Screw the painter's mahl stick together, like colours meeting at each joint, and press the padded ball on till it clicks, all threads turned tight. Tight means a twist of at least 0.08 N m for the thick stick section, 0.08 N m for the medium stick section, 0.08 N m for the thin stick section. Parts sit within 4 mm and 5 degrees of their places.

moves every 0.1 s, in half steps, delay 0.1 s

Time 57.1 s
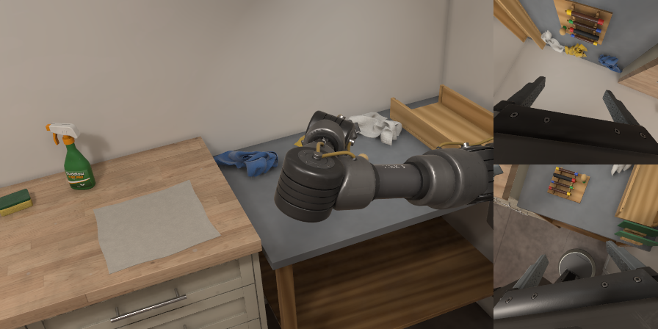C533 R639653544464590524562504578110e724583546 L534677553503550587403523491110e513629434

hold
B500500502
B500500508
B500500518
B500500528
L497500497 B500500536
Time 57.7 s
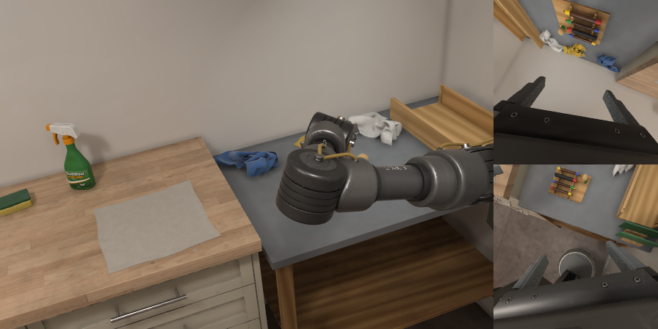C533 R638654544463590523560504580110e723583547 L533677550502550587403523489110e514629431

B500500544
B500500552
R499500498 B500500559
B500500565
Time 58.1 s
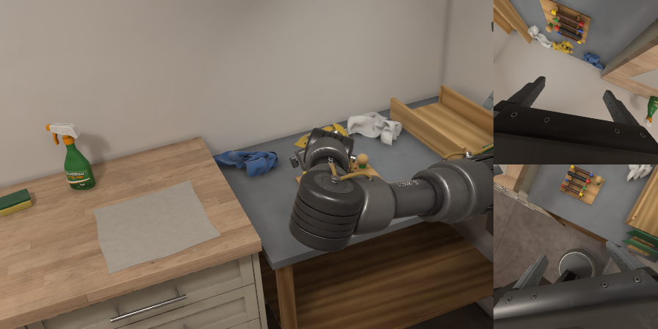C533 R628654540461590519550504586110e712583554 L523677533491550586405523477110e519629413

L501500498 B500500571
B500500575
B500500580
L499498498 B500500585
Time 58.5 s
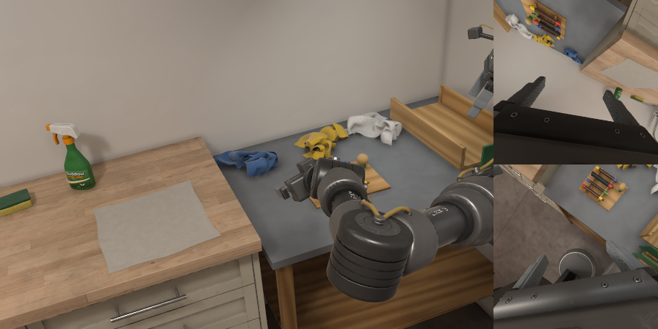C533 R613654532458590511532504595110e693583562 L512677505474550583412523459110e532629385

B500500586
B500500588
B500500587
R500500500 B500500588
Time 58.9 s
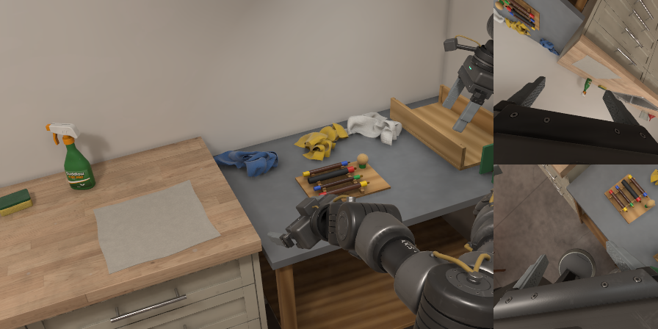C533 R598654518457590500509504600110e668583566 L506677467455550574424523439110e555629356

B500500586
B500500582
B500500580
B500500576
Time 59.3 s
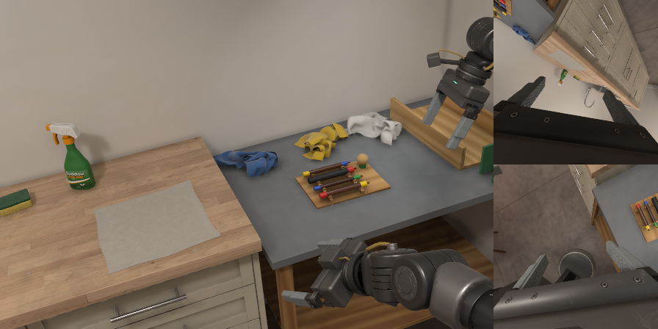C533 R586654501458590489484504599110e642583564 L509677429438550561442523422110e584629333

L501500502 B500500571
B500500563
B500500556
B500500550
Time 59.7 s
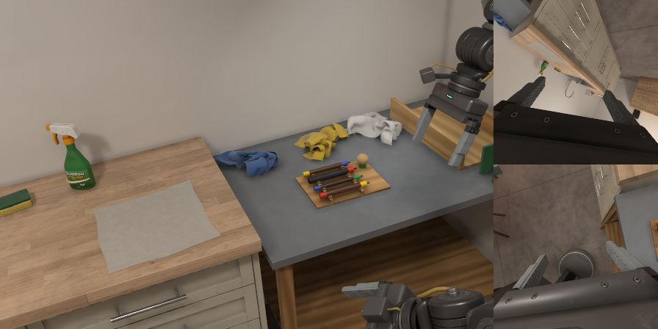C533 R580654485461590481464504593110e622583558 L520677398427550547459523412110e611629320

B500500542
R501498502 L501500502 B500500533
L499500504 B500500525
R501500504 B500500515
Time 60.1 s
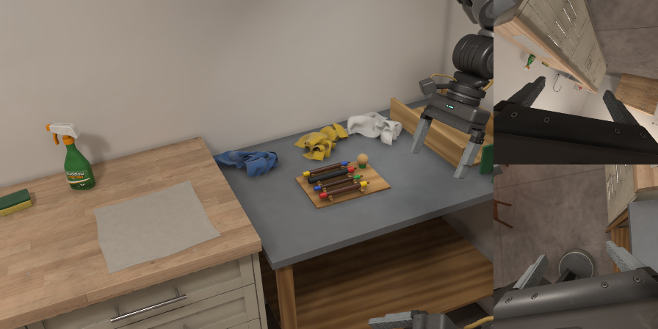C533 R578654474464590476453504588110e610583553 L529677381422550538470523407110e630629315

L497498505 B501500506
B507500501
R499500502 B520500499
L496502501 B534500499
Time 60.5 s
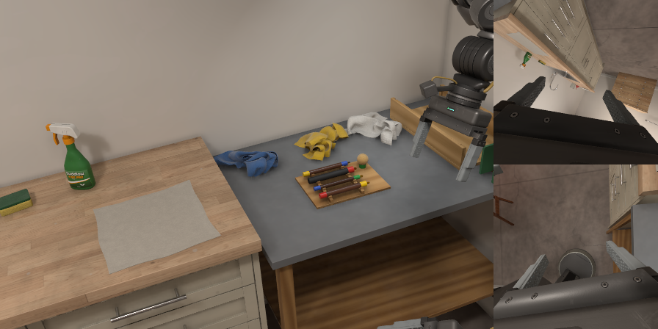C533 R577653472464590475450504587110e607583552 L530677378421549536472523407110e632629314

B547500499
B557500499
B563500499
B564500500
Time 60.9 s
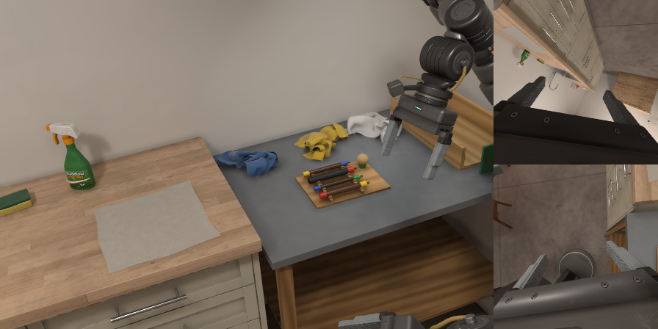C533 R560653477464590476451504587110e590583556 L513677383421550536472523407110e615629319

B562500500
B557500500
B547500499
B535500499
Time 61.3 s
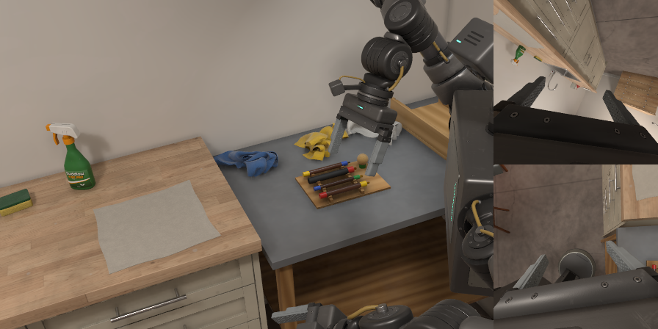C533 R535654484464590475451504587110e566583563 L488677390421550536472523407110e590629325

B521500500
B508500498
B500500488
B499500471
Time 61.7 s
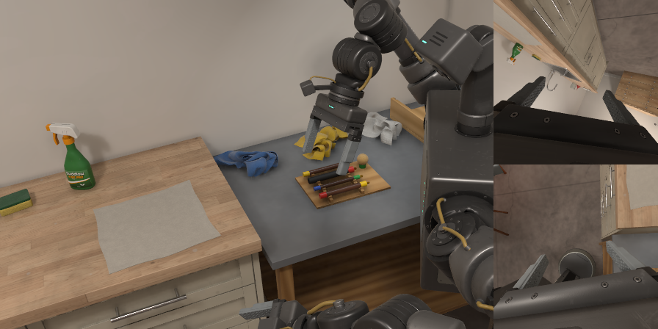C533 R524654487465590475451504587110e556583566 L477677393421550536472523407110e580629328

L501498502 B500500454
R494502508 B500500441
R494502508 L492502509 B500500432
B500500427
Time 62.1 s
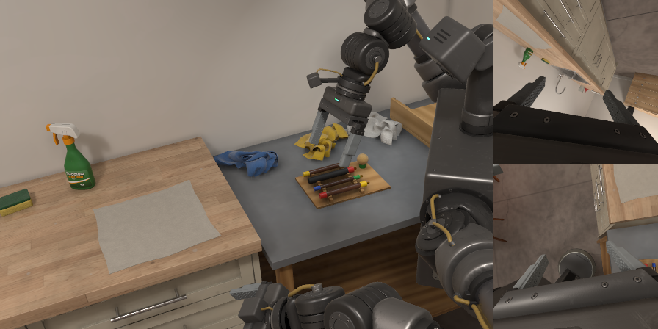C533 R527654496462590480461504592110e567583571 L469677407426550545462523411110e564629332

B500500426
B500500431
B500500439
B500500452
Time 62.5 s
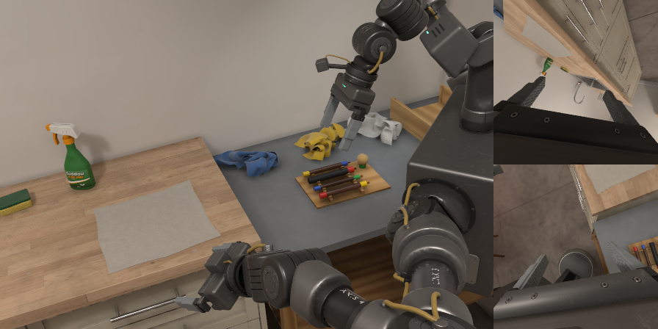C533 R533653512458590488481504598110e587583578 L459677438436550559444523420110e535630344

L499500498 B500500469
B500500485
R501498496 L502498493
hold
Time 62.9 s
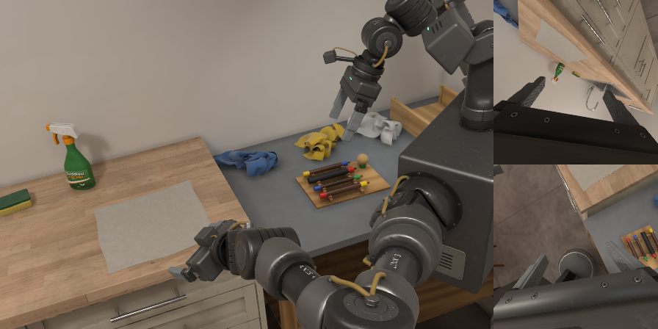C533 R537654520457590492491504599110e598583580 L455677454443550565436523426110e522630353

hold
hold
L501500502
hold
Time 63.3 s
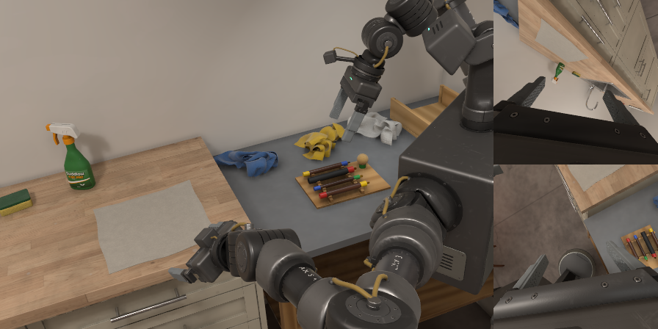C533 R537653520457590492491504599110e598583579 L455677453443550565437523426110e522629352

hold
hold
hold
hold
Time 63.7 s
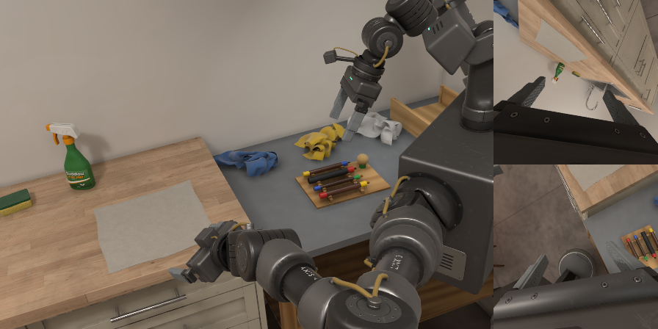C533 R537653520457590492491504599110e597583579 L455677453442550565437523426110e522629352

R501496502 L500496500
R500484500e500484500 L500484500e500484500
R500466500e500466500 L500466500e500466500
R502450499e502452499 L500450500e500450500
R502442499e504450499 L502442501e502448501
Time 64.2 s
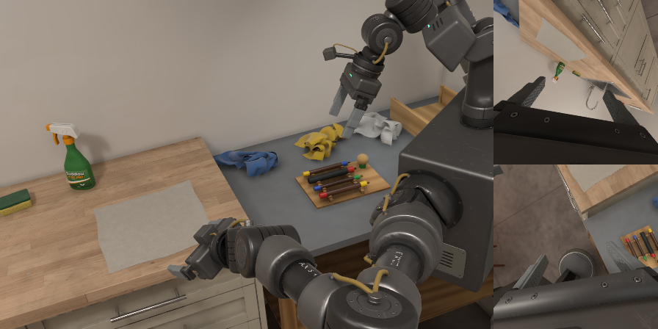C533 R537650520457590492491504599110e598580579 L455674453442550565437523426110e523627352

R500444500e504450499 L502444501e502448501
R500450500e502452499 L502450501e502452499
R500460500e498454501 L500460500e498456499
R500476500e492466502 L500476500e496470499
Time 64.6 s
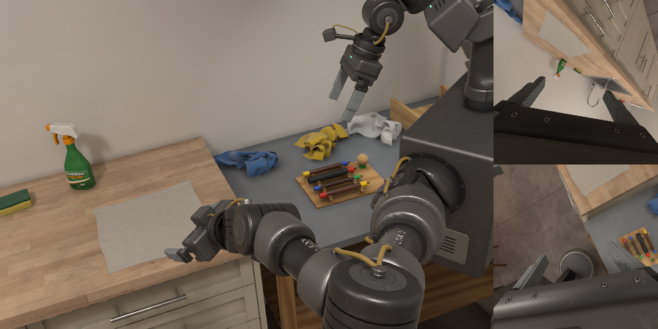C533 R537640520457590492490504599110e598571579 L456663453442550565437523426110e523617353

hold
L500500500
hold
hold
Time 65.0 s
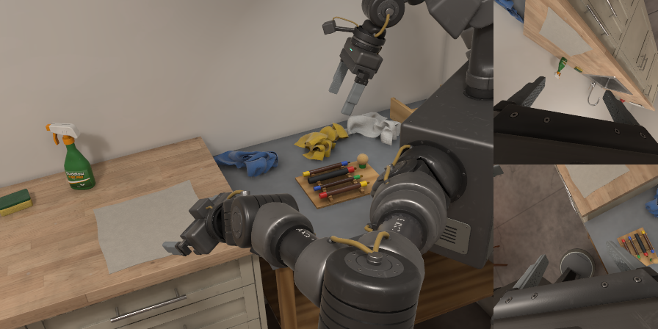C533 R537637520457590492491504599110e597567579 L456661453443550565437523426110e522613352

hold
hold
L499500502501500498500
L500504508506498492500
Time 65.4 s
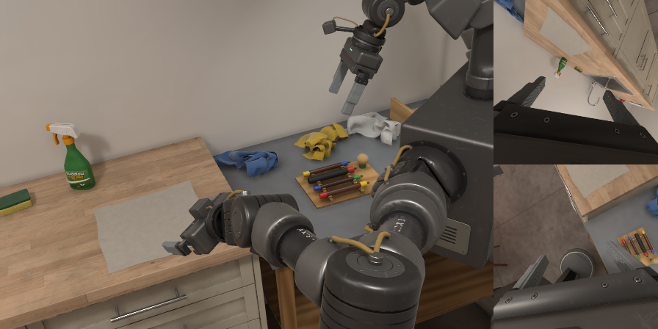C533 R537637520457590492491504599110e597567579 L456660453442550565437523426110e522613352

L501510518512496486500
L504516526520496477500
L505522536526494467500e464532505
L505526544531494457500e456540507
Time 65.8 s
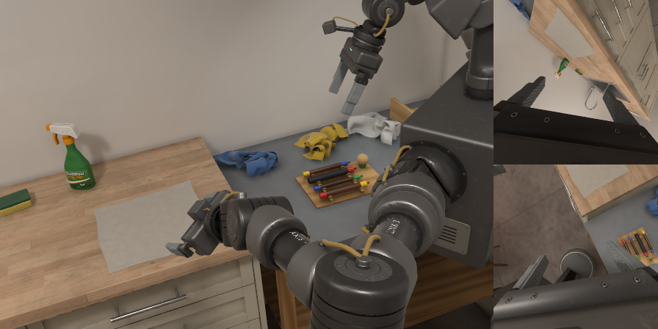C533 R537637520457590492491504599110e597567579 L456663456446550568441536428110e520615353

L508530554535492450500e447550512
L510532562537490443500e444552515
L516536568539490434500e440554522
L521538577540490425500e433560533
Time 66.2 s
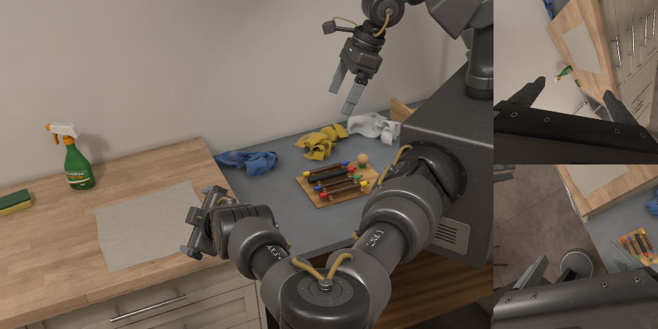C533 R537637520457590492491504599110e597567579 L457668467459549577463568437110e510623355

L527540584540490417500e431566535
L533538588536490412500
L539536595534490406500
L546536597529492401500
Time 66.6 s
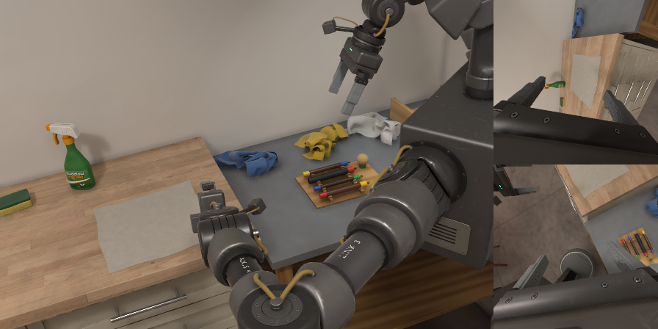C533 R537637520457590492491504599110e597567579 L462676483480545587512589457110e498635361

L553536601525494396500
L559532599518498394500e438578571
L568528601513500392500e442574576
L571522598507502393500e448570583
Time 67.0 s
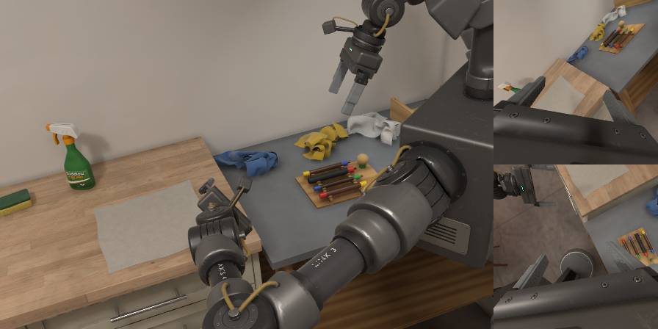C533 R537637520457590492491504599110e597567579 L473682501505536593569567471110e485650373

L579520595502504395500e455572585
L582516590496508397500e461572587
L584512585491510402500e466564590
L582508578487512408500e474558587
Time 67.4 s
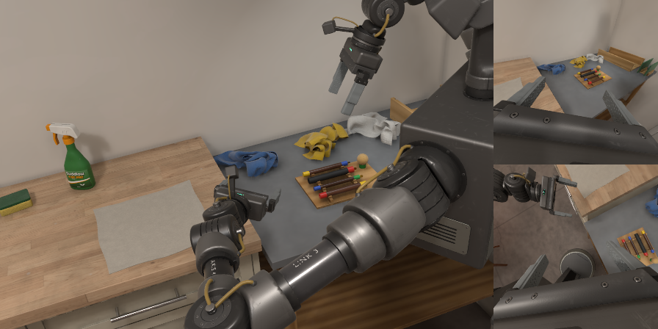C533 R537637520457590492491504599110e597567579 L487686519529524593594508468110e476664390

L582504569485514415500e480552585
L579502562483516422500e487550581
L576500557481516429500e490544576
L571498549481516437500e494540571
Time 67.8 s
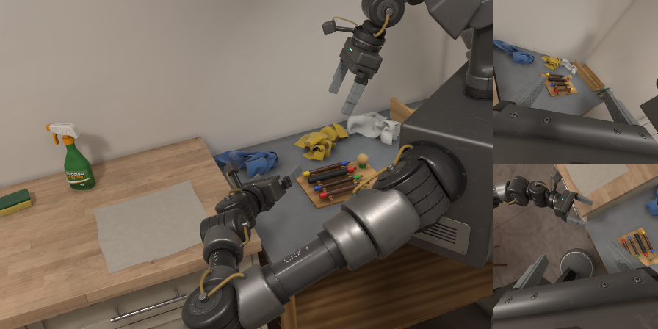C533 R537637520457590492491504599110e597567579 L503687533548511587581455462110e471674406

L563498542481516445500e496532564
L556496533482516455500e498526555
L545496526485514463500e499520544
L535496519488510472500e501516531
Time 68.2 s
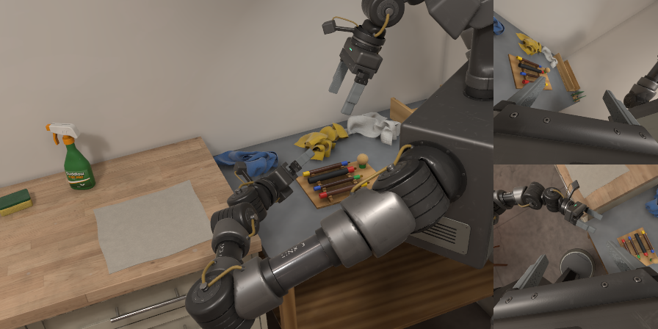C533 R537637520457590492491504599110e597567579 L514687540559503581555426462110e470681418

L525498513492506481500e501510523
L514498506495504491500e502504512
Le500502506
hold
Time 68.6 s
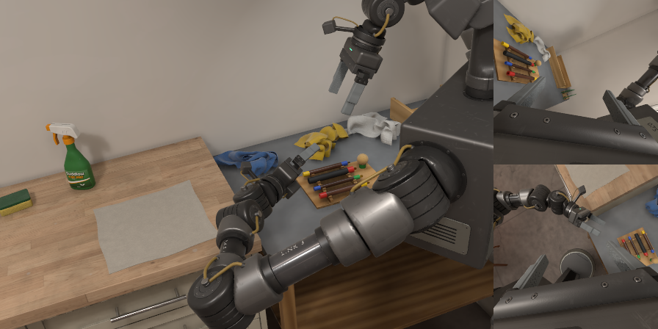C533 R537637520457590492491504599110e597567579 L519686543563500578545418464110e471683424

L500502500
hold
R501500502500500500460 L500500500500500500460
R502506508500500500460 L500500500499500496460
R503514518501498502460 L500500500496500493460
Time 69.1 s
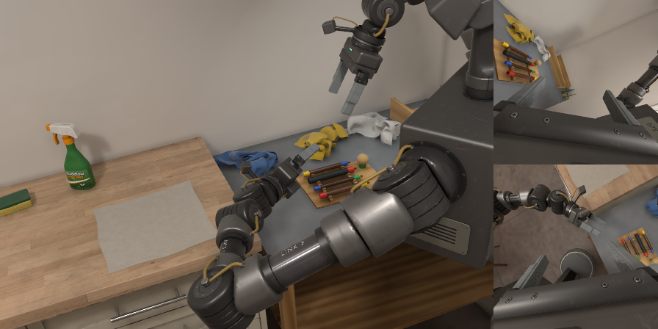C533 R537637520457590492491504599110e597567579 L519686543563500578545418464110e471683424

R507530538499498504460 L500500500490500486460
R510546562500496506460 L501500502483500480460
R514562581498496509463 L501500502478500475471
R515570592498494509500 L501500504477500471500
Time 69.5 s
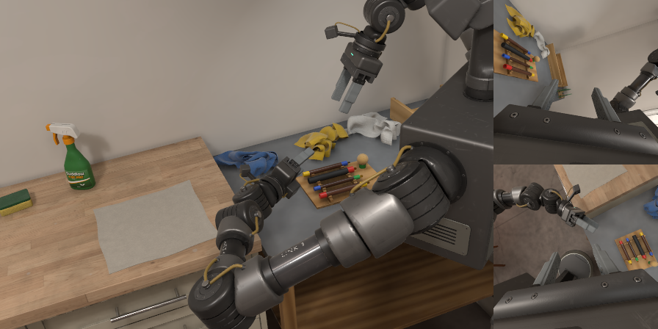C533 R538643528455589491489504599054e598570586 L519686542563500578536411471057e471684424

R514574594498494509500 L501500502476500470500
R514574594500494508500e534572592 L500500500476500468500
R516574593501494510500 L500498500477500471500
R515574592499494511500 L500498500480500477500
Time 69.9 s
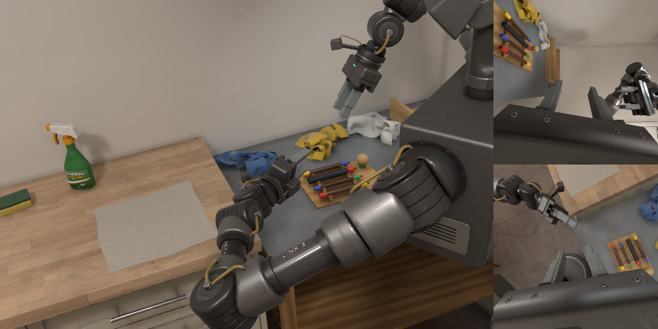C533 R541657546450586489484504599039e603584604 L518686543563500578517403486049e471685424

R518574593498494509500 L502500499487500485500
R516574595498496509500 L502500499493500490500
R516574595501496510500 L502500501493500490500
R516574593501496510500 L500500500487500485500
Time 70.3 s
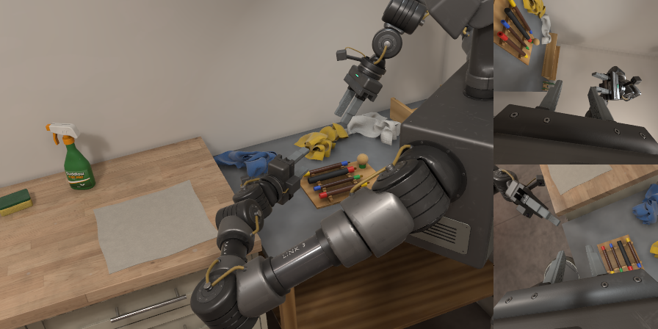C533 R544672564445582486480504598039e614603621 L519686543563500578507400494049e472685424

R515576592500494508500e600606547 L500500500484500482500
R515576592498494509500 L500500500483500480500
R515578590499494511500 L500500500489500485500
R515582590501494510500
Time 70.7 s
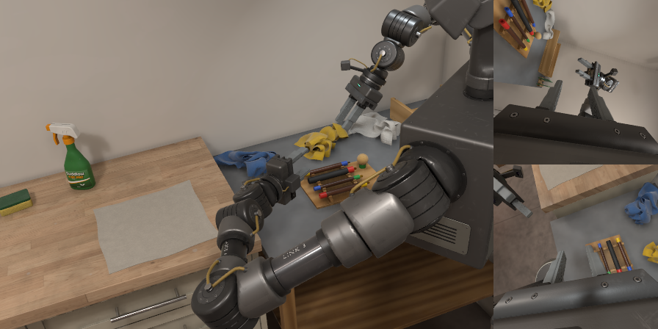C533 R546686581441579483477503597039e632623631 L519686543562500578495400504049e472686424

R513586584501494510500
R512588580500496508500
R512594576500496508500
R511594572500496508500
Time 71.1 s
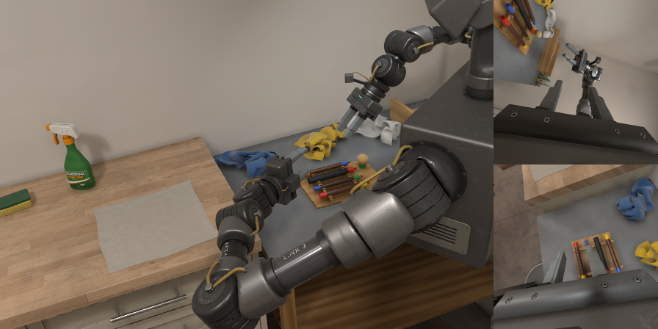C533 R549703597437575481473502596039e649640632 L519686543562500578493400505049e472686424

R512598567500496508500e531542493
R511598564500496506500e519538494
R510590553500496506500
R507576544
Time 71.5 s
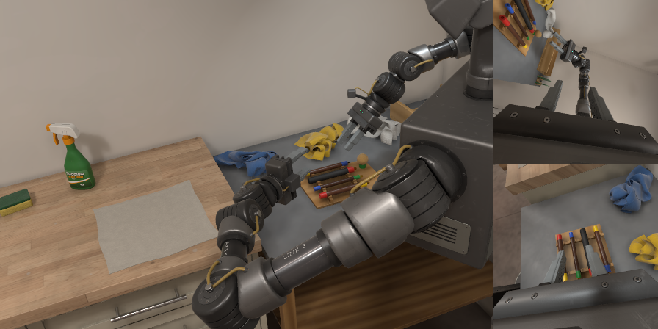C533 R551721609434572479470501595039e655649631 L519686543562500578493400505049e472686424

R505554532499498504500
R504536520 L502498499
R503520510501500502500 Le496492501
hold
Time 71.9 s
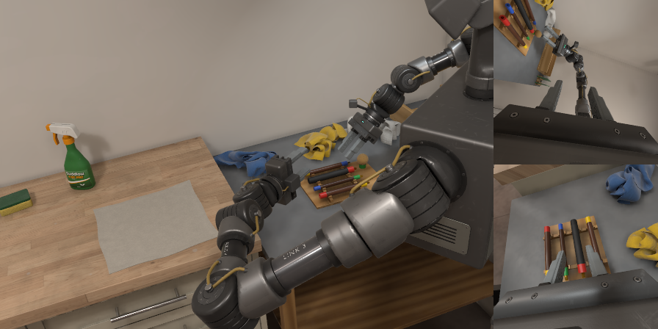C533 R552731615433571478469500595039e656655630 L519686543562500578493400505049e472686424

hold
hold
hold
R493510498
R486524496
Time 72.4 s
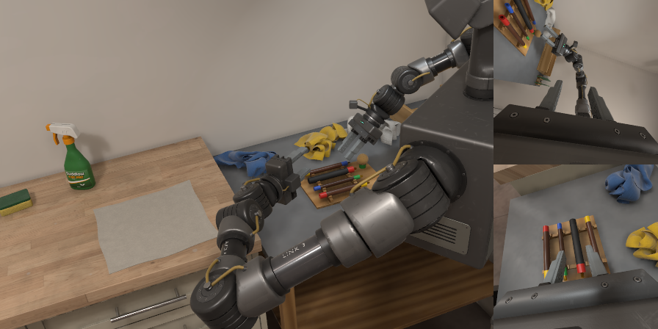C533 R552732615433571478469500595039e656655630 L519686543562500578493400505049e472685424

R476548490
R472564490
R473572487
R479562492
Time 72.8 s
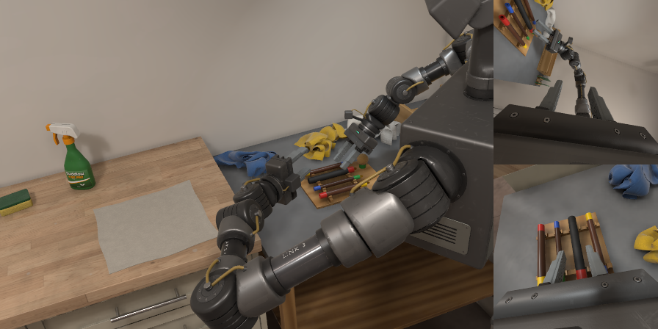C533 R547741614433571478469500595039e650659630 L519686543562500578493400505049e472685424

R486546496
R493530498
R498514499
hold
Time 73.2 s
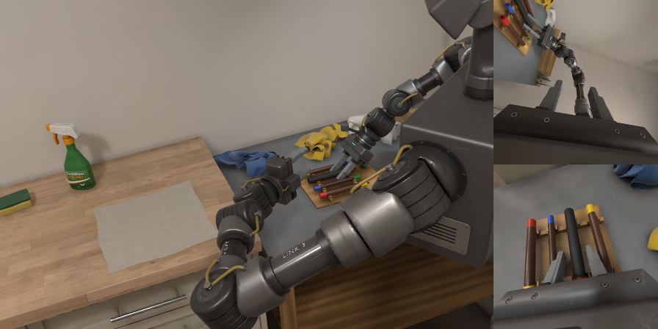C533 R545749613433571478469500595039e645665630 L519686543562500578493400505049e472685424

R500500500
R500500500
hold
R500500500500500500461
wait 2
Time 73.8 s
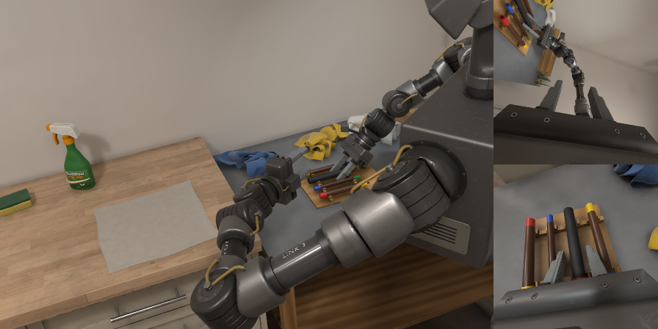C533 R545750613433571478469500595037e645666629 L519686543562500578493400505049e472685424

hold
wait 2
R500492500
R500480500
R499454496500498500500
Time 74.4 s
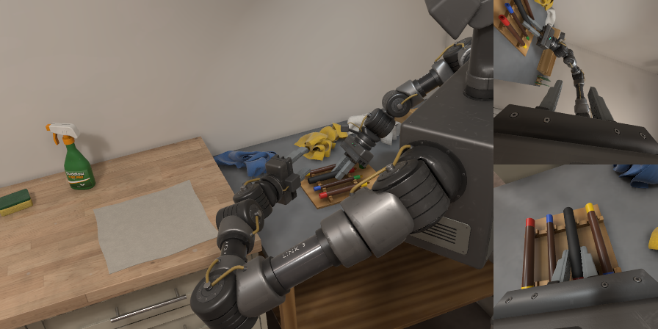C533 R545750613433571478469500595020e645666629 L519686543562500578493400505049e472685424

R498428488500494500500e511454509
R495406470500486500500
R493398448500478500500
R489398428499472498500
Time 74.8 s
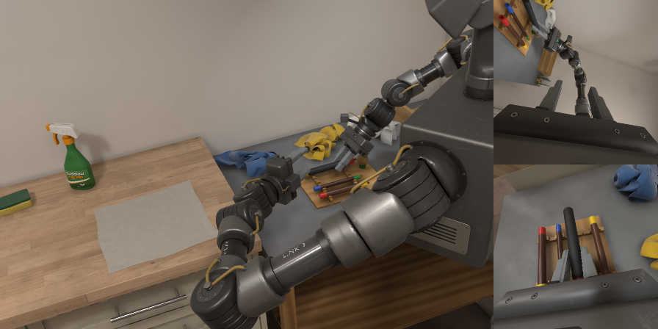C533 R545738611433571476466500594020e647659631 L519686543563500578493400505049e472685424

R488402418500470500500
R487406414500468500500
R488406412498468501500
R487406414498468501500
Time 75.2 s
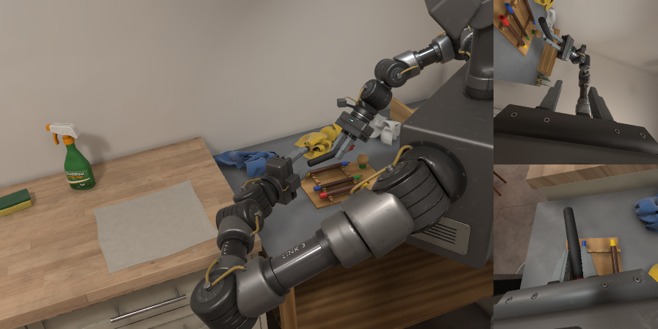C533 R543719596439571464449499586020e644651632 L519686543563500578493400505049e472685424

R489406414498466501500e452448502 Le501500502
R487408414500466500500
R487412414500470500500
R481422416500474500500
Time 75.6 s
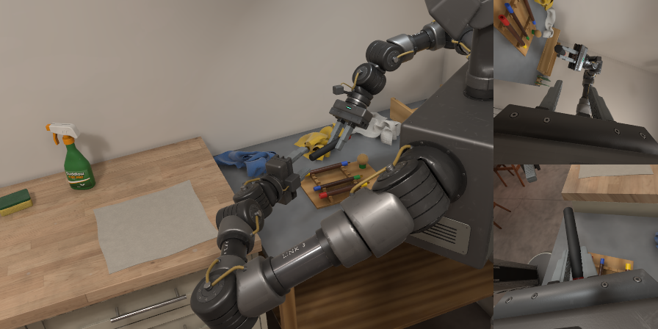C533 R541702581448571452432500573020e636641633 L519686543563500578493400505049e472685424

R474440420500480500500
R463462427498486501500 L500500500
R459480435
R457490440
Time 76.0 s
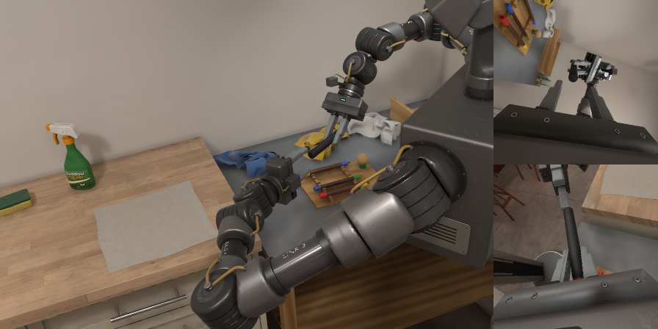C533 R536690565455571445422500563020e623635631 L519686543562500578493400505049e472685424

R458494444500500500500e430490482
R459494446e431488479
R459496448e435488478
R465496452e444496479
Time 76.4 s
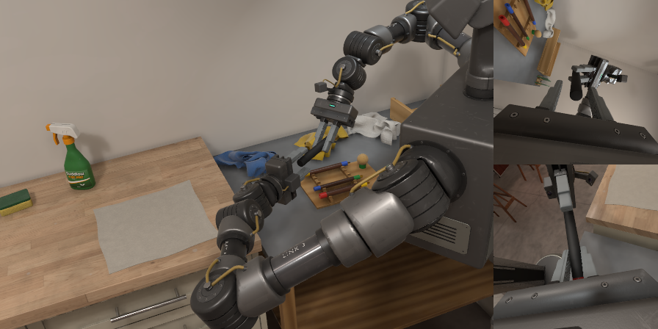C533 R528688554456571445422500562020e610633628 L519686543562500578493400505049e472685424

R473498464
R483498480
hold
hold
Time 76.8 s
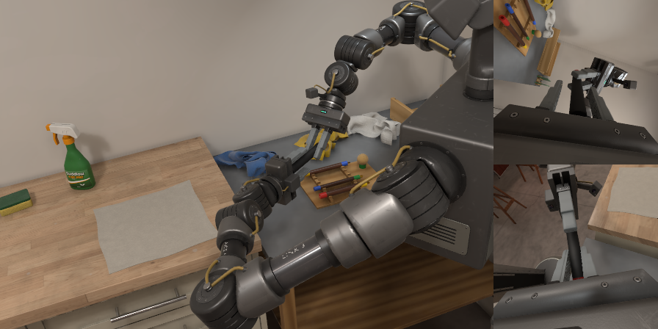C533 R522688547456571445422500562020e601633625 L518686543562500578493400505049e472685424

hold
hold
L500500500500500500460
L500500500500500500460
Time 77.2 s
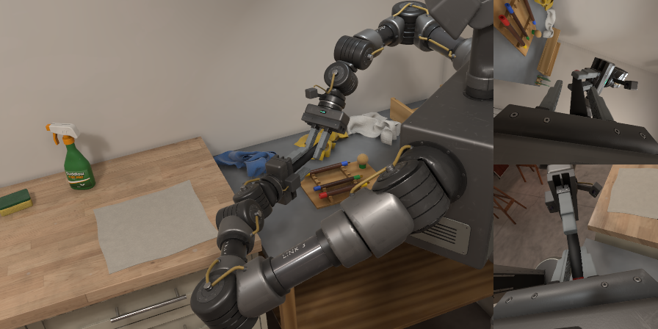C533 R522688547456571445422500562020e601633625 L519686543562500578493400505049e472685424

L500500500500500500460
L500500500500500500469
hold
hold
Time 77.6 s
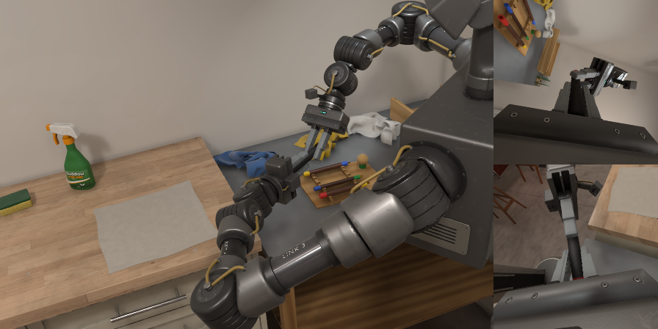C533 R522688547456571445422500562020e600633625 L519686543563499578493400505020e472685424

hold
hold
R502496499498500501516
hold
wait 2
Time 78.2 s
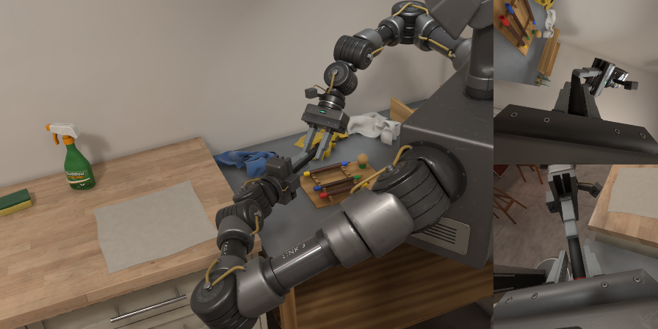C533 R522688547456571445422500562036e600632625 L518686543562500578493400505020e472685424

R504496505500502500500 L498498494
R508488512501504502500 L492498486
R519480528499510502500 L479498471
R537478547497516505500 L463500453
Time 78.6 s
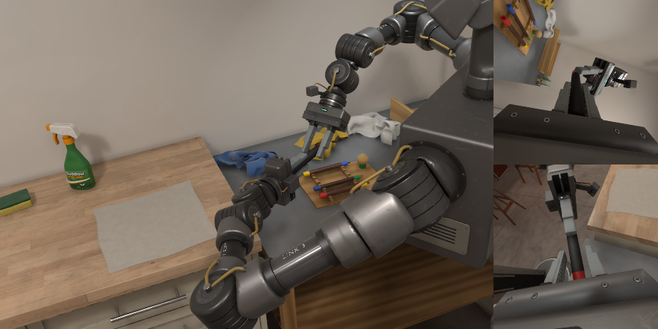C533 R523686548455570445423500564036e602632625 L517686541562500578493400505020e472685423

R549500567495522506500 L455500442
R553538572495524506500 L456498444
R552572570495526506500 L466498456
R551588570495526506500e601566516 L474500470
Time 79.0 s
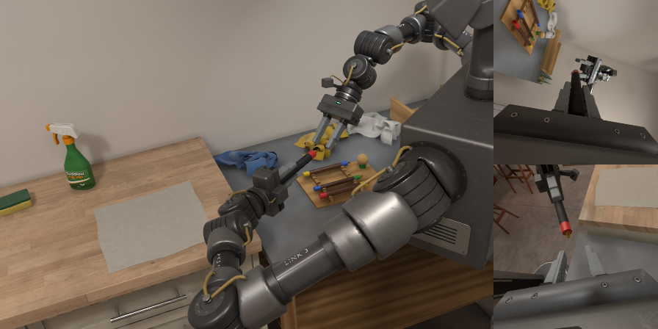C533 R531689560445567451433499574036e618635630 L510686531562500578494400505020e472681412

R550590568495526506500 L487500483
R550590568496526507500
R551588566496526507500
R552590570496526507500
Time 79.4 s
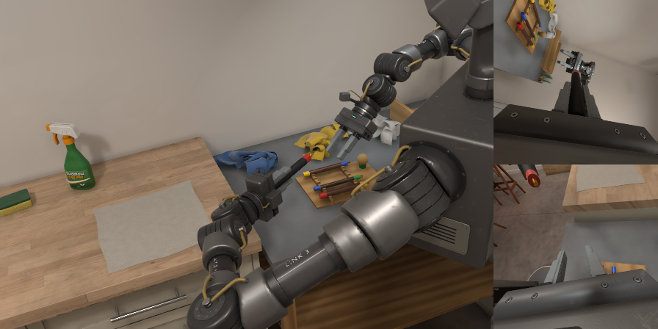C533 R541706573434563459446499584036e637648633 L507686528562500578493400505020e473679408

R550588568497524505500
R549586567497524505500
R543580560497522505500
R538568551497520505500
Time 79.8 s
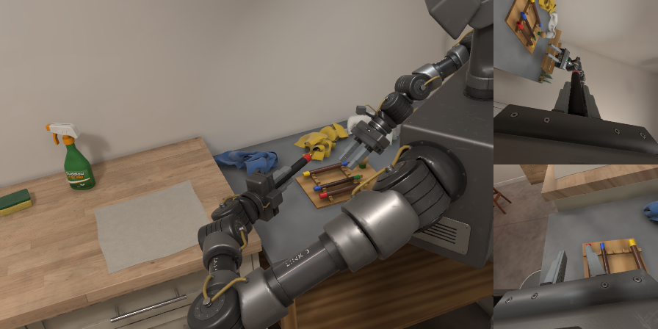C533 R550722586426560469460499592036e655658630 L507686528562500578493400505020e473679408

R529550539497516505500 L500500500
R521532527499510502500
R511518515
R504508505500502500500
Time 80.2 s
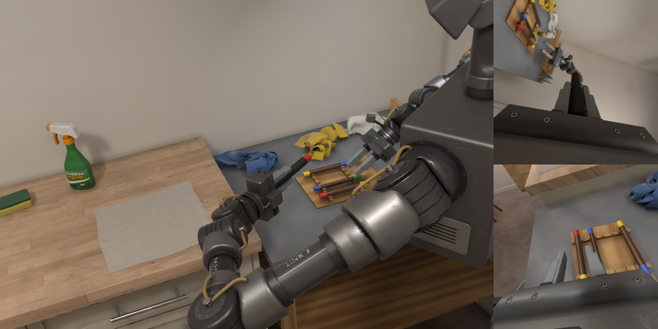C533 R555731593422558475469500595036e663662627 L507686528562500578493400505020e473679408

hold
hold
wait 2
R495510497e489500503
R489524497
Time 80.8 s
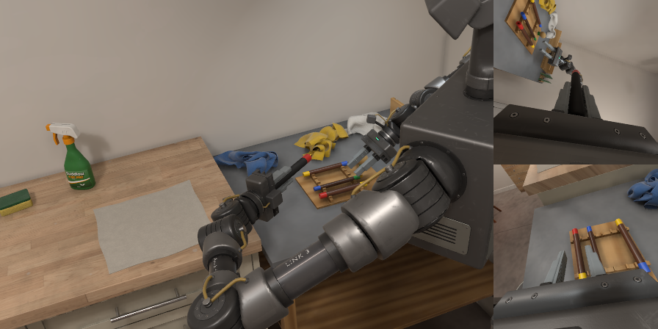C533 R556732593422558475470500595036e664662627 L507686528562500578493400505020e473679408

R481546493
R477562492498500501500
R477566492
R482558495
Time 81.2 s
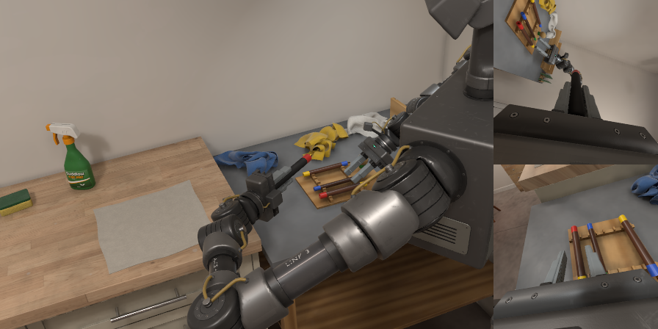C533 R553739592422558475469500595036e658667627 L507686528562500578493400505020e473679408

R490542495
R494530495
R498514499
R498506501
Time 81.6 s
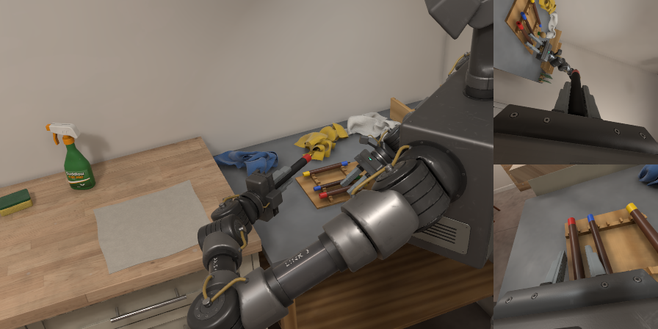C533 R550748591422557475469501595036e654673626 L507686528562500578493400505020e473679408

hold
hold
hold
R500500500500500500464
hold
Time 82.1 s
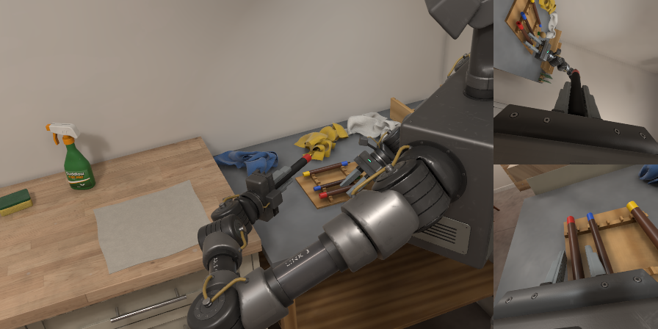C533 R550749591422557475470501595036e653673626 L507686528562500578493400505020e473679408

hold
hold
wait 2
R502492499
R502482499
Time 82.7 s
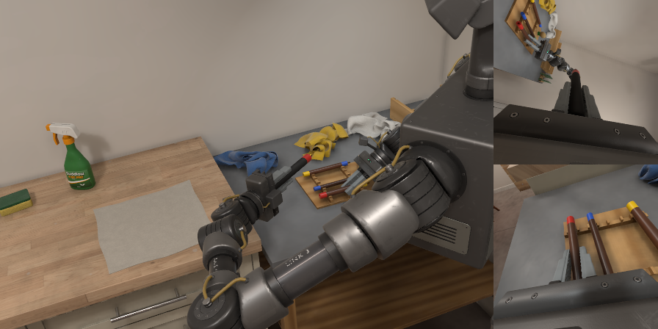C533 R550749591422557475470501595017e653673626 L507686528562500578493400505020e473679408

R499458498500498500500
R498434494500494500500
R496408487500486500500
R492396473500476500500e501440516
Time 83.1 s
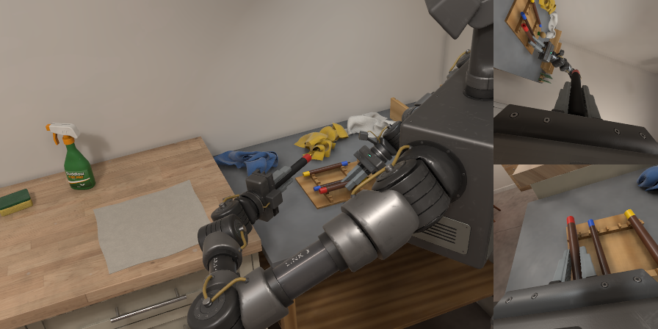C533 R550742591422557474468500595017e655670627 L507686528562500578493400505020e473679408

R488390462500468500500e491438517
R487390456500462500500e480440517
R486392454500460500500e471442515
R487392452500458500500
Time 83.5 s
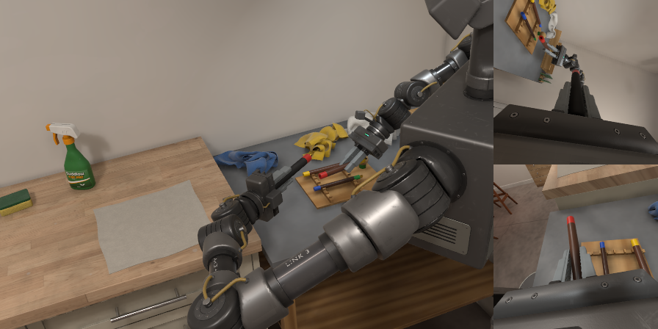C533 R548723585428557460452500588017e654659630 L507686528562500578493400505020e473679408

R487394452500458500500
R486394452498460501500
R481406451498468501500
R477418451500476500500
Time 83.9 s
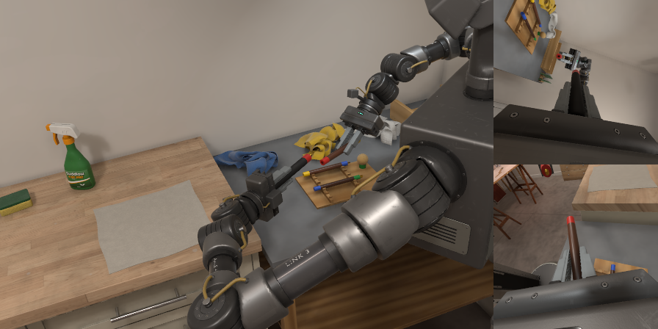C533 R546702576441557443430500572017e646649632 L507686528562500578493400505020e473679408

R472434450500484500500
R472450454
R475464459
R481476472
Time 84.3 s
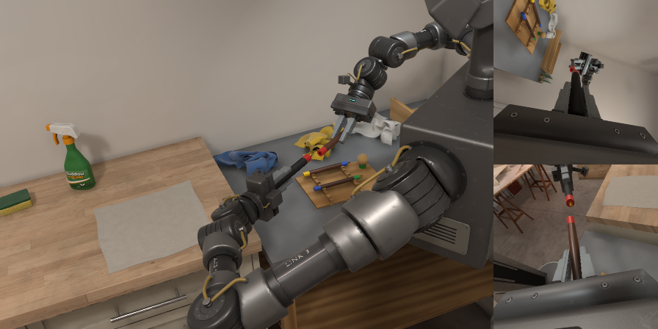C533 R541689567448557436422500563017e636643633 L507686528562500578493400505020e473679408

R489486485
hold
R499498498
hold
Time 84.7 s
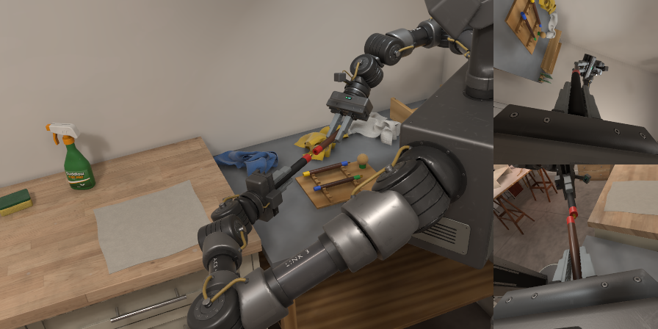C533 R538686563448557436422500563017e632642633 L507686528562500578493400505020e473679408

hold
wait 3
R497504503500498500500e496494499
R492508507
R488510508
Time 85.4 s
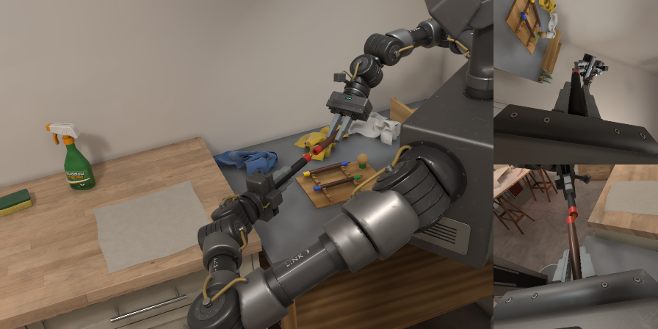C533 R538686563449557436422500562017e632641633 L507686528562500578493400505020e473679408

R489510503
R492506500
R495502497
hold
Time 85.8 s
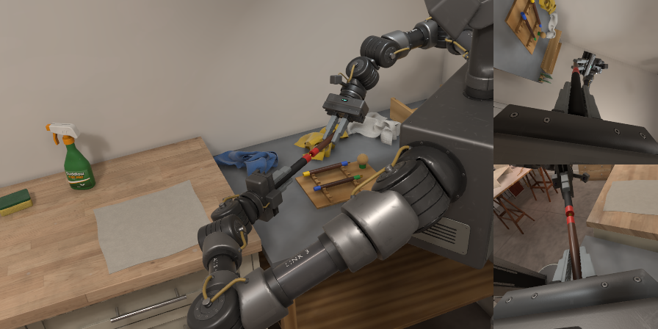C533 R536688564449557435422500562017e630642633 L507686528562500578493400505020e473679408

R499498496
R496498495
R496500493
R494500493
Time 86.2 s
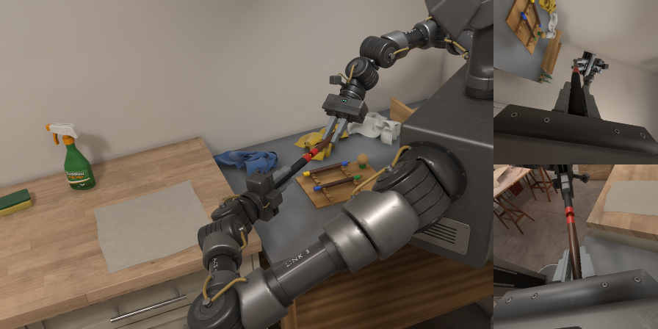C533 R535688563449557436422500562017e629642632 L507686528562500578493400505020e473679408

R496500493
R493498492
R495500491
hold
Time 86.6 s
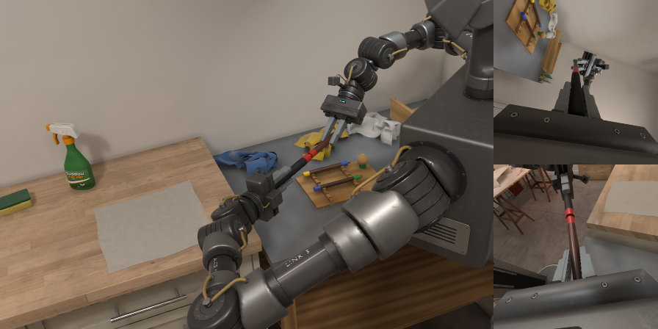C533 R534688562449557436422500562017e628642632 L507686528562500578493400505020e473679408

R499500496
hold
hold
L501500502517500520500
L501500502537500545500
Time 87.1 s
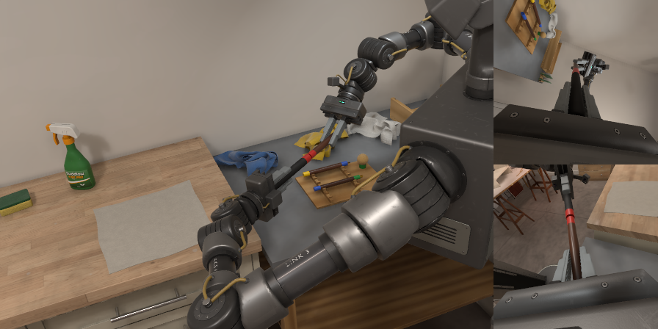C533 R534688561449557436422500562017e627642632 L507686528563500578494400505020e473679408

L501500502557500573500e494488502
L502498501570500587500
L502498501577498596500
L502498501580498599500
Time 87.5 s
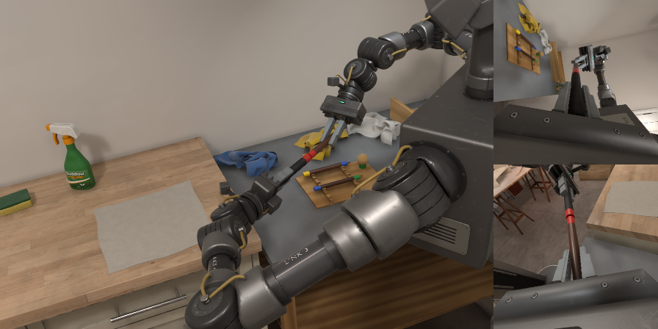C533 R534688561449557436422500562017e627642632 L507686528563500578539413469020e472678408

L502500501580500599500e494486502
L501500502581500601500
L501500502581500601500
L502500501578498600500
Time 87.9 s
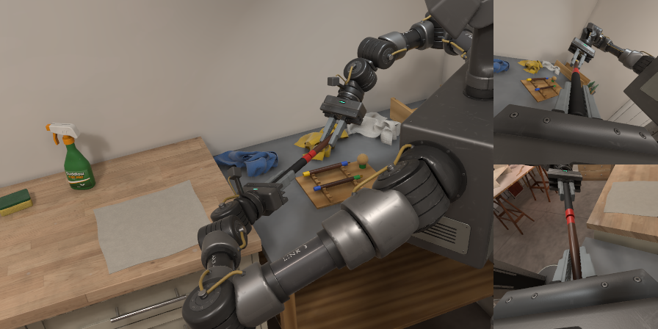C533 R534688561449557436422500562017e627642632 L507686528563500578576479439020e471676408

L502498501578498600500
L502498501580500599500e494488502
L501500502580500599500
L501500502580500599500
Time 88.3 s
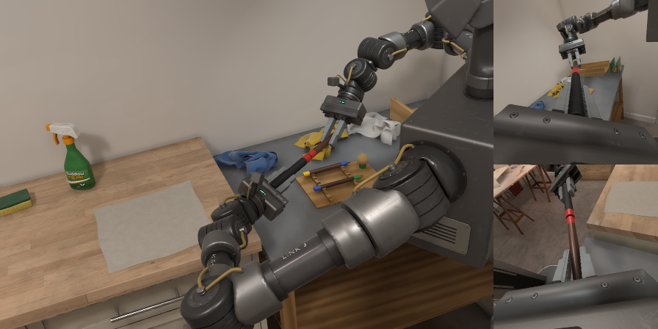C533 R534688561449557436422500562017e627642632 L507686528563500578564557449020e470674408

L501500502579498597500
L500498500580498599500
L502498499580498599500e494486502
L500498500580500599500
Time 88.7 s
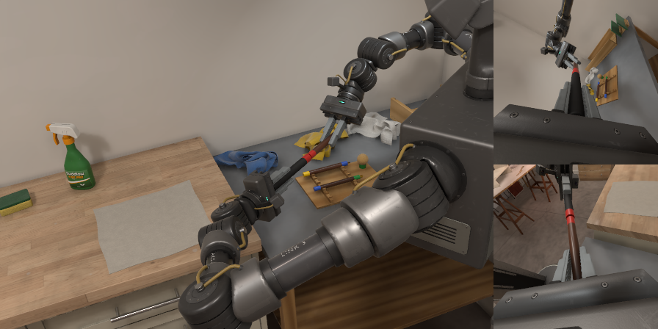C533 R534688561449557436422500562017e627642632 L507686528563500578511599492020e470673409

R500500500 L501500502580500599500
L501500502578500598500
L502500501567498584500
L502498499554500567500
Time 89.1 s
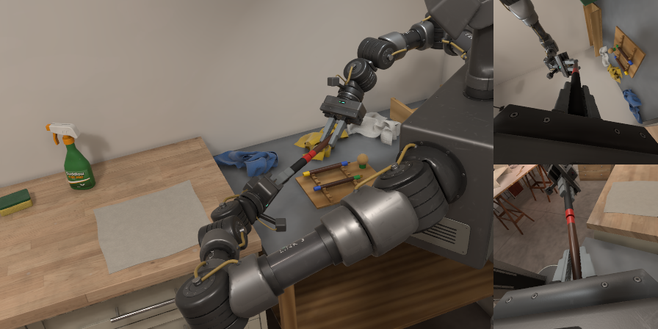C533 R534688561449557436422500562017e627642632 L507686528563500578451578539020e469670409

L500498500534500542500
hold
hold
hold
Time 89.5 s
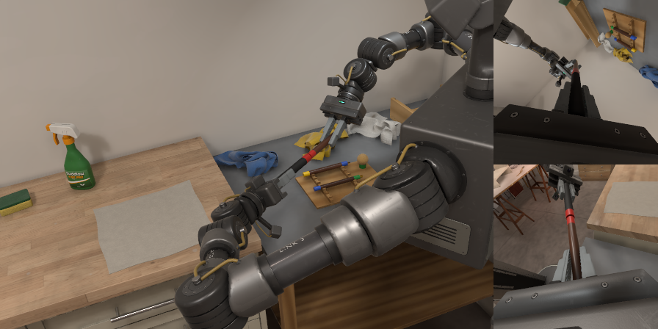C533 R534688561449557436422500562017e627642632 L507686528563500578434554552020e469670409

hold
R499500498502500499523
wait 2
L502500501
hold
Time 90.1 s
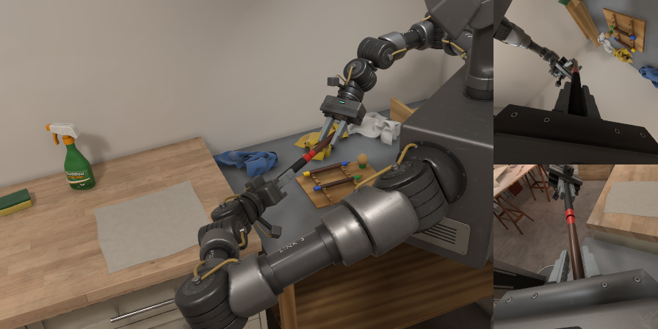C533 R534688561449557436422500562034e627642632 L507686528562500578434554552020e469670409

hold
R502500501497500505500 L500500500492500488500
R503498503495498512500 L499500498476500468500
R503498503490498524500 L500500500455500441500e501502498
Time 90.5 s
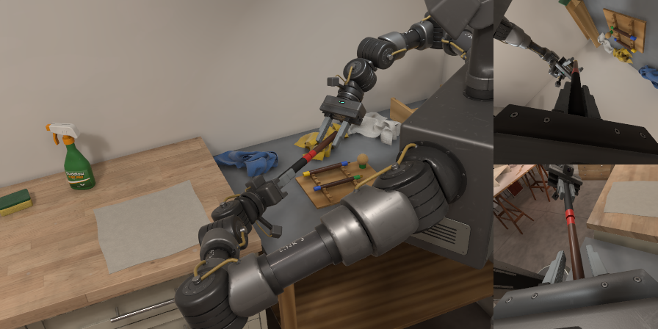C533 R534688561448557436422500562040e627642632 L507686528562500578435556552020e469670409

R504496505486498531500 L500498500436500421500
R506498507486498536500 L501498502426500407500
R506496507484496538500 L502498499422500402500
R504496505484494538500 L502500499422500400500
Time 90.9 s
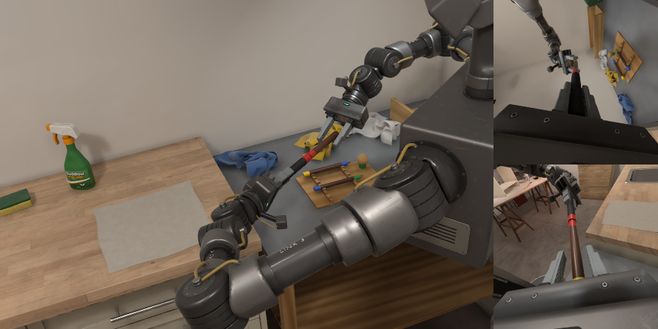C533 R534687562441542431422490562040e635650632 L507686528563500578471593523020e469671409

R504496505484494538500 L499500498422500400500e502504499
R506496505484494538500 L500500500422500400500
R506498507486492538500 L500498500422500400500
R506498507488492535500 L500498500420500401500
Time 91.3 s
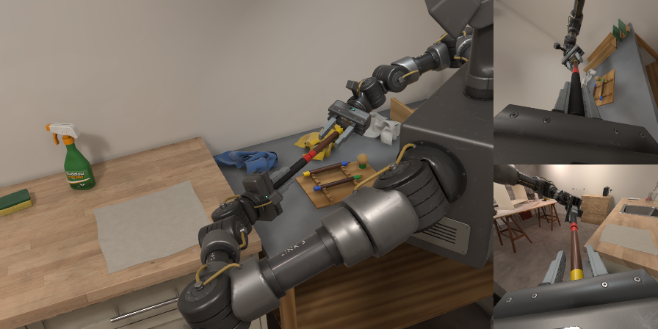C533 R535687563436520426424477560040e641659631 L507686528562500578534590473020e470672409

R504498505488492531500 L500500500420500401500
R502498501497494526500 L500500500422500400500
R502498499511496528500 L500500500422500400500
R502498499526498536500 L499498498421500398500e504508499
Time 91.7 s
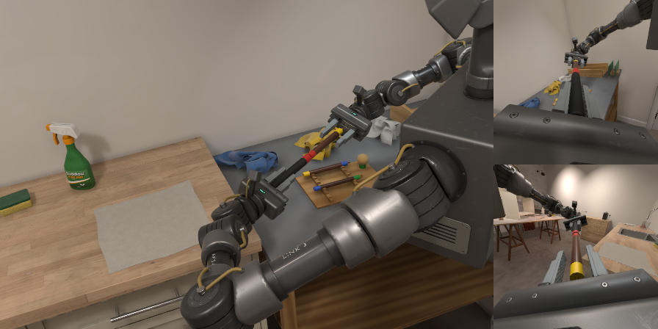C533 R536686564437501422427465558040e642666630 L507686528562500578575530441020e471675408

R502500499535500546500 L502498499422500400500
R500500500540500549500e497490503 L502498499421500398500
R500500500536500543500 L502500499421500398500
R500498500524500530500 L500500500422500400500
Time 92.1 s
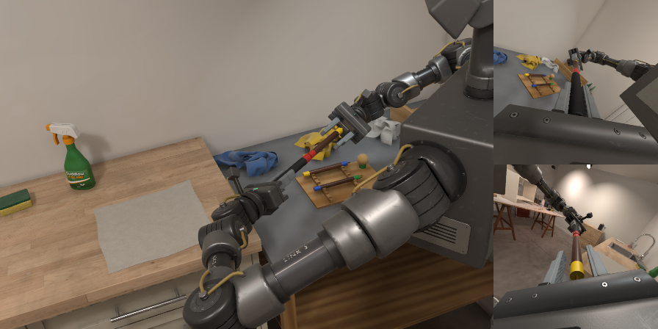C533 R536686564438500422440436548040e642665630 L507686528562500578568449447020e471676408

R500500500512500517500 L500500500422500400500e502508501
R500500500504500505500 L500498500429502409500
R500500500 L500498500439502422500
L500498500459500446500
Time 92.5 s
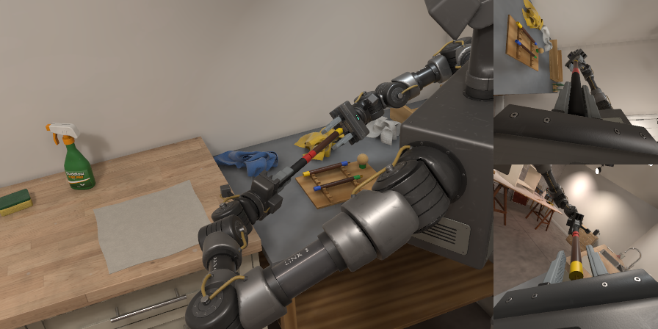C533 R536686564438500422450423540040e642665630 L507686528562500578517402486020e472678408

L500498500479498471500
hold
hold
hold
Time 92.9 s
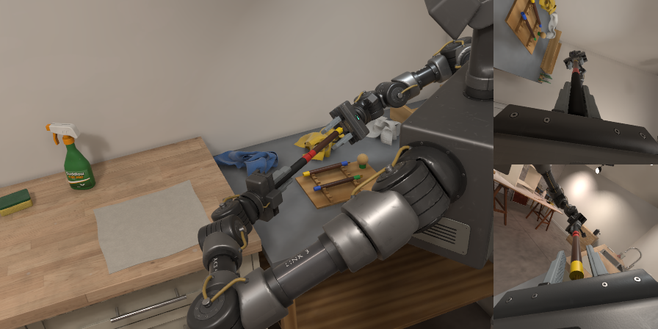C533 R536686564438500422450423540040e642665630 L507686528562500578493400506020e473679408

R500500500500500500460 L500500500
hold
hold
hold
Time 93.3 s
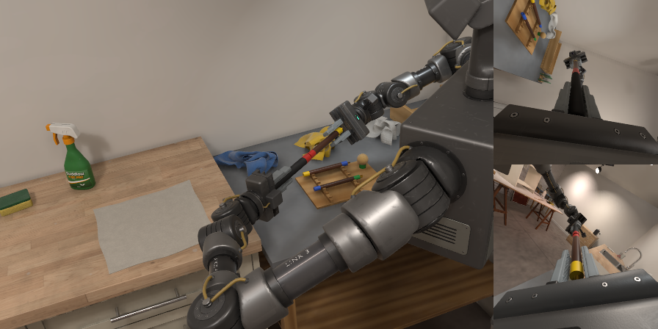C533 R536686564438500422450423540017e642665630 L507686528562500578493400506020e473679408

hold
hold
R502500499497500497500 L500498500503500503500
R502500499483500478500 L500498500517500522500
R500500500466500456500 L500500500536500543500
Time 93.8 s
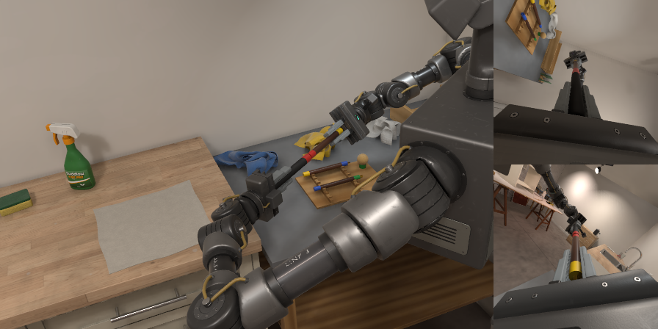C533 R536686564438500422449425541017e642665630 L507686528562500578495400505020e473679408

R500500500446498431500 L500500500556500569500
R500500500432498412500e499502498 L500500500570500587500e496488499
R501500498423500404500 L500498500577500596500
R501500498422500400500 L500498500580500599500
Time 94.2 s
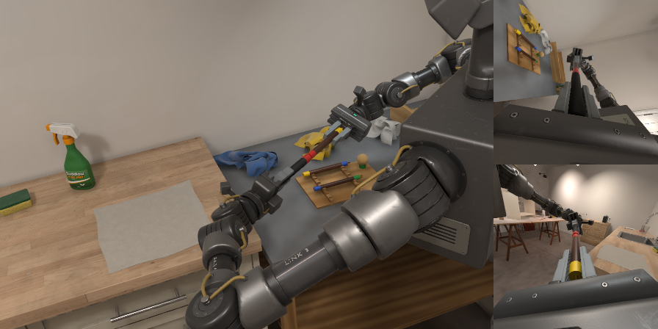C533 R536686564438500422424474560017e642666630 L507686528562500578539413469020e472678408

R501500498422500402500 L500500500578500598500
R500500500422498402500e499506498 L500498500579500597500e494488500
R500500500422498402500 L500498500579500597500
R500500500422498400500 L500498500580500599500
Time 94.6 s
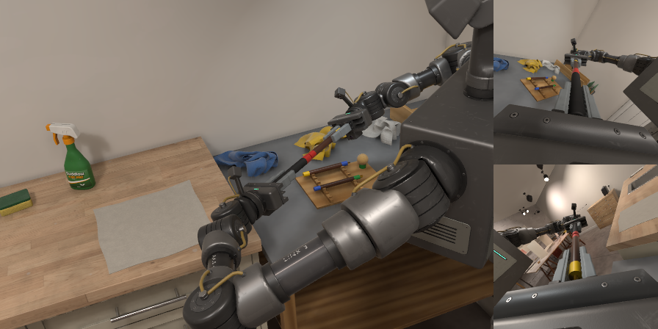C533 R536686564438500422434553553017e643668629 L507686528563500578576478439020e471676408

R501500498422500400500 L500498500579500597500
R501500498422500400500e501506498 L500500500579500597500
R501500498422498400500 L500500500579500597500
R500500500422498400500 L500500500580498599500e496486499
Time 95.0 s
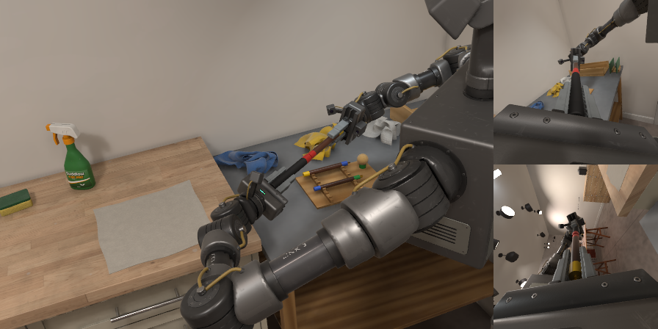C533 R536686564437500422485598512017e643670628 L507686528563500578564556448020e470674409

R499500498422498402500 L500500500579498597500
R499500498422500402500 L500498500579498597500
R501500498420500401500e504506499 L500498500580500599500
R502500499422500400500 L500498500578500598500
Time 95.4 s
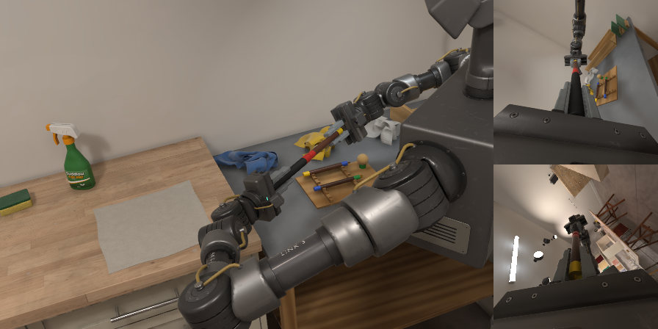C533 R536686564438500422546580463017e644672628 L507686528563500578512599491020e470672409

R500500500422498402500 L500500500579498597500e495488504
R500500500422498400500 L500500500580498599500
R499500498422500400500 L500500500580500599500
R501500498422500402500 L500498500578500598500
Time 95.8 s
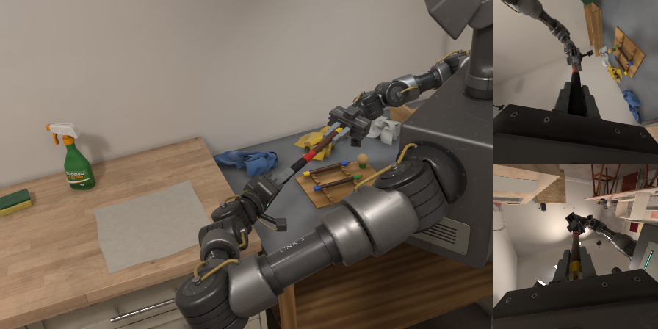C533 R536686564438500422578511438017e644673627 L507686528562500578451578539020e469670409

R502500499422500402500e501506498 L502500499579500597500
R500498500420500401500 L500498500580500599500
R500500500422498400500 L500500500580500599500
R500500500422498400500 L500500500580500599500e495486504
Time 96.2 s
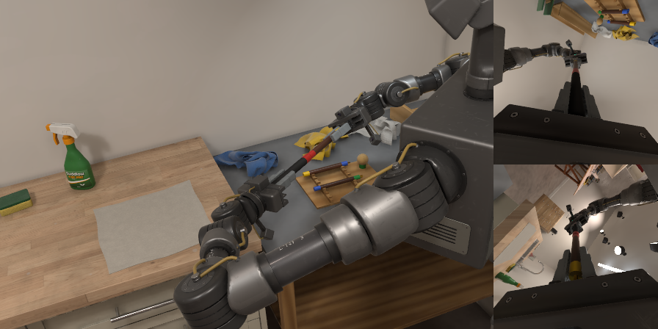C533 R536686564438500422559435453017e644675627 L507686528563500578422507562020e468669409

R499500498422500400500 L500500500578500600500
R501500498426500405500 L500498500574500593500
R502500499443500427500e499504498 L502500499557500571500
R500500500463500455500 L502498499537500545500
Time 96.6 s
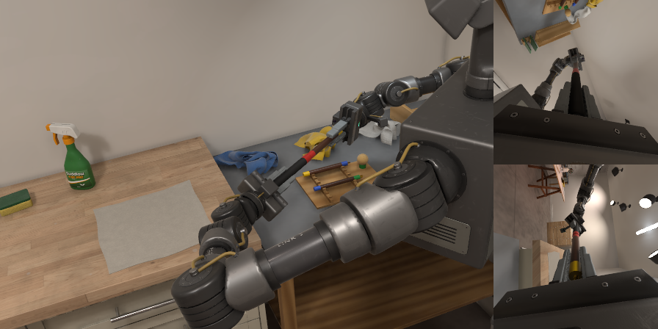C533 R536686564438500422505400496017e645678626 L507686528562500578441434547020e467667410

R500500500479500473500 L500498500523500527500
R500500500483500478500 L500500500519500521500e497492503
R500500500483500478500 L502500501519500521500e484458517
R500500500487500483500 L500498500513500517500e482448518
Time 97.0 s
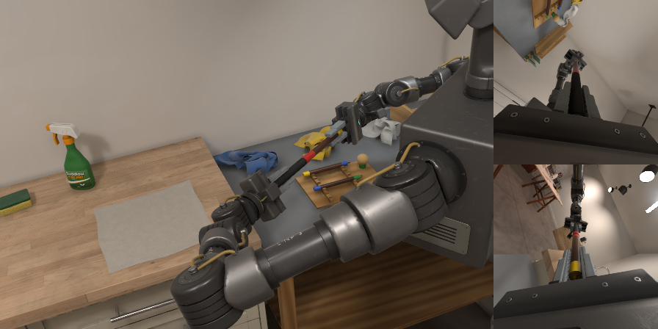C533 R536686564438500422485402512017e645678625 L507686528562500578456417535020e467666410

hold
hold
hold
hold
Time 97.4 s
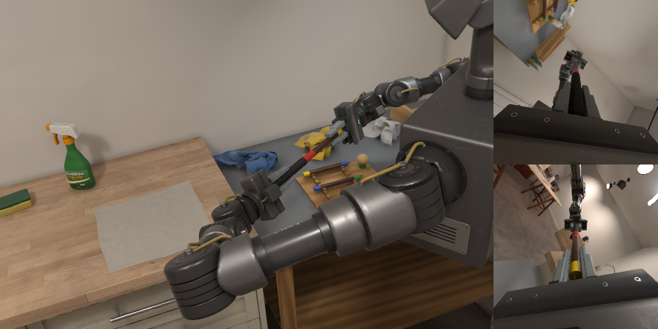C533 R536686564438500422480403516017e645678625 L507686528562500578461413531020e465659413

hold
R502500499500500500523
hold
hold
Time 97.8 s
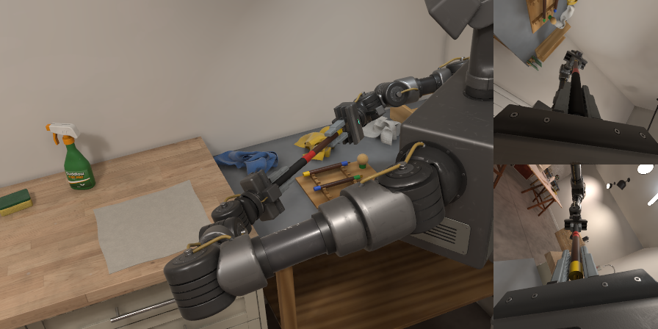C533 R536686564438500422480403516028e645678625 L507686528562500578461414531020e465659413

hold
R500498500506500507500 L502500499496500493500
R500500500522500525500 L502500499480500475500
R500500500540500549500 L500500500462500451500
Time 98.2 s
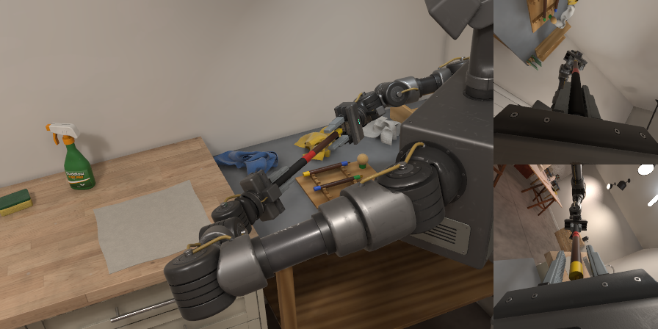C533 R536686564438500422482403514040e645678625 L507686528562500578459415533020e465659413

R500500500560498574500 L500498500442500426500
R500498500571498589500e497486505 L500500500429500411500e501506498
R500498500578500598500 L500498500422500402500
R500500500578500600500 L500498500422500400500
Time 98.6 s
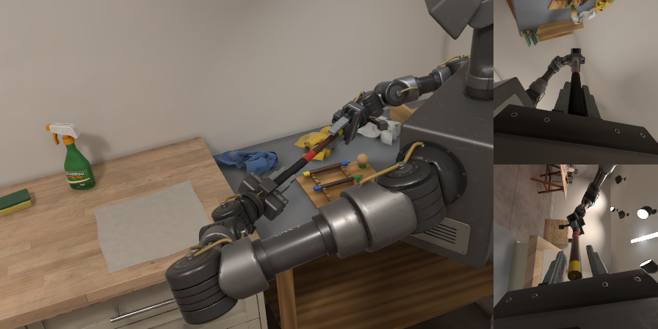C533 R536686564438500421529407477040e644677626 L507686528562500578428461558020e466661412

R500500500578500600500 L500498500422500400500
R500500500578500598500e497486505 L501500498422500402500e501506498
R500500500580500599500 L499500498422500400500
R500500500579500597500 L500500500422500402500
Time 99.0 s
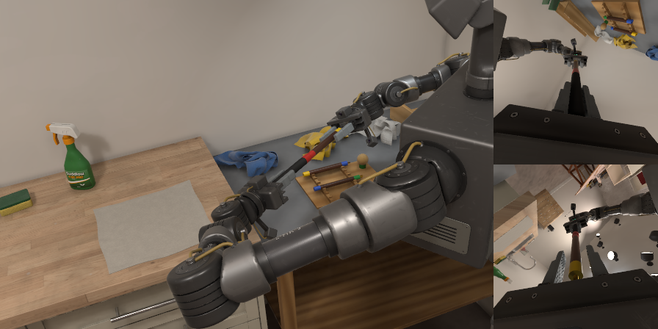C533 R536686564438500422573465442040e644675627 L507686528563500578429542557020e466662411

R500500500578500600500 L500500500422500400500
R502500499578500598500 L502498499422500402500
R502500499578500600500e497486505 L502498499422500400500e501506498
R500498500578500600500 L500498500422500402500
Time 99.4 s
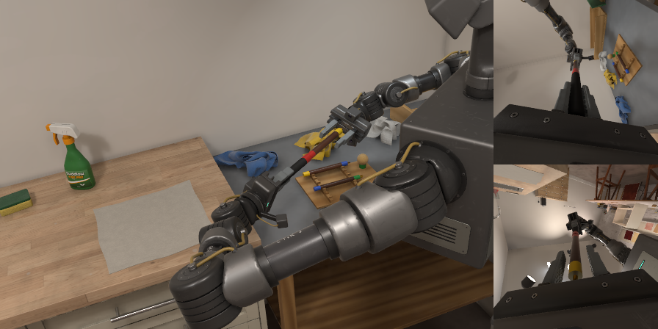C533 R536686564438500422570545444040e644673627 L507686528562500578475595520020e467665411

R500500500580500599500 L500500500420500401500
R500500500580500599500 L500500500420500401500
R502500499578500598500 L500500500422500402500
R502500499578500598500 L500500500422500400500e502506499
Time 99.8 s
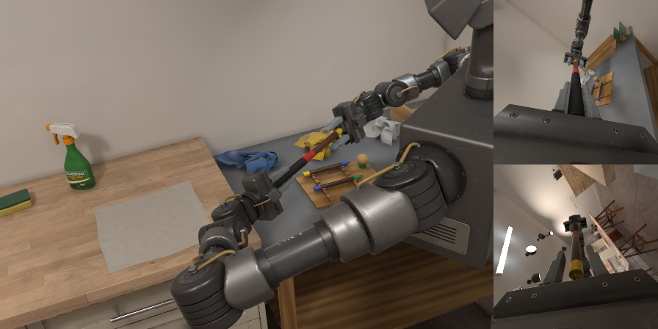C533 R536686564438500422522596483040e643671628 L507686528562500578538587469020e467666410

R500500500578500600500 L500500500422500400500
R500500500580500599500e495482506 L502498499422500400500
R500500500578500600500 L502498499422500400500
R500498500578500600500 L500498500422500400500
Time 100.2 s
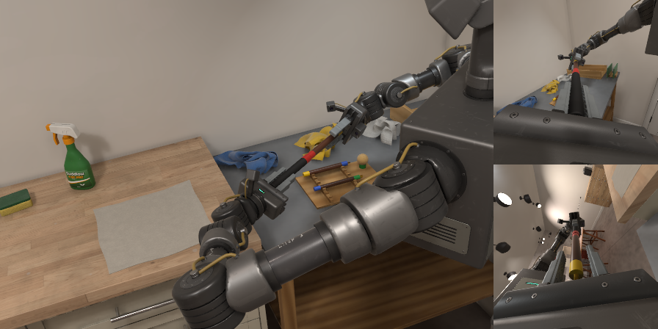C533 R536686564438500422460586532040e643669629 L507686528562500578576524440020e468667410

R499500498578500600500 L500500500422500400500
R500500500580500599500 L500500500422500400500e502506499
R500500500578500598500 L500500500422500402500
R500500500578500600500e495488504 L500498500422500400500
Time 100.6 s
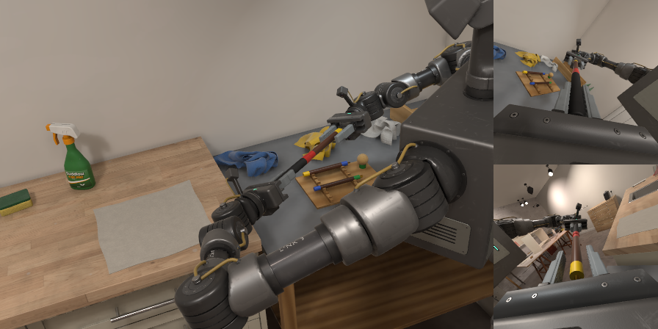C533 R536686564438500422423520561040e642668629 L507686528562500578566445448020e469670409

R502500499578500600500 L500498500422500400500
R500498500576500594500 L502498499426500405500
R500500500566500580500 L500498500436500419500
R500500500550500562500 L502500499452500437500
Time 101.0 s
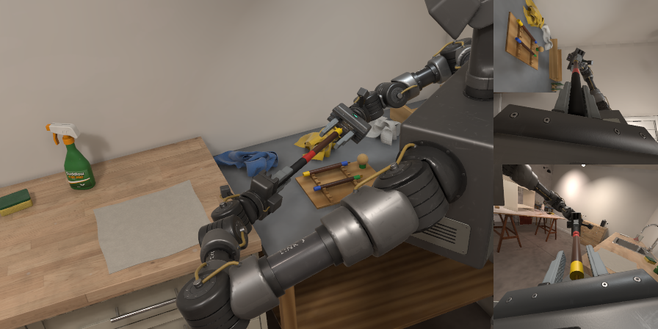C533 R536686564438500422435443551040e642666630 L507686528562501578515402489020e469671409

R500500500527500536500 L500500500473500464500
L500500500489500485500
hold
hold
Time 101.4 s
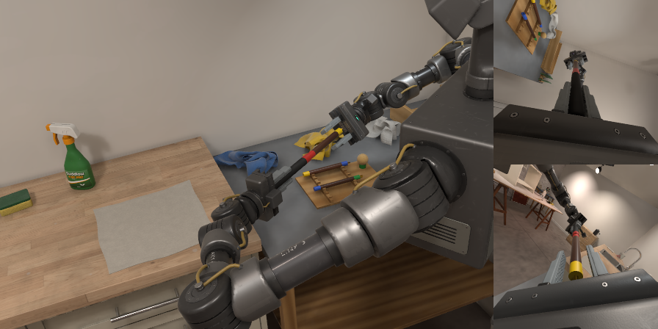C533 R536686564438500422450423540040e641665630 L507686528562500578493400506020e470672409

R502500499500500500460
hold
hold
hold
hold
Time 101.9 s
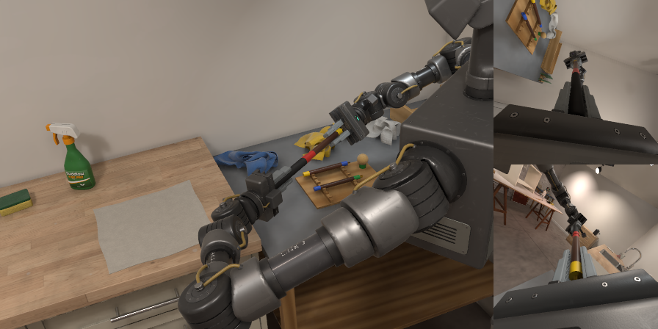C533 R536686564438500422450423540017e641665630 L507686528562500578493400506020e470672409

hold
R500500500496500493500 L500498500506500507500
R500500500483500478500 L500498500522500525500e496492501
R500500500467500460500e498498501 L500500500540500549500
R500500500452500439500 L502500499559500572500
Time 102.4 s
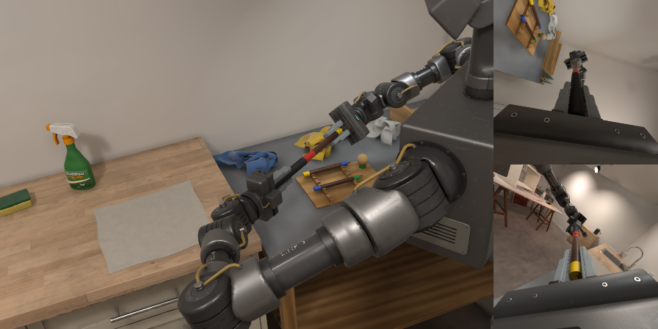C533 R536686564438500422446427543017e641665630 L507686528562500578499400501020e469672409

R500498500442500426500 L500498500573500589500
R499500498436500419500 L501500498579500595500
R499500498436500419500 L500498500580500599500
R500500500436500419500 L500498500578500598500e495486504
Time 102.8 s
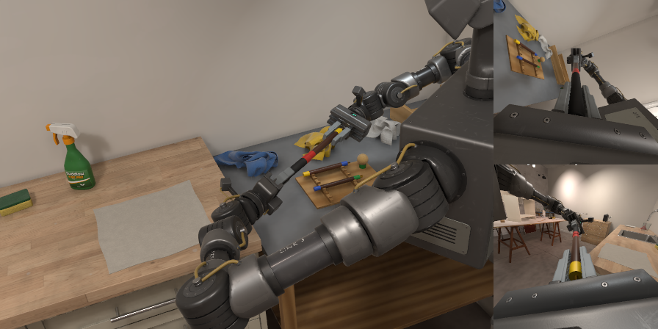C533 R536686564438500422424475560017e642666630 L507686528562500578548422461020e469670409

R500500500436500419500 L500498500579500597500
R502500499435500417500 L500498500579500597500
R501502498435500417500e502504499 L500500500580500599500
R502500499436500419500 L500498500580500599500
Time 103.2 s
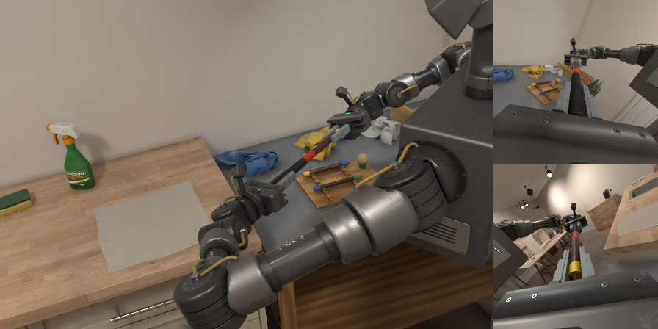C533 R536686564438500422429542557017e642668629 L507687528563500578578492438020e468668410

R502502499436500419500 L500500500580498599500e496488501
R500500500435498417500 L500498500580498599500
R499500498435498417500 L500498500580498599500
R499500498435500417500 L500498500579498597500
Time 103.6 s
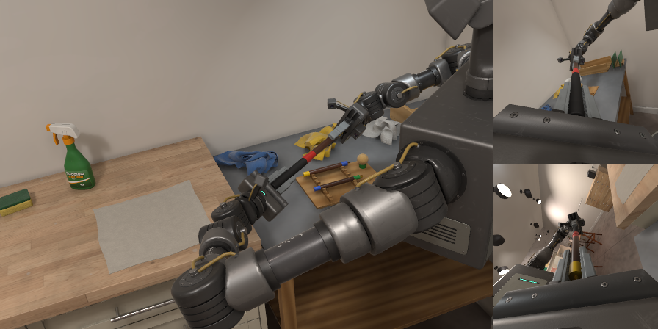C533 R536686564438500422465589528017e643669629 L507686528563500578557568454020e467666410

R501500498435500417500 L500500500579500597500e496490501
R501500498436500419500 L500498500580500599500
R502500499436498419500e500502500 L500500500580498599500
R500500500436498419500 L500500500580498599500
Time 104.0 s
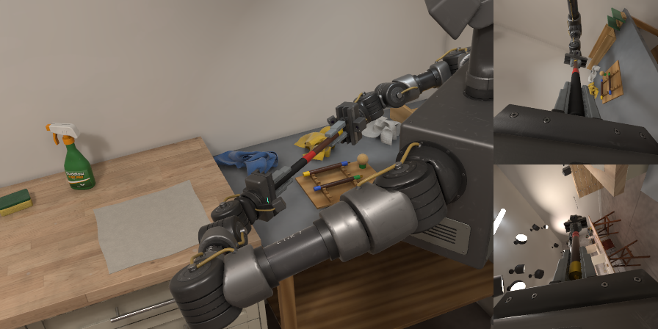C533 R535686563437500422517598486017e643671628 L507686528563500578501600499020e467665411

R500498500436498419500 L498498501579498597500e497490503
R499500498436500419500 L498500501578500598500
R502500499435500417500 L500500500580500599500
R502500499435498417500 L500500500580500599500
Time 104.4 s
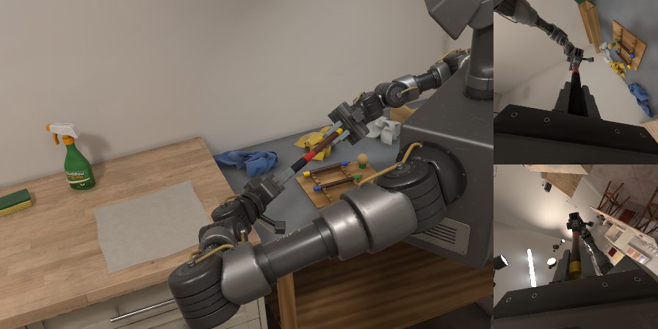C533 R535686564437500422561563451017e643672628 L507686528563500578443569546020e466663411

R502498499436498419500e499502498 L500500500579498597500e497490503
R499500498436498419500 L500500500578498598500
R499500498435500417500 L500500500580500599500
R500500500436500419500 L500500500578500600500
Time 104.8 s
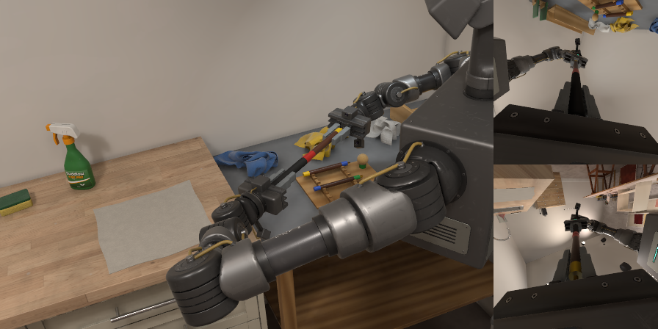C533 R535686563438500422578500438017e644674627 L507686528562500578422493562020e466661412

R502500499436500421500 L500498500575500596500
R500498500444500433500 L500498500567500582500e497490503
R500500500457500446500 L500498500553500564500
R500500500476500470500 L500500500530500537500
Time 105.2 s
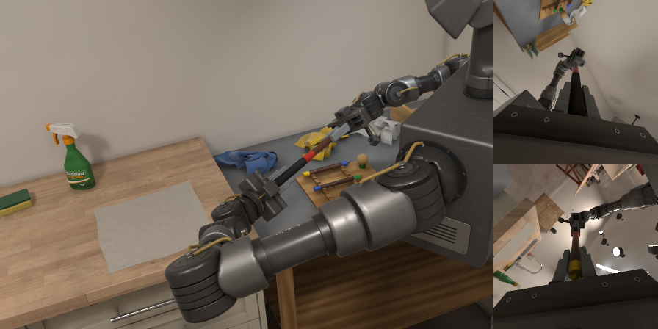C533 R535686563438500422563440450017e644676626 L507686528563500578448426542020e465660412

hold
R500500500497500497500
hold
R502500499499500498517
hold
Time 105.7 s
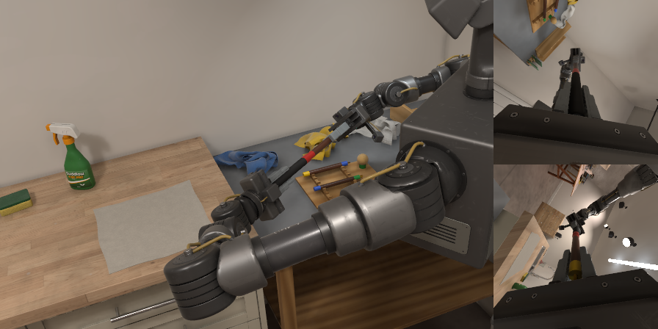C533 R535686563438500422554428457017e644676626 L507686528563500578461414532020e465659413

hold
R500498500
Re497494503
R500498500510500514500 L496500493
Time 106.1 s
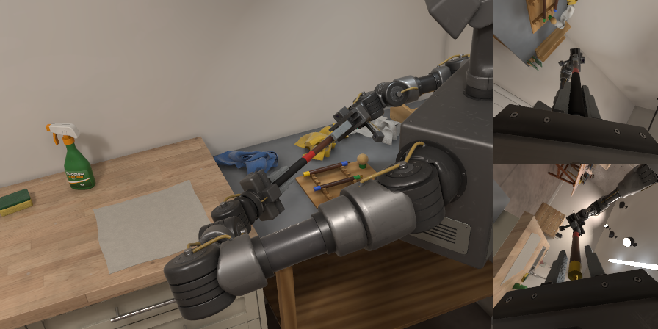C533 R536686563438500422554428457034e644676626 L507686528563500578461413531020e465659413

R500500500525500534500 L489500485
R502502501545500558500 L475498466
R502500501560500574500 L462498449
R503498503570500586500e497484505 L455498442
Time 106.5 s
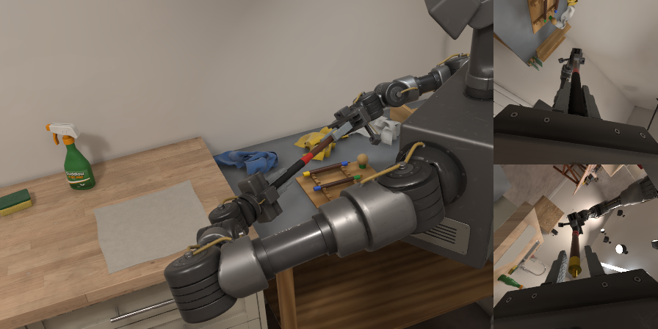C533 R536686564438500422566446448034e644675627 L505686525563500578461413532020e466659410

R502498501571500589500 L457500446
R503500503571500591500 L466500458
R503502503571500589500 L477500471
R504500505573500591500 L489500485489500485500
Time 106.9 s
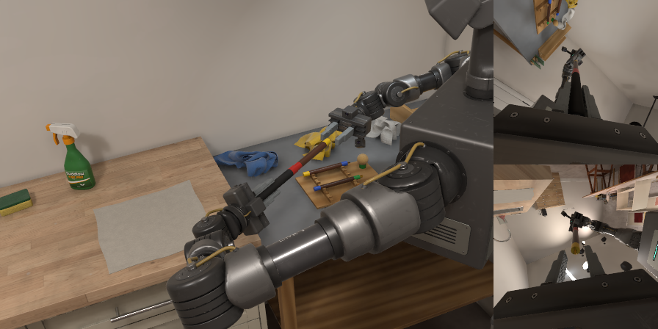C533 R536686564438500422577515439034e644673627 L497686515562500578461413531020e468656401

R503500503573500589500e499484504 L496500495472500463500e499500498
R503500503573500591500 L500500500449500436500
R503500503571500591500 L500498500435500417500
R503500503571500589500 L500498500426500405500
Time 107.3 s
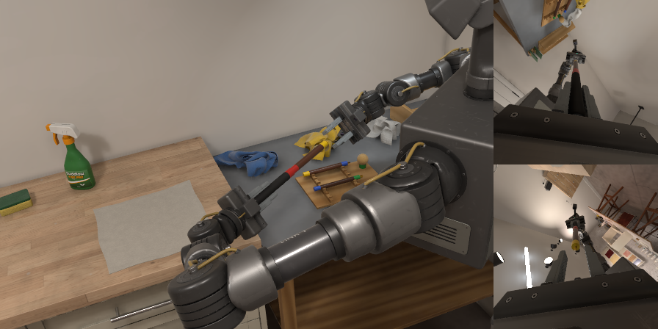C533 R537686565438500422548579462034e644671628 L495686513563500578445430545020e469656399

R503500503571500589500 L502498499422500402500
R502498501571500589500e499486504 L502500499422500402500e501504498
R503500503571500589500 L500500500422500402500
R503500503564500581500 L500500500422500400500
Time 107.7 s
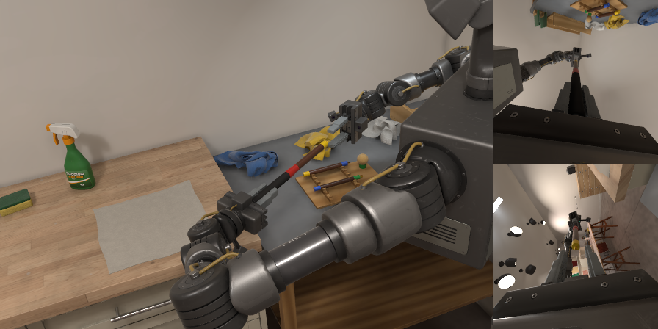C533 R537686565438500422493600506034e645670628 L495686513563500578422501563020e470658399

R502500501554500567500 L500498500422500402500
R507500508538500543500 L502500499422500402500
R514500519525500520500 L500498500421500403500
R526508538522502504500 L500500500420500401500e501504498
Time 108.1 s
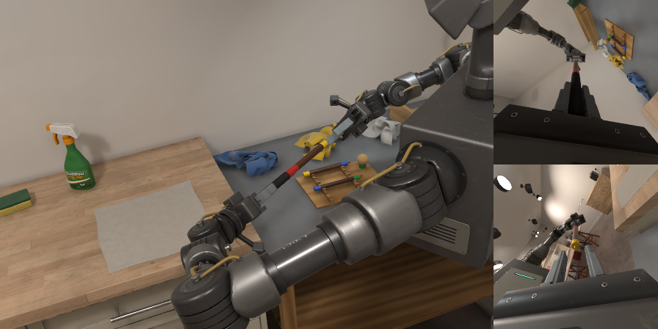C533 R538686566438500422452578539034e645668629 L495686513563500578448574542020e470660398

R536516558527504498500 L500498500422500402500
R532532572532506496500 L502500499422500402500
R521548575538508495500 L502498499422500402500
R508564575541508496500 L500500500420500401500e503506497
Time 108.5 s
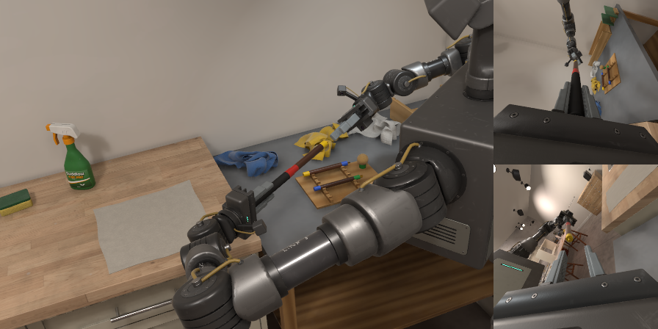C533 R543689576436513424452570553034e652662629 L495686513563500578507600495020e471661398

R501568573543508496500 L498498501422500402500
R497572574543508496500 L498500501422500400500
R497570574543508496500 L500500500422500400500
R500570575543508496500 L502500499420500401500e501504498
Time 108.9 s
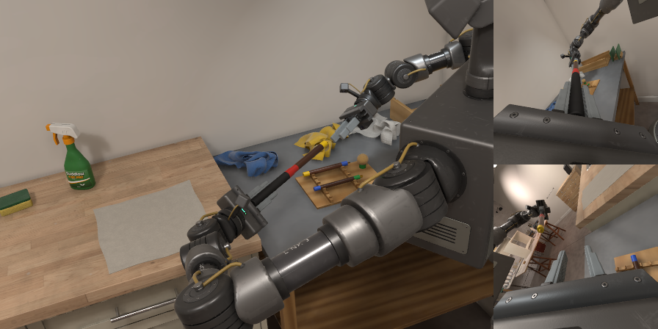C533 R544702590433534434457554572034e654657630 L495686513563500578561561451020e471662397

R500568575543508496500e492488502 L502498499422500400500
R500570577543508496500e489490503 L500498500422500400500
R498568578543508496500e485490505 L500498500422500400500
R500568575540508494500e488502502 L500502500422500402500
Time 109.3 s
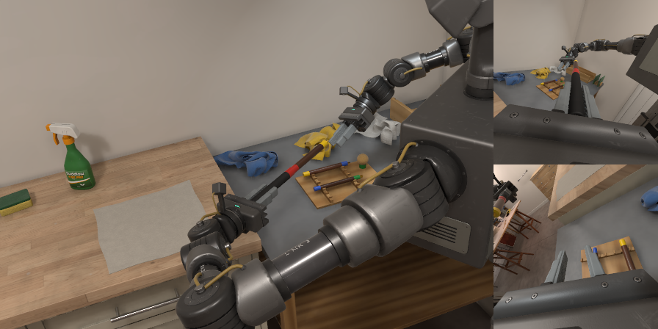C533 R544715604431551450462533586034e652656630 L495686513562500578577483439020e472663397

R499562573540508494500e486502502 L500498500422500402500
R501558566536508495500 L500498500422500400500
R500548556530506497500 L502500499422500402500
R502536541522506497500 L500498500429500411500
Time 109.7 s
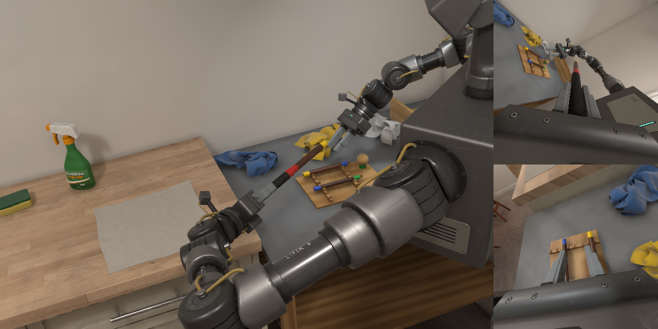C533 R544727618430564468467511594034e649656631 L495686513562500578543417466020e472665396

R502524527515504500500 L502500499442500426500
R500512515508502500500 L500498500462500451500
L502500499482500476500
hold
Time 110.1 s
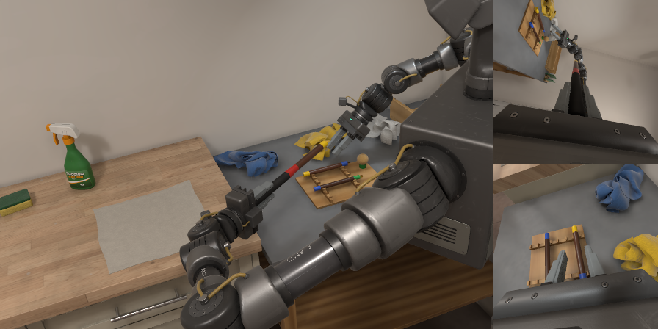C533 R544733624430568477469500595034e649657631 L495686513562500578496400503020e473667396

hold
hold
R497510497
R492524494
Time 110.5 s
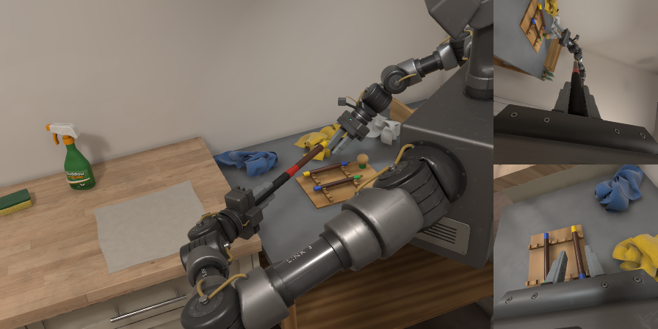C533 R544733624430568477469500595034e648657631 L495686513562500578493400506020e473667396

R483548491
R476562490
R479568492
R484558494
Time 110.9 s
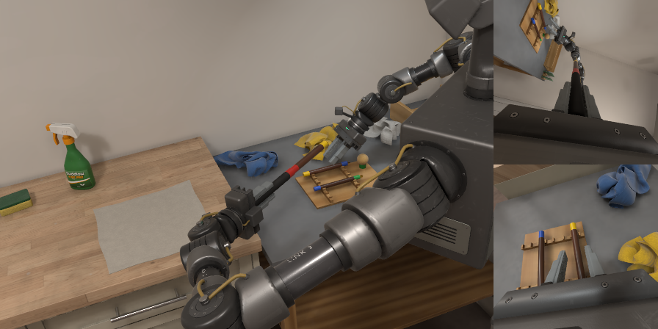C533 R540742623430568477469500595034e644662630 L495686513562500578493400506020e473667396

R491544497
R493528498
R497514497
hold
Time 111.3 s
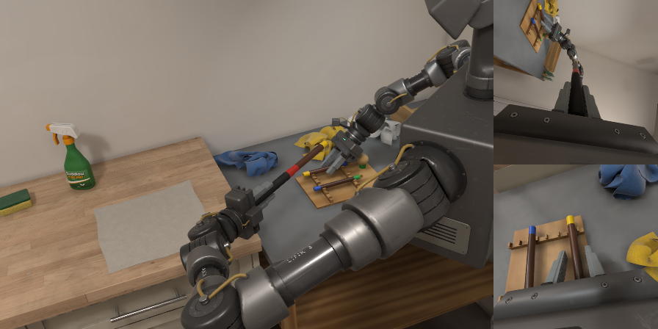C533 R538749622430568477469500595034e639667629 L495686513562500578493400506020e473667396

hold
hold
R500500500500502500466
hold
R500500500
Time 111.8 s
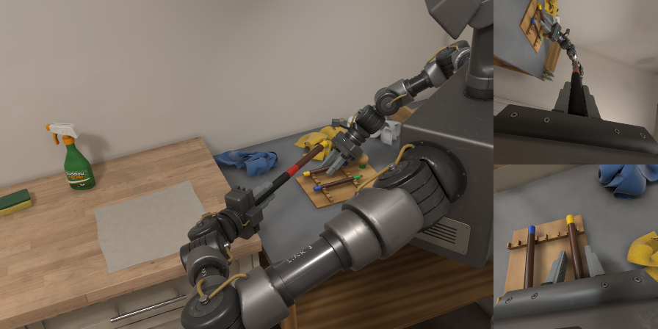C533 R538750622430568478470500595029e639668629 L495686513562500578493400506020e473667396

hold
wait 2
R500498500
R500486500
R502468499500498500500
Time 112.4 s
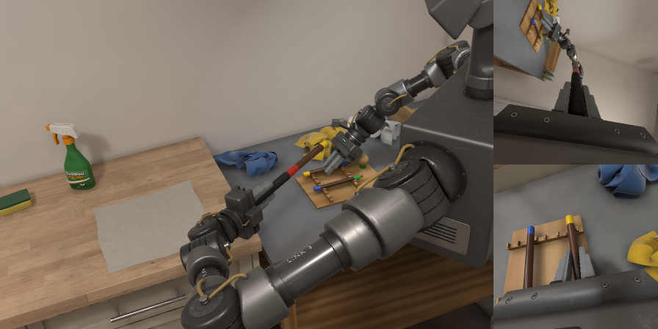C533 R538750622430568478470500595014e639668629 L495686513562500578493400506020e473667396

R504436493500494500500
R507410481500488500500
R516394462500478500500
R526394442500470500500
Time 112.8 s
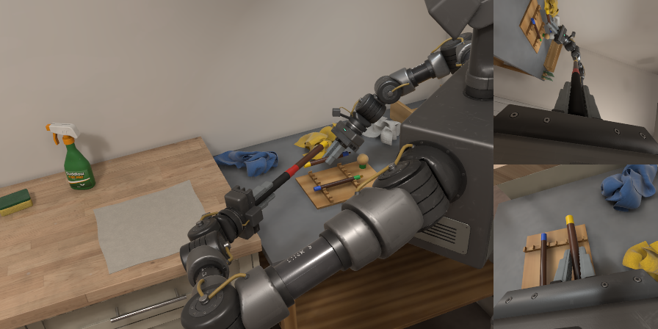C533 R539737620431568475465500594014e642662630 L495686514562500578493400506020e473667396

R532396428500466500500e527438506
R535398423500464500500
R536398420500462500500
R536400420500460500500
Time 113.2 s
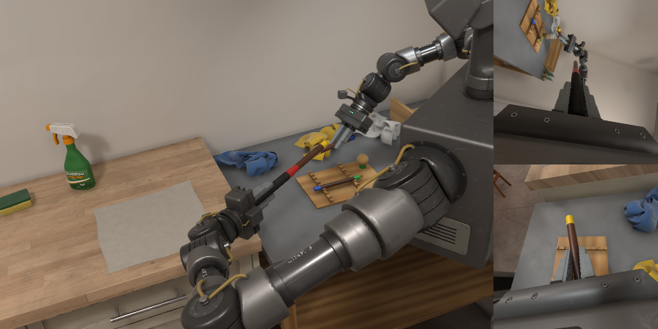C533 R545718607438568461446499584014e648651632 L495686513562500578493400506020e473667396

R536398420498460501500
R533400421498462499500
R524410422498470499500
R510424424499478498500
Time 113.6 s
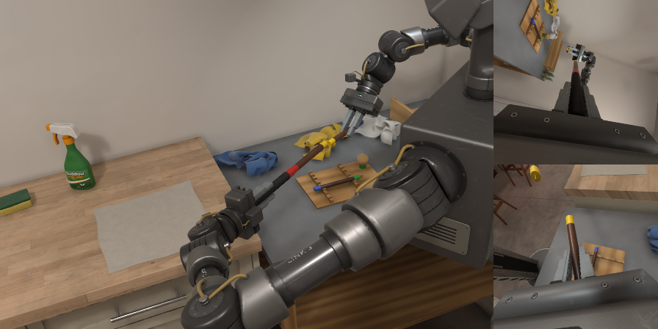C533 R552699593449568447428499569014e650643632 L495686513562500578493400506020e473667396

R496440430500486500500
R487452437
R486468454498496501500e473482500
R490480467e484484503
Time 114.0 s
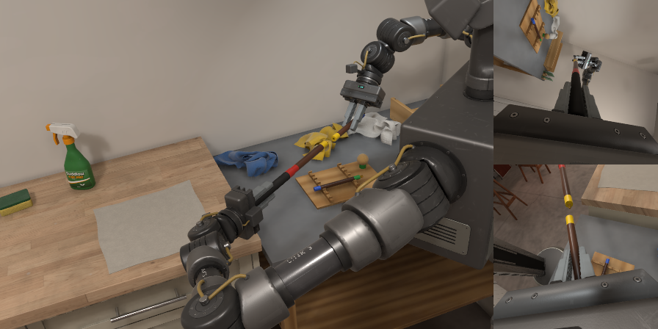C533 R551688580454568444422500563014e646638632 L495686513562500578493400506020e473667396

R495490485
R498498494500500500500
L500498500
hold
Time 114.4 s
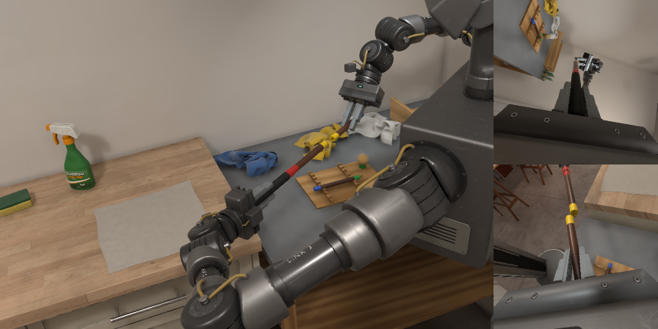C533 R550686577454568443422500563014e644635632 L495686513562500578493400506020e473667396

hold
hold
R502498499
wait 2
R500500500
hold
R496502501
R493506506
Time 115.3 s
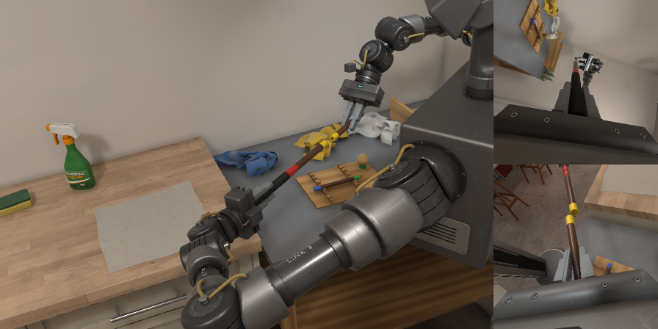C533 R550686577454568443422500563014e643635632 L495686513562500578493400506020e473667396

R488510508
R485512507
R487508504
R492504500
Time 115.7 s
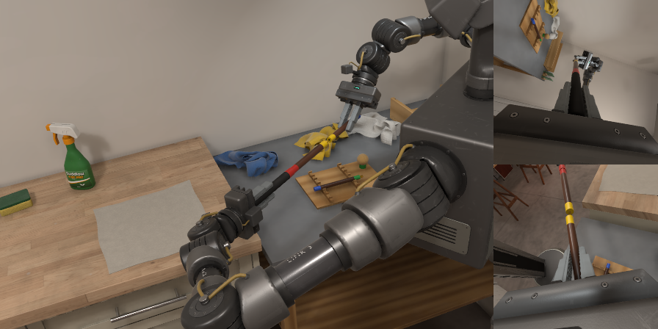C533 R547688578454568443422500562014e642636632 L495686513562500578493400506020e473667396

hold
R499500496
R498500494
R496500493
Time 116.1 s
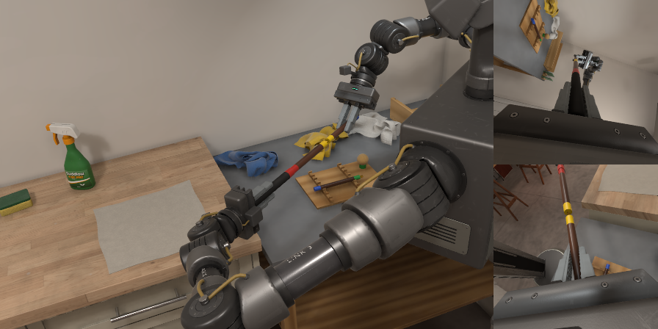C533 R547689578454568443422500563014e641636632 L495686513562500578493400506020e473667396

R494498493
R493498492
R493498492
R493500490
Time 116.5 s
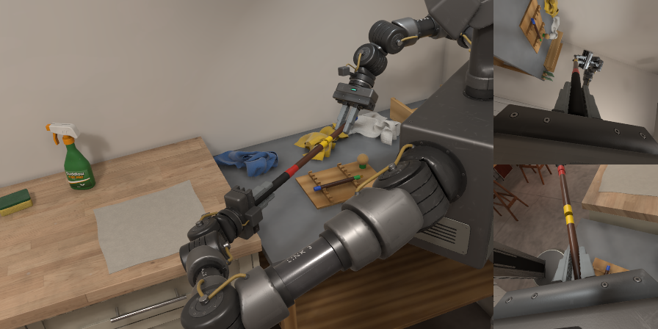C533 R546688577454568443422500562014e639636633 L495686513562500578493400506020e473667396

hold
hold
R499500498
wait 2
L502500501519500521500
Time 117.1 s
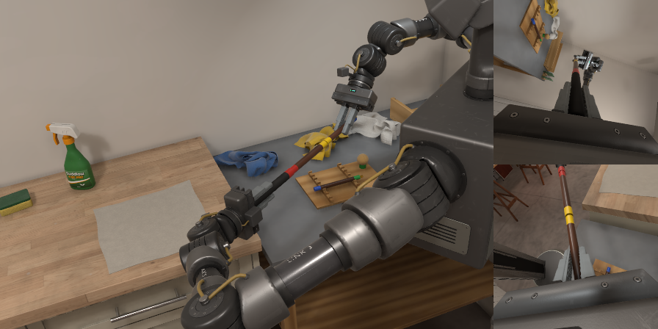C533 R545688576454568443422500562014e638637633 L495686513562500578493400506020e473667396

L502500501537500545500e497492503
L502498501557500573500
L502498501570500587500
L502500501577500596500
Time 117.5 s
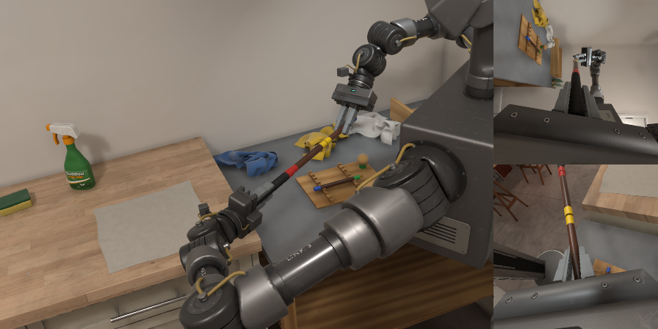C533 R545688576454568443422500562014e638636633 L495686513562500578525405481020e473666396

L502500501580500599500e495490504
L502498501581500601500
L502498501581500601500
L502498501581500601500
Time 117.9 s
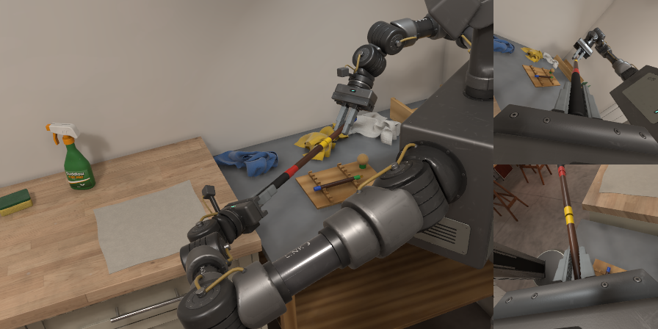C533 R545689576454568443422500562014e638637633 L495686513562500578571458444020e472664396

L502500501580500599500
L502500501581500601500e495490506
L502498501581500601500
L502498501581500601500
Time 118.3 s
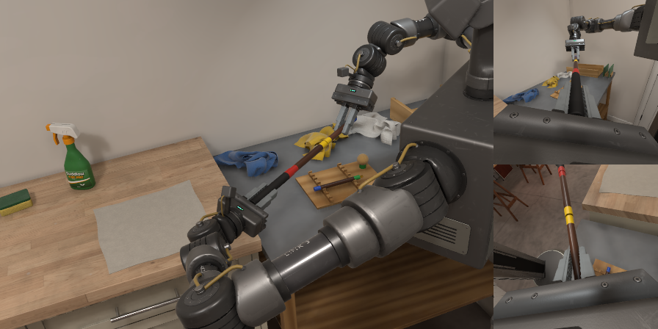C533 R545688576454568443422500562014e638637633 L495686513562500578572538442020e472663397

L502498501581500601500
R499500498500500500500 L502500501580500599500
L502500501581500601500e495490506
L502500501580500599500
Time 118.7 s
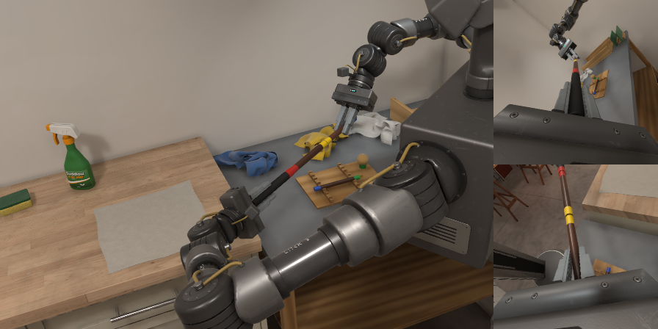C533 R545689576454568443422500562014e638637633 L495686513562500578526594479020e471662397

L502498501580500599500
L502500501581500601500
L502498501580500599500
L502498501570500586500e495490506
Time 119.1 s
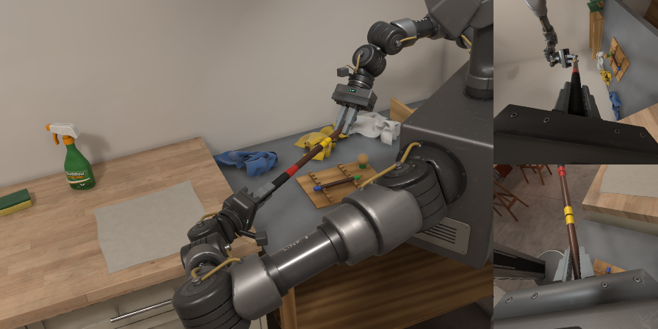C533 R545689576454568443422500562014e638637633 L495686513562500578463588529020e471660397

L502498501556500567500
L502498501533500540500
L502500501516500518500
hold
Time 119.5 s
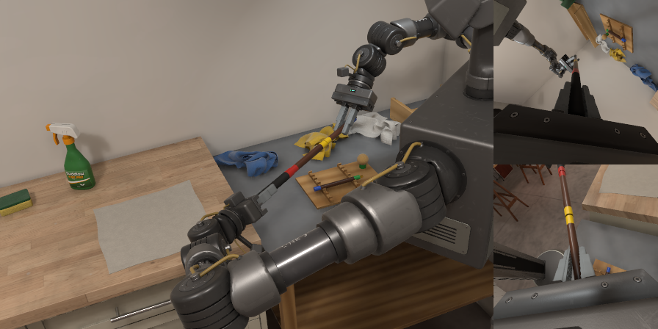C533 R545688576454568443422500562014e638637633 L495686513562500578435556551020e470658398

hold
hold
R499500498500500500523
hold
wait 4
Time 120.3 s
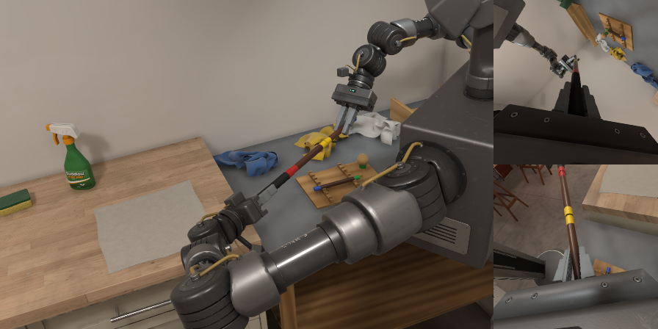C533 R545689576454568443422500562014e638637633 L495686513562500578434554552020e470658398

hold
L500498500
R502498501497500505500 L500498500492500488500
R502498501495500512500 L500498500476500468500
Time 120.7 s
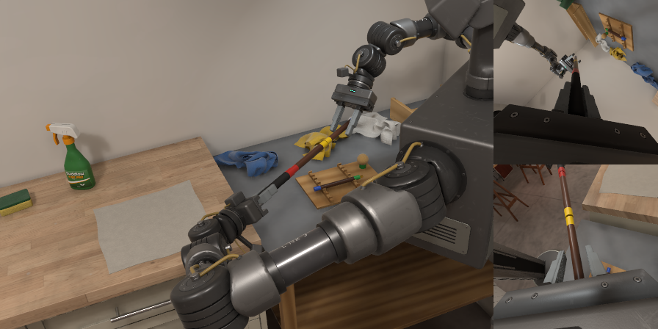C533 R545689575454568443422500562037e638637633 L495686513562500578434555552020e470659398

R505500503489498520500 L500500500455500441500
R506500505486498529500 L502498499438500419500
R507498508481498535500 L500498500428500407500
R507496508482498537500 L502500499422500402500e502506499
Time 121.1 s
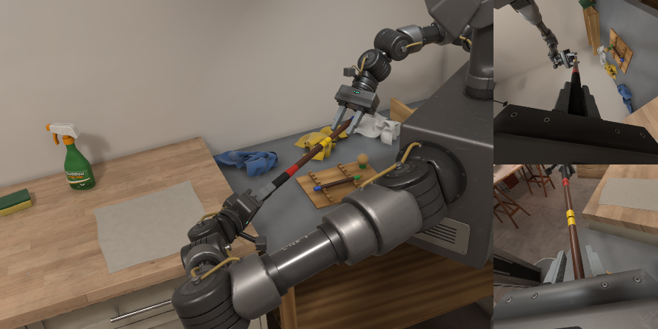C533 R545688576446556438422493562037e644641632 L495686513562500578464589529020e470660398

R507496508482496537500 L500500500422500400500
R504496507482494537500 L500500500422500400500
R504496507481494535500 L500498500422500400500
R504496507481492535500 L500498500422500400500e502506499
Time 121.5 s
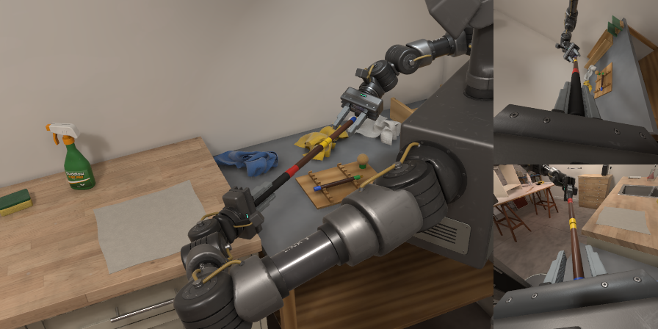C533 R546688578437534430423482561037e654649631 L495686513562501578526594479020e471661397

R506496507482492537500 L502498499421500398500
R509498508484490536500 L500498500422500400500
R509498508485492532500 L500500500422500400500
R506498507487492527500 L500500500422500400500
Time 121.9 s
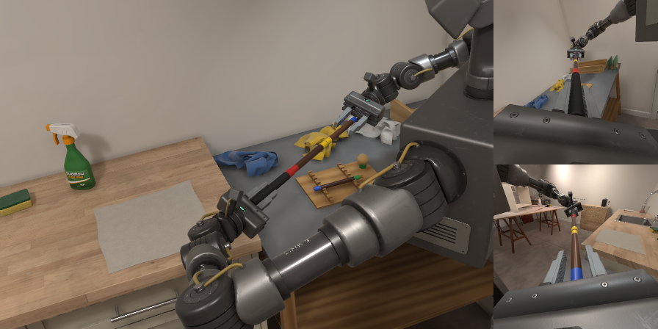C533 R548687579436511424425471559037e656656630 L495686513562501578572539442020e471662397

R503498503495494526500 L500500500421500398500e502508499
R502498499509496529500 L500498500424500400500
R500498500524498537500 L499498498422500400500
R499500498537500545500 L501498498422500400500
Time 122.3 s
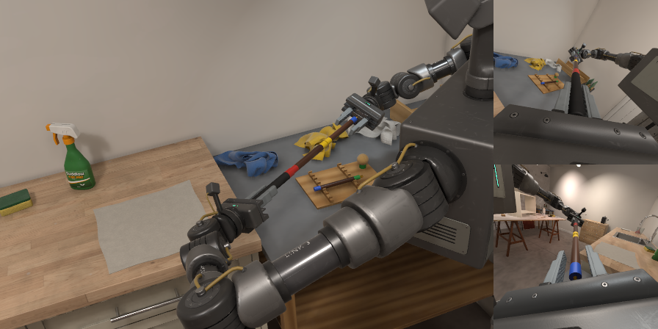C533 R548687580438500422429457556037e656661629 L495686514562500578571459443020e472664397

R500500500540500549500e495490504 L502498499422500400500e502506499
R502500499536500543500 L500498500421500398500
R500500500524500530500 L500500500428500407500
R500500500513500515500 L500500500439500422500
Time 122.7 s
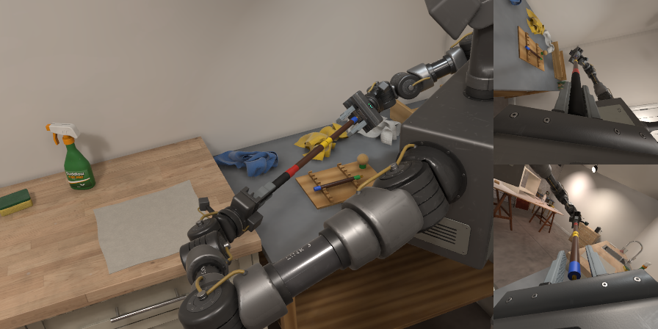C533 R548687580438500422447427542037e655660629 L495686513563501578524405481020e472665396

R500500500504500505500 L502498499459500446500
L500498500479500471500
hold
hold
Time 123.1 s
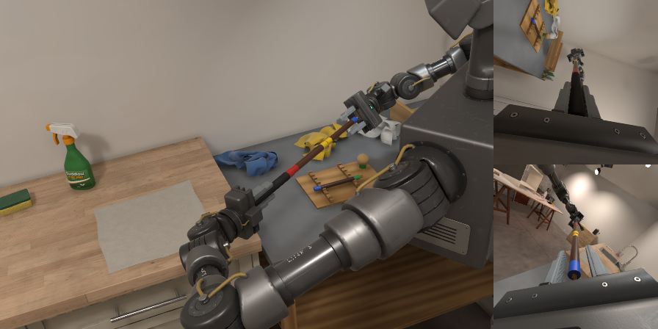C533 R548687580438500422450423540037e655660629 L495686513563501578493400506020e473667396

hold
R499498498500500500462
hold
hold
hold
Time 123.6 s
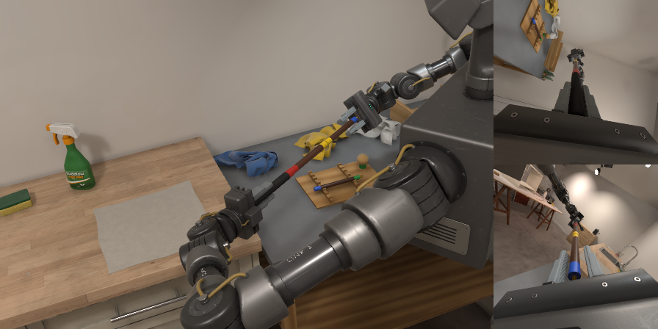C533 R548687580438500422450423540023e655660629 L495686513563501578493400506020e473667396

hold
hold
R502500499490500488500 L502498499510500512500
R502500499476500468500 L502498499526500532500
R500500500455500442500 L502500499546500557500e497492503
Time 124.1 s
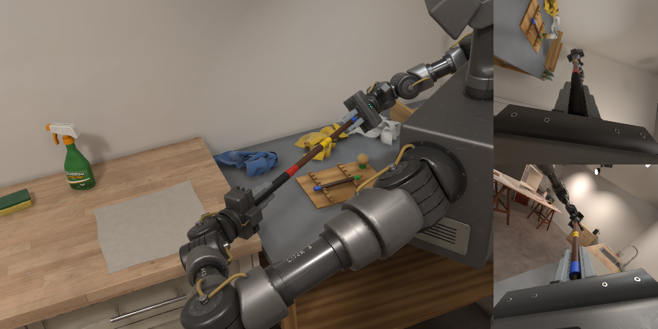C533 R548687580438500422448425541015e655660629 L495686513562500578495400505020e473667396

R500500500436500421500 L500500500565500578500
R500502500426500407500 L500500500576500592500
R500500500422500402500 L500498500578500598500
R500500500422500400500 L500498500580500599500
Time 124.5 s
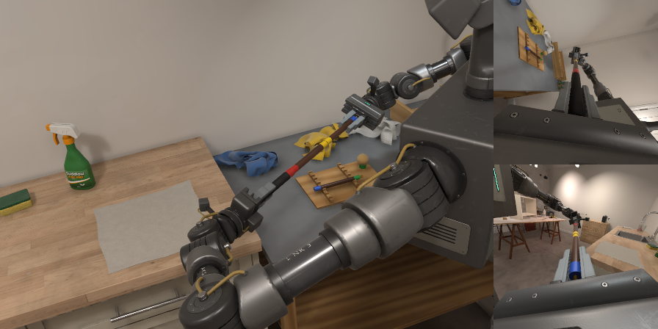C533 R548687580438500422425473560015e656661629 L495686513562500578539413469020e472666396

R500500500422500400500e502504499 L500498500580500599500e497488503
R500500500422500400500 L500500500580500599500
R500500500422500400500 L500498500579500597500
R500500500422500400500 L500500500579500597500
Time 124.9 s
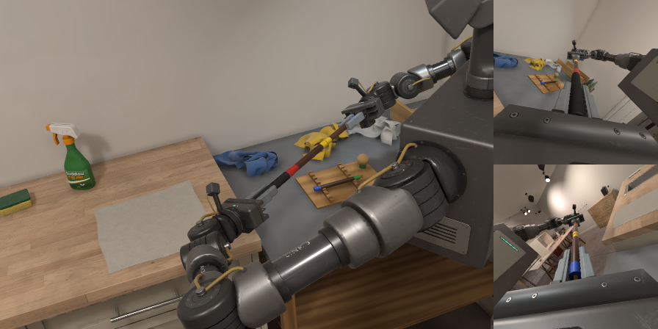C533 R548687580438500422433553553015e656662629 L495686514562500578576478439020e472664397

R501500498422500402500 L500498500579500597500
R501500498422500402500e502504499 L501498498579500597500e496488501
R501500498422500400500 L501498498580500599500
R500500500422500400500 L500498500580500599500
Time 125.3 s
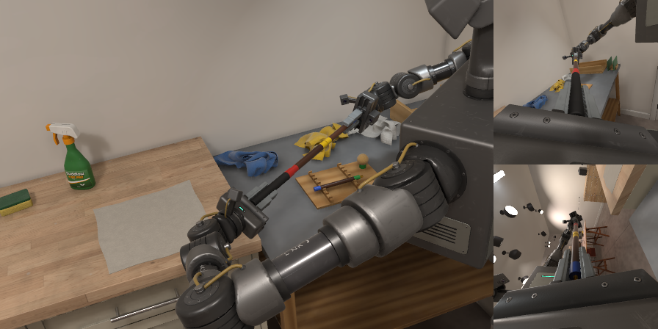C533 R548687579438499422485598511015e657665628 L495686513563500578565556448020e471663397

R500500500422500400500 L500498500579500597500
R500500500422500400500 L500500500579500597500
R500500500422500402500 L500498500579500597500e497490503
R500500500422500400500 L500498500580500599500
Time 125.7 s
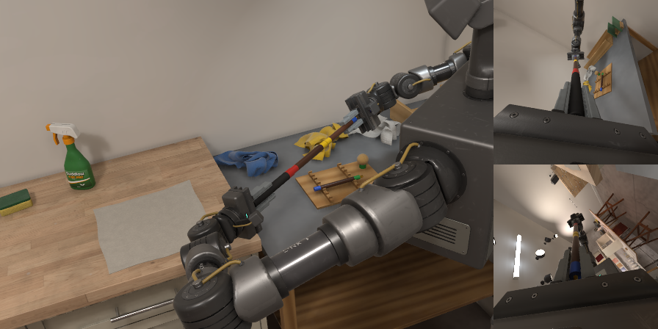C533 R548687579438499422546580463015e657666627 L495686513562500578512599490020e471661397

R500500500422500400500e499506498 L500498500579500597500
R500500500422498402500 L502500499579500597500
R500500500422498400500 L500500500580500599500
R500500500422500400500e498506499 L500500500579500597500
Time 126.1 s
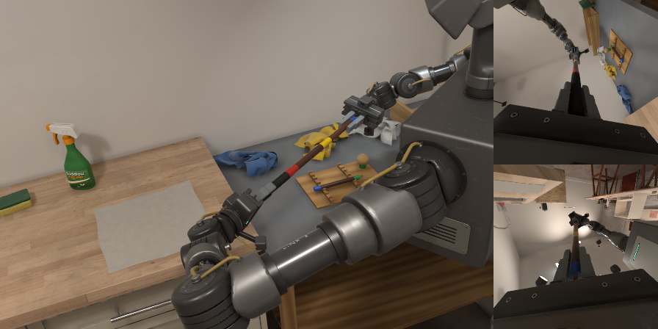C533 R548687579438499422578511438015e657668627 L495686513562501578451578539020e470659398

R499500498422500400500 L500498500579500597500e496492507
R502500499422500400500 L500498500580500599500
R502500499422500402500 L502498499579500597500
R500500500422500400500 L500498500579500597500
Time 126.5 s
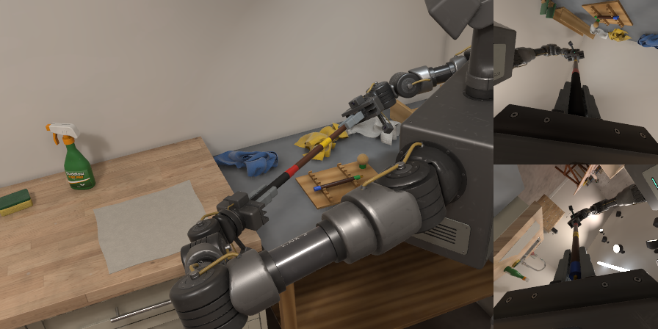C533 R548687579438500422559435453015e658669626 L495686513562501578422507562020e470658399

R499500498422498402500e499506498 L499498498579500597500e497490505
R499500498429500409500 L499498498573500591500
R500500500440500424500 L500500500562500575500
R502500499457500446500 L502500499545500553500
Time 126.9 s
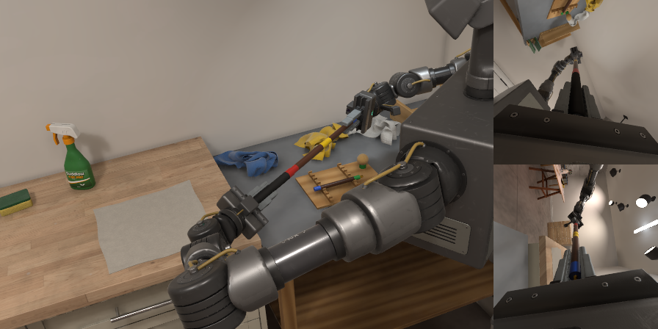C533 R548687579438500422504400497015e658671626 L495686513562501578442433546020e469656399

R500500500479500471500
R500500500 L500498500509500510500
hold
R500502500500500500500
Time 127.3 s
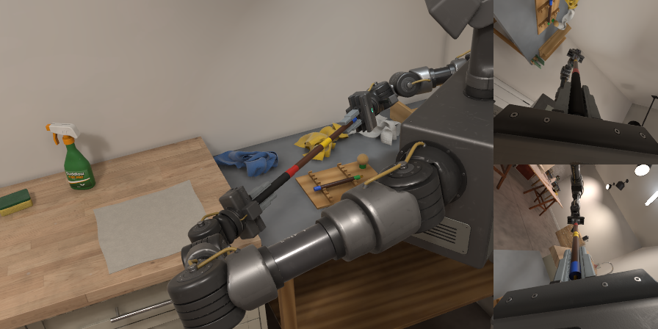C533 R548687579438500422480403516015e658672625 L495686513562500578461413531020e469656399

R502500499
R502500499500500500523
hold
hold
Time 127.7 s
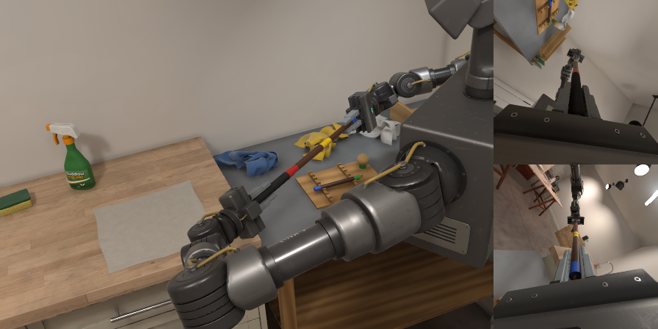C533 R548687579438499422480403517015e658672625 L495686513562500578462413531020e469656399

hold
R500498500503500503500 L502498499498500494500
R500500500517500522500 L502498499483500478500
R500500500536500543500 L500498500465500454500
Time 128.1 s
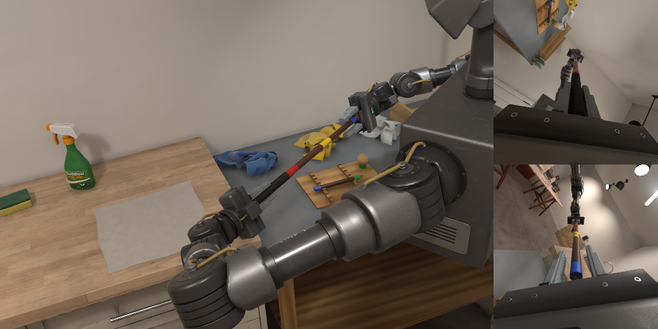C533 R548687579438500422480403516038e658672625 L495686513562500578461414532020e469656399

R500500500556500569500 L500500500446500431500
R500498500570500586500e497486505 L500500500432500414500e500506500
R500500500577500596500 L500498500425500404500
R502500499578500598500 L500498500422500400500
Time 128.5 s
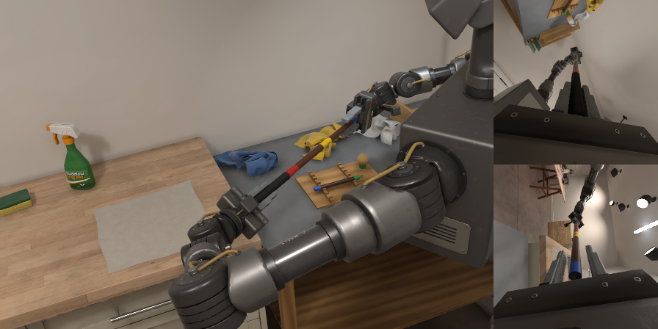C533 R548687579438500422519403485038e658671626 L495686513562501578433449554020e469657399

R502500499578500598500 L502500499422500400500
R500498500578500598500e499486504 L500498500422500402500
R500500500578500600500 L499500498422498402500
R500500500580500599500 L499498498422498400500e502504499
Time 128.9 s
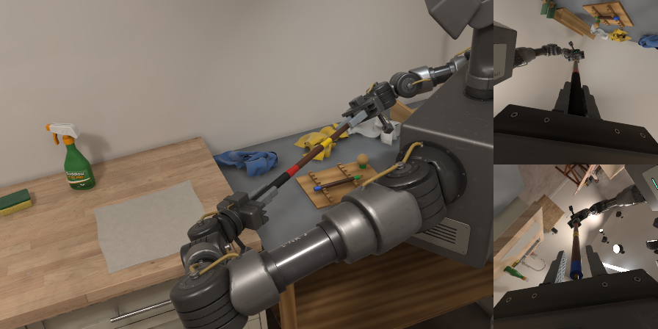C533 R548687579438500422568451446038e658669626 L495686513563501578425528560020e470658399

R500500500580500599500 L502500499422498400500
R500498500580500599500 L500498500424500400500
R500500500578500600500 L500498500422500400500
R500500500578500598500 L500500500422500400500
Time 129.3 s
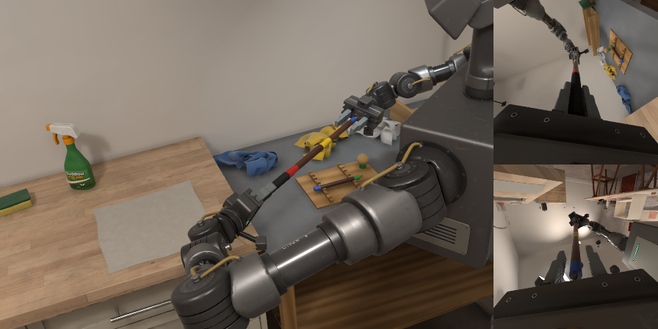C533 R548687579438500422574532441038e657667627 L495686513562500578465589527020e470659398

R500500500578500598500e497484505 L500498500422500402500
R502500499580500599500 L502500499422500400500
R502500499578500600500 L500498500424500402500e502506499
R500500500578500600500 L502500499422500400500
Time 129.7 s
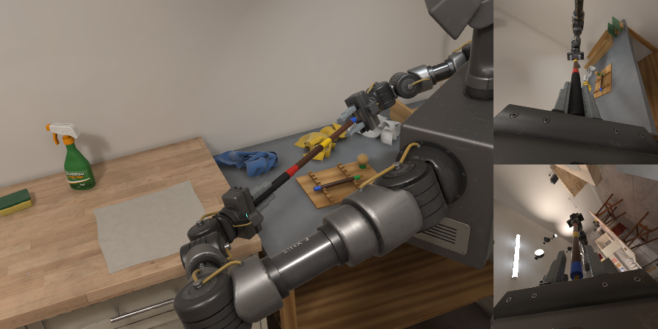C533 R548687579438500421532591474038e656665628 L495686513562501578527594478020e471662397

R500500500578502600500 L500498500422500400500
R500500500578502598500 L500498500422500400500
R501500498578500598500 L500498500422500400500e502508499
R500498500579500597500 L500498500422500400500
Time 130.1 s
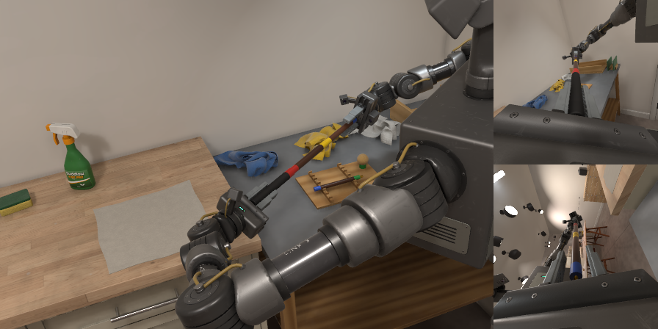C533 R548687579438500422469592524038e656664628 L495686513562500578572538442020e472663397

R500498500580500599500 L500500500422500400500
R500500500578500600500e497490503 L500500500422500400500
R502500499578500600500 L502498499422500400500
R500500500578500600500 L502498499422500400500e502506499
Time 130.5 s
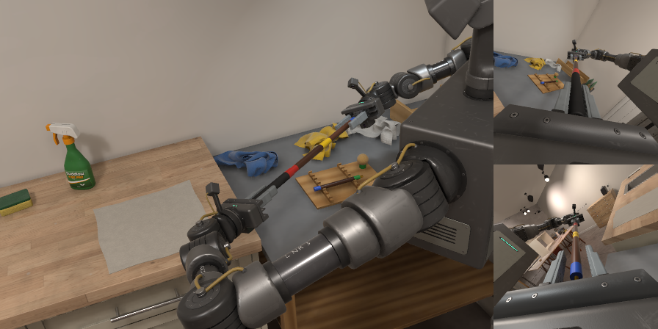C533 R548687579438500422426535558038e656662629 L495686513563501578571458444020e472665397

R500500500580500599500 L502498499422500400500
R500500500577500596500 L500500500425500404500
R500500500567500584500 L500500500435500415500
R500500500554500567500e497490503 L500498500448500432500
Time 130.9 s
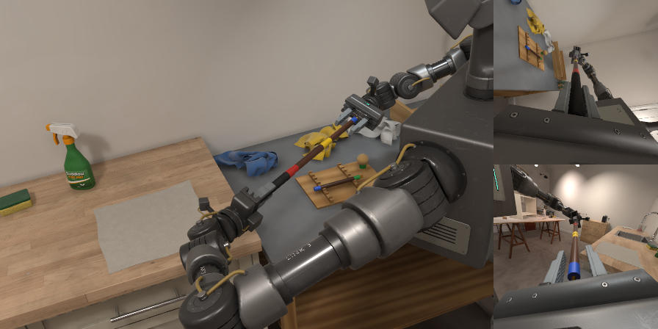C533 R548687579438500422430455555038e655661629 L495686513563501578525405481020e473666396

R500498500533500540500 L500498500469500459500
hold
R502500499503500503500
hold
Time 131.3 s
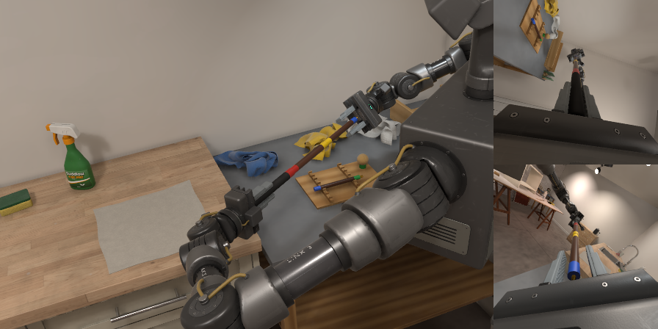C533 R548687579438500422450423540038e655660629 L495686513563501578494400506020e473667396

hold
R500500500498500501462
hold
R499500498500500500500
hold
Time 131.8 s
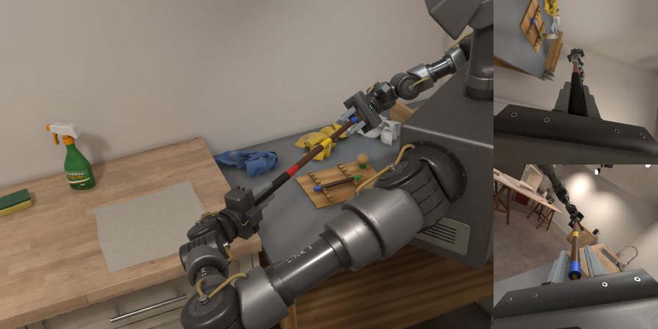C533 R548687579438499422450423540025e655660629 L495686513563501578494400506020e473667396

L502498499499500498500
R500500500
R500500500493500490500 L502498499509500510500
R500500500479500473500 L500500500526500532500e498492501
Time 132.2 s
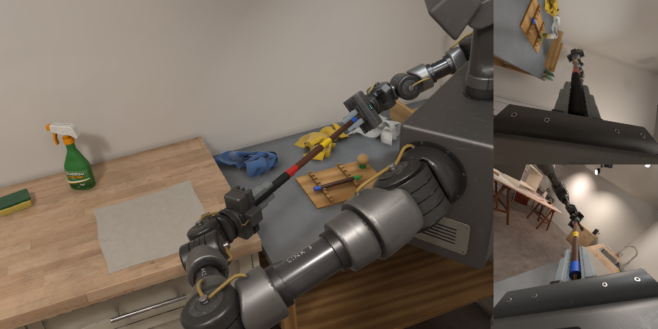C533 R548687579438499422450423540015e655660629 L495686513563501578493400506020e473667396

R499500498463500453500 L500500500548500556500
R499500498449500434500 L500500500565500578500
R500500500439500422500 L502500499574500593500
R500500500436500419500 L502498499579500597500
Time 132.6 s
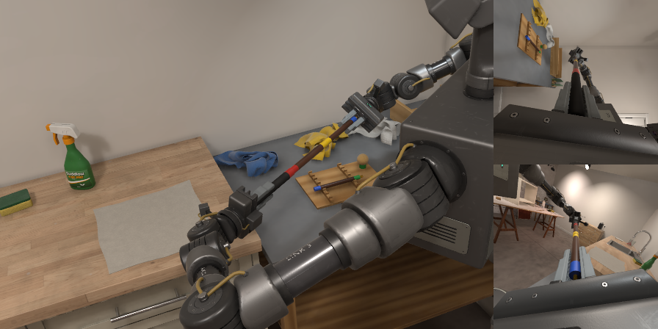C533 R548687579438500422433449554015e655660629 L495686513562500578525405480020e473666396

R500500500436500419500 L500498500579500597500e495488504
R500500500436500419500 L500500500579500597500
R500500500436500419500 L500498500579500597500
R499500498436500419500e500502500 L502500499580500599500
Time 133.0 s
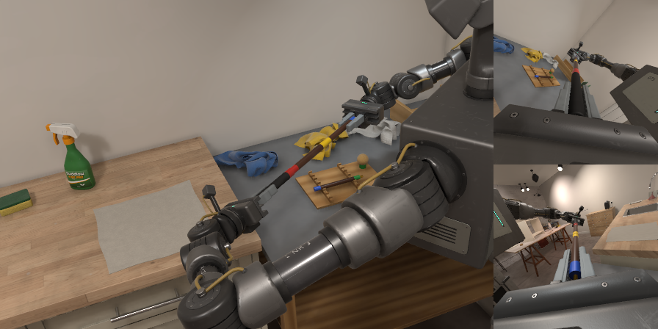C533 R548687579438500422422514562015e656662629 L495686513562500578571458443020e472664397

R499500498436500419500 L500498500580500599500
R499500498436500419500 L500498500579500597500
R500500500435500417500 L500498500579500597500e497492503
R500500500435500417500 L502498499579500597500
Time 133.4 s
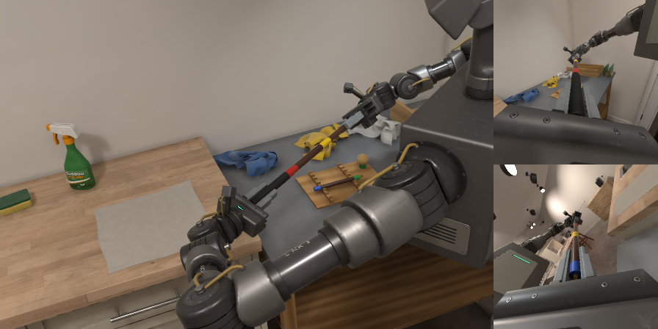C533 R548687579438499422446573542015e656663628 L495686513562500578572538442020e472663397

R500500500435500417500 L502498499580500599500
R500500500436500419500 L502500499579500597500
R500500500436500419500 L500498500580500599500e495490506
R500500500435500417500 L500498500580500599500
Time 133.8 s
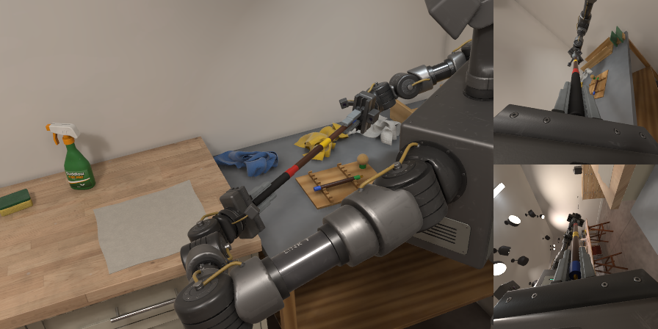C533 R548687579438499422494600504015e656665628 L495686513562501578527594478020e471662397

R500500500436500419500e500500500 L500498500579500597500
R502500499436500419500 L500500500579502597500
R500498500435500417500 L500498500582502599500
R499500498435500417500 L500500500580500599500
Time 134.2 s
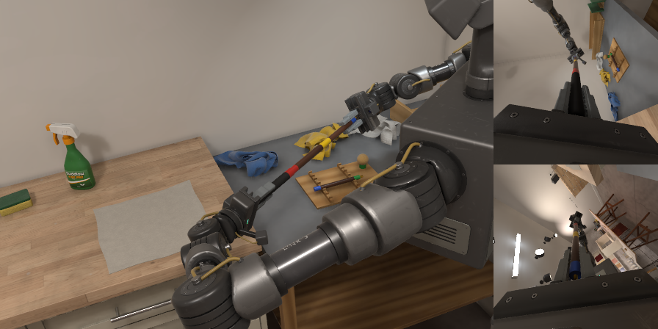C533 R548687579438499422544582464015e657666628 L495686513562501578465589527020e470660398

R500500500435500417500 L502500499579500597500e497490503
R500500500436500419500 L502500499579500597500
R500500500436500419500 L500498500579500597500
R499500498436500419500 L500498500580500599500
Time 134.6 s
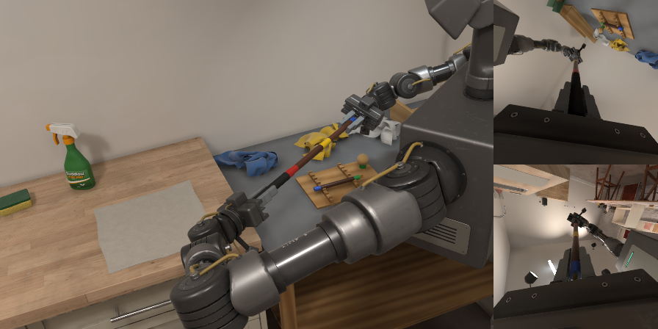C533 R548687579438500422575528440015e657667627 L495686513562501578425528560020e470658398

R499500498436500419500 L500498500580500599500
R500500500435500417500e500502500 L500498500580500599500e497490505
R500500500440500424500 L502498499575500590500
R500500500449500436500 L500498500563500577500
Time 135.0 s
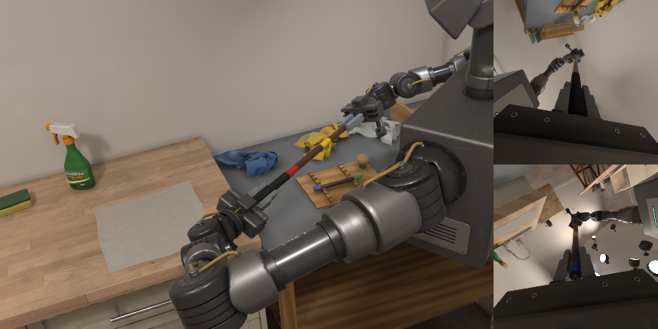C533 R548687579438500422573462443016e657669627 L495686513562501578433449554020e469657399

R500500500463500455500 L500500500546500555500
R500500500480500475500
L502500499509502510500
hold
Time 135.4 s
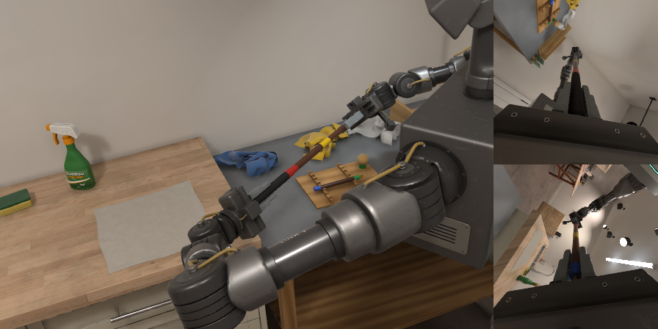C533 R548687579438500421555429457015e657670626 L495686513562500578460414532020e469656399

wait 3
L502498499
hold
hold
R500500500499500498517 L502498499
hold
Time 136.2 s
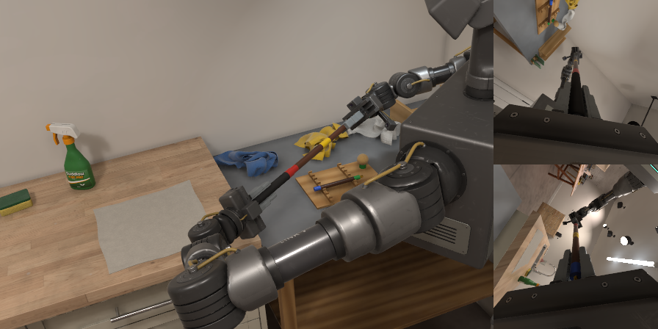C533 R548687579438500421555428457015e657670626 L495686513562500578460414532020e469656399

hold
hold
hold
hold
R502498499508500512500 L496498495
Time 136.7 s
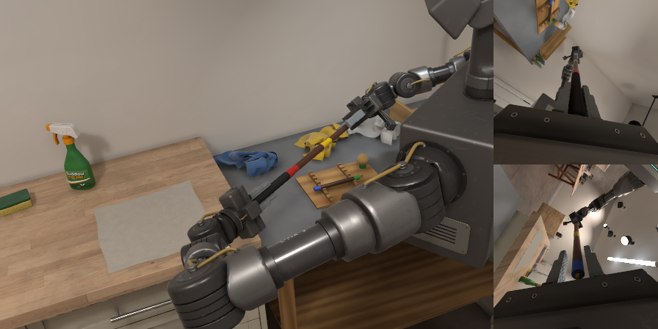C533 R547687579438500421554427457032e657670626 L495686513563500578461413532020e469656399

R502498499524500530500 L490498486
R502500501541500552500 L477498471
R502500501557502573500 L463500453
R502500501567502584500 L455500442
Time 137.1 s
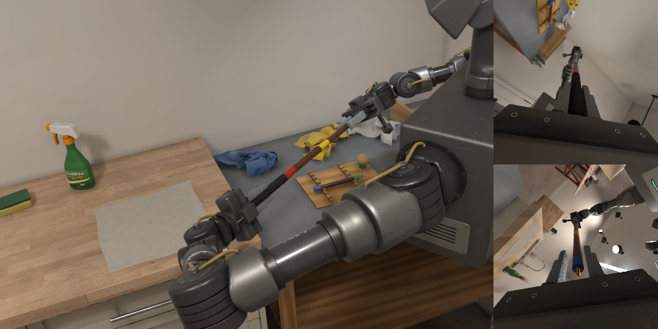C533 R548687579438500421568450447032e657669626 L493686510563500578461414532020e470655398

R502498501571500589500e499484504 L455500442
R503498503573500591500 L465498454
R502500506571500589500 L476498470
R503502503573500591500 L487500483492498488500
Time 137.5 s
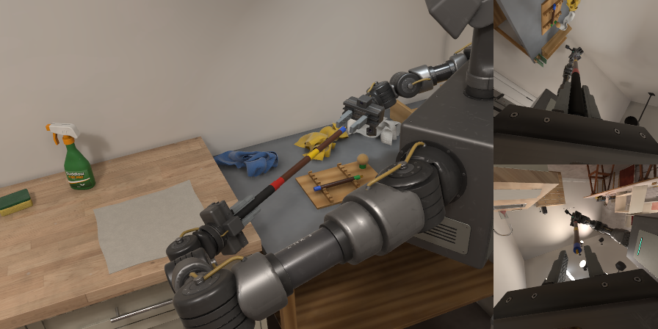C533 R548687580438500422576521439032e657667627 L485686500563500578461414532020e473654391

R503500503571500589500 L494498493476498468500
R503498503571500589500 L499498498455500442500
R503500503571500589500 L502498499438500420500
R503500503571500589500e499486504 L502500501428500407500e500504500
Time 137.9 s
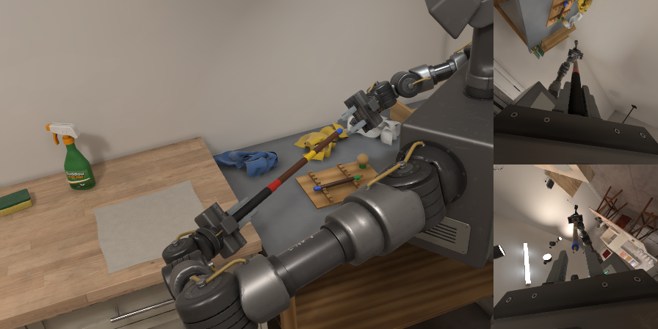C533 R549687580438500421545582464032e658666627 L484686499562500578442433547020e474654389

R503500503571500591500 L501500502422500402500
R503498503571502591500 L500498500424500402500
R503500503571502589500 L500498500424500402500
R503500503567500582500 L500498500422500400500
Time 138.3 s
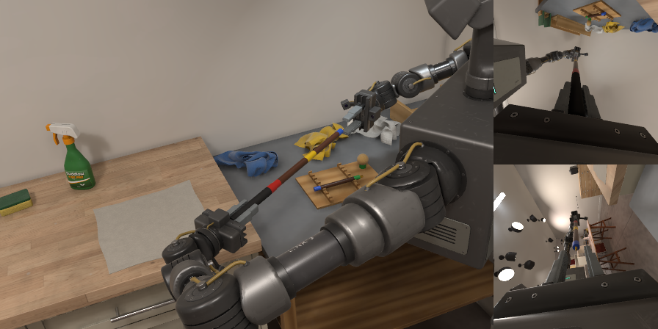C533 R549687581438499422488599509032e658664628 L484686499562500578422507562020e474655389

R502500501557500571500 L500498500422500400500
R506500507542500548500 L500500500422500400500
R511502515526502525500 L500500500422500400500e501502498
R521504529519504509500 L502498499422500402500
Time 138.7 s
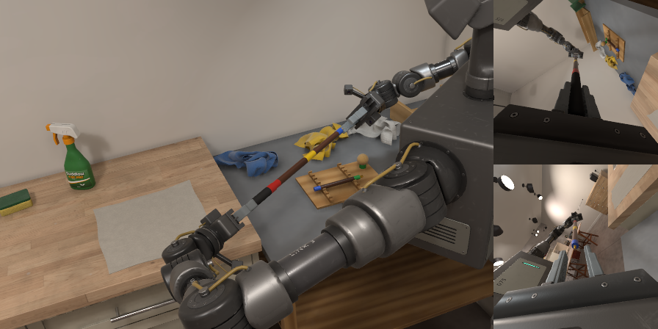C533 R550687582438501422451577540032e658663628 L484686499563500578452579539020e475657388

R532514545523506501500 L502498499422500400500
R534528550531508499500 L502498499422500400500
R522544544535508500500 L502500499422500400500
R507560531537510499500 L500500500422500402500
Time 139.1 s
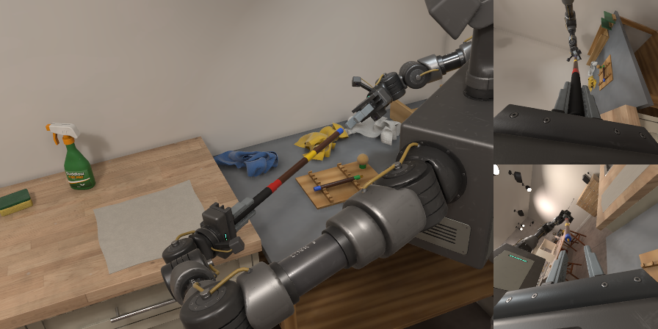C533 R555690590434512426452569554032e664658627 L484686499563500578512599490020e475658388

R497568524540510501500e501486502 L498500501422500400500
R493570519540510501500 L498498501422500400500
R493570519542510500500 L500498500422500400500
R493570519541512498500 L502498499422500400500e502506499
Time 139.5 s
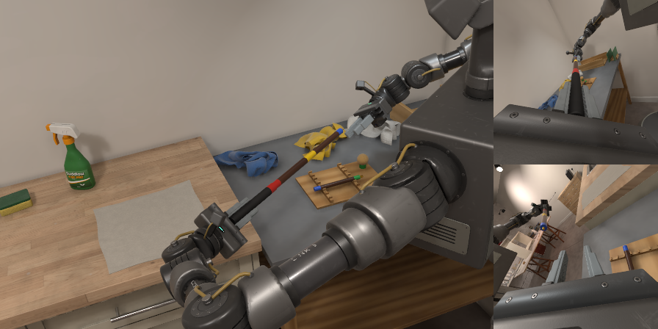C533 R555703595430530435455552573032e665656628 L483686499562500578565556448020e476659388

R496570520539512499500 L502500499422500400500
R496568520540510501500 L500498500422500402500
R496570522540510501500 L500500500422500400500
R494568521540510501500 L500498500422500400500
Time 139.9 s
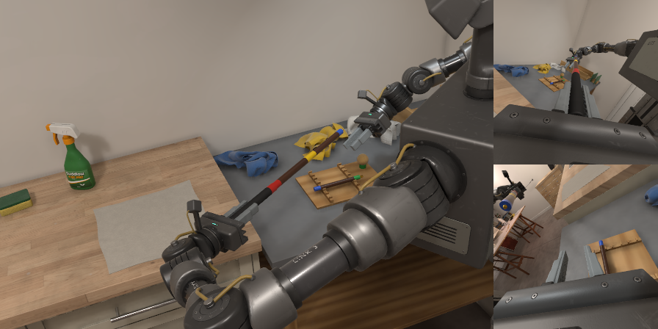C533 R554716598426545450461531587032e664657628 L484686499562501578576478439020e476661387

R494566521539512499500 L502500499421500398500
R496558520535510500500 L500498500422500400500e502506499
R496548516529508500500 L500500500424500402500
R498536513523506499500 L500498500429500409500
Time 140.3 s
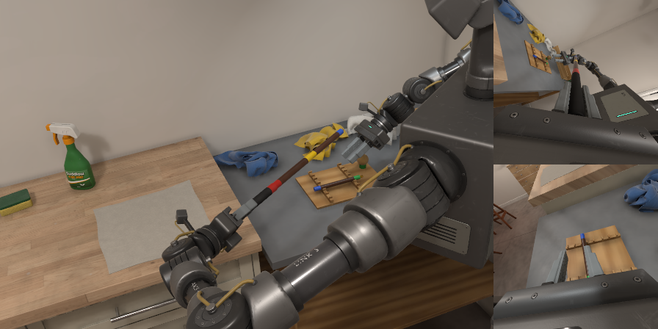C533 R553728602423555468467509594032e663660627 L484686499563501578539413469020e477663387

R498524509515506500500 L500500500438500420500
R499514504509504502500 L500498500459500446500
L500498500479500471500
R500500500
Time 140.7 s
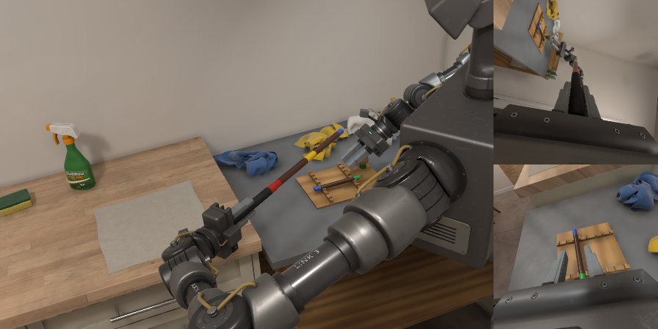C533 R552732604422557475470500595032e662662627 L484686499563500578495400504020e477664387

hold
hold
hold
R495510497
R491524497
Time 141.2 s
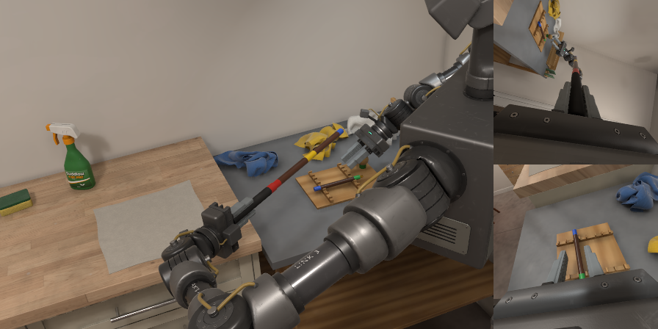C533 R552732604422557475470500595032e662662627 L484686499563500578494400506020e477664387

R483548493499498498500
R477562492 L500500500
R477566492
R483558493
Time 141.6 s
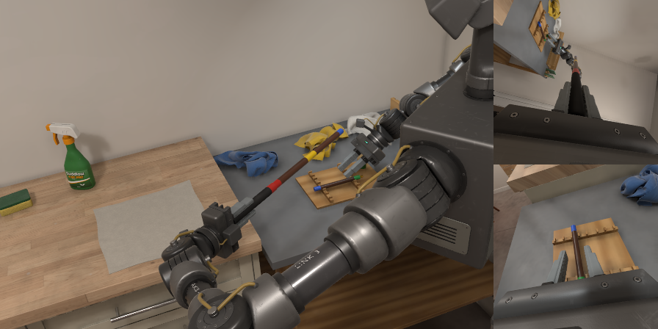C533 R549742603422558474469500595032e657667627 L484686499563501578494400506020e477664387

R490544495
R495530497
R498514501
hold
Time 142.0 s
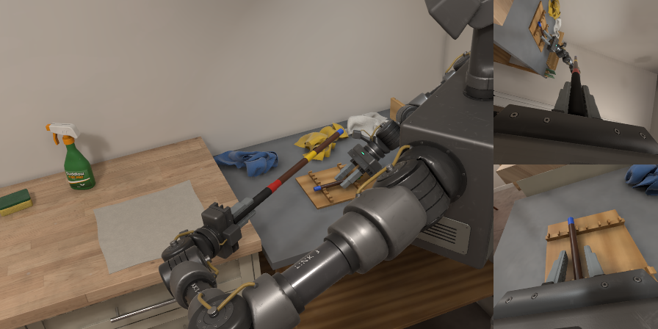C533 R547749602422558474469500595032e652673626 L484686499563501578494400506020e477664387

hold
hold
R500500500500500500468
hold
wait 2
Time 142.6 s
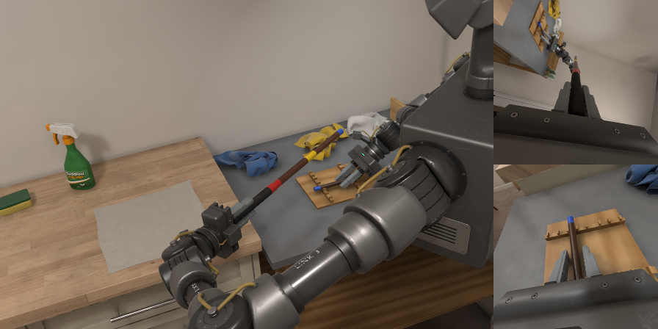C533 R547750602422558474469500595019e652673626 L484686499563500578494400506020e477664387

hold
hold
R500496500
R500484500e499486504
R502466499500498500500
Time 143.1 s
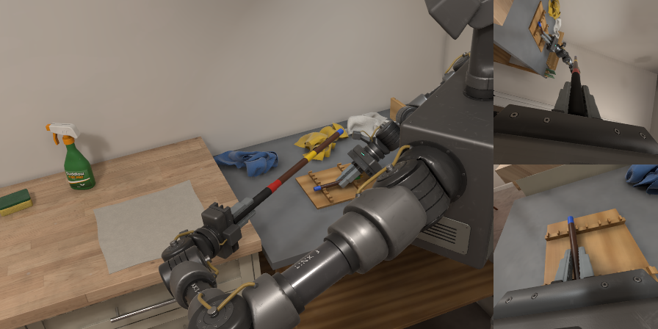C533 R547750602422558475469500595013e652673626 L484686499563500578494400506020e477664387

R506436500500494500500
R513410500500486500500
R528388502500476500500
R543382504500466500500
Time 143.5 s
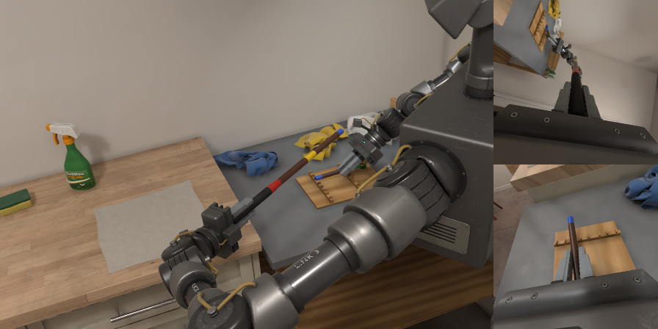C533 R548737602424558470464500593013e655666628 L484686499563500578494400506020e477664387

R554382505500460500500
R558382505500456500500
R561382507498454501500
R558382505498454501500
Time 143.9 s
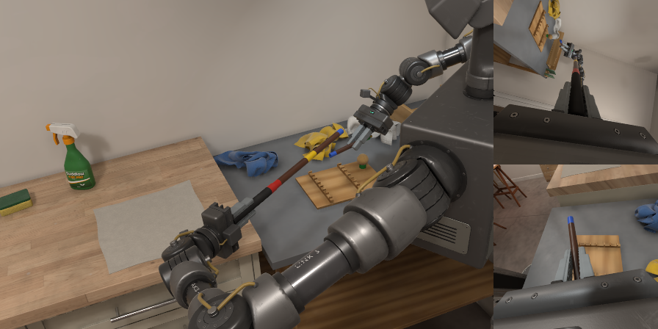C533 R558715603434558453442499581013e663653628 L484686499563500578494400506020e477664387

R547386496498458499500
R530394481499466498500e493454506
R506418465499478498500
R489438455500488500500
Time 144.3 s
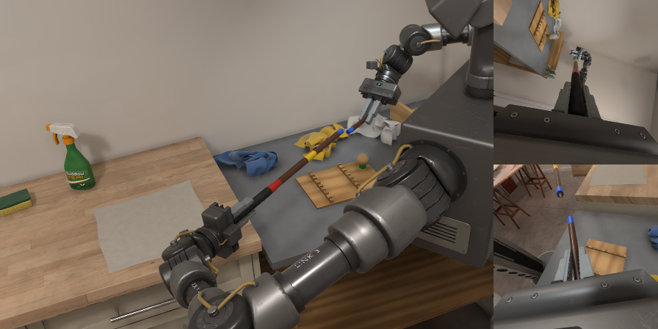C533 R566694602447558438424500565013e666645628 L484686499563501578494400506020e477664387

R482462460
R485476471
R492488486
hold
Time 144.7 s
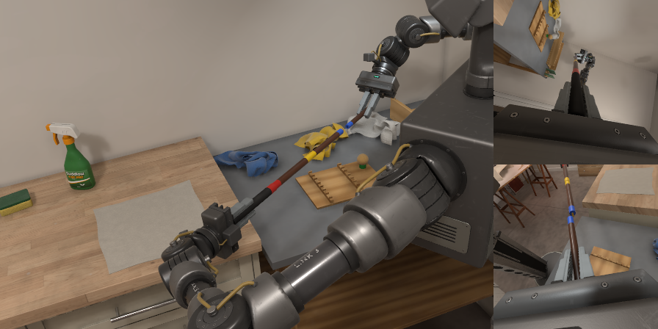C533 R563687595449558436422500562013e663641629 L484686499563500578494400506020e477664387

hold
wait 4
R499504502
R495508504498500501500
R493510504
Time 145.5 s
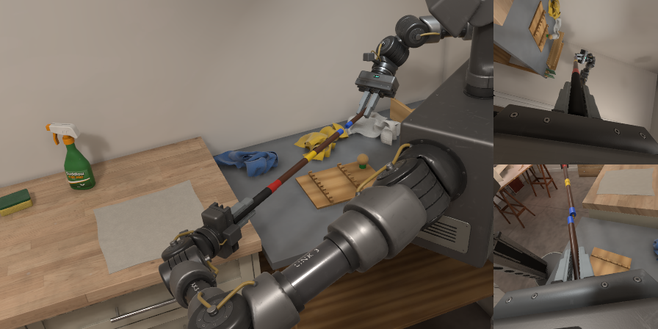C533 R563687595449558436422500562013e663641629 L484686499563501578494400506020e477664387

R493510504
R494506502
R496502499
R497498497
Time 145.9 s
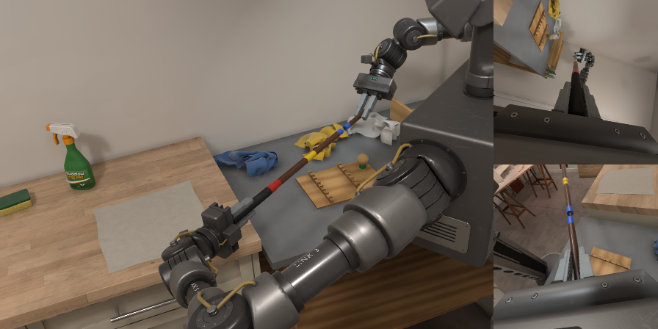C533 R562689595449557436422501562013e662642629 L484686499563501578494400506020e477664387

R498498494
R496500495
R496500493
R494500493
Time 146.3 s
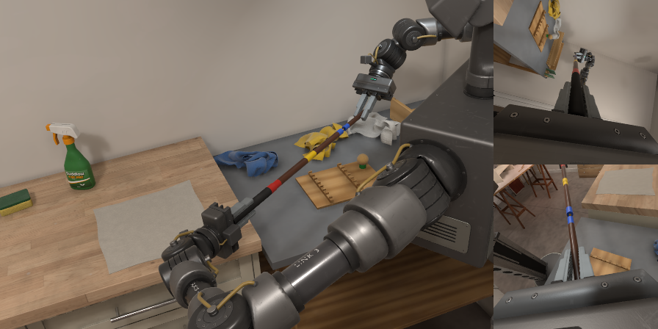C533 R561689595449557436422500562013e661642630 L484686499563500578494400506020e477664387

R493500492
R493500490
R495500489
R496498493
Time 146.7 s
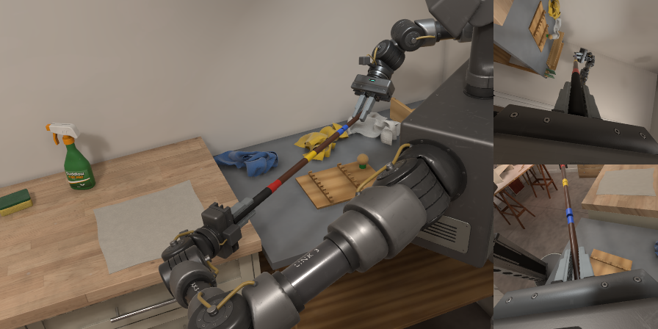C533 R560689593449557436422501562013e660642630 L484686499563501578494400506020e477664387

hold
hold
R499500498
hold
L502498499509500510500
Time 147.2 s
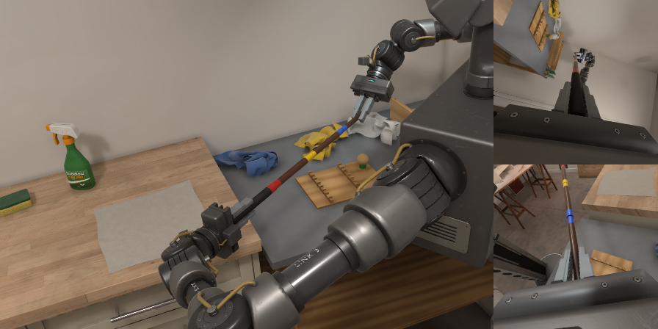C533 R559689592449557436422501562013e659643630 L483686499563500578494400506020e477664387

L502498501526500532500
L502498501546500557500
L502500501565500578500
L501500502576500592500
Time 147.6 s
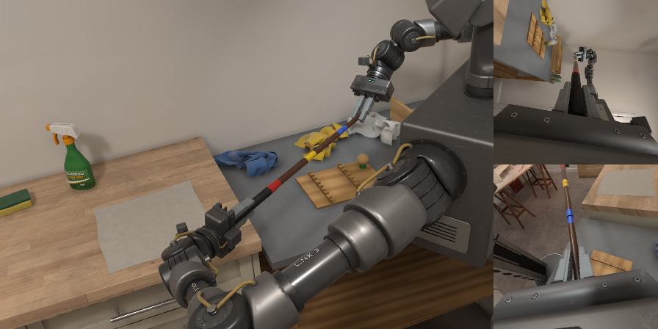C533 R559689592449557436422500562013e660643630 L484686499563501578518403486020e477663387

L501500502579500597500
L501498502580500599500e494488502
L502498501580500599500
L502498501580500599500
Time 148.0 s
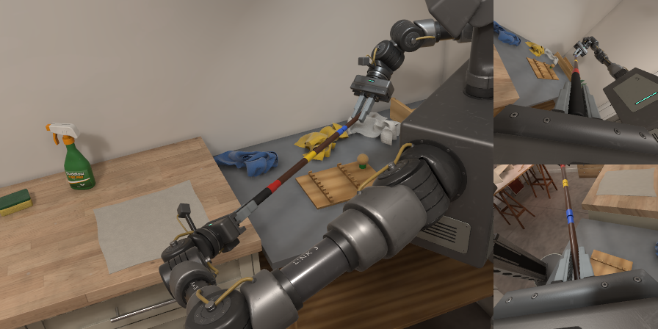C533 R559689592449557436422501563013e659643630 L483686499563501578567449446020e477662387

L502498501582500599500
L502500501579500597500
L501498502580500599500
L501500502582500599500e495488504
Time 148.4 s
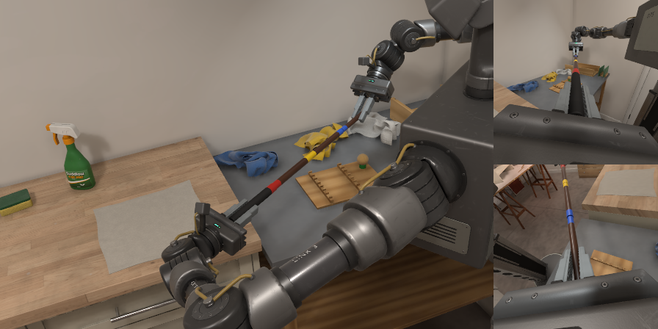C533 R559689592449557436422501563013e660643630 L484686499563501578574530440020e476660387

Re500490500 L502500501579500597500
L502500501582500599500
L502498501579500597500
L502498499580500599500
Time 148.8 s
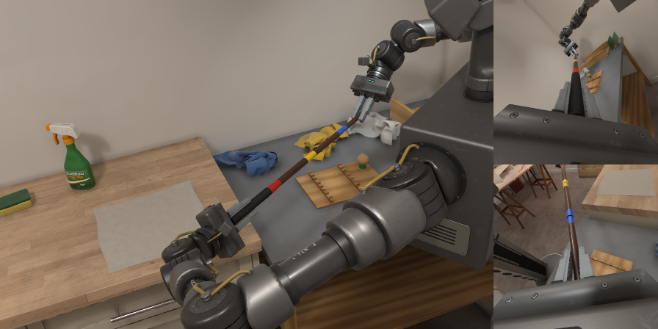C533 R559689592449557436422501562013e660642630 L484686499563500578533590473020e475658388

L500498500579500597500
L501498502582500599500
L501500502582500599500e495488506
L502498501576500592500
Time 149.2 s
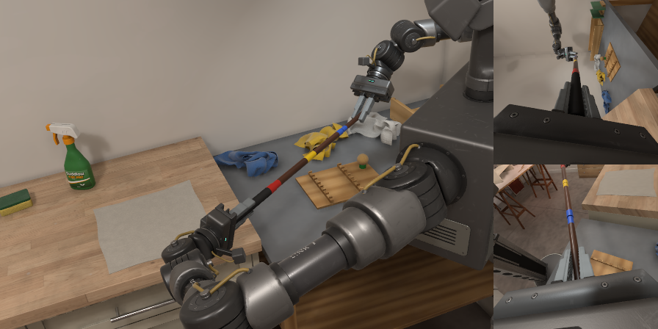C533 R559689592449557436422501562013e660642630 L483686499563501578471593523020e475658388

L502498499563500577500
L502500499545500551500
L501500502525500526500
hold
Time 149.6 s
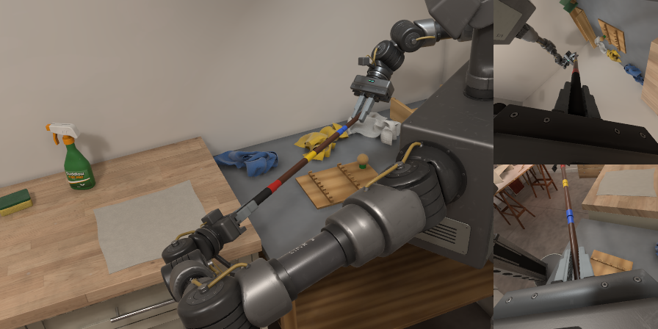C533 R559689592449557436422501562013e660641630 L484686498563500578435556552020e474655389

L501498502
hold
R499500498500500500523
hold
hold
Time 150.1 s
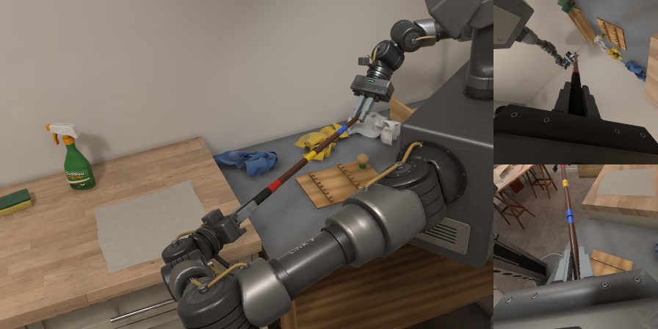C533 R559689592449557436422501563013e660641630 L484686499563500578435554552020e474656389

hold
hold
hold
R502500501501500502500 L502498499499500496500
R502498501497500509500 L500498500483500478500
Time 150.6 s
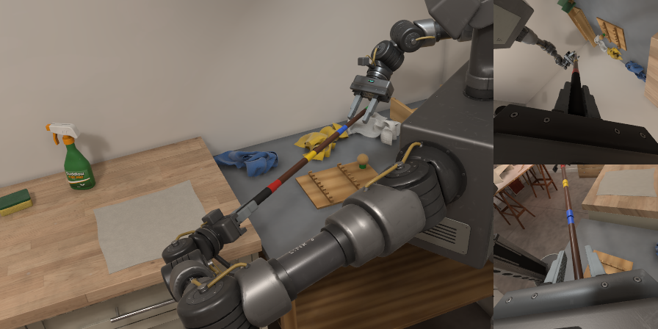C533 R559689592449557436422501562036e659641630 L484686499563500578435555552020e474656389

R503498503493498519500 L500498500466500456500
R505498503489498526500 L500498500445500429500
R504496505487498533500 L502498499432498412500
R504496505484498538500 L502500499425498404500
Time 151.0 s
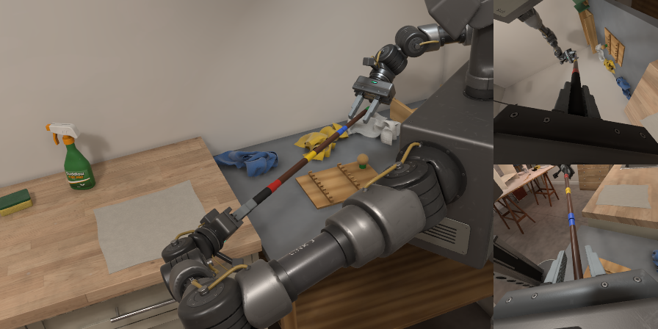C533 R559688593443547433422494562036e663644629 L484686499563501578457584534020e475656389

R504496507484496538500 L501498498424498402500
R506498507484494538500 L499498498423500398500
R506496507484494538500 L500498500424500400500e500502500
R506498505484492538500 L500500500422500400500
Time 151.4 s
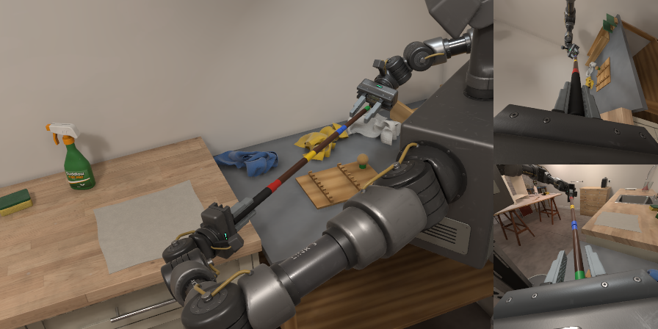C533 R560688594436525427423480561036e668649627 L484686499562500578518597485020e476658388

R506496505486492538500 L500498500422500400500
R506498505489492533500 L500498500422500400500
R505498503492494528500 L500500500423500398500
R502498501504494528500 L500498500424500400500
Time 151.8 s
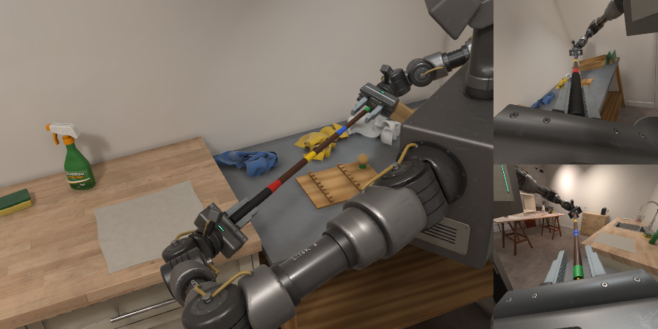C533 R561687595437504423426468559036e668655627 L484686499562501578568548445020e476659387

R500498500518498532500 L500500500424500400500
R500498500532500543500 L500498500422500400500
R500500500537500547500 L502500499422500400500
R500500500537500547500 L502498499422500400500e502506499
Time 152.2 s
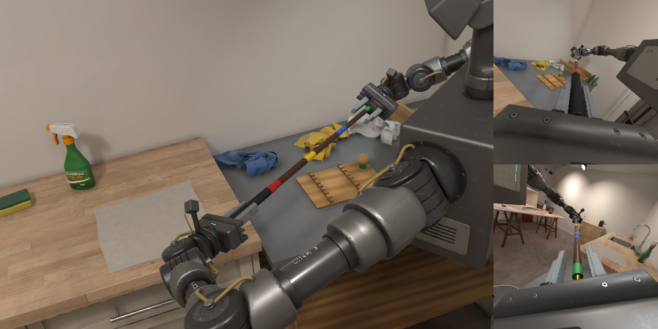C533 R561687595438499422435445552036e666657627 L483686499562501578574468441020e476661387

R500500500531500539500 L502498499421500398500
R500500500520500523500 L500498500423500398500
L500498500424500402500
L500498500435500415500
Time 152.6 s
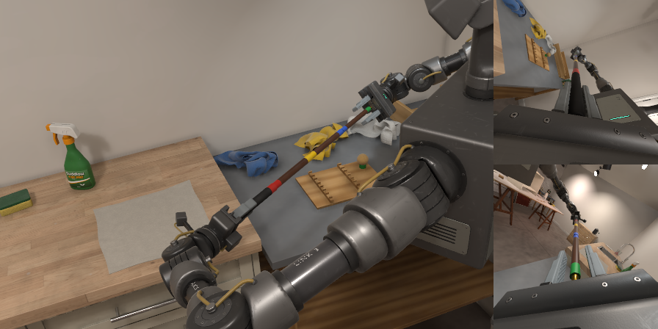C533 R561687595438499422450423540036e666656627 L484686499563501578532408475020e477662387

L500498500448500432500
L500500500471498459500
L500500500488500481500
hold
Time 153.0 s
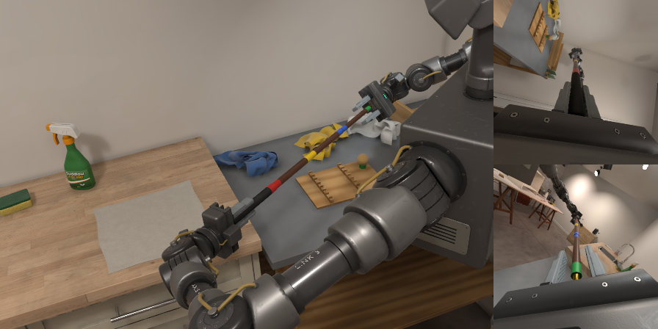C533 R561687595438500422450423540036e666656627 L484686499562500578494400505020e477664387

hold
hold
R502500499500500500464
hold
hold
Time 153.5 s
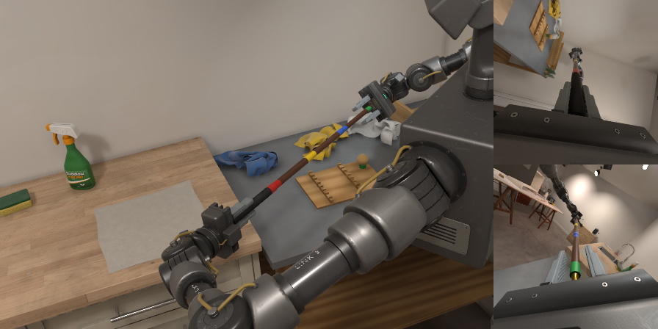C533 R561687595438500422450423540036e666656627 L484686499563500578493400506020e477664387

hold
hold
hold
R500500500490500488500 L500498500512500511500e499492498
R499500498474500468500 L500498500528500531500
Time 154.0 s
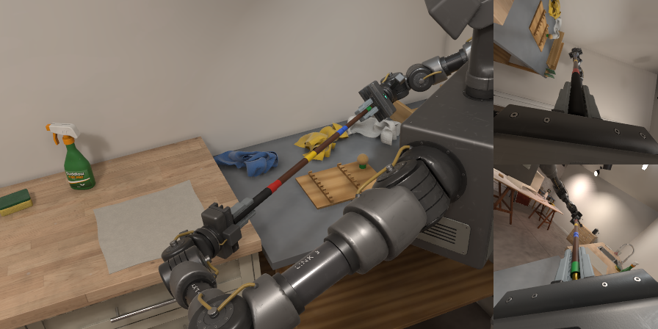C533 R561687595438499422450423540013e666656627 L484686499563501578493400506020e477664387

R499500498454500443500 L500498500548500556500
R500500500436500421500 L502498499565500578500
R500500500429498409500 L502498499575500590500
R500500500422498402500 L502498499579500595500
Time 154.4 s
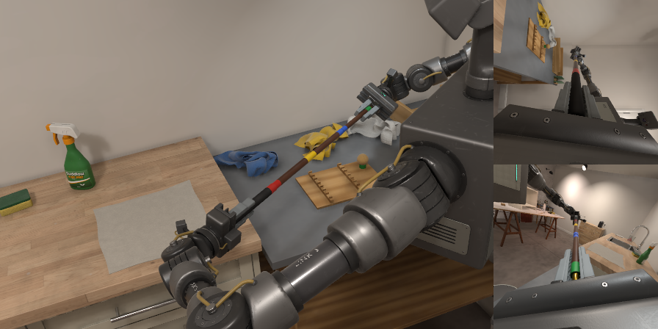C533 R561687595438499422430456556013e667657627 L484686499563501578525405480020e477663387

R499500498422498402500 L500498500579500595500
R499500498422498400500 L501498502579500597500
R502500499422498402500e502500499 L501500502579500597500e497490503
R501500498422498400500 L501498502582500599500
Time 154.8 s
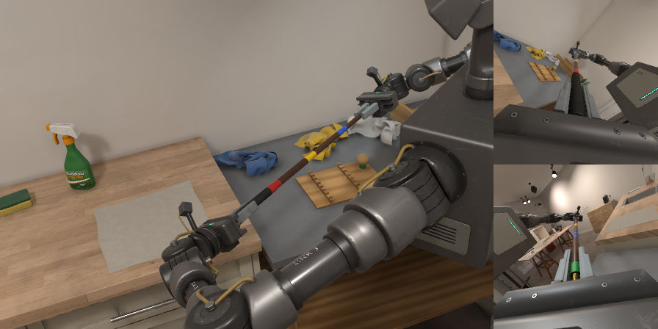C533 R561687595438499422426534558013e667659626 L484686499563501578571458443020e476662387

R501500498422498402500 L500498500579500597500
R499500498422498400500 L500498500581498597500
R499500498422498400500 L500500500579498597500
R500500500422498402500 L500498500579500597500
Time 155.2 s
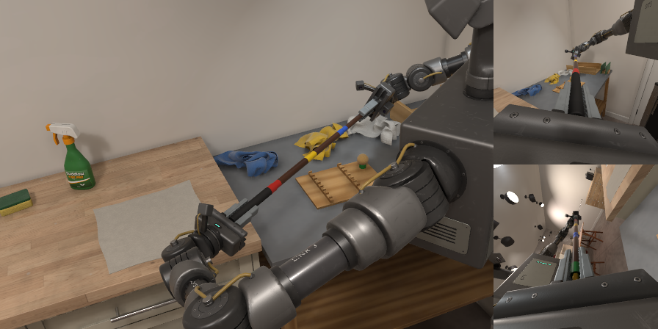C533 R561687595437499422470592523013e668660626 L484686499563501578572539442020e476660388

R499500498420498401500 L500498500582500599500e495488504
R500500500422498402500 L501500502579500597500
R500498500422498400500 L500500500579498597500
R501498498420498401500e498500501 L500498500579500597500
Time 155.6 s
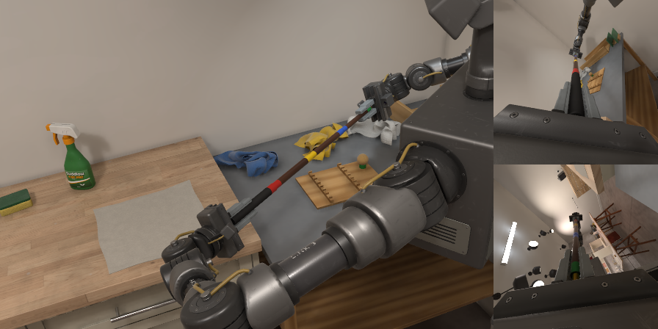C533 R561687595437499422532591474013e668662625 L484686499563501578527594478020e475658388

R501500498421498403500 L500498500579500597500
R501500498421498403500 L500498500579500597500
R500500500420498401500 L500500500581498597500
R500500500422498402500 L500500500579500597500
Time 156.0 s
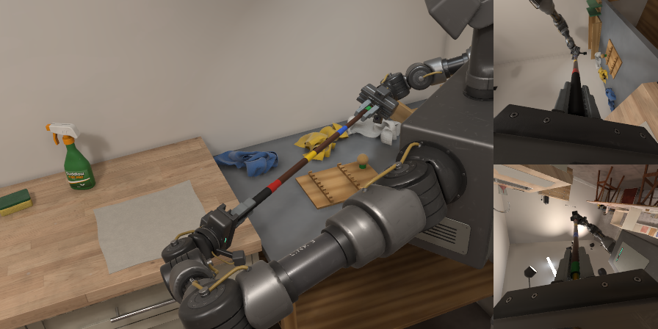C533 R561687595437499422574531440013e668663625 L484686499563501578464589528020e475657388

R500500500422498402500 L500498500580500599500
R500500500420498401500 L500498500582500599500
R500500500420498401500 L502500499581500597500e496488501
R500498500420498401500 L500500500579500597500
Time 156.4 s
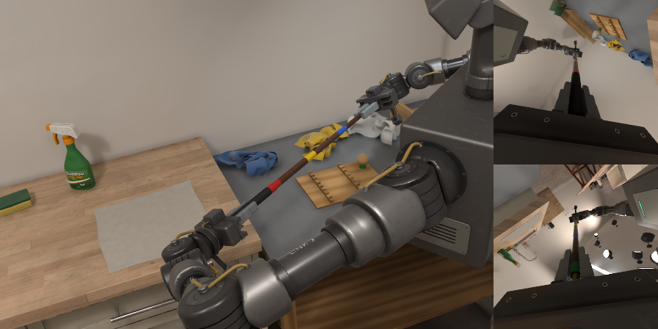C533 R561687595438499422569452446013e668665624 L484686499563501578425527560020e474656389

R501498498422500402500 L500498500579500597500
R501500498422500402500 L500498500579500597500
R501500498427498409500e499506498 L502498499575500590500
R500500500437498423500 L502498499565500577500
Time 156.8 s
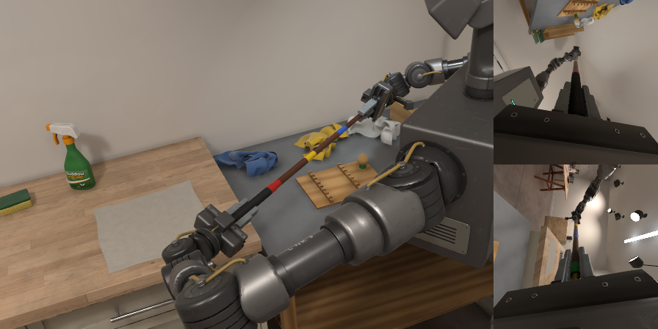C533 R561687595437499422519403485013e669667624 L484686499563501578433449554020e474654389

R500500500457500446500 L501498502545500553500
R500500500479500471500
L500498500509500508500
hold
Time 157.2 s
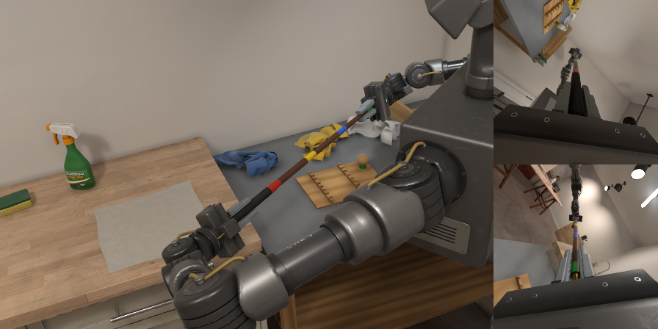C533 R561687595438499422481403517013e669668623 L484686499563501578461414532020e473653390

hold
R500500500500500500523
hold
hold
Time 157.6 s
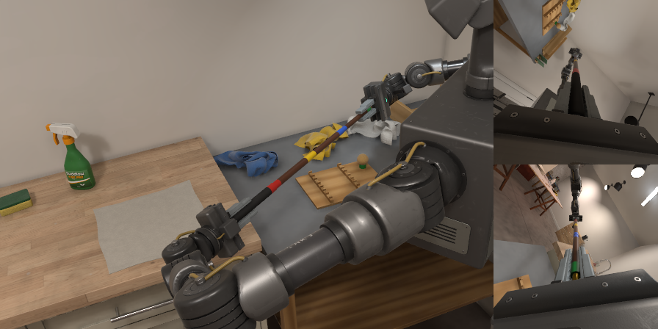C533 R561687595438499422480403517013e669668623 L484686499563501578461413532020e473653390

hold
hold
hold
R499500498503500503500 L502500499499500496500
R499500498517500522500 L502500499485500477500
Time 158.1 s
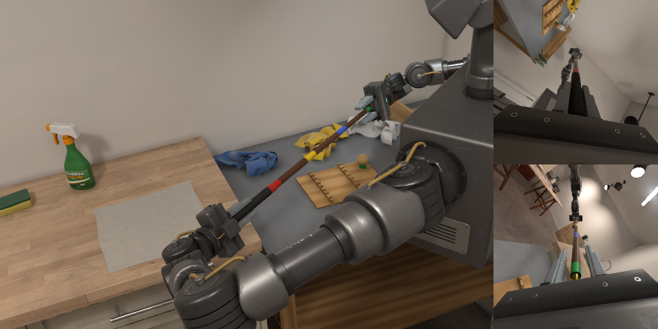C533 R561687595438499422480403517036e669668623 L484686499563501578461413532020e473653390

R500500500536500543500 L500498500465500454500
R500500500556500569500 L500498500445500429500
R500500500570500586500 L500498500432500412500
R502500499574500595500 L502500499427498405500
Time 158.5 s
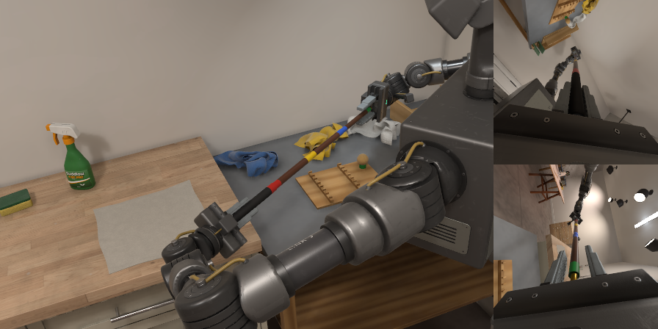C533 R561687595438500422512401491036e668668624 L484686499563501578437441551020e474654389

R502498499578500598500 L500498500424498402500e502508499
R502498499578502600500 L500498500424498400500
R500498500578502600500e499484504 L500496500424500402500
R500500500578500598500 L502500499424500402500
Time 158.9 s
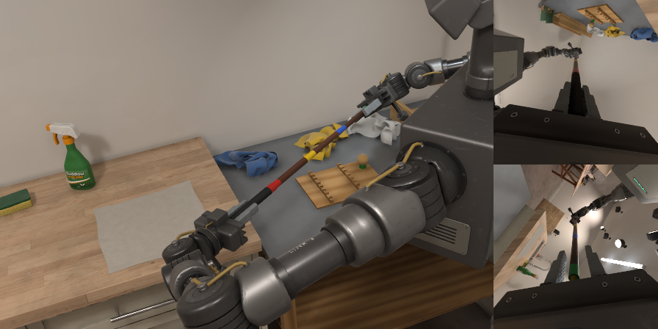C533 R561687594438499422565443449036e668666624 L484686499562500578423518561020e474655389

R501500502580500599500 L502500499422500400500
R500500500580502599500 L500500500421500398500
R500500500578502600500 L500498500422500400500
R502500499580502599500 L500498500422500400500
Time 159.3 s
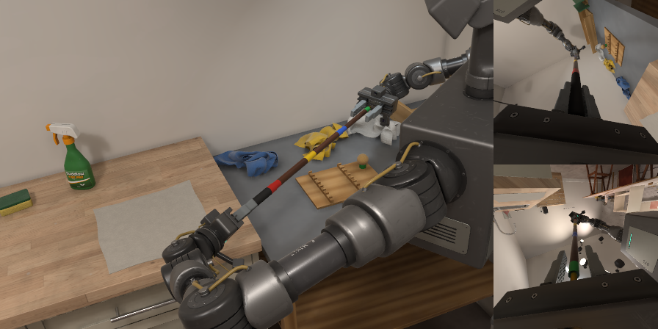C533 R561687595438499422576522439036e668664625 L484686499562501578458584533020e475656388

R502500499579500597500 L500498500424500402500e500502500
R500500500579500597500 L500498500424498400500
R499500498578500598500 L500498500422500400500
R500500500578500598500 L502500499422500400500
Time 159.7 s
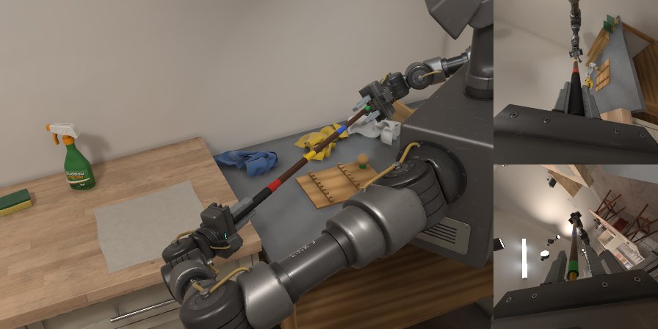C533 R561687595438500422539587469036e668662625 L484686499562501578520597484020e475657388

R500500500578502598500e497484505 L502498499424500402500
R500500500578502600500 L502498499424498400500
R500498500578500600500 L500498500422500400500
R502498499578500598500 L500498500424500400500
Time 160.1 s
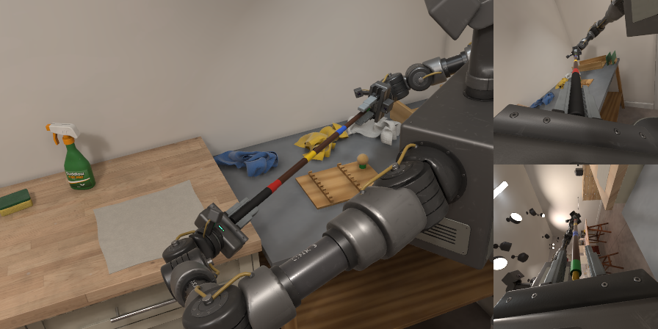C533 R561687595438499422477596518036e667660626 L484686499562501578569547445020e476659387

R500500500580500599500 L500498500424500400500
R500502500580502599500 L500498500424500400500e502506499
R500498500578502600500 L500498500422500402500
R502498499578500600500 L500500500422500400500
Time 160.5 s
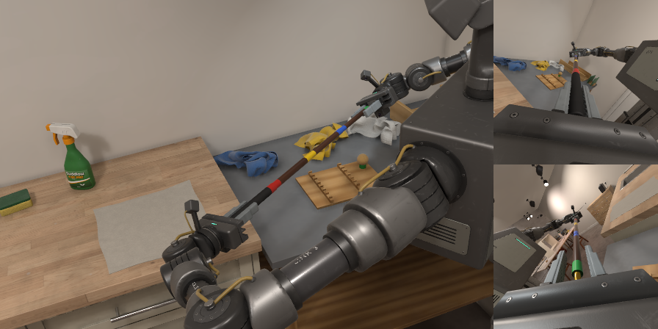C533 R561687595438500422430544556036e667659626 L484686499562501578574468441020e476661387

R502500499580500599500 L500500500421500398500
R500500500578500598500 L502500499424500400500
R500500500577500596500 L500498500424500402500
R500500500567500582500 L500498500435500415500
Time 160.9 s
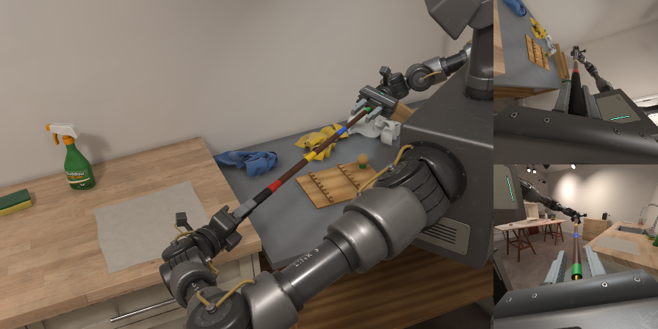C533 R561687595438499422427464558036e667658627 L484686499563501578532408476020e477663387

R500500500554502567500 L500498500448500432500e502504499
R500500500531500541500 L500498500471500459500
R500500500514500519500
hold
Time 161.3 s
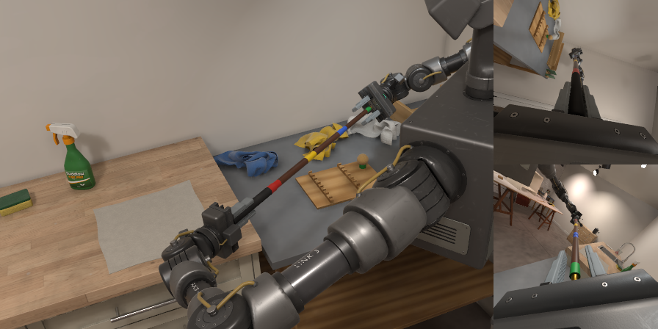C533 R561687595438499422450424541036e666657627 L484686499563501578494400506020e477663387

hold
hold
R502500499499500498464
hold
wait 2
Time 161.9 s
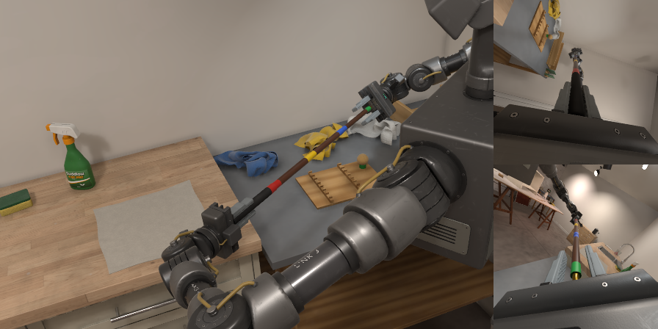C533 R561687595438500422450423540030e666657627 L484686499563501578494400506020e477664387

hold
hold
R500500500493500490500 L502498499509500510500
R500500500479500473500 L502498499526500530500
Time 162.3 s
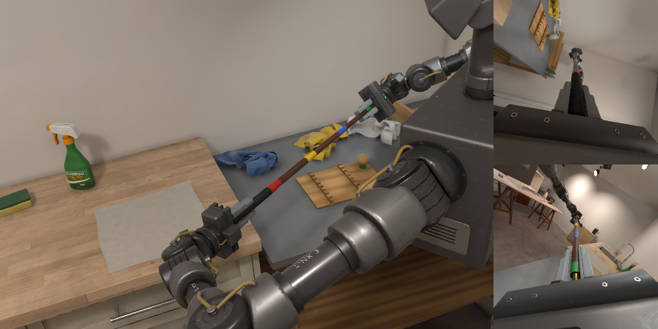C533 R561687595438499422450424541013e666657627 L484686499563501578494400505020e477664387

R500500500463500453500 L500498500546500555500
R499500498449500436500e500500500 L500498500565500578500
R499500498440500424500 L500498500576500592500
R500498500436498419500 L500500500579500597500
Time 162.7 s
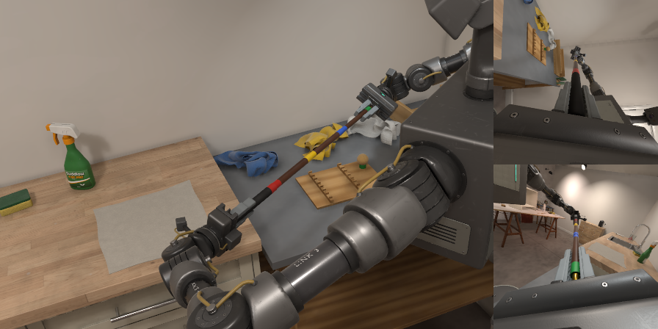C533 R561687595438499422430456556013e666657627 L484686499563501578532409475020e477663387

R502500499436498419500 L500500500579500597500
R500500500436500419500 L500498500581500597500e496488501
R501500498435500417500 L500498500579500597500
R500500500436498419500 L500498500579500597500
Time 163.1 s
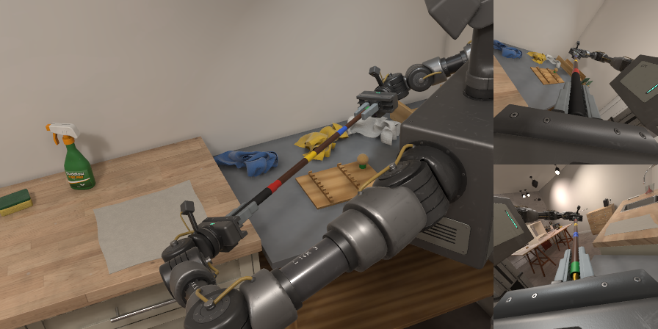C533 R561687595438499422424522561013e667658626 L484686499563501578574468441020e476661387

R500500500435498417500 L500498500582500599500
R500500500436498419500e500500500 L500500500582500599500
R501500498435498417500 L500498500582500599500
R502500499436498419500 L500498500579500597500
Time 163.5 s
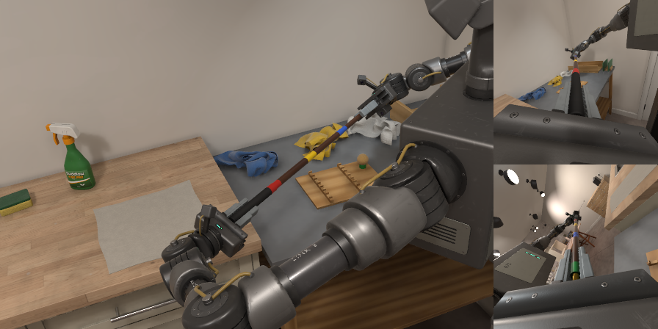C533 R561687595438499422451578538013e667660626 L484686499563501578568548445020e476659388

R502500499435498417500 L500498500579498597500
R502500499436498419500 L502500499579498595500
R499500498436498419500 L500500500581500597500
R499500498436498419500 L500498500581500597500e497492503
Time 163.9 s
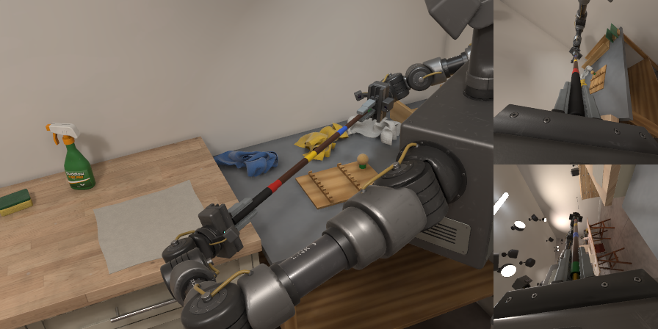C533 R561687595437499422501600498013e668661626 L484686499563501578519597484020e475658388

R500500500436498419500 L500498500579500597500
R500500500435498417500 L500498500579498597500
R502500499436498419500 L500500500579500597500
R501498498436498419500 L500498500581500597500
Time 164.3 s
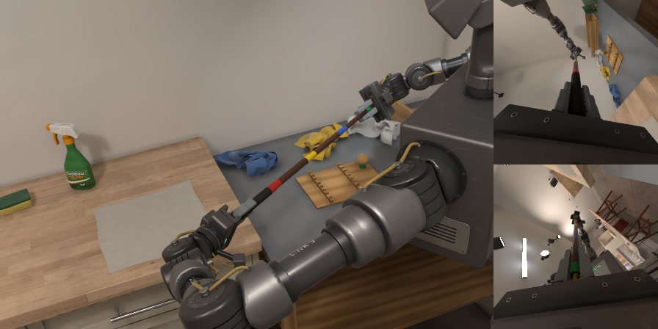C533 R561687595437499422550577459013e668662625 L484686499563501578457584533020e475657388

R501500498436498419500e500502500 L500500500581500597500e497490503
R500500500436498419500 L500498500579500597500
R500500500436498419500 L500498500579500597500
R500500500436498419500 L500498500579500597500
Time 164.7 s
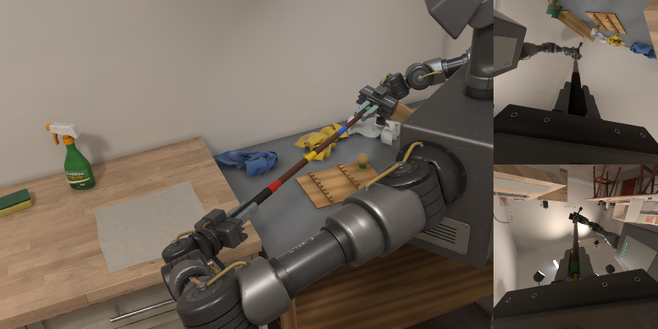C533 R561687595437499422576519439013e668663625 L484686499563501578423517562020e474655389

R502500499436498419500 L500500500579500597500
R502500499435498417500 L500500500582500599500
R502500499440498424500 L500498500575500590500
R500500500449498436500 L500498500565500577500
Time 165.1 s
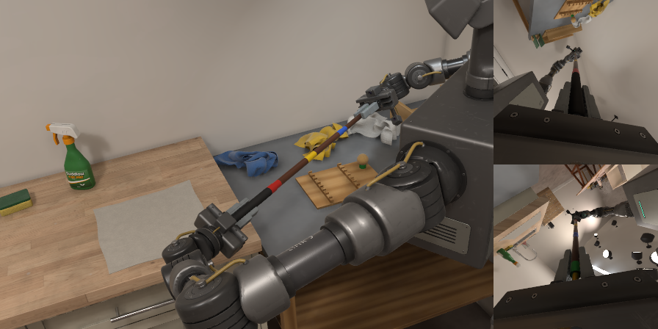C533 R561687595438500422570454445014e668665624 L484686499563501578438440551020e474654389

R500498500463500455500 L500498500545500553500
R500498500480500477500 L502500499525500526500
L500498500509500510500
hold
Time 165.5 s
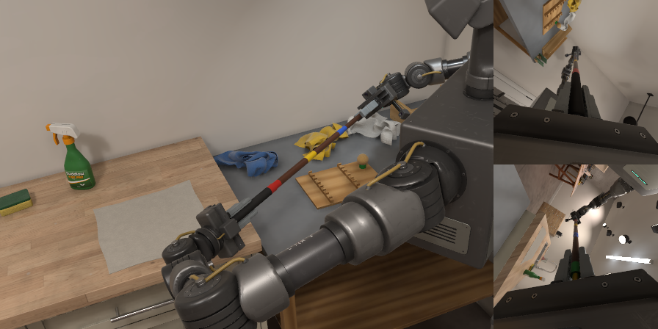C533 R561687595438499422554428457013e668666624 L484686499563500578461414532020e474654390

L500498500
R500500500499500498540
R500500500499500498540
R501500498499500498540
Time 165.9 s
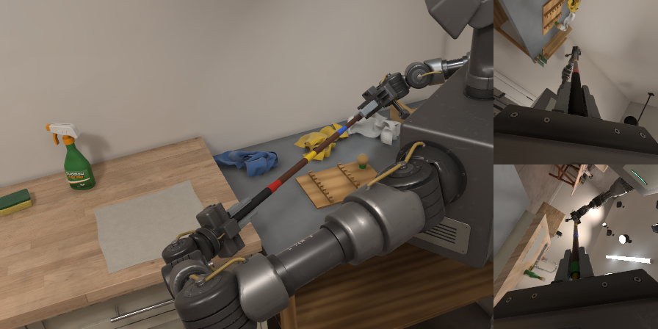C533 R561687595438500422554428457016e668666624 L484686499563501578461414532020e474653390

R501500498500500500537e499494502
hold
hold
hold
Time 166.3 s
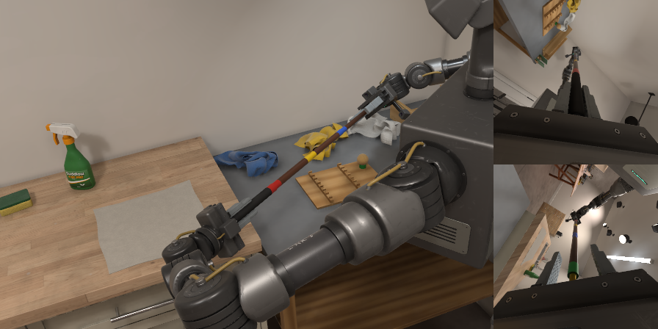C533 R561687594438500422554428457060e668666624 L484686499563501578462413532020e474653390

hold
R501500502501500504500 L499498498
R501500502515500521500 L495498491
R501500502531500541500 L485498479
R502498501553500564500 L469498461
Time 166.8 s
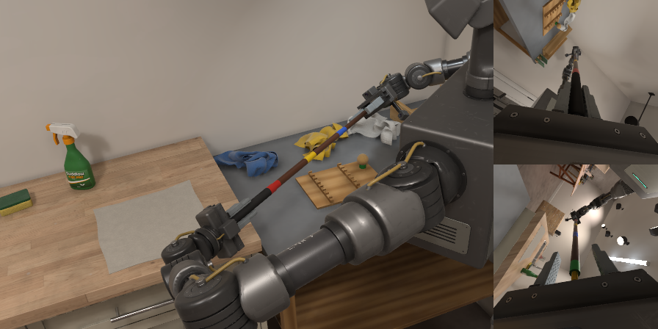C533 R561687595438499422559434454060e668666624 L483686498563501578462413532020e474653389

R502498501564500579500 L457500446
R504500501570500587500 L453500441
R502500501571500589500 L459500448
R503500503571502589500 L470498463
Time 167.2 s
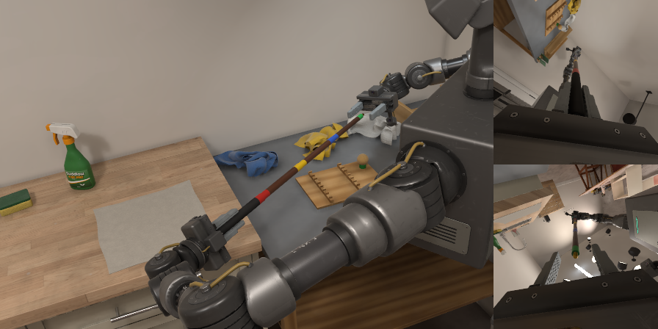C533 R561687595438499422578493438060e668665625 L475686488563501578462413532020e476652385

R503500503571502591500 L482498476
R503500503571502589500e499484504 L493498490
R503498503573500589500
R503500503573500589500
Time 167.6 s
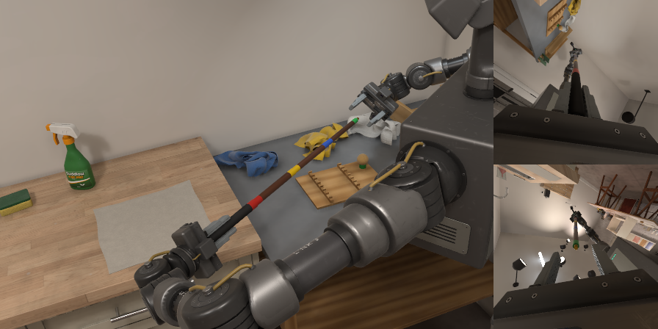C533 R562687596438499422560563451060e668663625 L472686484563501578462413532020e477652383

R503500503571500589500
R503500503571502591500
R503500503571502589500
R503500503573502591500
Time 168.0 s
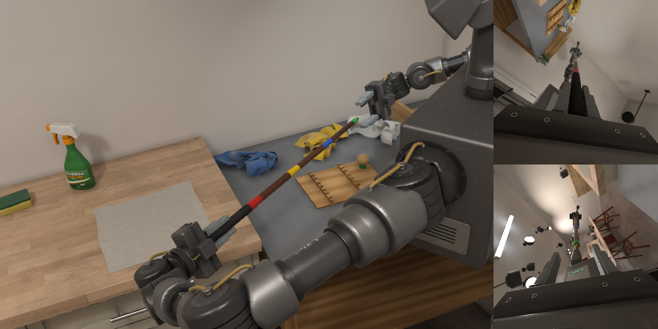C533 R562687596438499422510599491060e668661625 L472686484563501578462413532020e477652383

R503500503570500587500
R503500503561500578500
R503500503550500560500
R510500512534502536500
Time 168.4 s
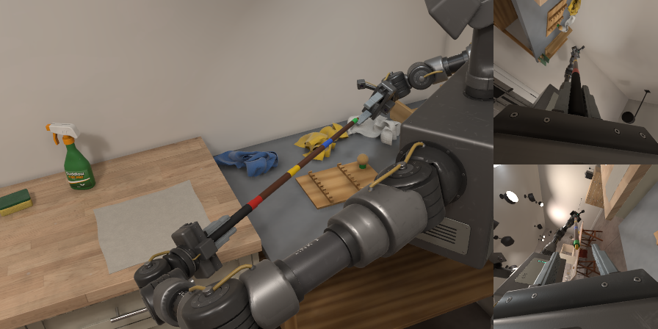C533 R563687597438499422458585532060e668659626 L472686484563501578462413532020e477652383

R518502524523504514500
R529510541521510500500
R535520554528514496500
R531538553534518494500
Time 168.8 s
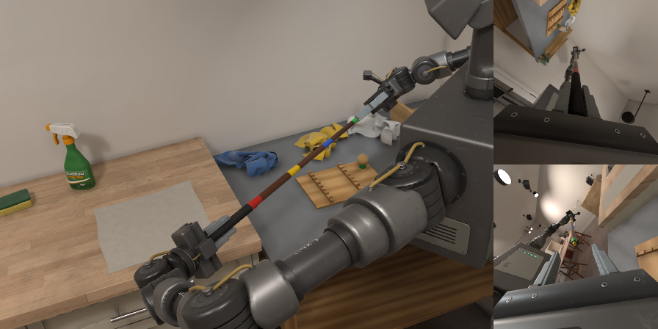C533 R566688602434507425452573548060e671656625 L472686484563501578462413532020e477652383

R518552545538518495500
R507564536538520495500 L500500500501498496500
R502566533538520495500 L498500501498496494500
R502566533538520495500 L498498501495494489500
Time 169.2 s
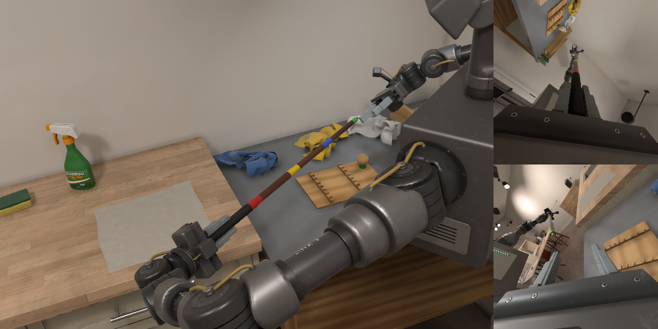C533 R570698611426525437461560570060e677652623 L472686484562501578460414532020e477652383

R504566532540520494500 L500496500493492483500e504498493
R504566534540520494500 L501496502489490478500
R504566534540520494500 L499498502486488475500
R502564533538520495500 L497498503486486475500
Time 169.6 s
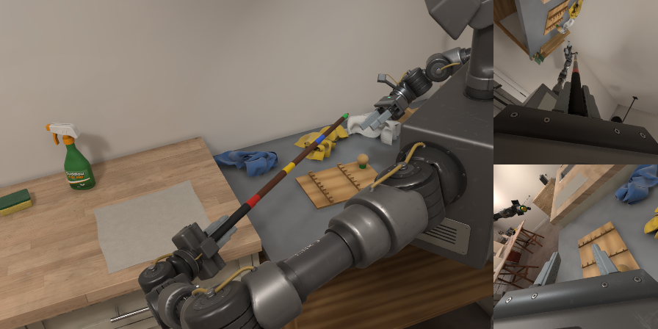C533 R570711617421542456473541587060e679652622 L472686484557500582450421535020e478652382

R502564535540522494500 L496500501486486473500
R504562534538522495500e502500499 L498500501486486475500
R506558534538520495500 L498498501489488478500
R504550528532516495500 L498498501490490482500
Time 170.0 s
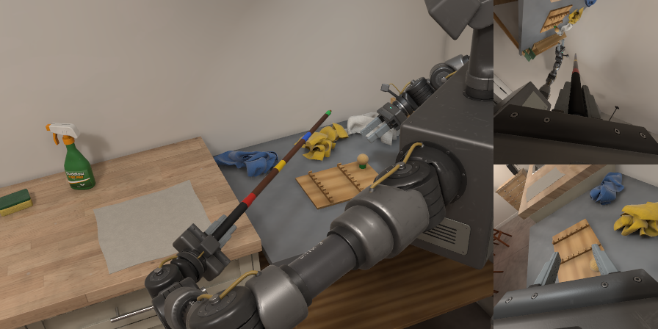C533 R571723624418553479487518598060e680653621 L471686485549500587435434537020e480652379

R503544524528514496500 L498500501493492485500
R503530518518510497500 L498500501495496489500
R501520510512506498500 L500500500498496492500
hold
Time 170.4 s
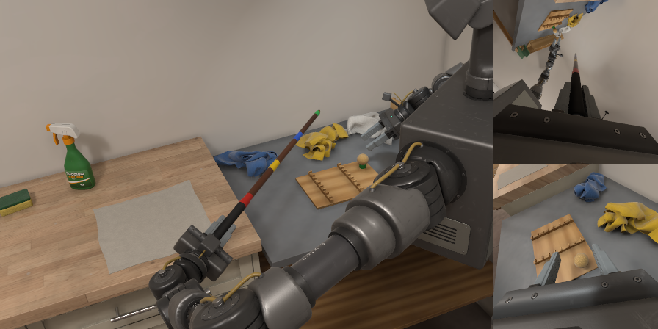C533 R571731628418557495495502600060e680654622 L471686485545501589428442537020e482651377

hold
hold
L500498500
R501500502
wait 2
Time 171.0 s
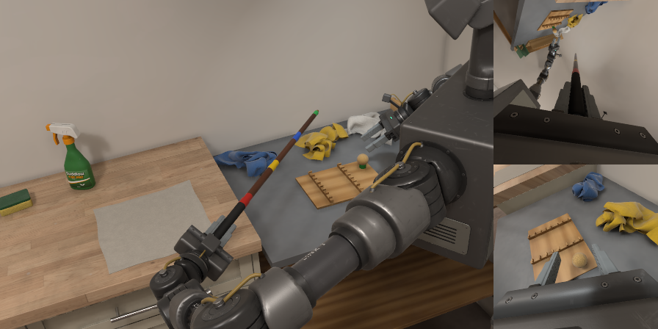C533 R571731628418557497496500600060e679655622 L471686485544501590427443537020e482651377

hold
R496512499502502499500
R489526497
R480548498
R477562499500502500500
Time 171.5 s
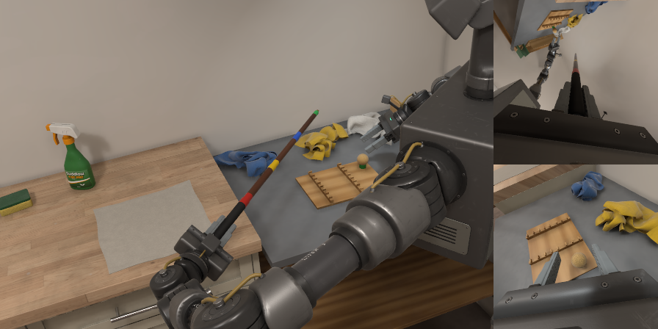C533 R570733628418557498497500600060e678656622 L471686485545501590427443537020e482651377

R477566499
R483558499
R489542499
R494528500
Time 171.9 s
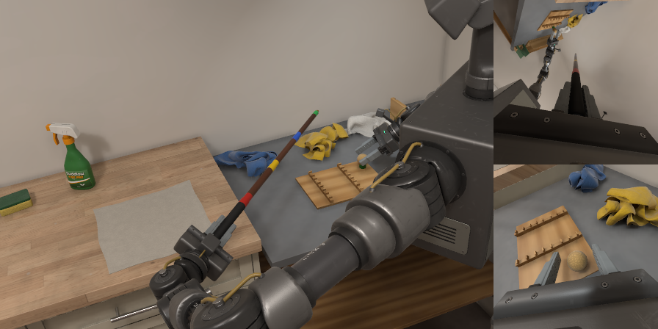C533 R566745628418557498498500600060e671663624 L470686485544501590427443537020e482651377

R498514501
hold
R500502500
hold
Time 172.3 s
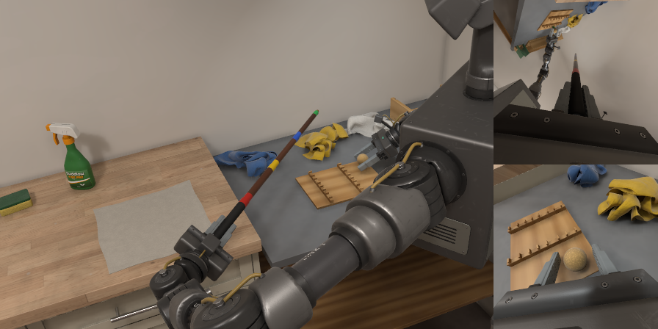C533 R565749628418557498498500600060e669666624 L471686485545501590427443537020e482651377

hold
R500498500500500500460
R500498500500500500460
R500498500500500500460
R502500499500500500460
R502500499500500500461
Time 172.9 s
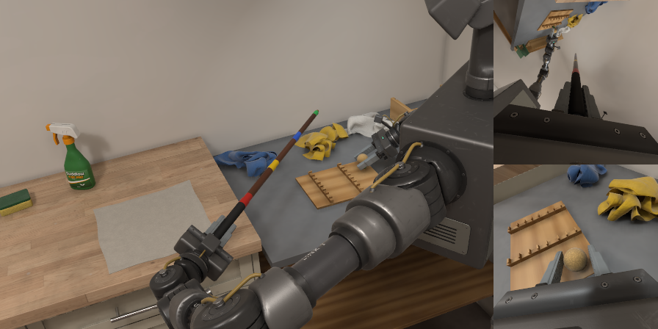C533 R565749628418557498498500600039e669666624 L471686485545501590427443537020e482651377

hold
R500492500
R500480500498500501500
R498454499492502502500
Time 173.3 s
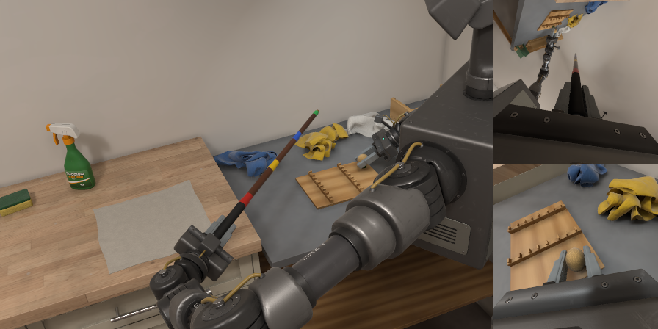C533 R565748628418558498498500600029e669666624 L471686485545501590427443537020e482651377

R495424497485504505500
R489412497475506506500
R482422495465508508500
R477440494461510510500
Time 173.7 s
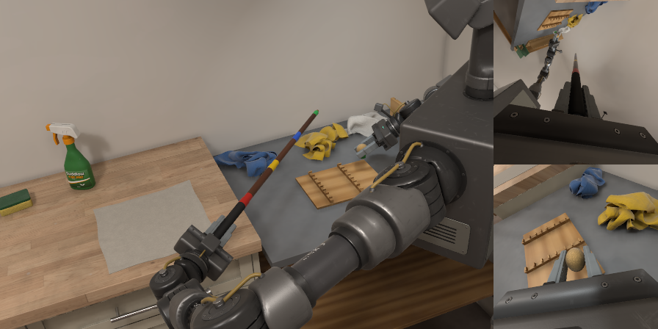C533 R564737628417555495500509600029e673660624 L471686485545501590427443537020e482651377

R476450497459510510500
R476452497459510510500
R478454496457510511500
R475454495459510510500
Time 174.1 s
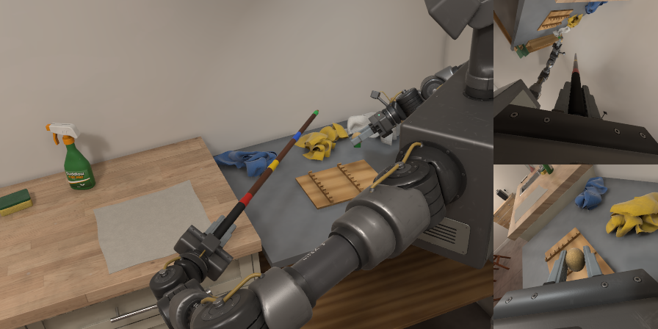C533 R560726627413548487505535594029e673659624 L471686485545501590427443537020e482651377

R476454497459510510500
R476452497459510510500
R476452497459510510500
R476452497459510510500
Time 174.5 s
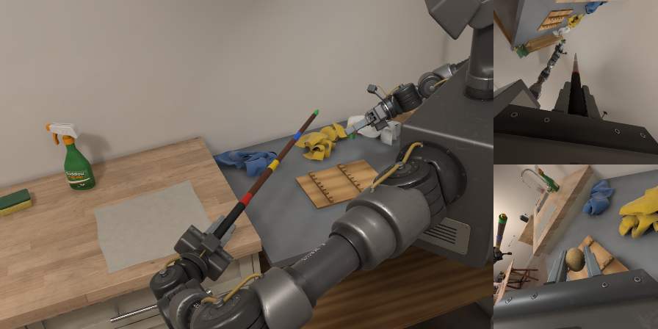C533 R555717626409538481508559580029e672659624 L471686485545501590427443537020e482651377

R476452497459510510500
R477452499457510511500e493496504
R477450499457510511500e493496504
R477450501459510510500e492502502
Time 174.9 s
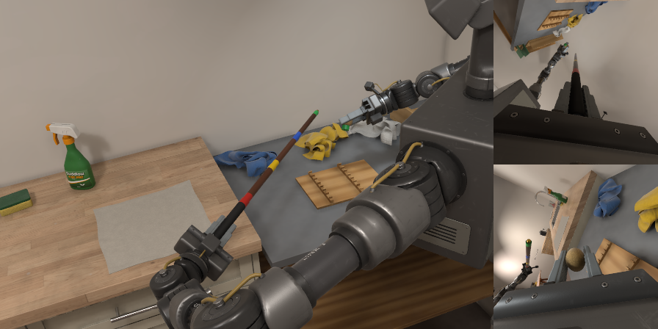C533 R551708626406526479508579561029e671660625 L471686485545501590427443537020e482651377

R477452499459510508500
R477452499459510508500
R477452499459512510500
R474450495459512510500
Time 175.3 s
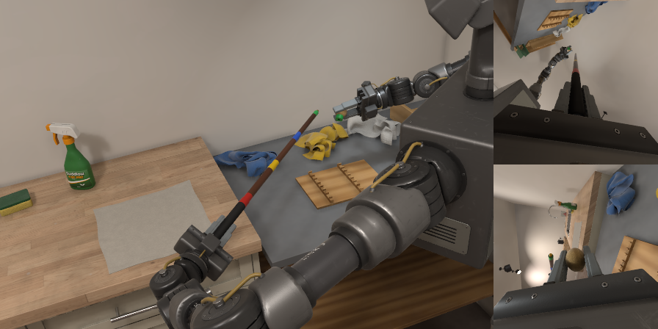C533 R546699626403515479506593536029e670660625 L471686485544501590427443537020e482651377

R471448486459510510500
R465450473465508508500
R461454462471506507500
R463462461479506506500
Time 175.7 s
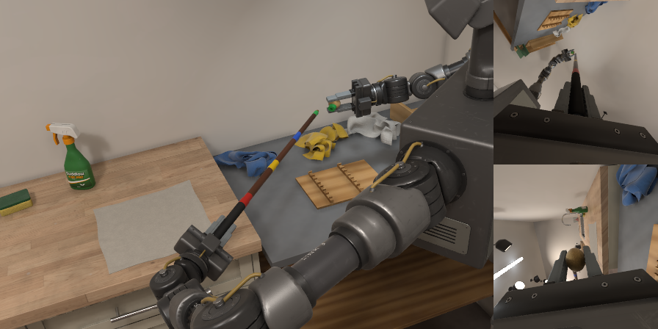C533 R541690623401504484502599511029e668662625 L471686485545501590427443537020e482651377

R474474468487504504500
R486486481494502502500
hold
hold
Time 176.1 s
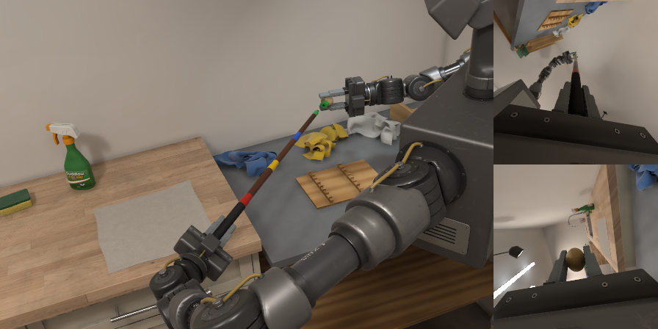C533 R535684617401500486500600500029e664664626 L470686485545501590427443537020e482651377

hold
hold
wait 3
R492508500498500501500
R486516502498498501500
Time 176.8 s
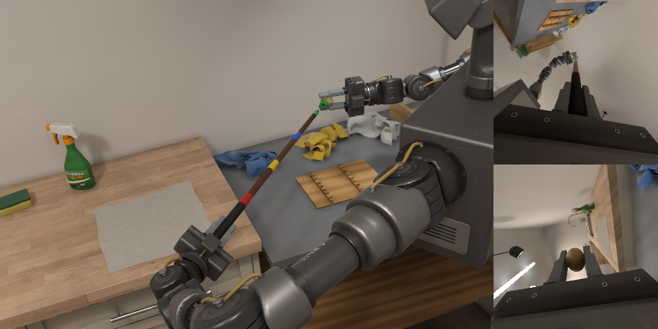C533 R535684617401500486500600500029e664664626 L471686485545501590427443537020e482651377

R480520502
R482518503
R489512499
R496504499
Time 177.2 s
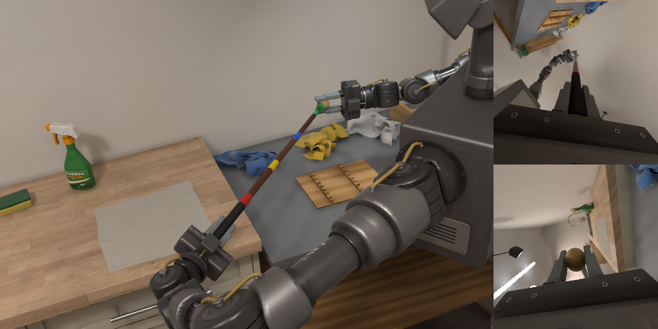C533 R532687617401499485499600499031e661667626 L470686485544501590427443537020e482651377

R499500496
R498498494
R498500492
R496500493
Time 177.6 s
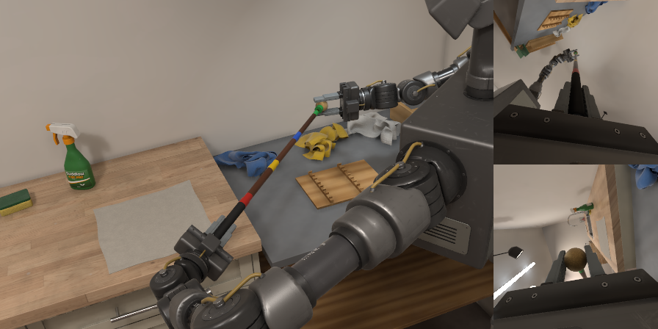C533 R531688617401499485499600499034e660667626 L471686485545501590427443537020e482651377

R495500491
R495500489
R495500485
R495500485
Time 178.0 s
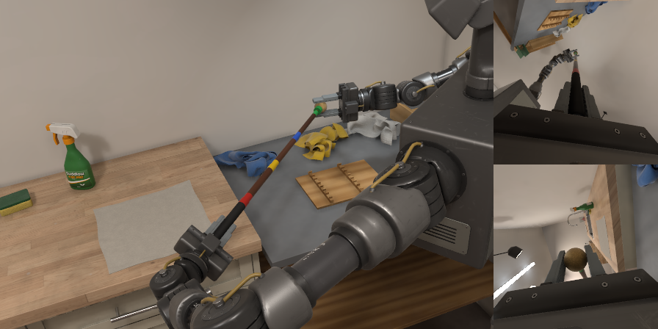C533 R530688615401499485499600499035e659668626 L471686485544501590427443537020e482651377

hold
hold
hold
R496500495
R495500491
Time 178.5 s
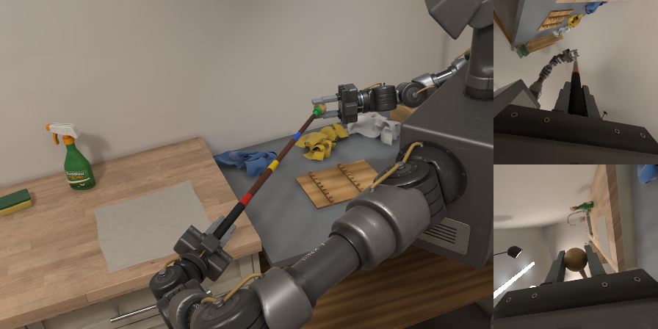C533 R530688614401499485499600499036e659669626 L470686485545501590427443537020e482651377

R491498484
R489498478
R488498472
R487500471
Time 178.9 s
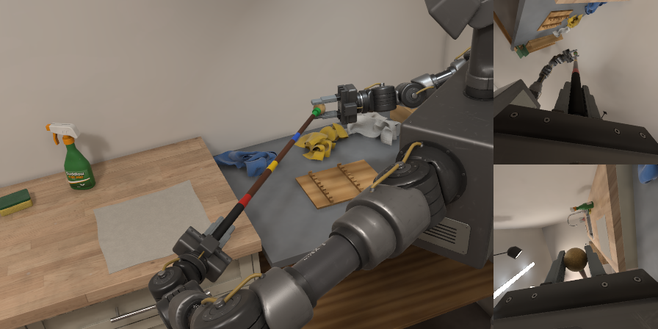C533 R529688613401499486499600499036e658669626 L470686484544501590427443537020e482651376

R486500467e480502504
R485500465e480504504
R485498465
hold
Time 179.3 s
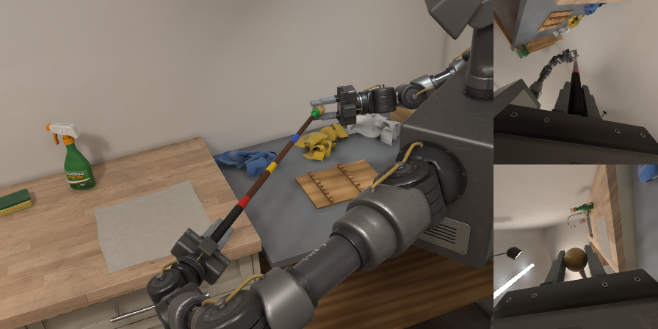C533 R528688611401499488499600500036e657669627 L469687482544501590427443537020e483651376

R487498471
R488500472
R492500480
R497500489
R500500500
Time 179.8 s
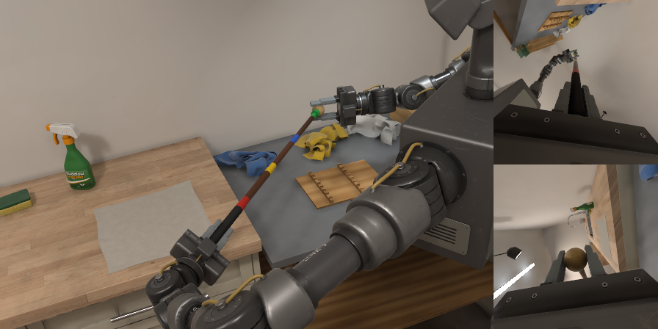C533 R528688611401499487499600499036e657669627 L469687482544501590427443537020e483651376

R504500507
R505500511
R506500513
R505500509
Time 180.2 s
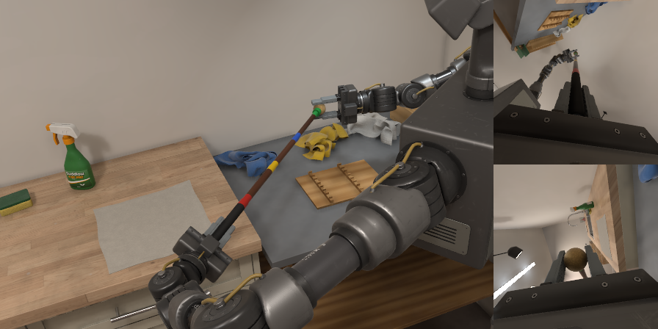C533 R529688613401499486499600499036e658668627 L470686484545501589427443537020e482651376

hold
hold
hold
R502500501500498500516
hold
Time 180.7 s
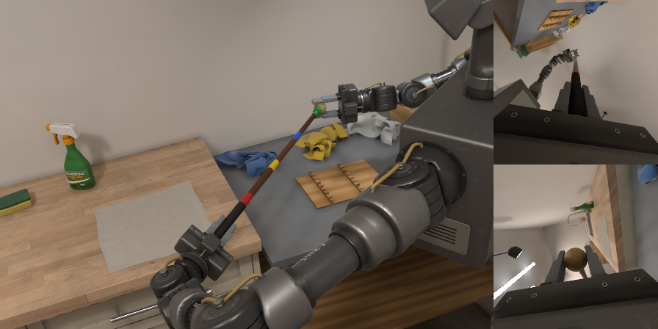C533 R530688614401499486499600499036e659668627 L471686485545501590427443537020e482651377

hold
hold
hold
hold
R507498502502500499500
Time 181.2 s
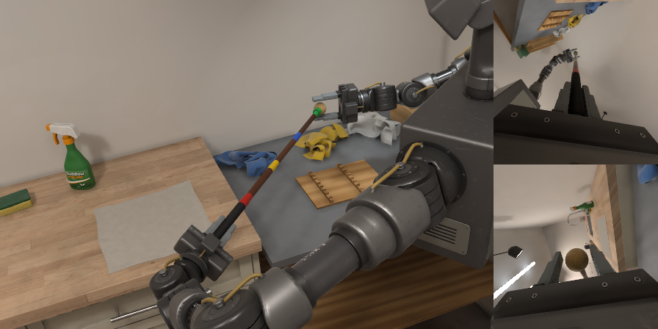C533 R530688614401499485499600499052e659668627 L471686485545501590427443537020e482651377

R520496502504498501500
R542488502509494502500
R569482500514488504500
R576476490521484506500
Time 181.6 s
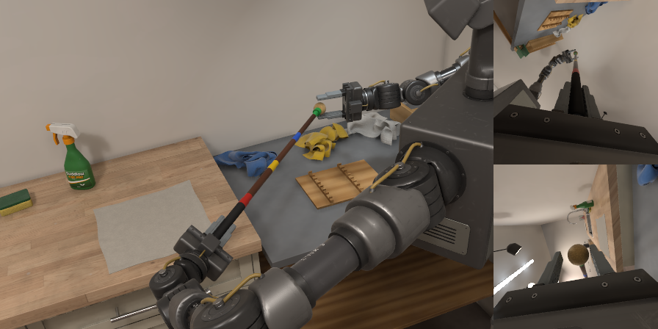C533 R535686615401499483499600503052e662666626 L470686485545501590427443537020e482651377

R562474471528478508500 L504498501502502499500
R533472450532476509500 L505498503
R508474435535476510500 L506498505502504499500
R495478426535478510500 L506498507
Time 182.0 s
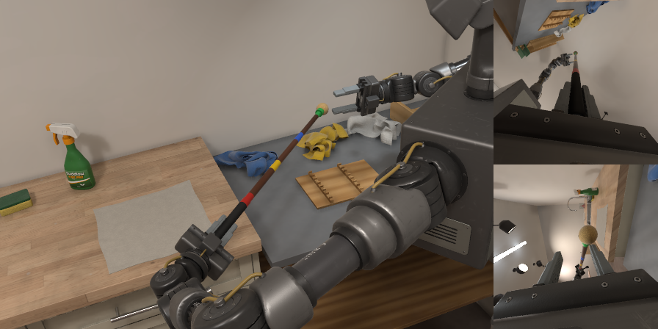C533 R545682608405498469492598520052e671660624 L471686485545501589427443538020e482651377

R495478422534480509500 L509498510504506499500
R502476422532480509500 L514498511504506499500
R506478423532482509500 L516498510502508499500
R508480422534482509500 L516498512501508498500
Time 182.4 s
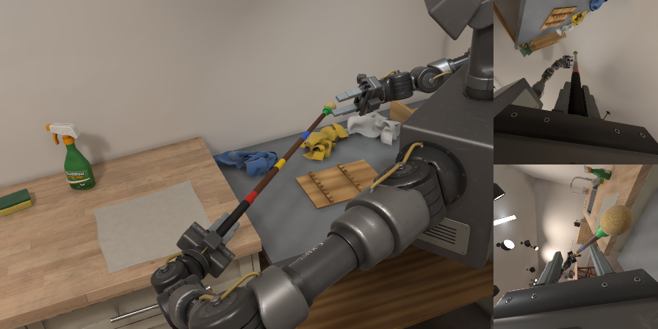C533 R544677594410501457482590539052e670659625 L473686487549501587429442540020e481652378

R510480424533482507500e487482506 L517498514501508498500
R510480424533482507500 L519498513502508499500
R510480424533484507500 L519498513502508499500
R510480424535484504500 L521498515502510499500
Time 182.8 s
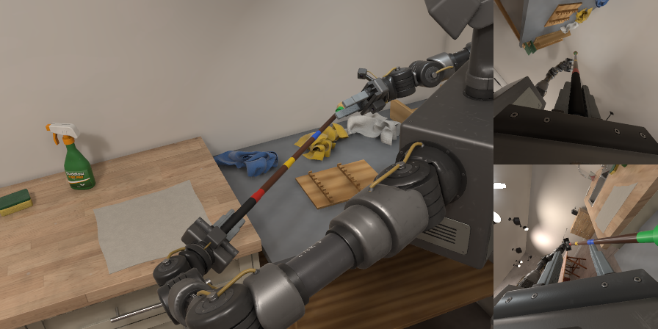C533 R546674579415507448473579555052e668657626 L476686489553501585431443544020e479652380

R510482428535484504500 L522498516502510499500
R507484433535484504500 L522498516502510499500
R504488438533486505500 L520498517503510497500
R502492445533486505500 L519498515503510497500
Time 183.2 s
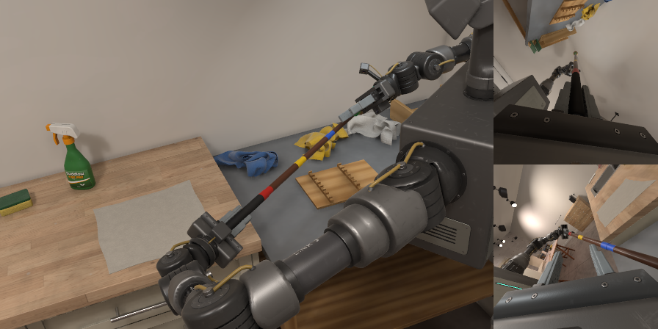C533 R548671566420517442464563568052e664654628 L480686492559501581434442549020e477652383

R499498454534484502500 L521500515501510498500
R495500462534484502500 L521498515502510499500
R492502467534484502500 L519498515502508499500
R488504468534484502500 L519498513502508499500
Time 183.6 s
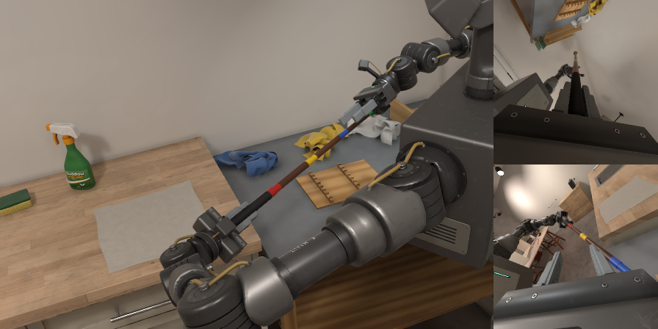C533 R547670558425528440456546577052e655652630 L484686495564501577437443553020e475653387

R487504471535482500500 L516498512502508499500
R483504472535482500500 L516498510501508498500
R478504475535482500500e423456507 L514498511501506498500e495506510
R474506476534480500500 L511498509501506498500e492502515
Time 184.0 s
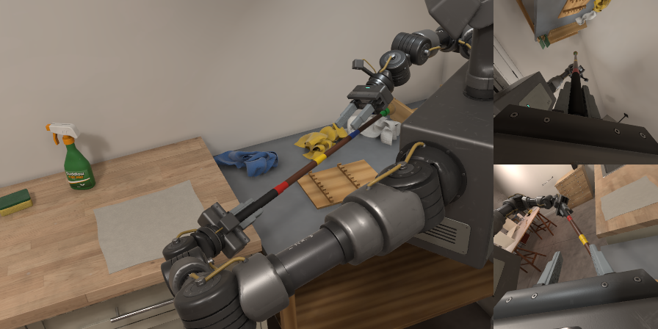C533 R544671552432541440446528580052e643647632 L487686497568501574440443556020e473653390

R470506478535480498500 L509498508
R463514474533480498500 L506498505504504499500
R455528468531480499500 L507500504
R452542464527482498500
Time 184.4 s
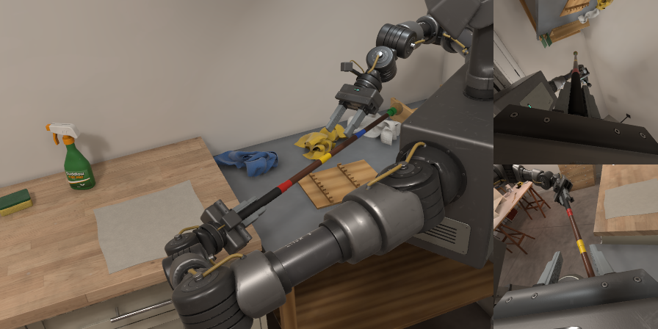C533 R538673547440555442436511576052e626639632 L488686499570501572442442557020e472653392

R455550463520486498500
R462550465515492500500 L500498500
R469552467509494502500
R475544474506496500500
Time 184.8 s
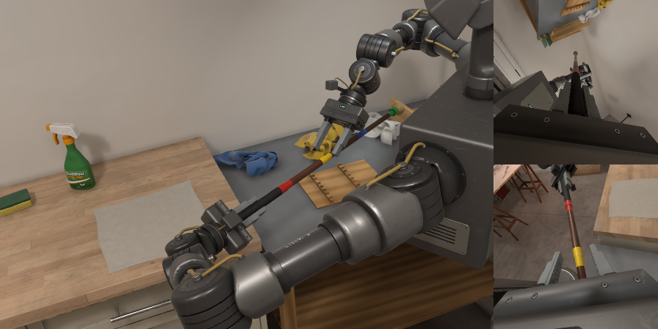C533 R530682541445563444430502571052e608639628 L489686499570501571442442557020e472653392

R482532480
R490518488502498499500
hold
hold
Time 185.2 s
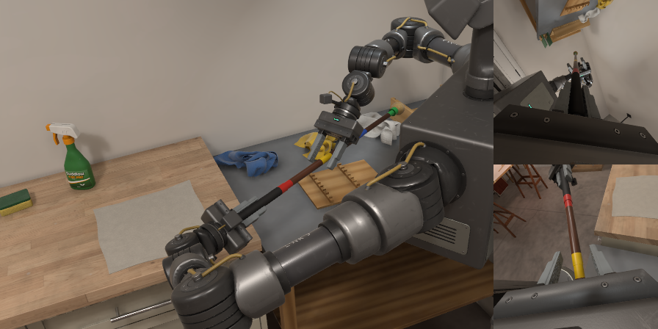C533 R526688537447564445428500570052e601644626 L489686499570501571442442557020e472653392

R500498500
hold
R500500500500500500460
R500500500500500500460
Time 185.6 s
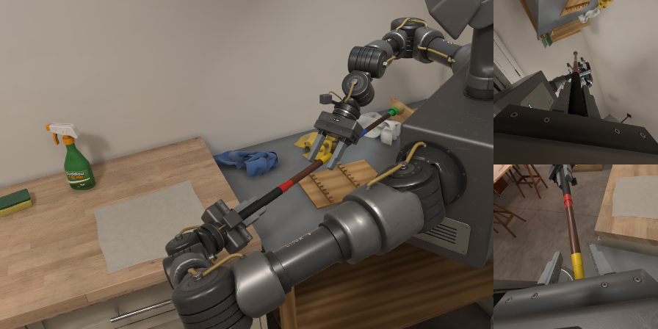C533 R526688537447564445428500570052e600644625 L489686499570501571442442557020e472653392

R500500500500500500460
R500500500500500500465
hold
R502500499
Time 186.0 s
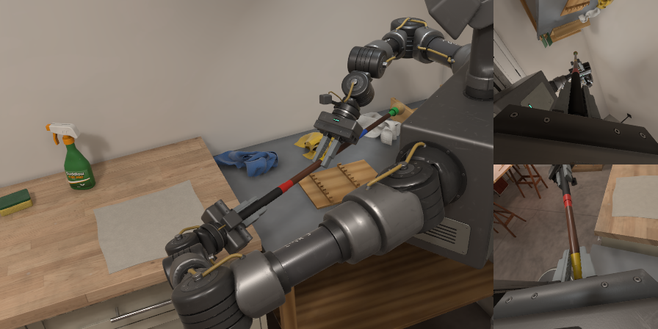C533 R526688537447564445428500570017e600644625 L489686499570501571442442558020e472653392

hold
L500498500501500498500
hold
hold
L500498500501500498528
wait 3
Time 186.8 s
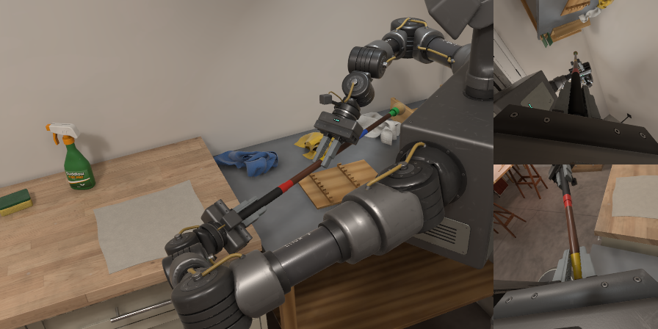C533 R526688537446564445428501570017e600644625 L489686499570501571442443558020e472653393

hold
hold
R501498502 L499500498
R509498510 L496500493
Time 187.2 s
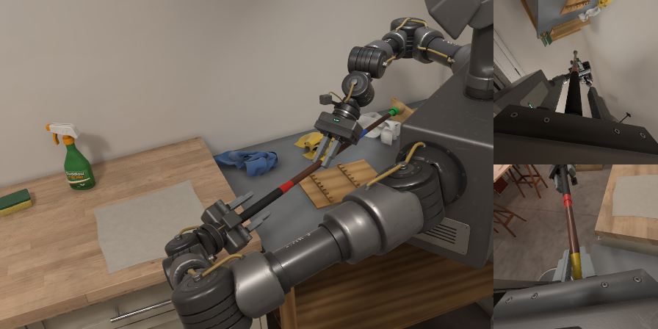C533 R527688537447564445428500569017e600644625 L489686499570500571442443557048e472654393

R519498521e531492512 L488500487
R533498532 L479500477
R542500542501502502500 L473498473
R550508550500504500500 L475498474
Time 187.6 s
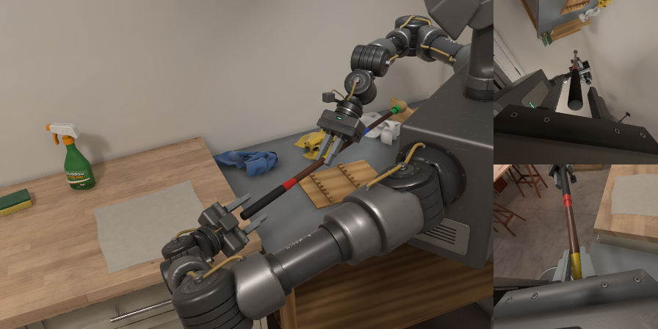C533 R529688540447564445428500570017e605643627 L486686497570500571442443557048e472654391

R554522555500508500500 L484498482
R555546559500516500500 L493500492
R557570558500524500500
R554588555501532498500
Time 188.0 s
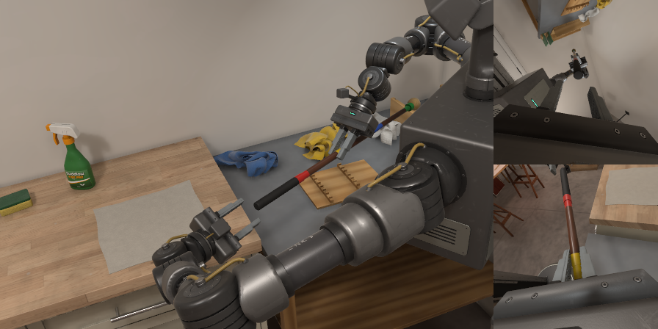C533 R539692550444564448432500573017e621647631 L483686493570500571442443557048e473653390

R554596553501534498500e593562497
R552600553501536498500e596560492
R552600553501534498500
R545598547501530498500
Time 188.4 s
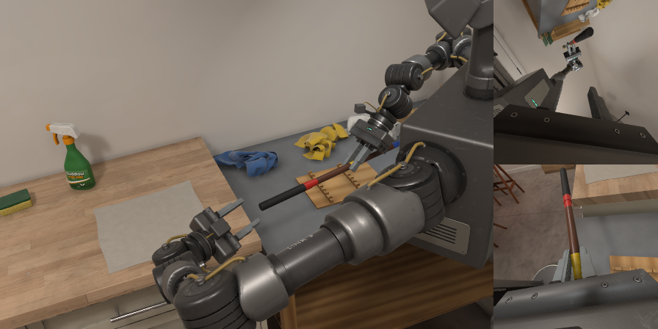C533 R549709561434565461449500586017e639658631 L483686493570500571442443557048e473653390

R539594538502524499500
R525590526500516500500
R514586512500510500500
R504578505
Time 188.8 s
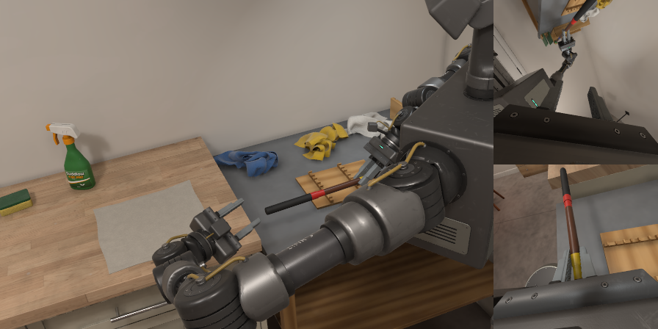C533 R556728568429565473464500593017e654670627 L483686493570500571442443557048e473653390

R500576500
R500572500
R502568499e494532487
R502554499e495526489
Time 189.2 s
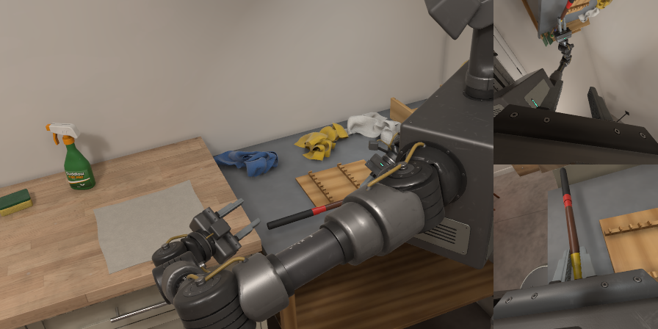C533 R557743569429565474466500594017e656679624 L483686493570500571442443557048e473653390

R501542502e495520491
R500528500
R500520500
hold
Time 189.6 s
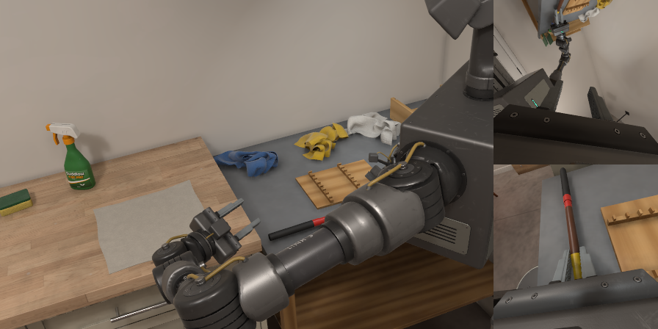C533 R557752569429565474466500594017e655683622 L483686493570500571442443557048e473653390

hold
hold
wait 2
L498500501
hold
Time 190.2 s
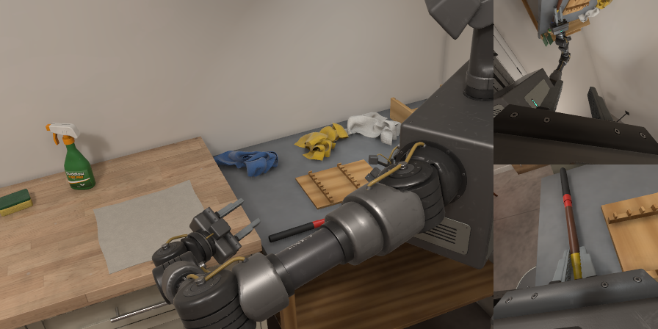C533 R557753569429565474466500594017e655683621 L483686493570500571442443557048e473653390

hold
hold
R500502500500500500527
hold
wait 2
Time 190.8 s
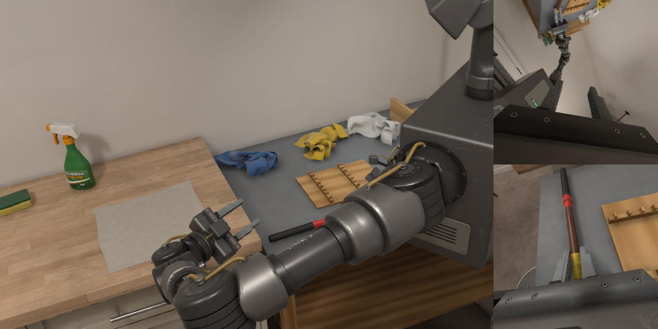C533 R557753569429565474466500594020e655683621 L483686493570500571442443557048e473653390

hold
hold
R501498498
R504488499
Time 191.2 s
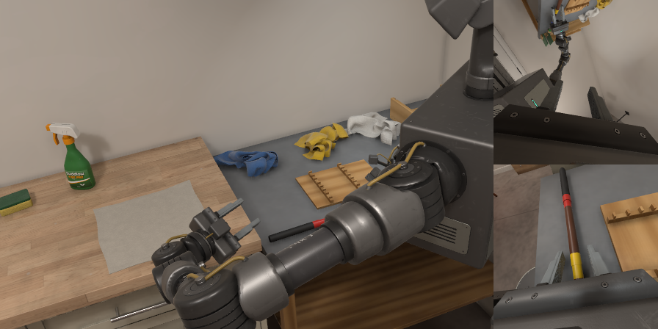C533 R557753569429565474466500594043e655683621 L483686493570500571442443557048e473653390

R509472502
R519446507501500502500
R533424511499500504500
R547406517498500509500
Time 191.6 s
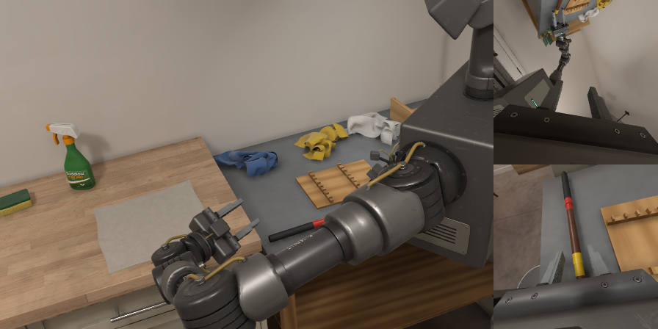C533 R558748569429565474466500594044e657680622 L483686493570500571442443557048e473653390

R556400519495500512500
R554408519495498512500
R546424515497498509500
R533446511498498507500
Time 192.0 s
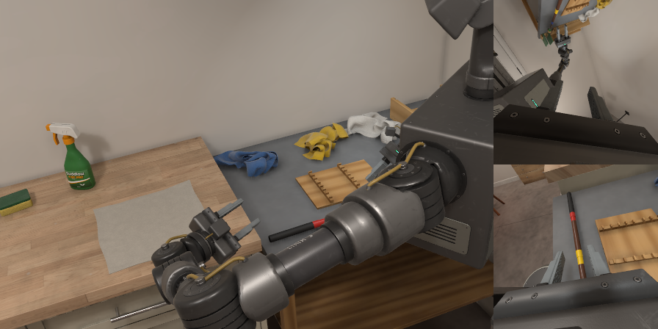C533 R568730573425560473466500594044e672667623 L483686493570500571442443557048e473653390

R521466506
R509484503499500502500
hold
hold
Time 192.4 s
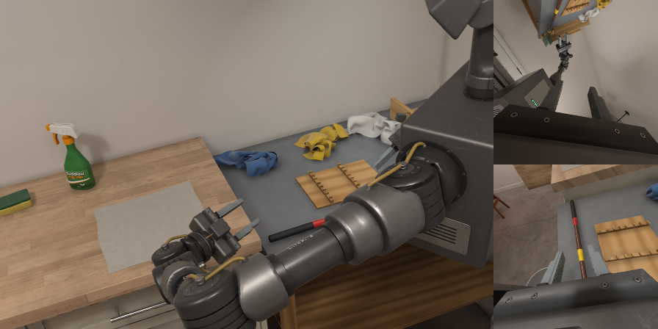C533 R573723574423558472466499594044e679660621 L483686493570500571442443557048e473653390

hold
hold
hold
hold
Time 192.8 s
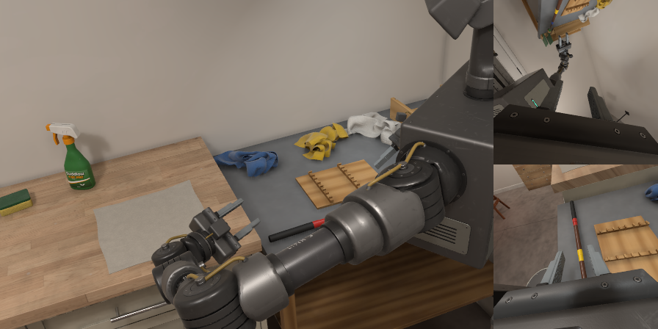C533 R573722575423557472466499594044e679660621 L483686493570500571442443557048e473653390

hold
hold
hold
hold
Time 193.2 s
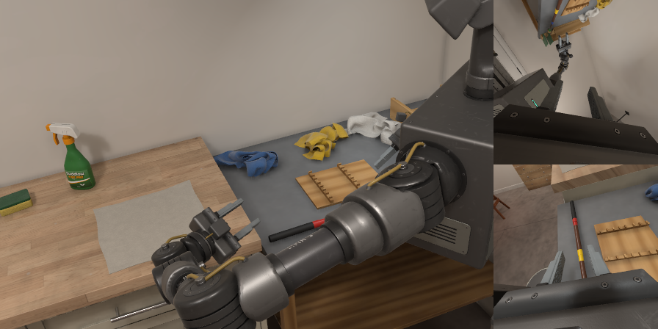C533 R573722574423557472466499594044e679660621 L483686493570500571442443557048e473653390

done
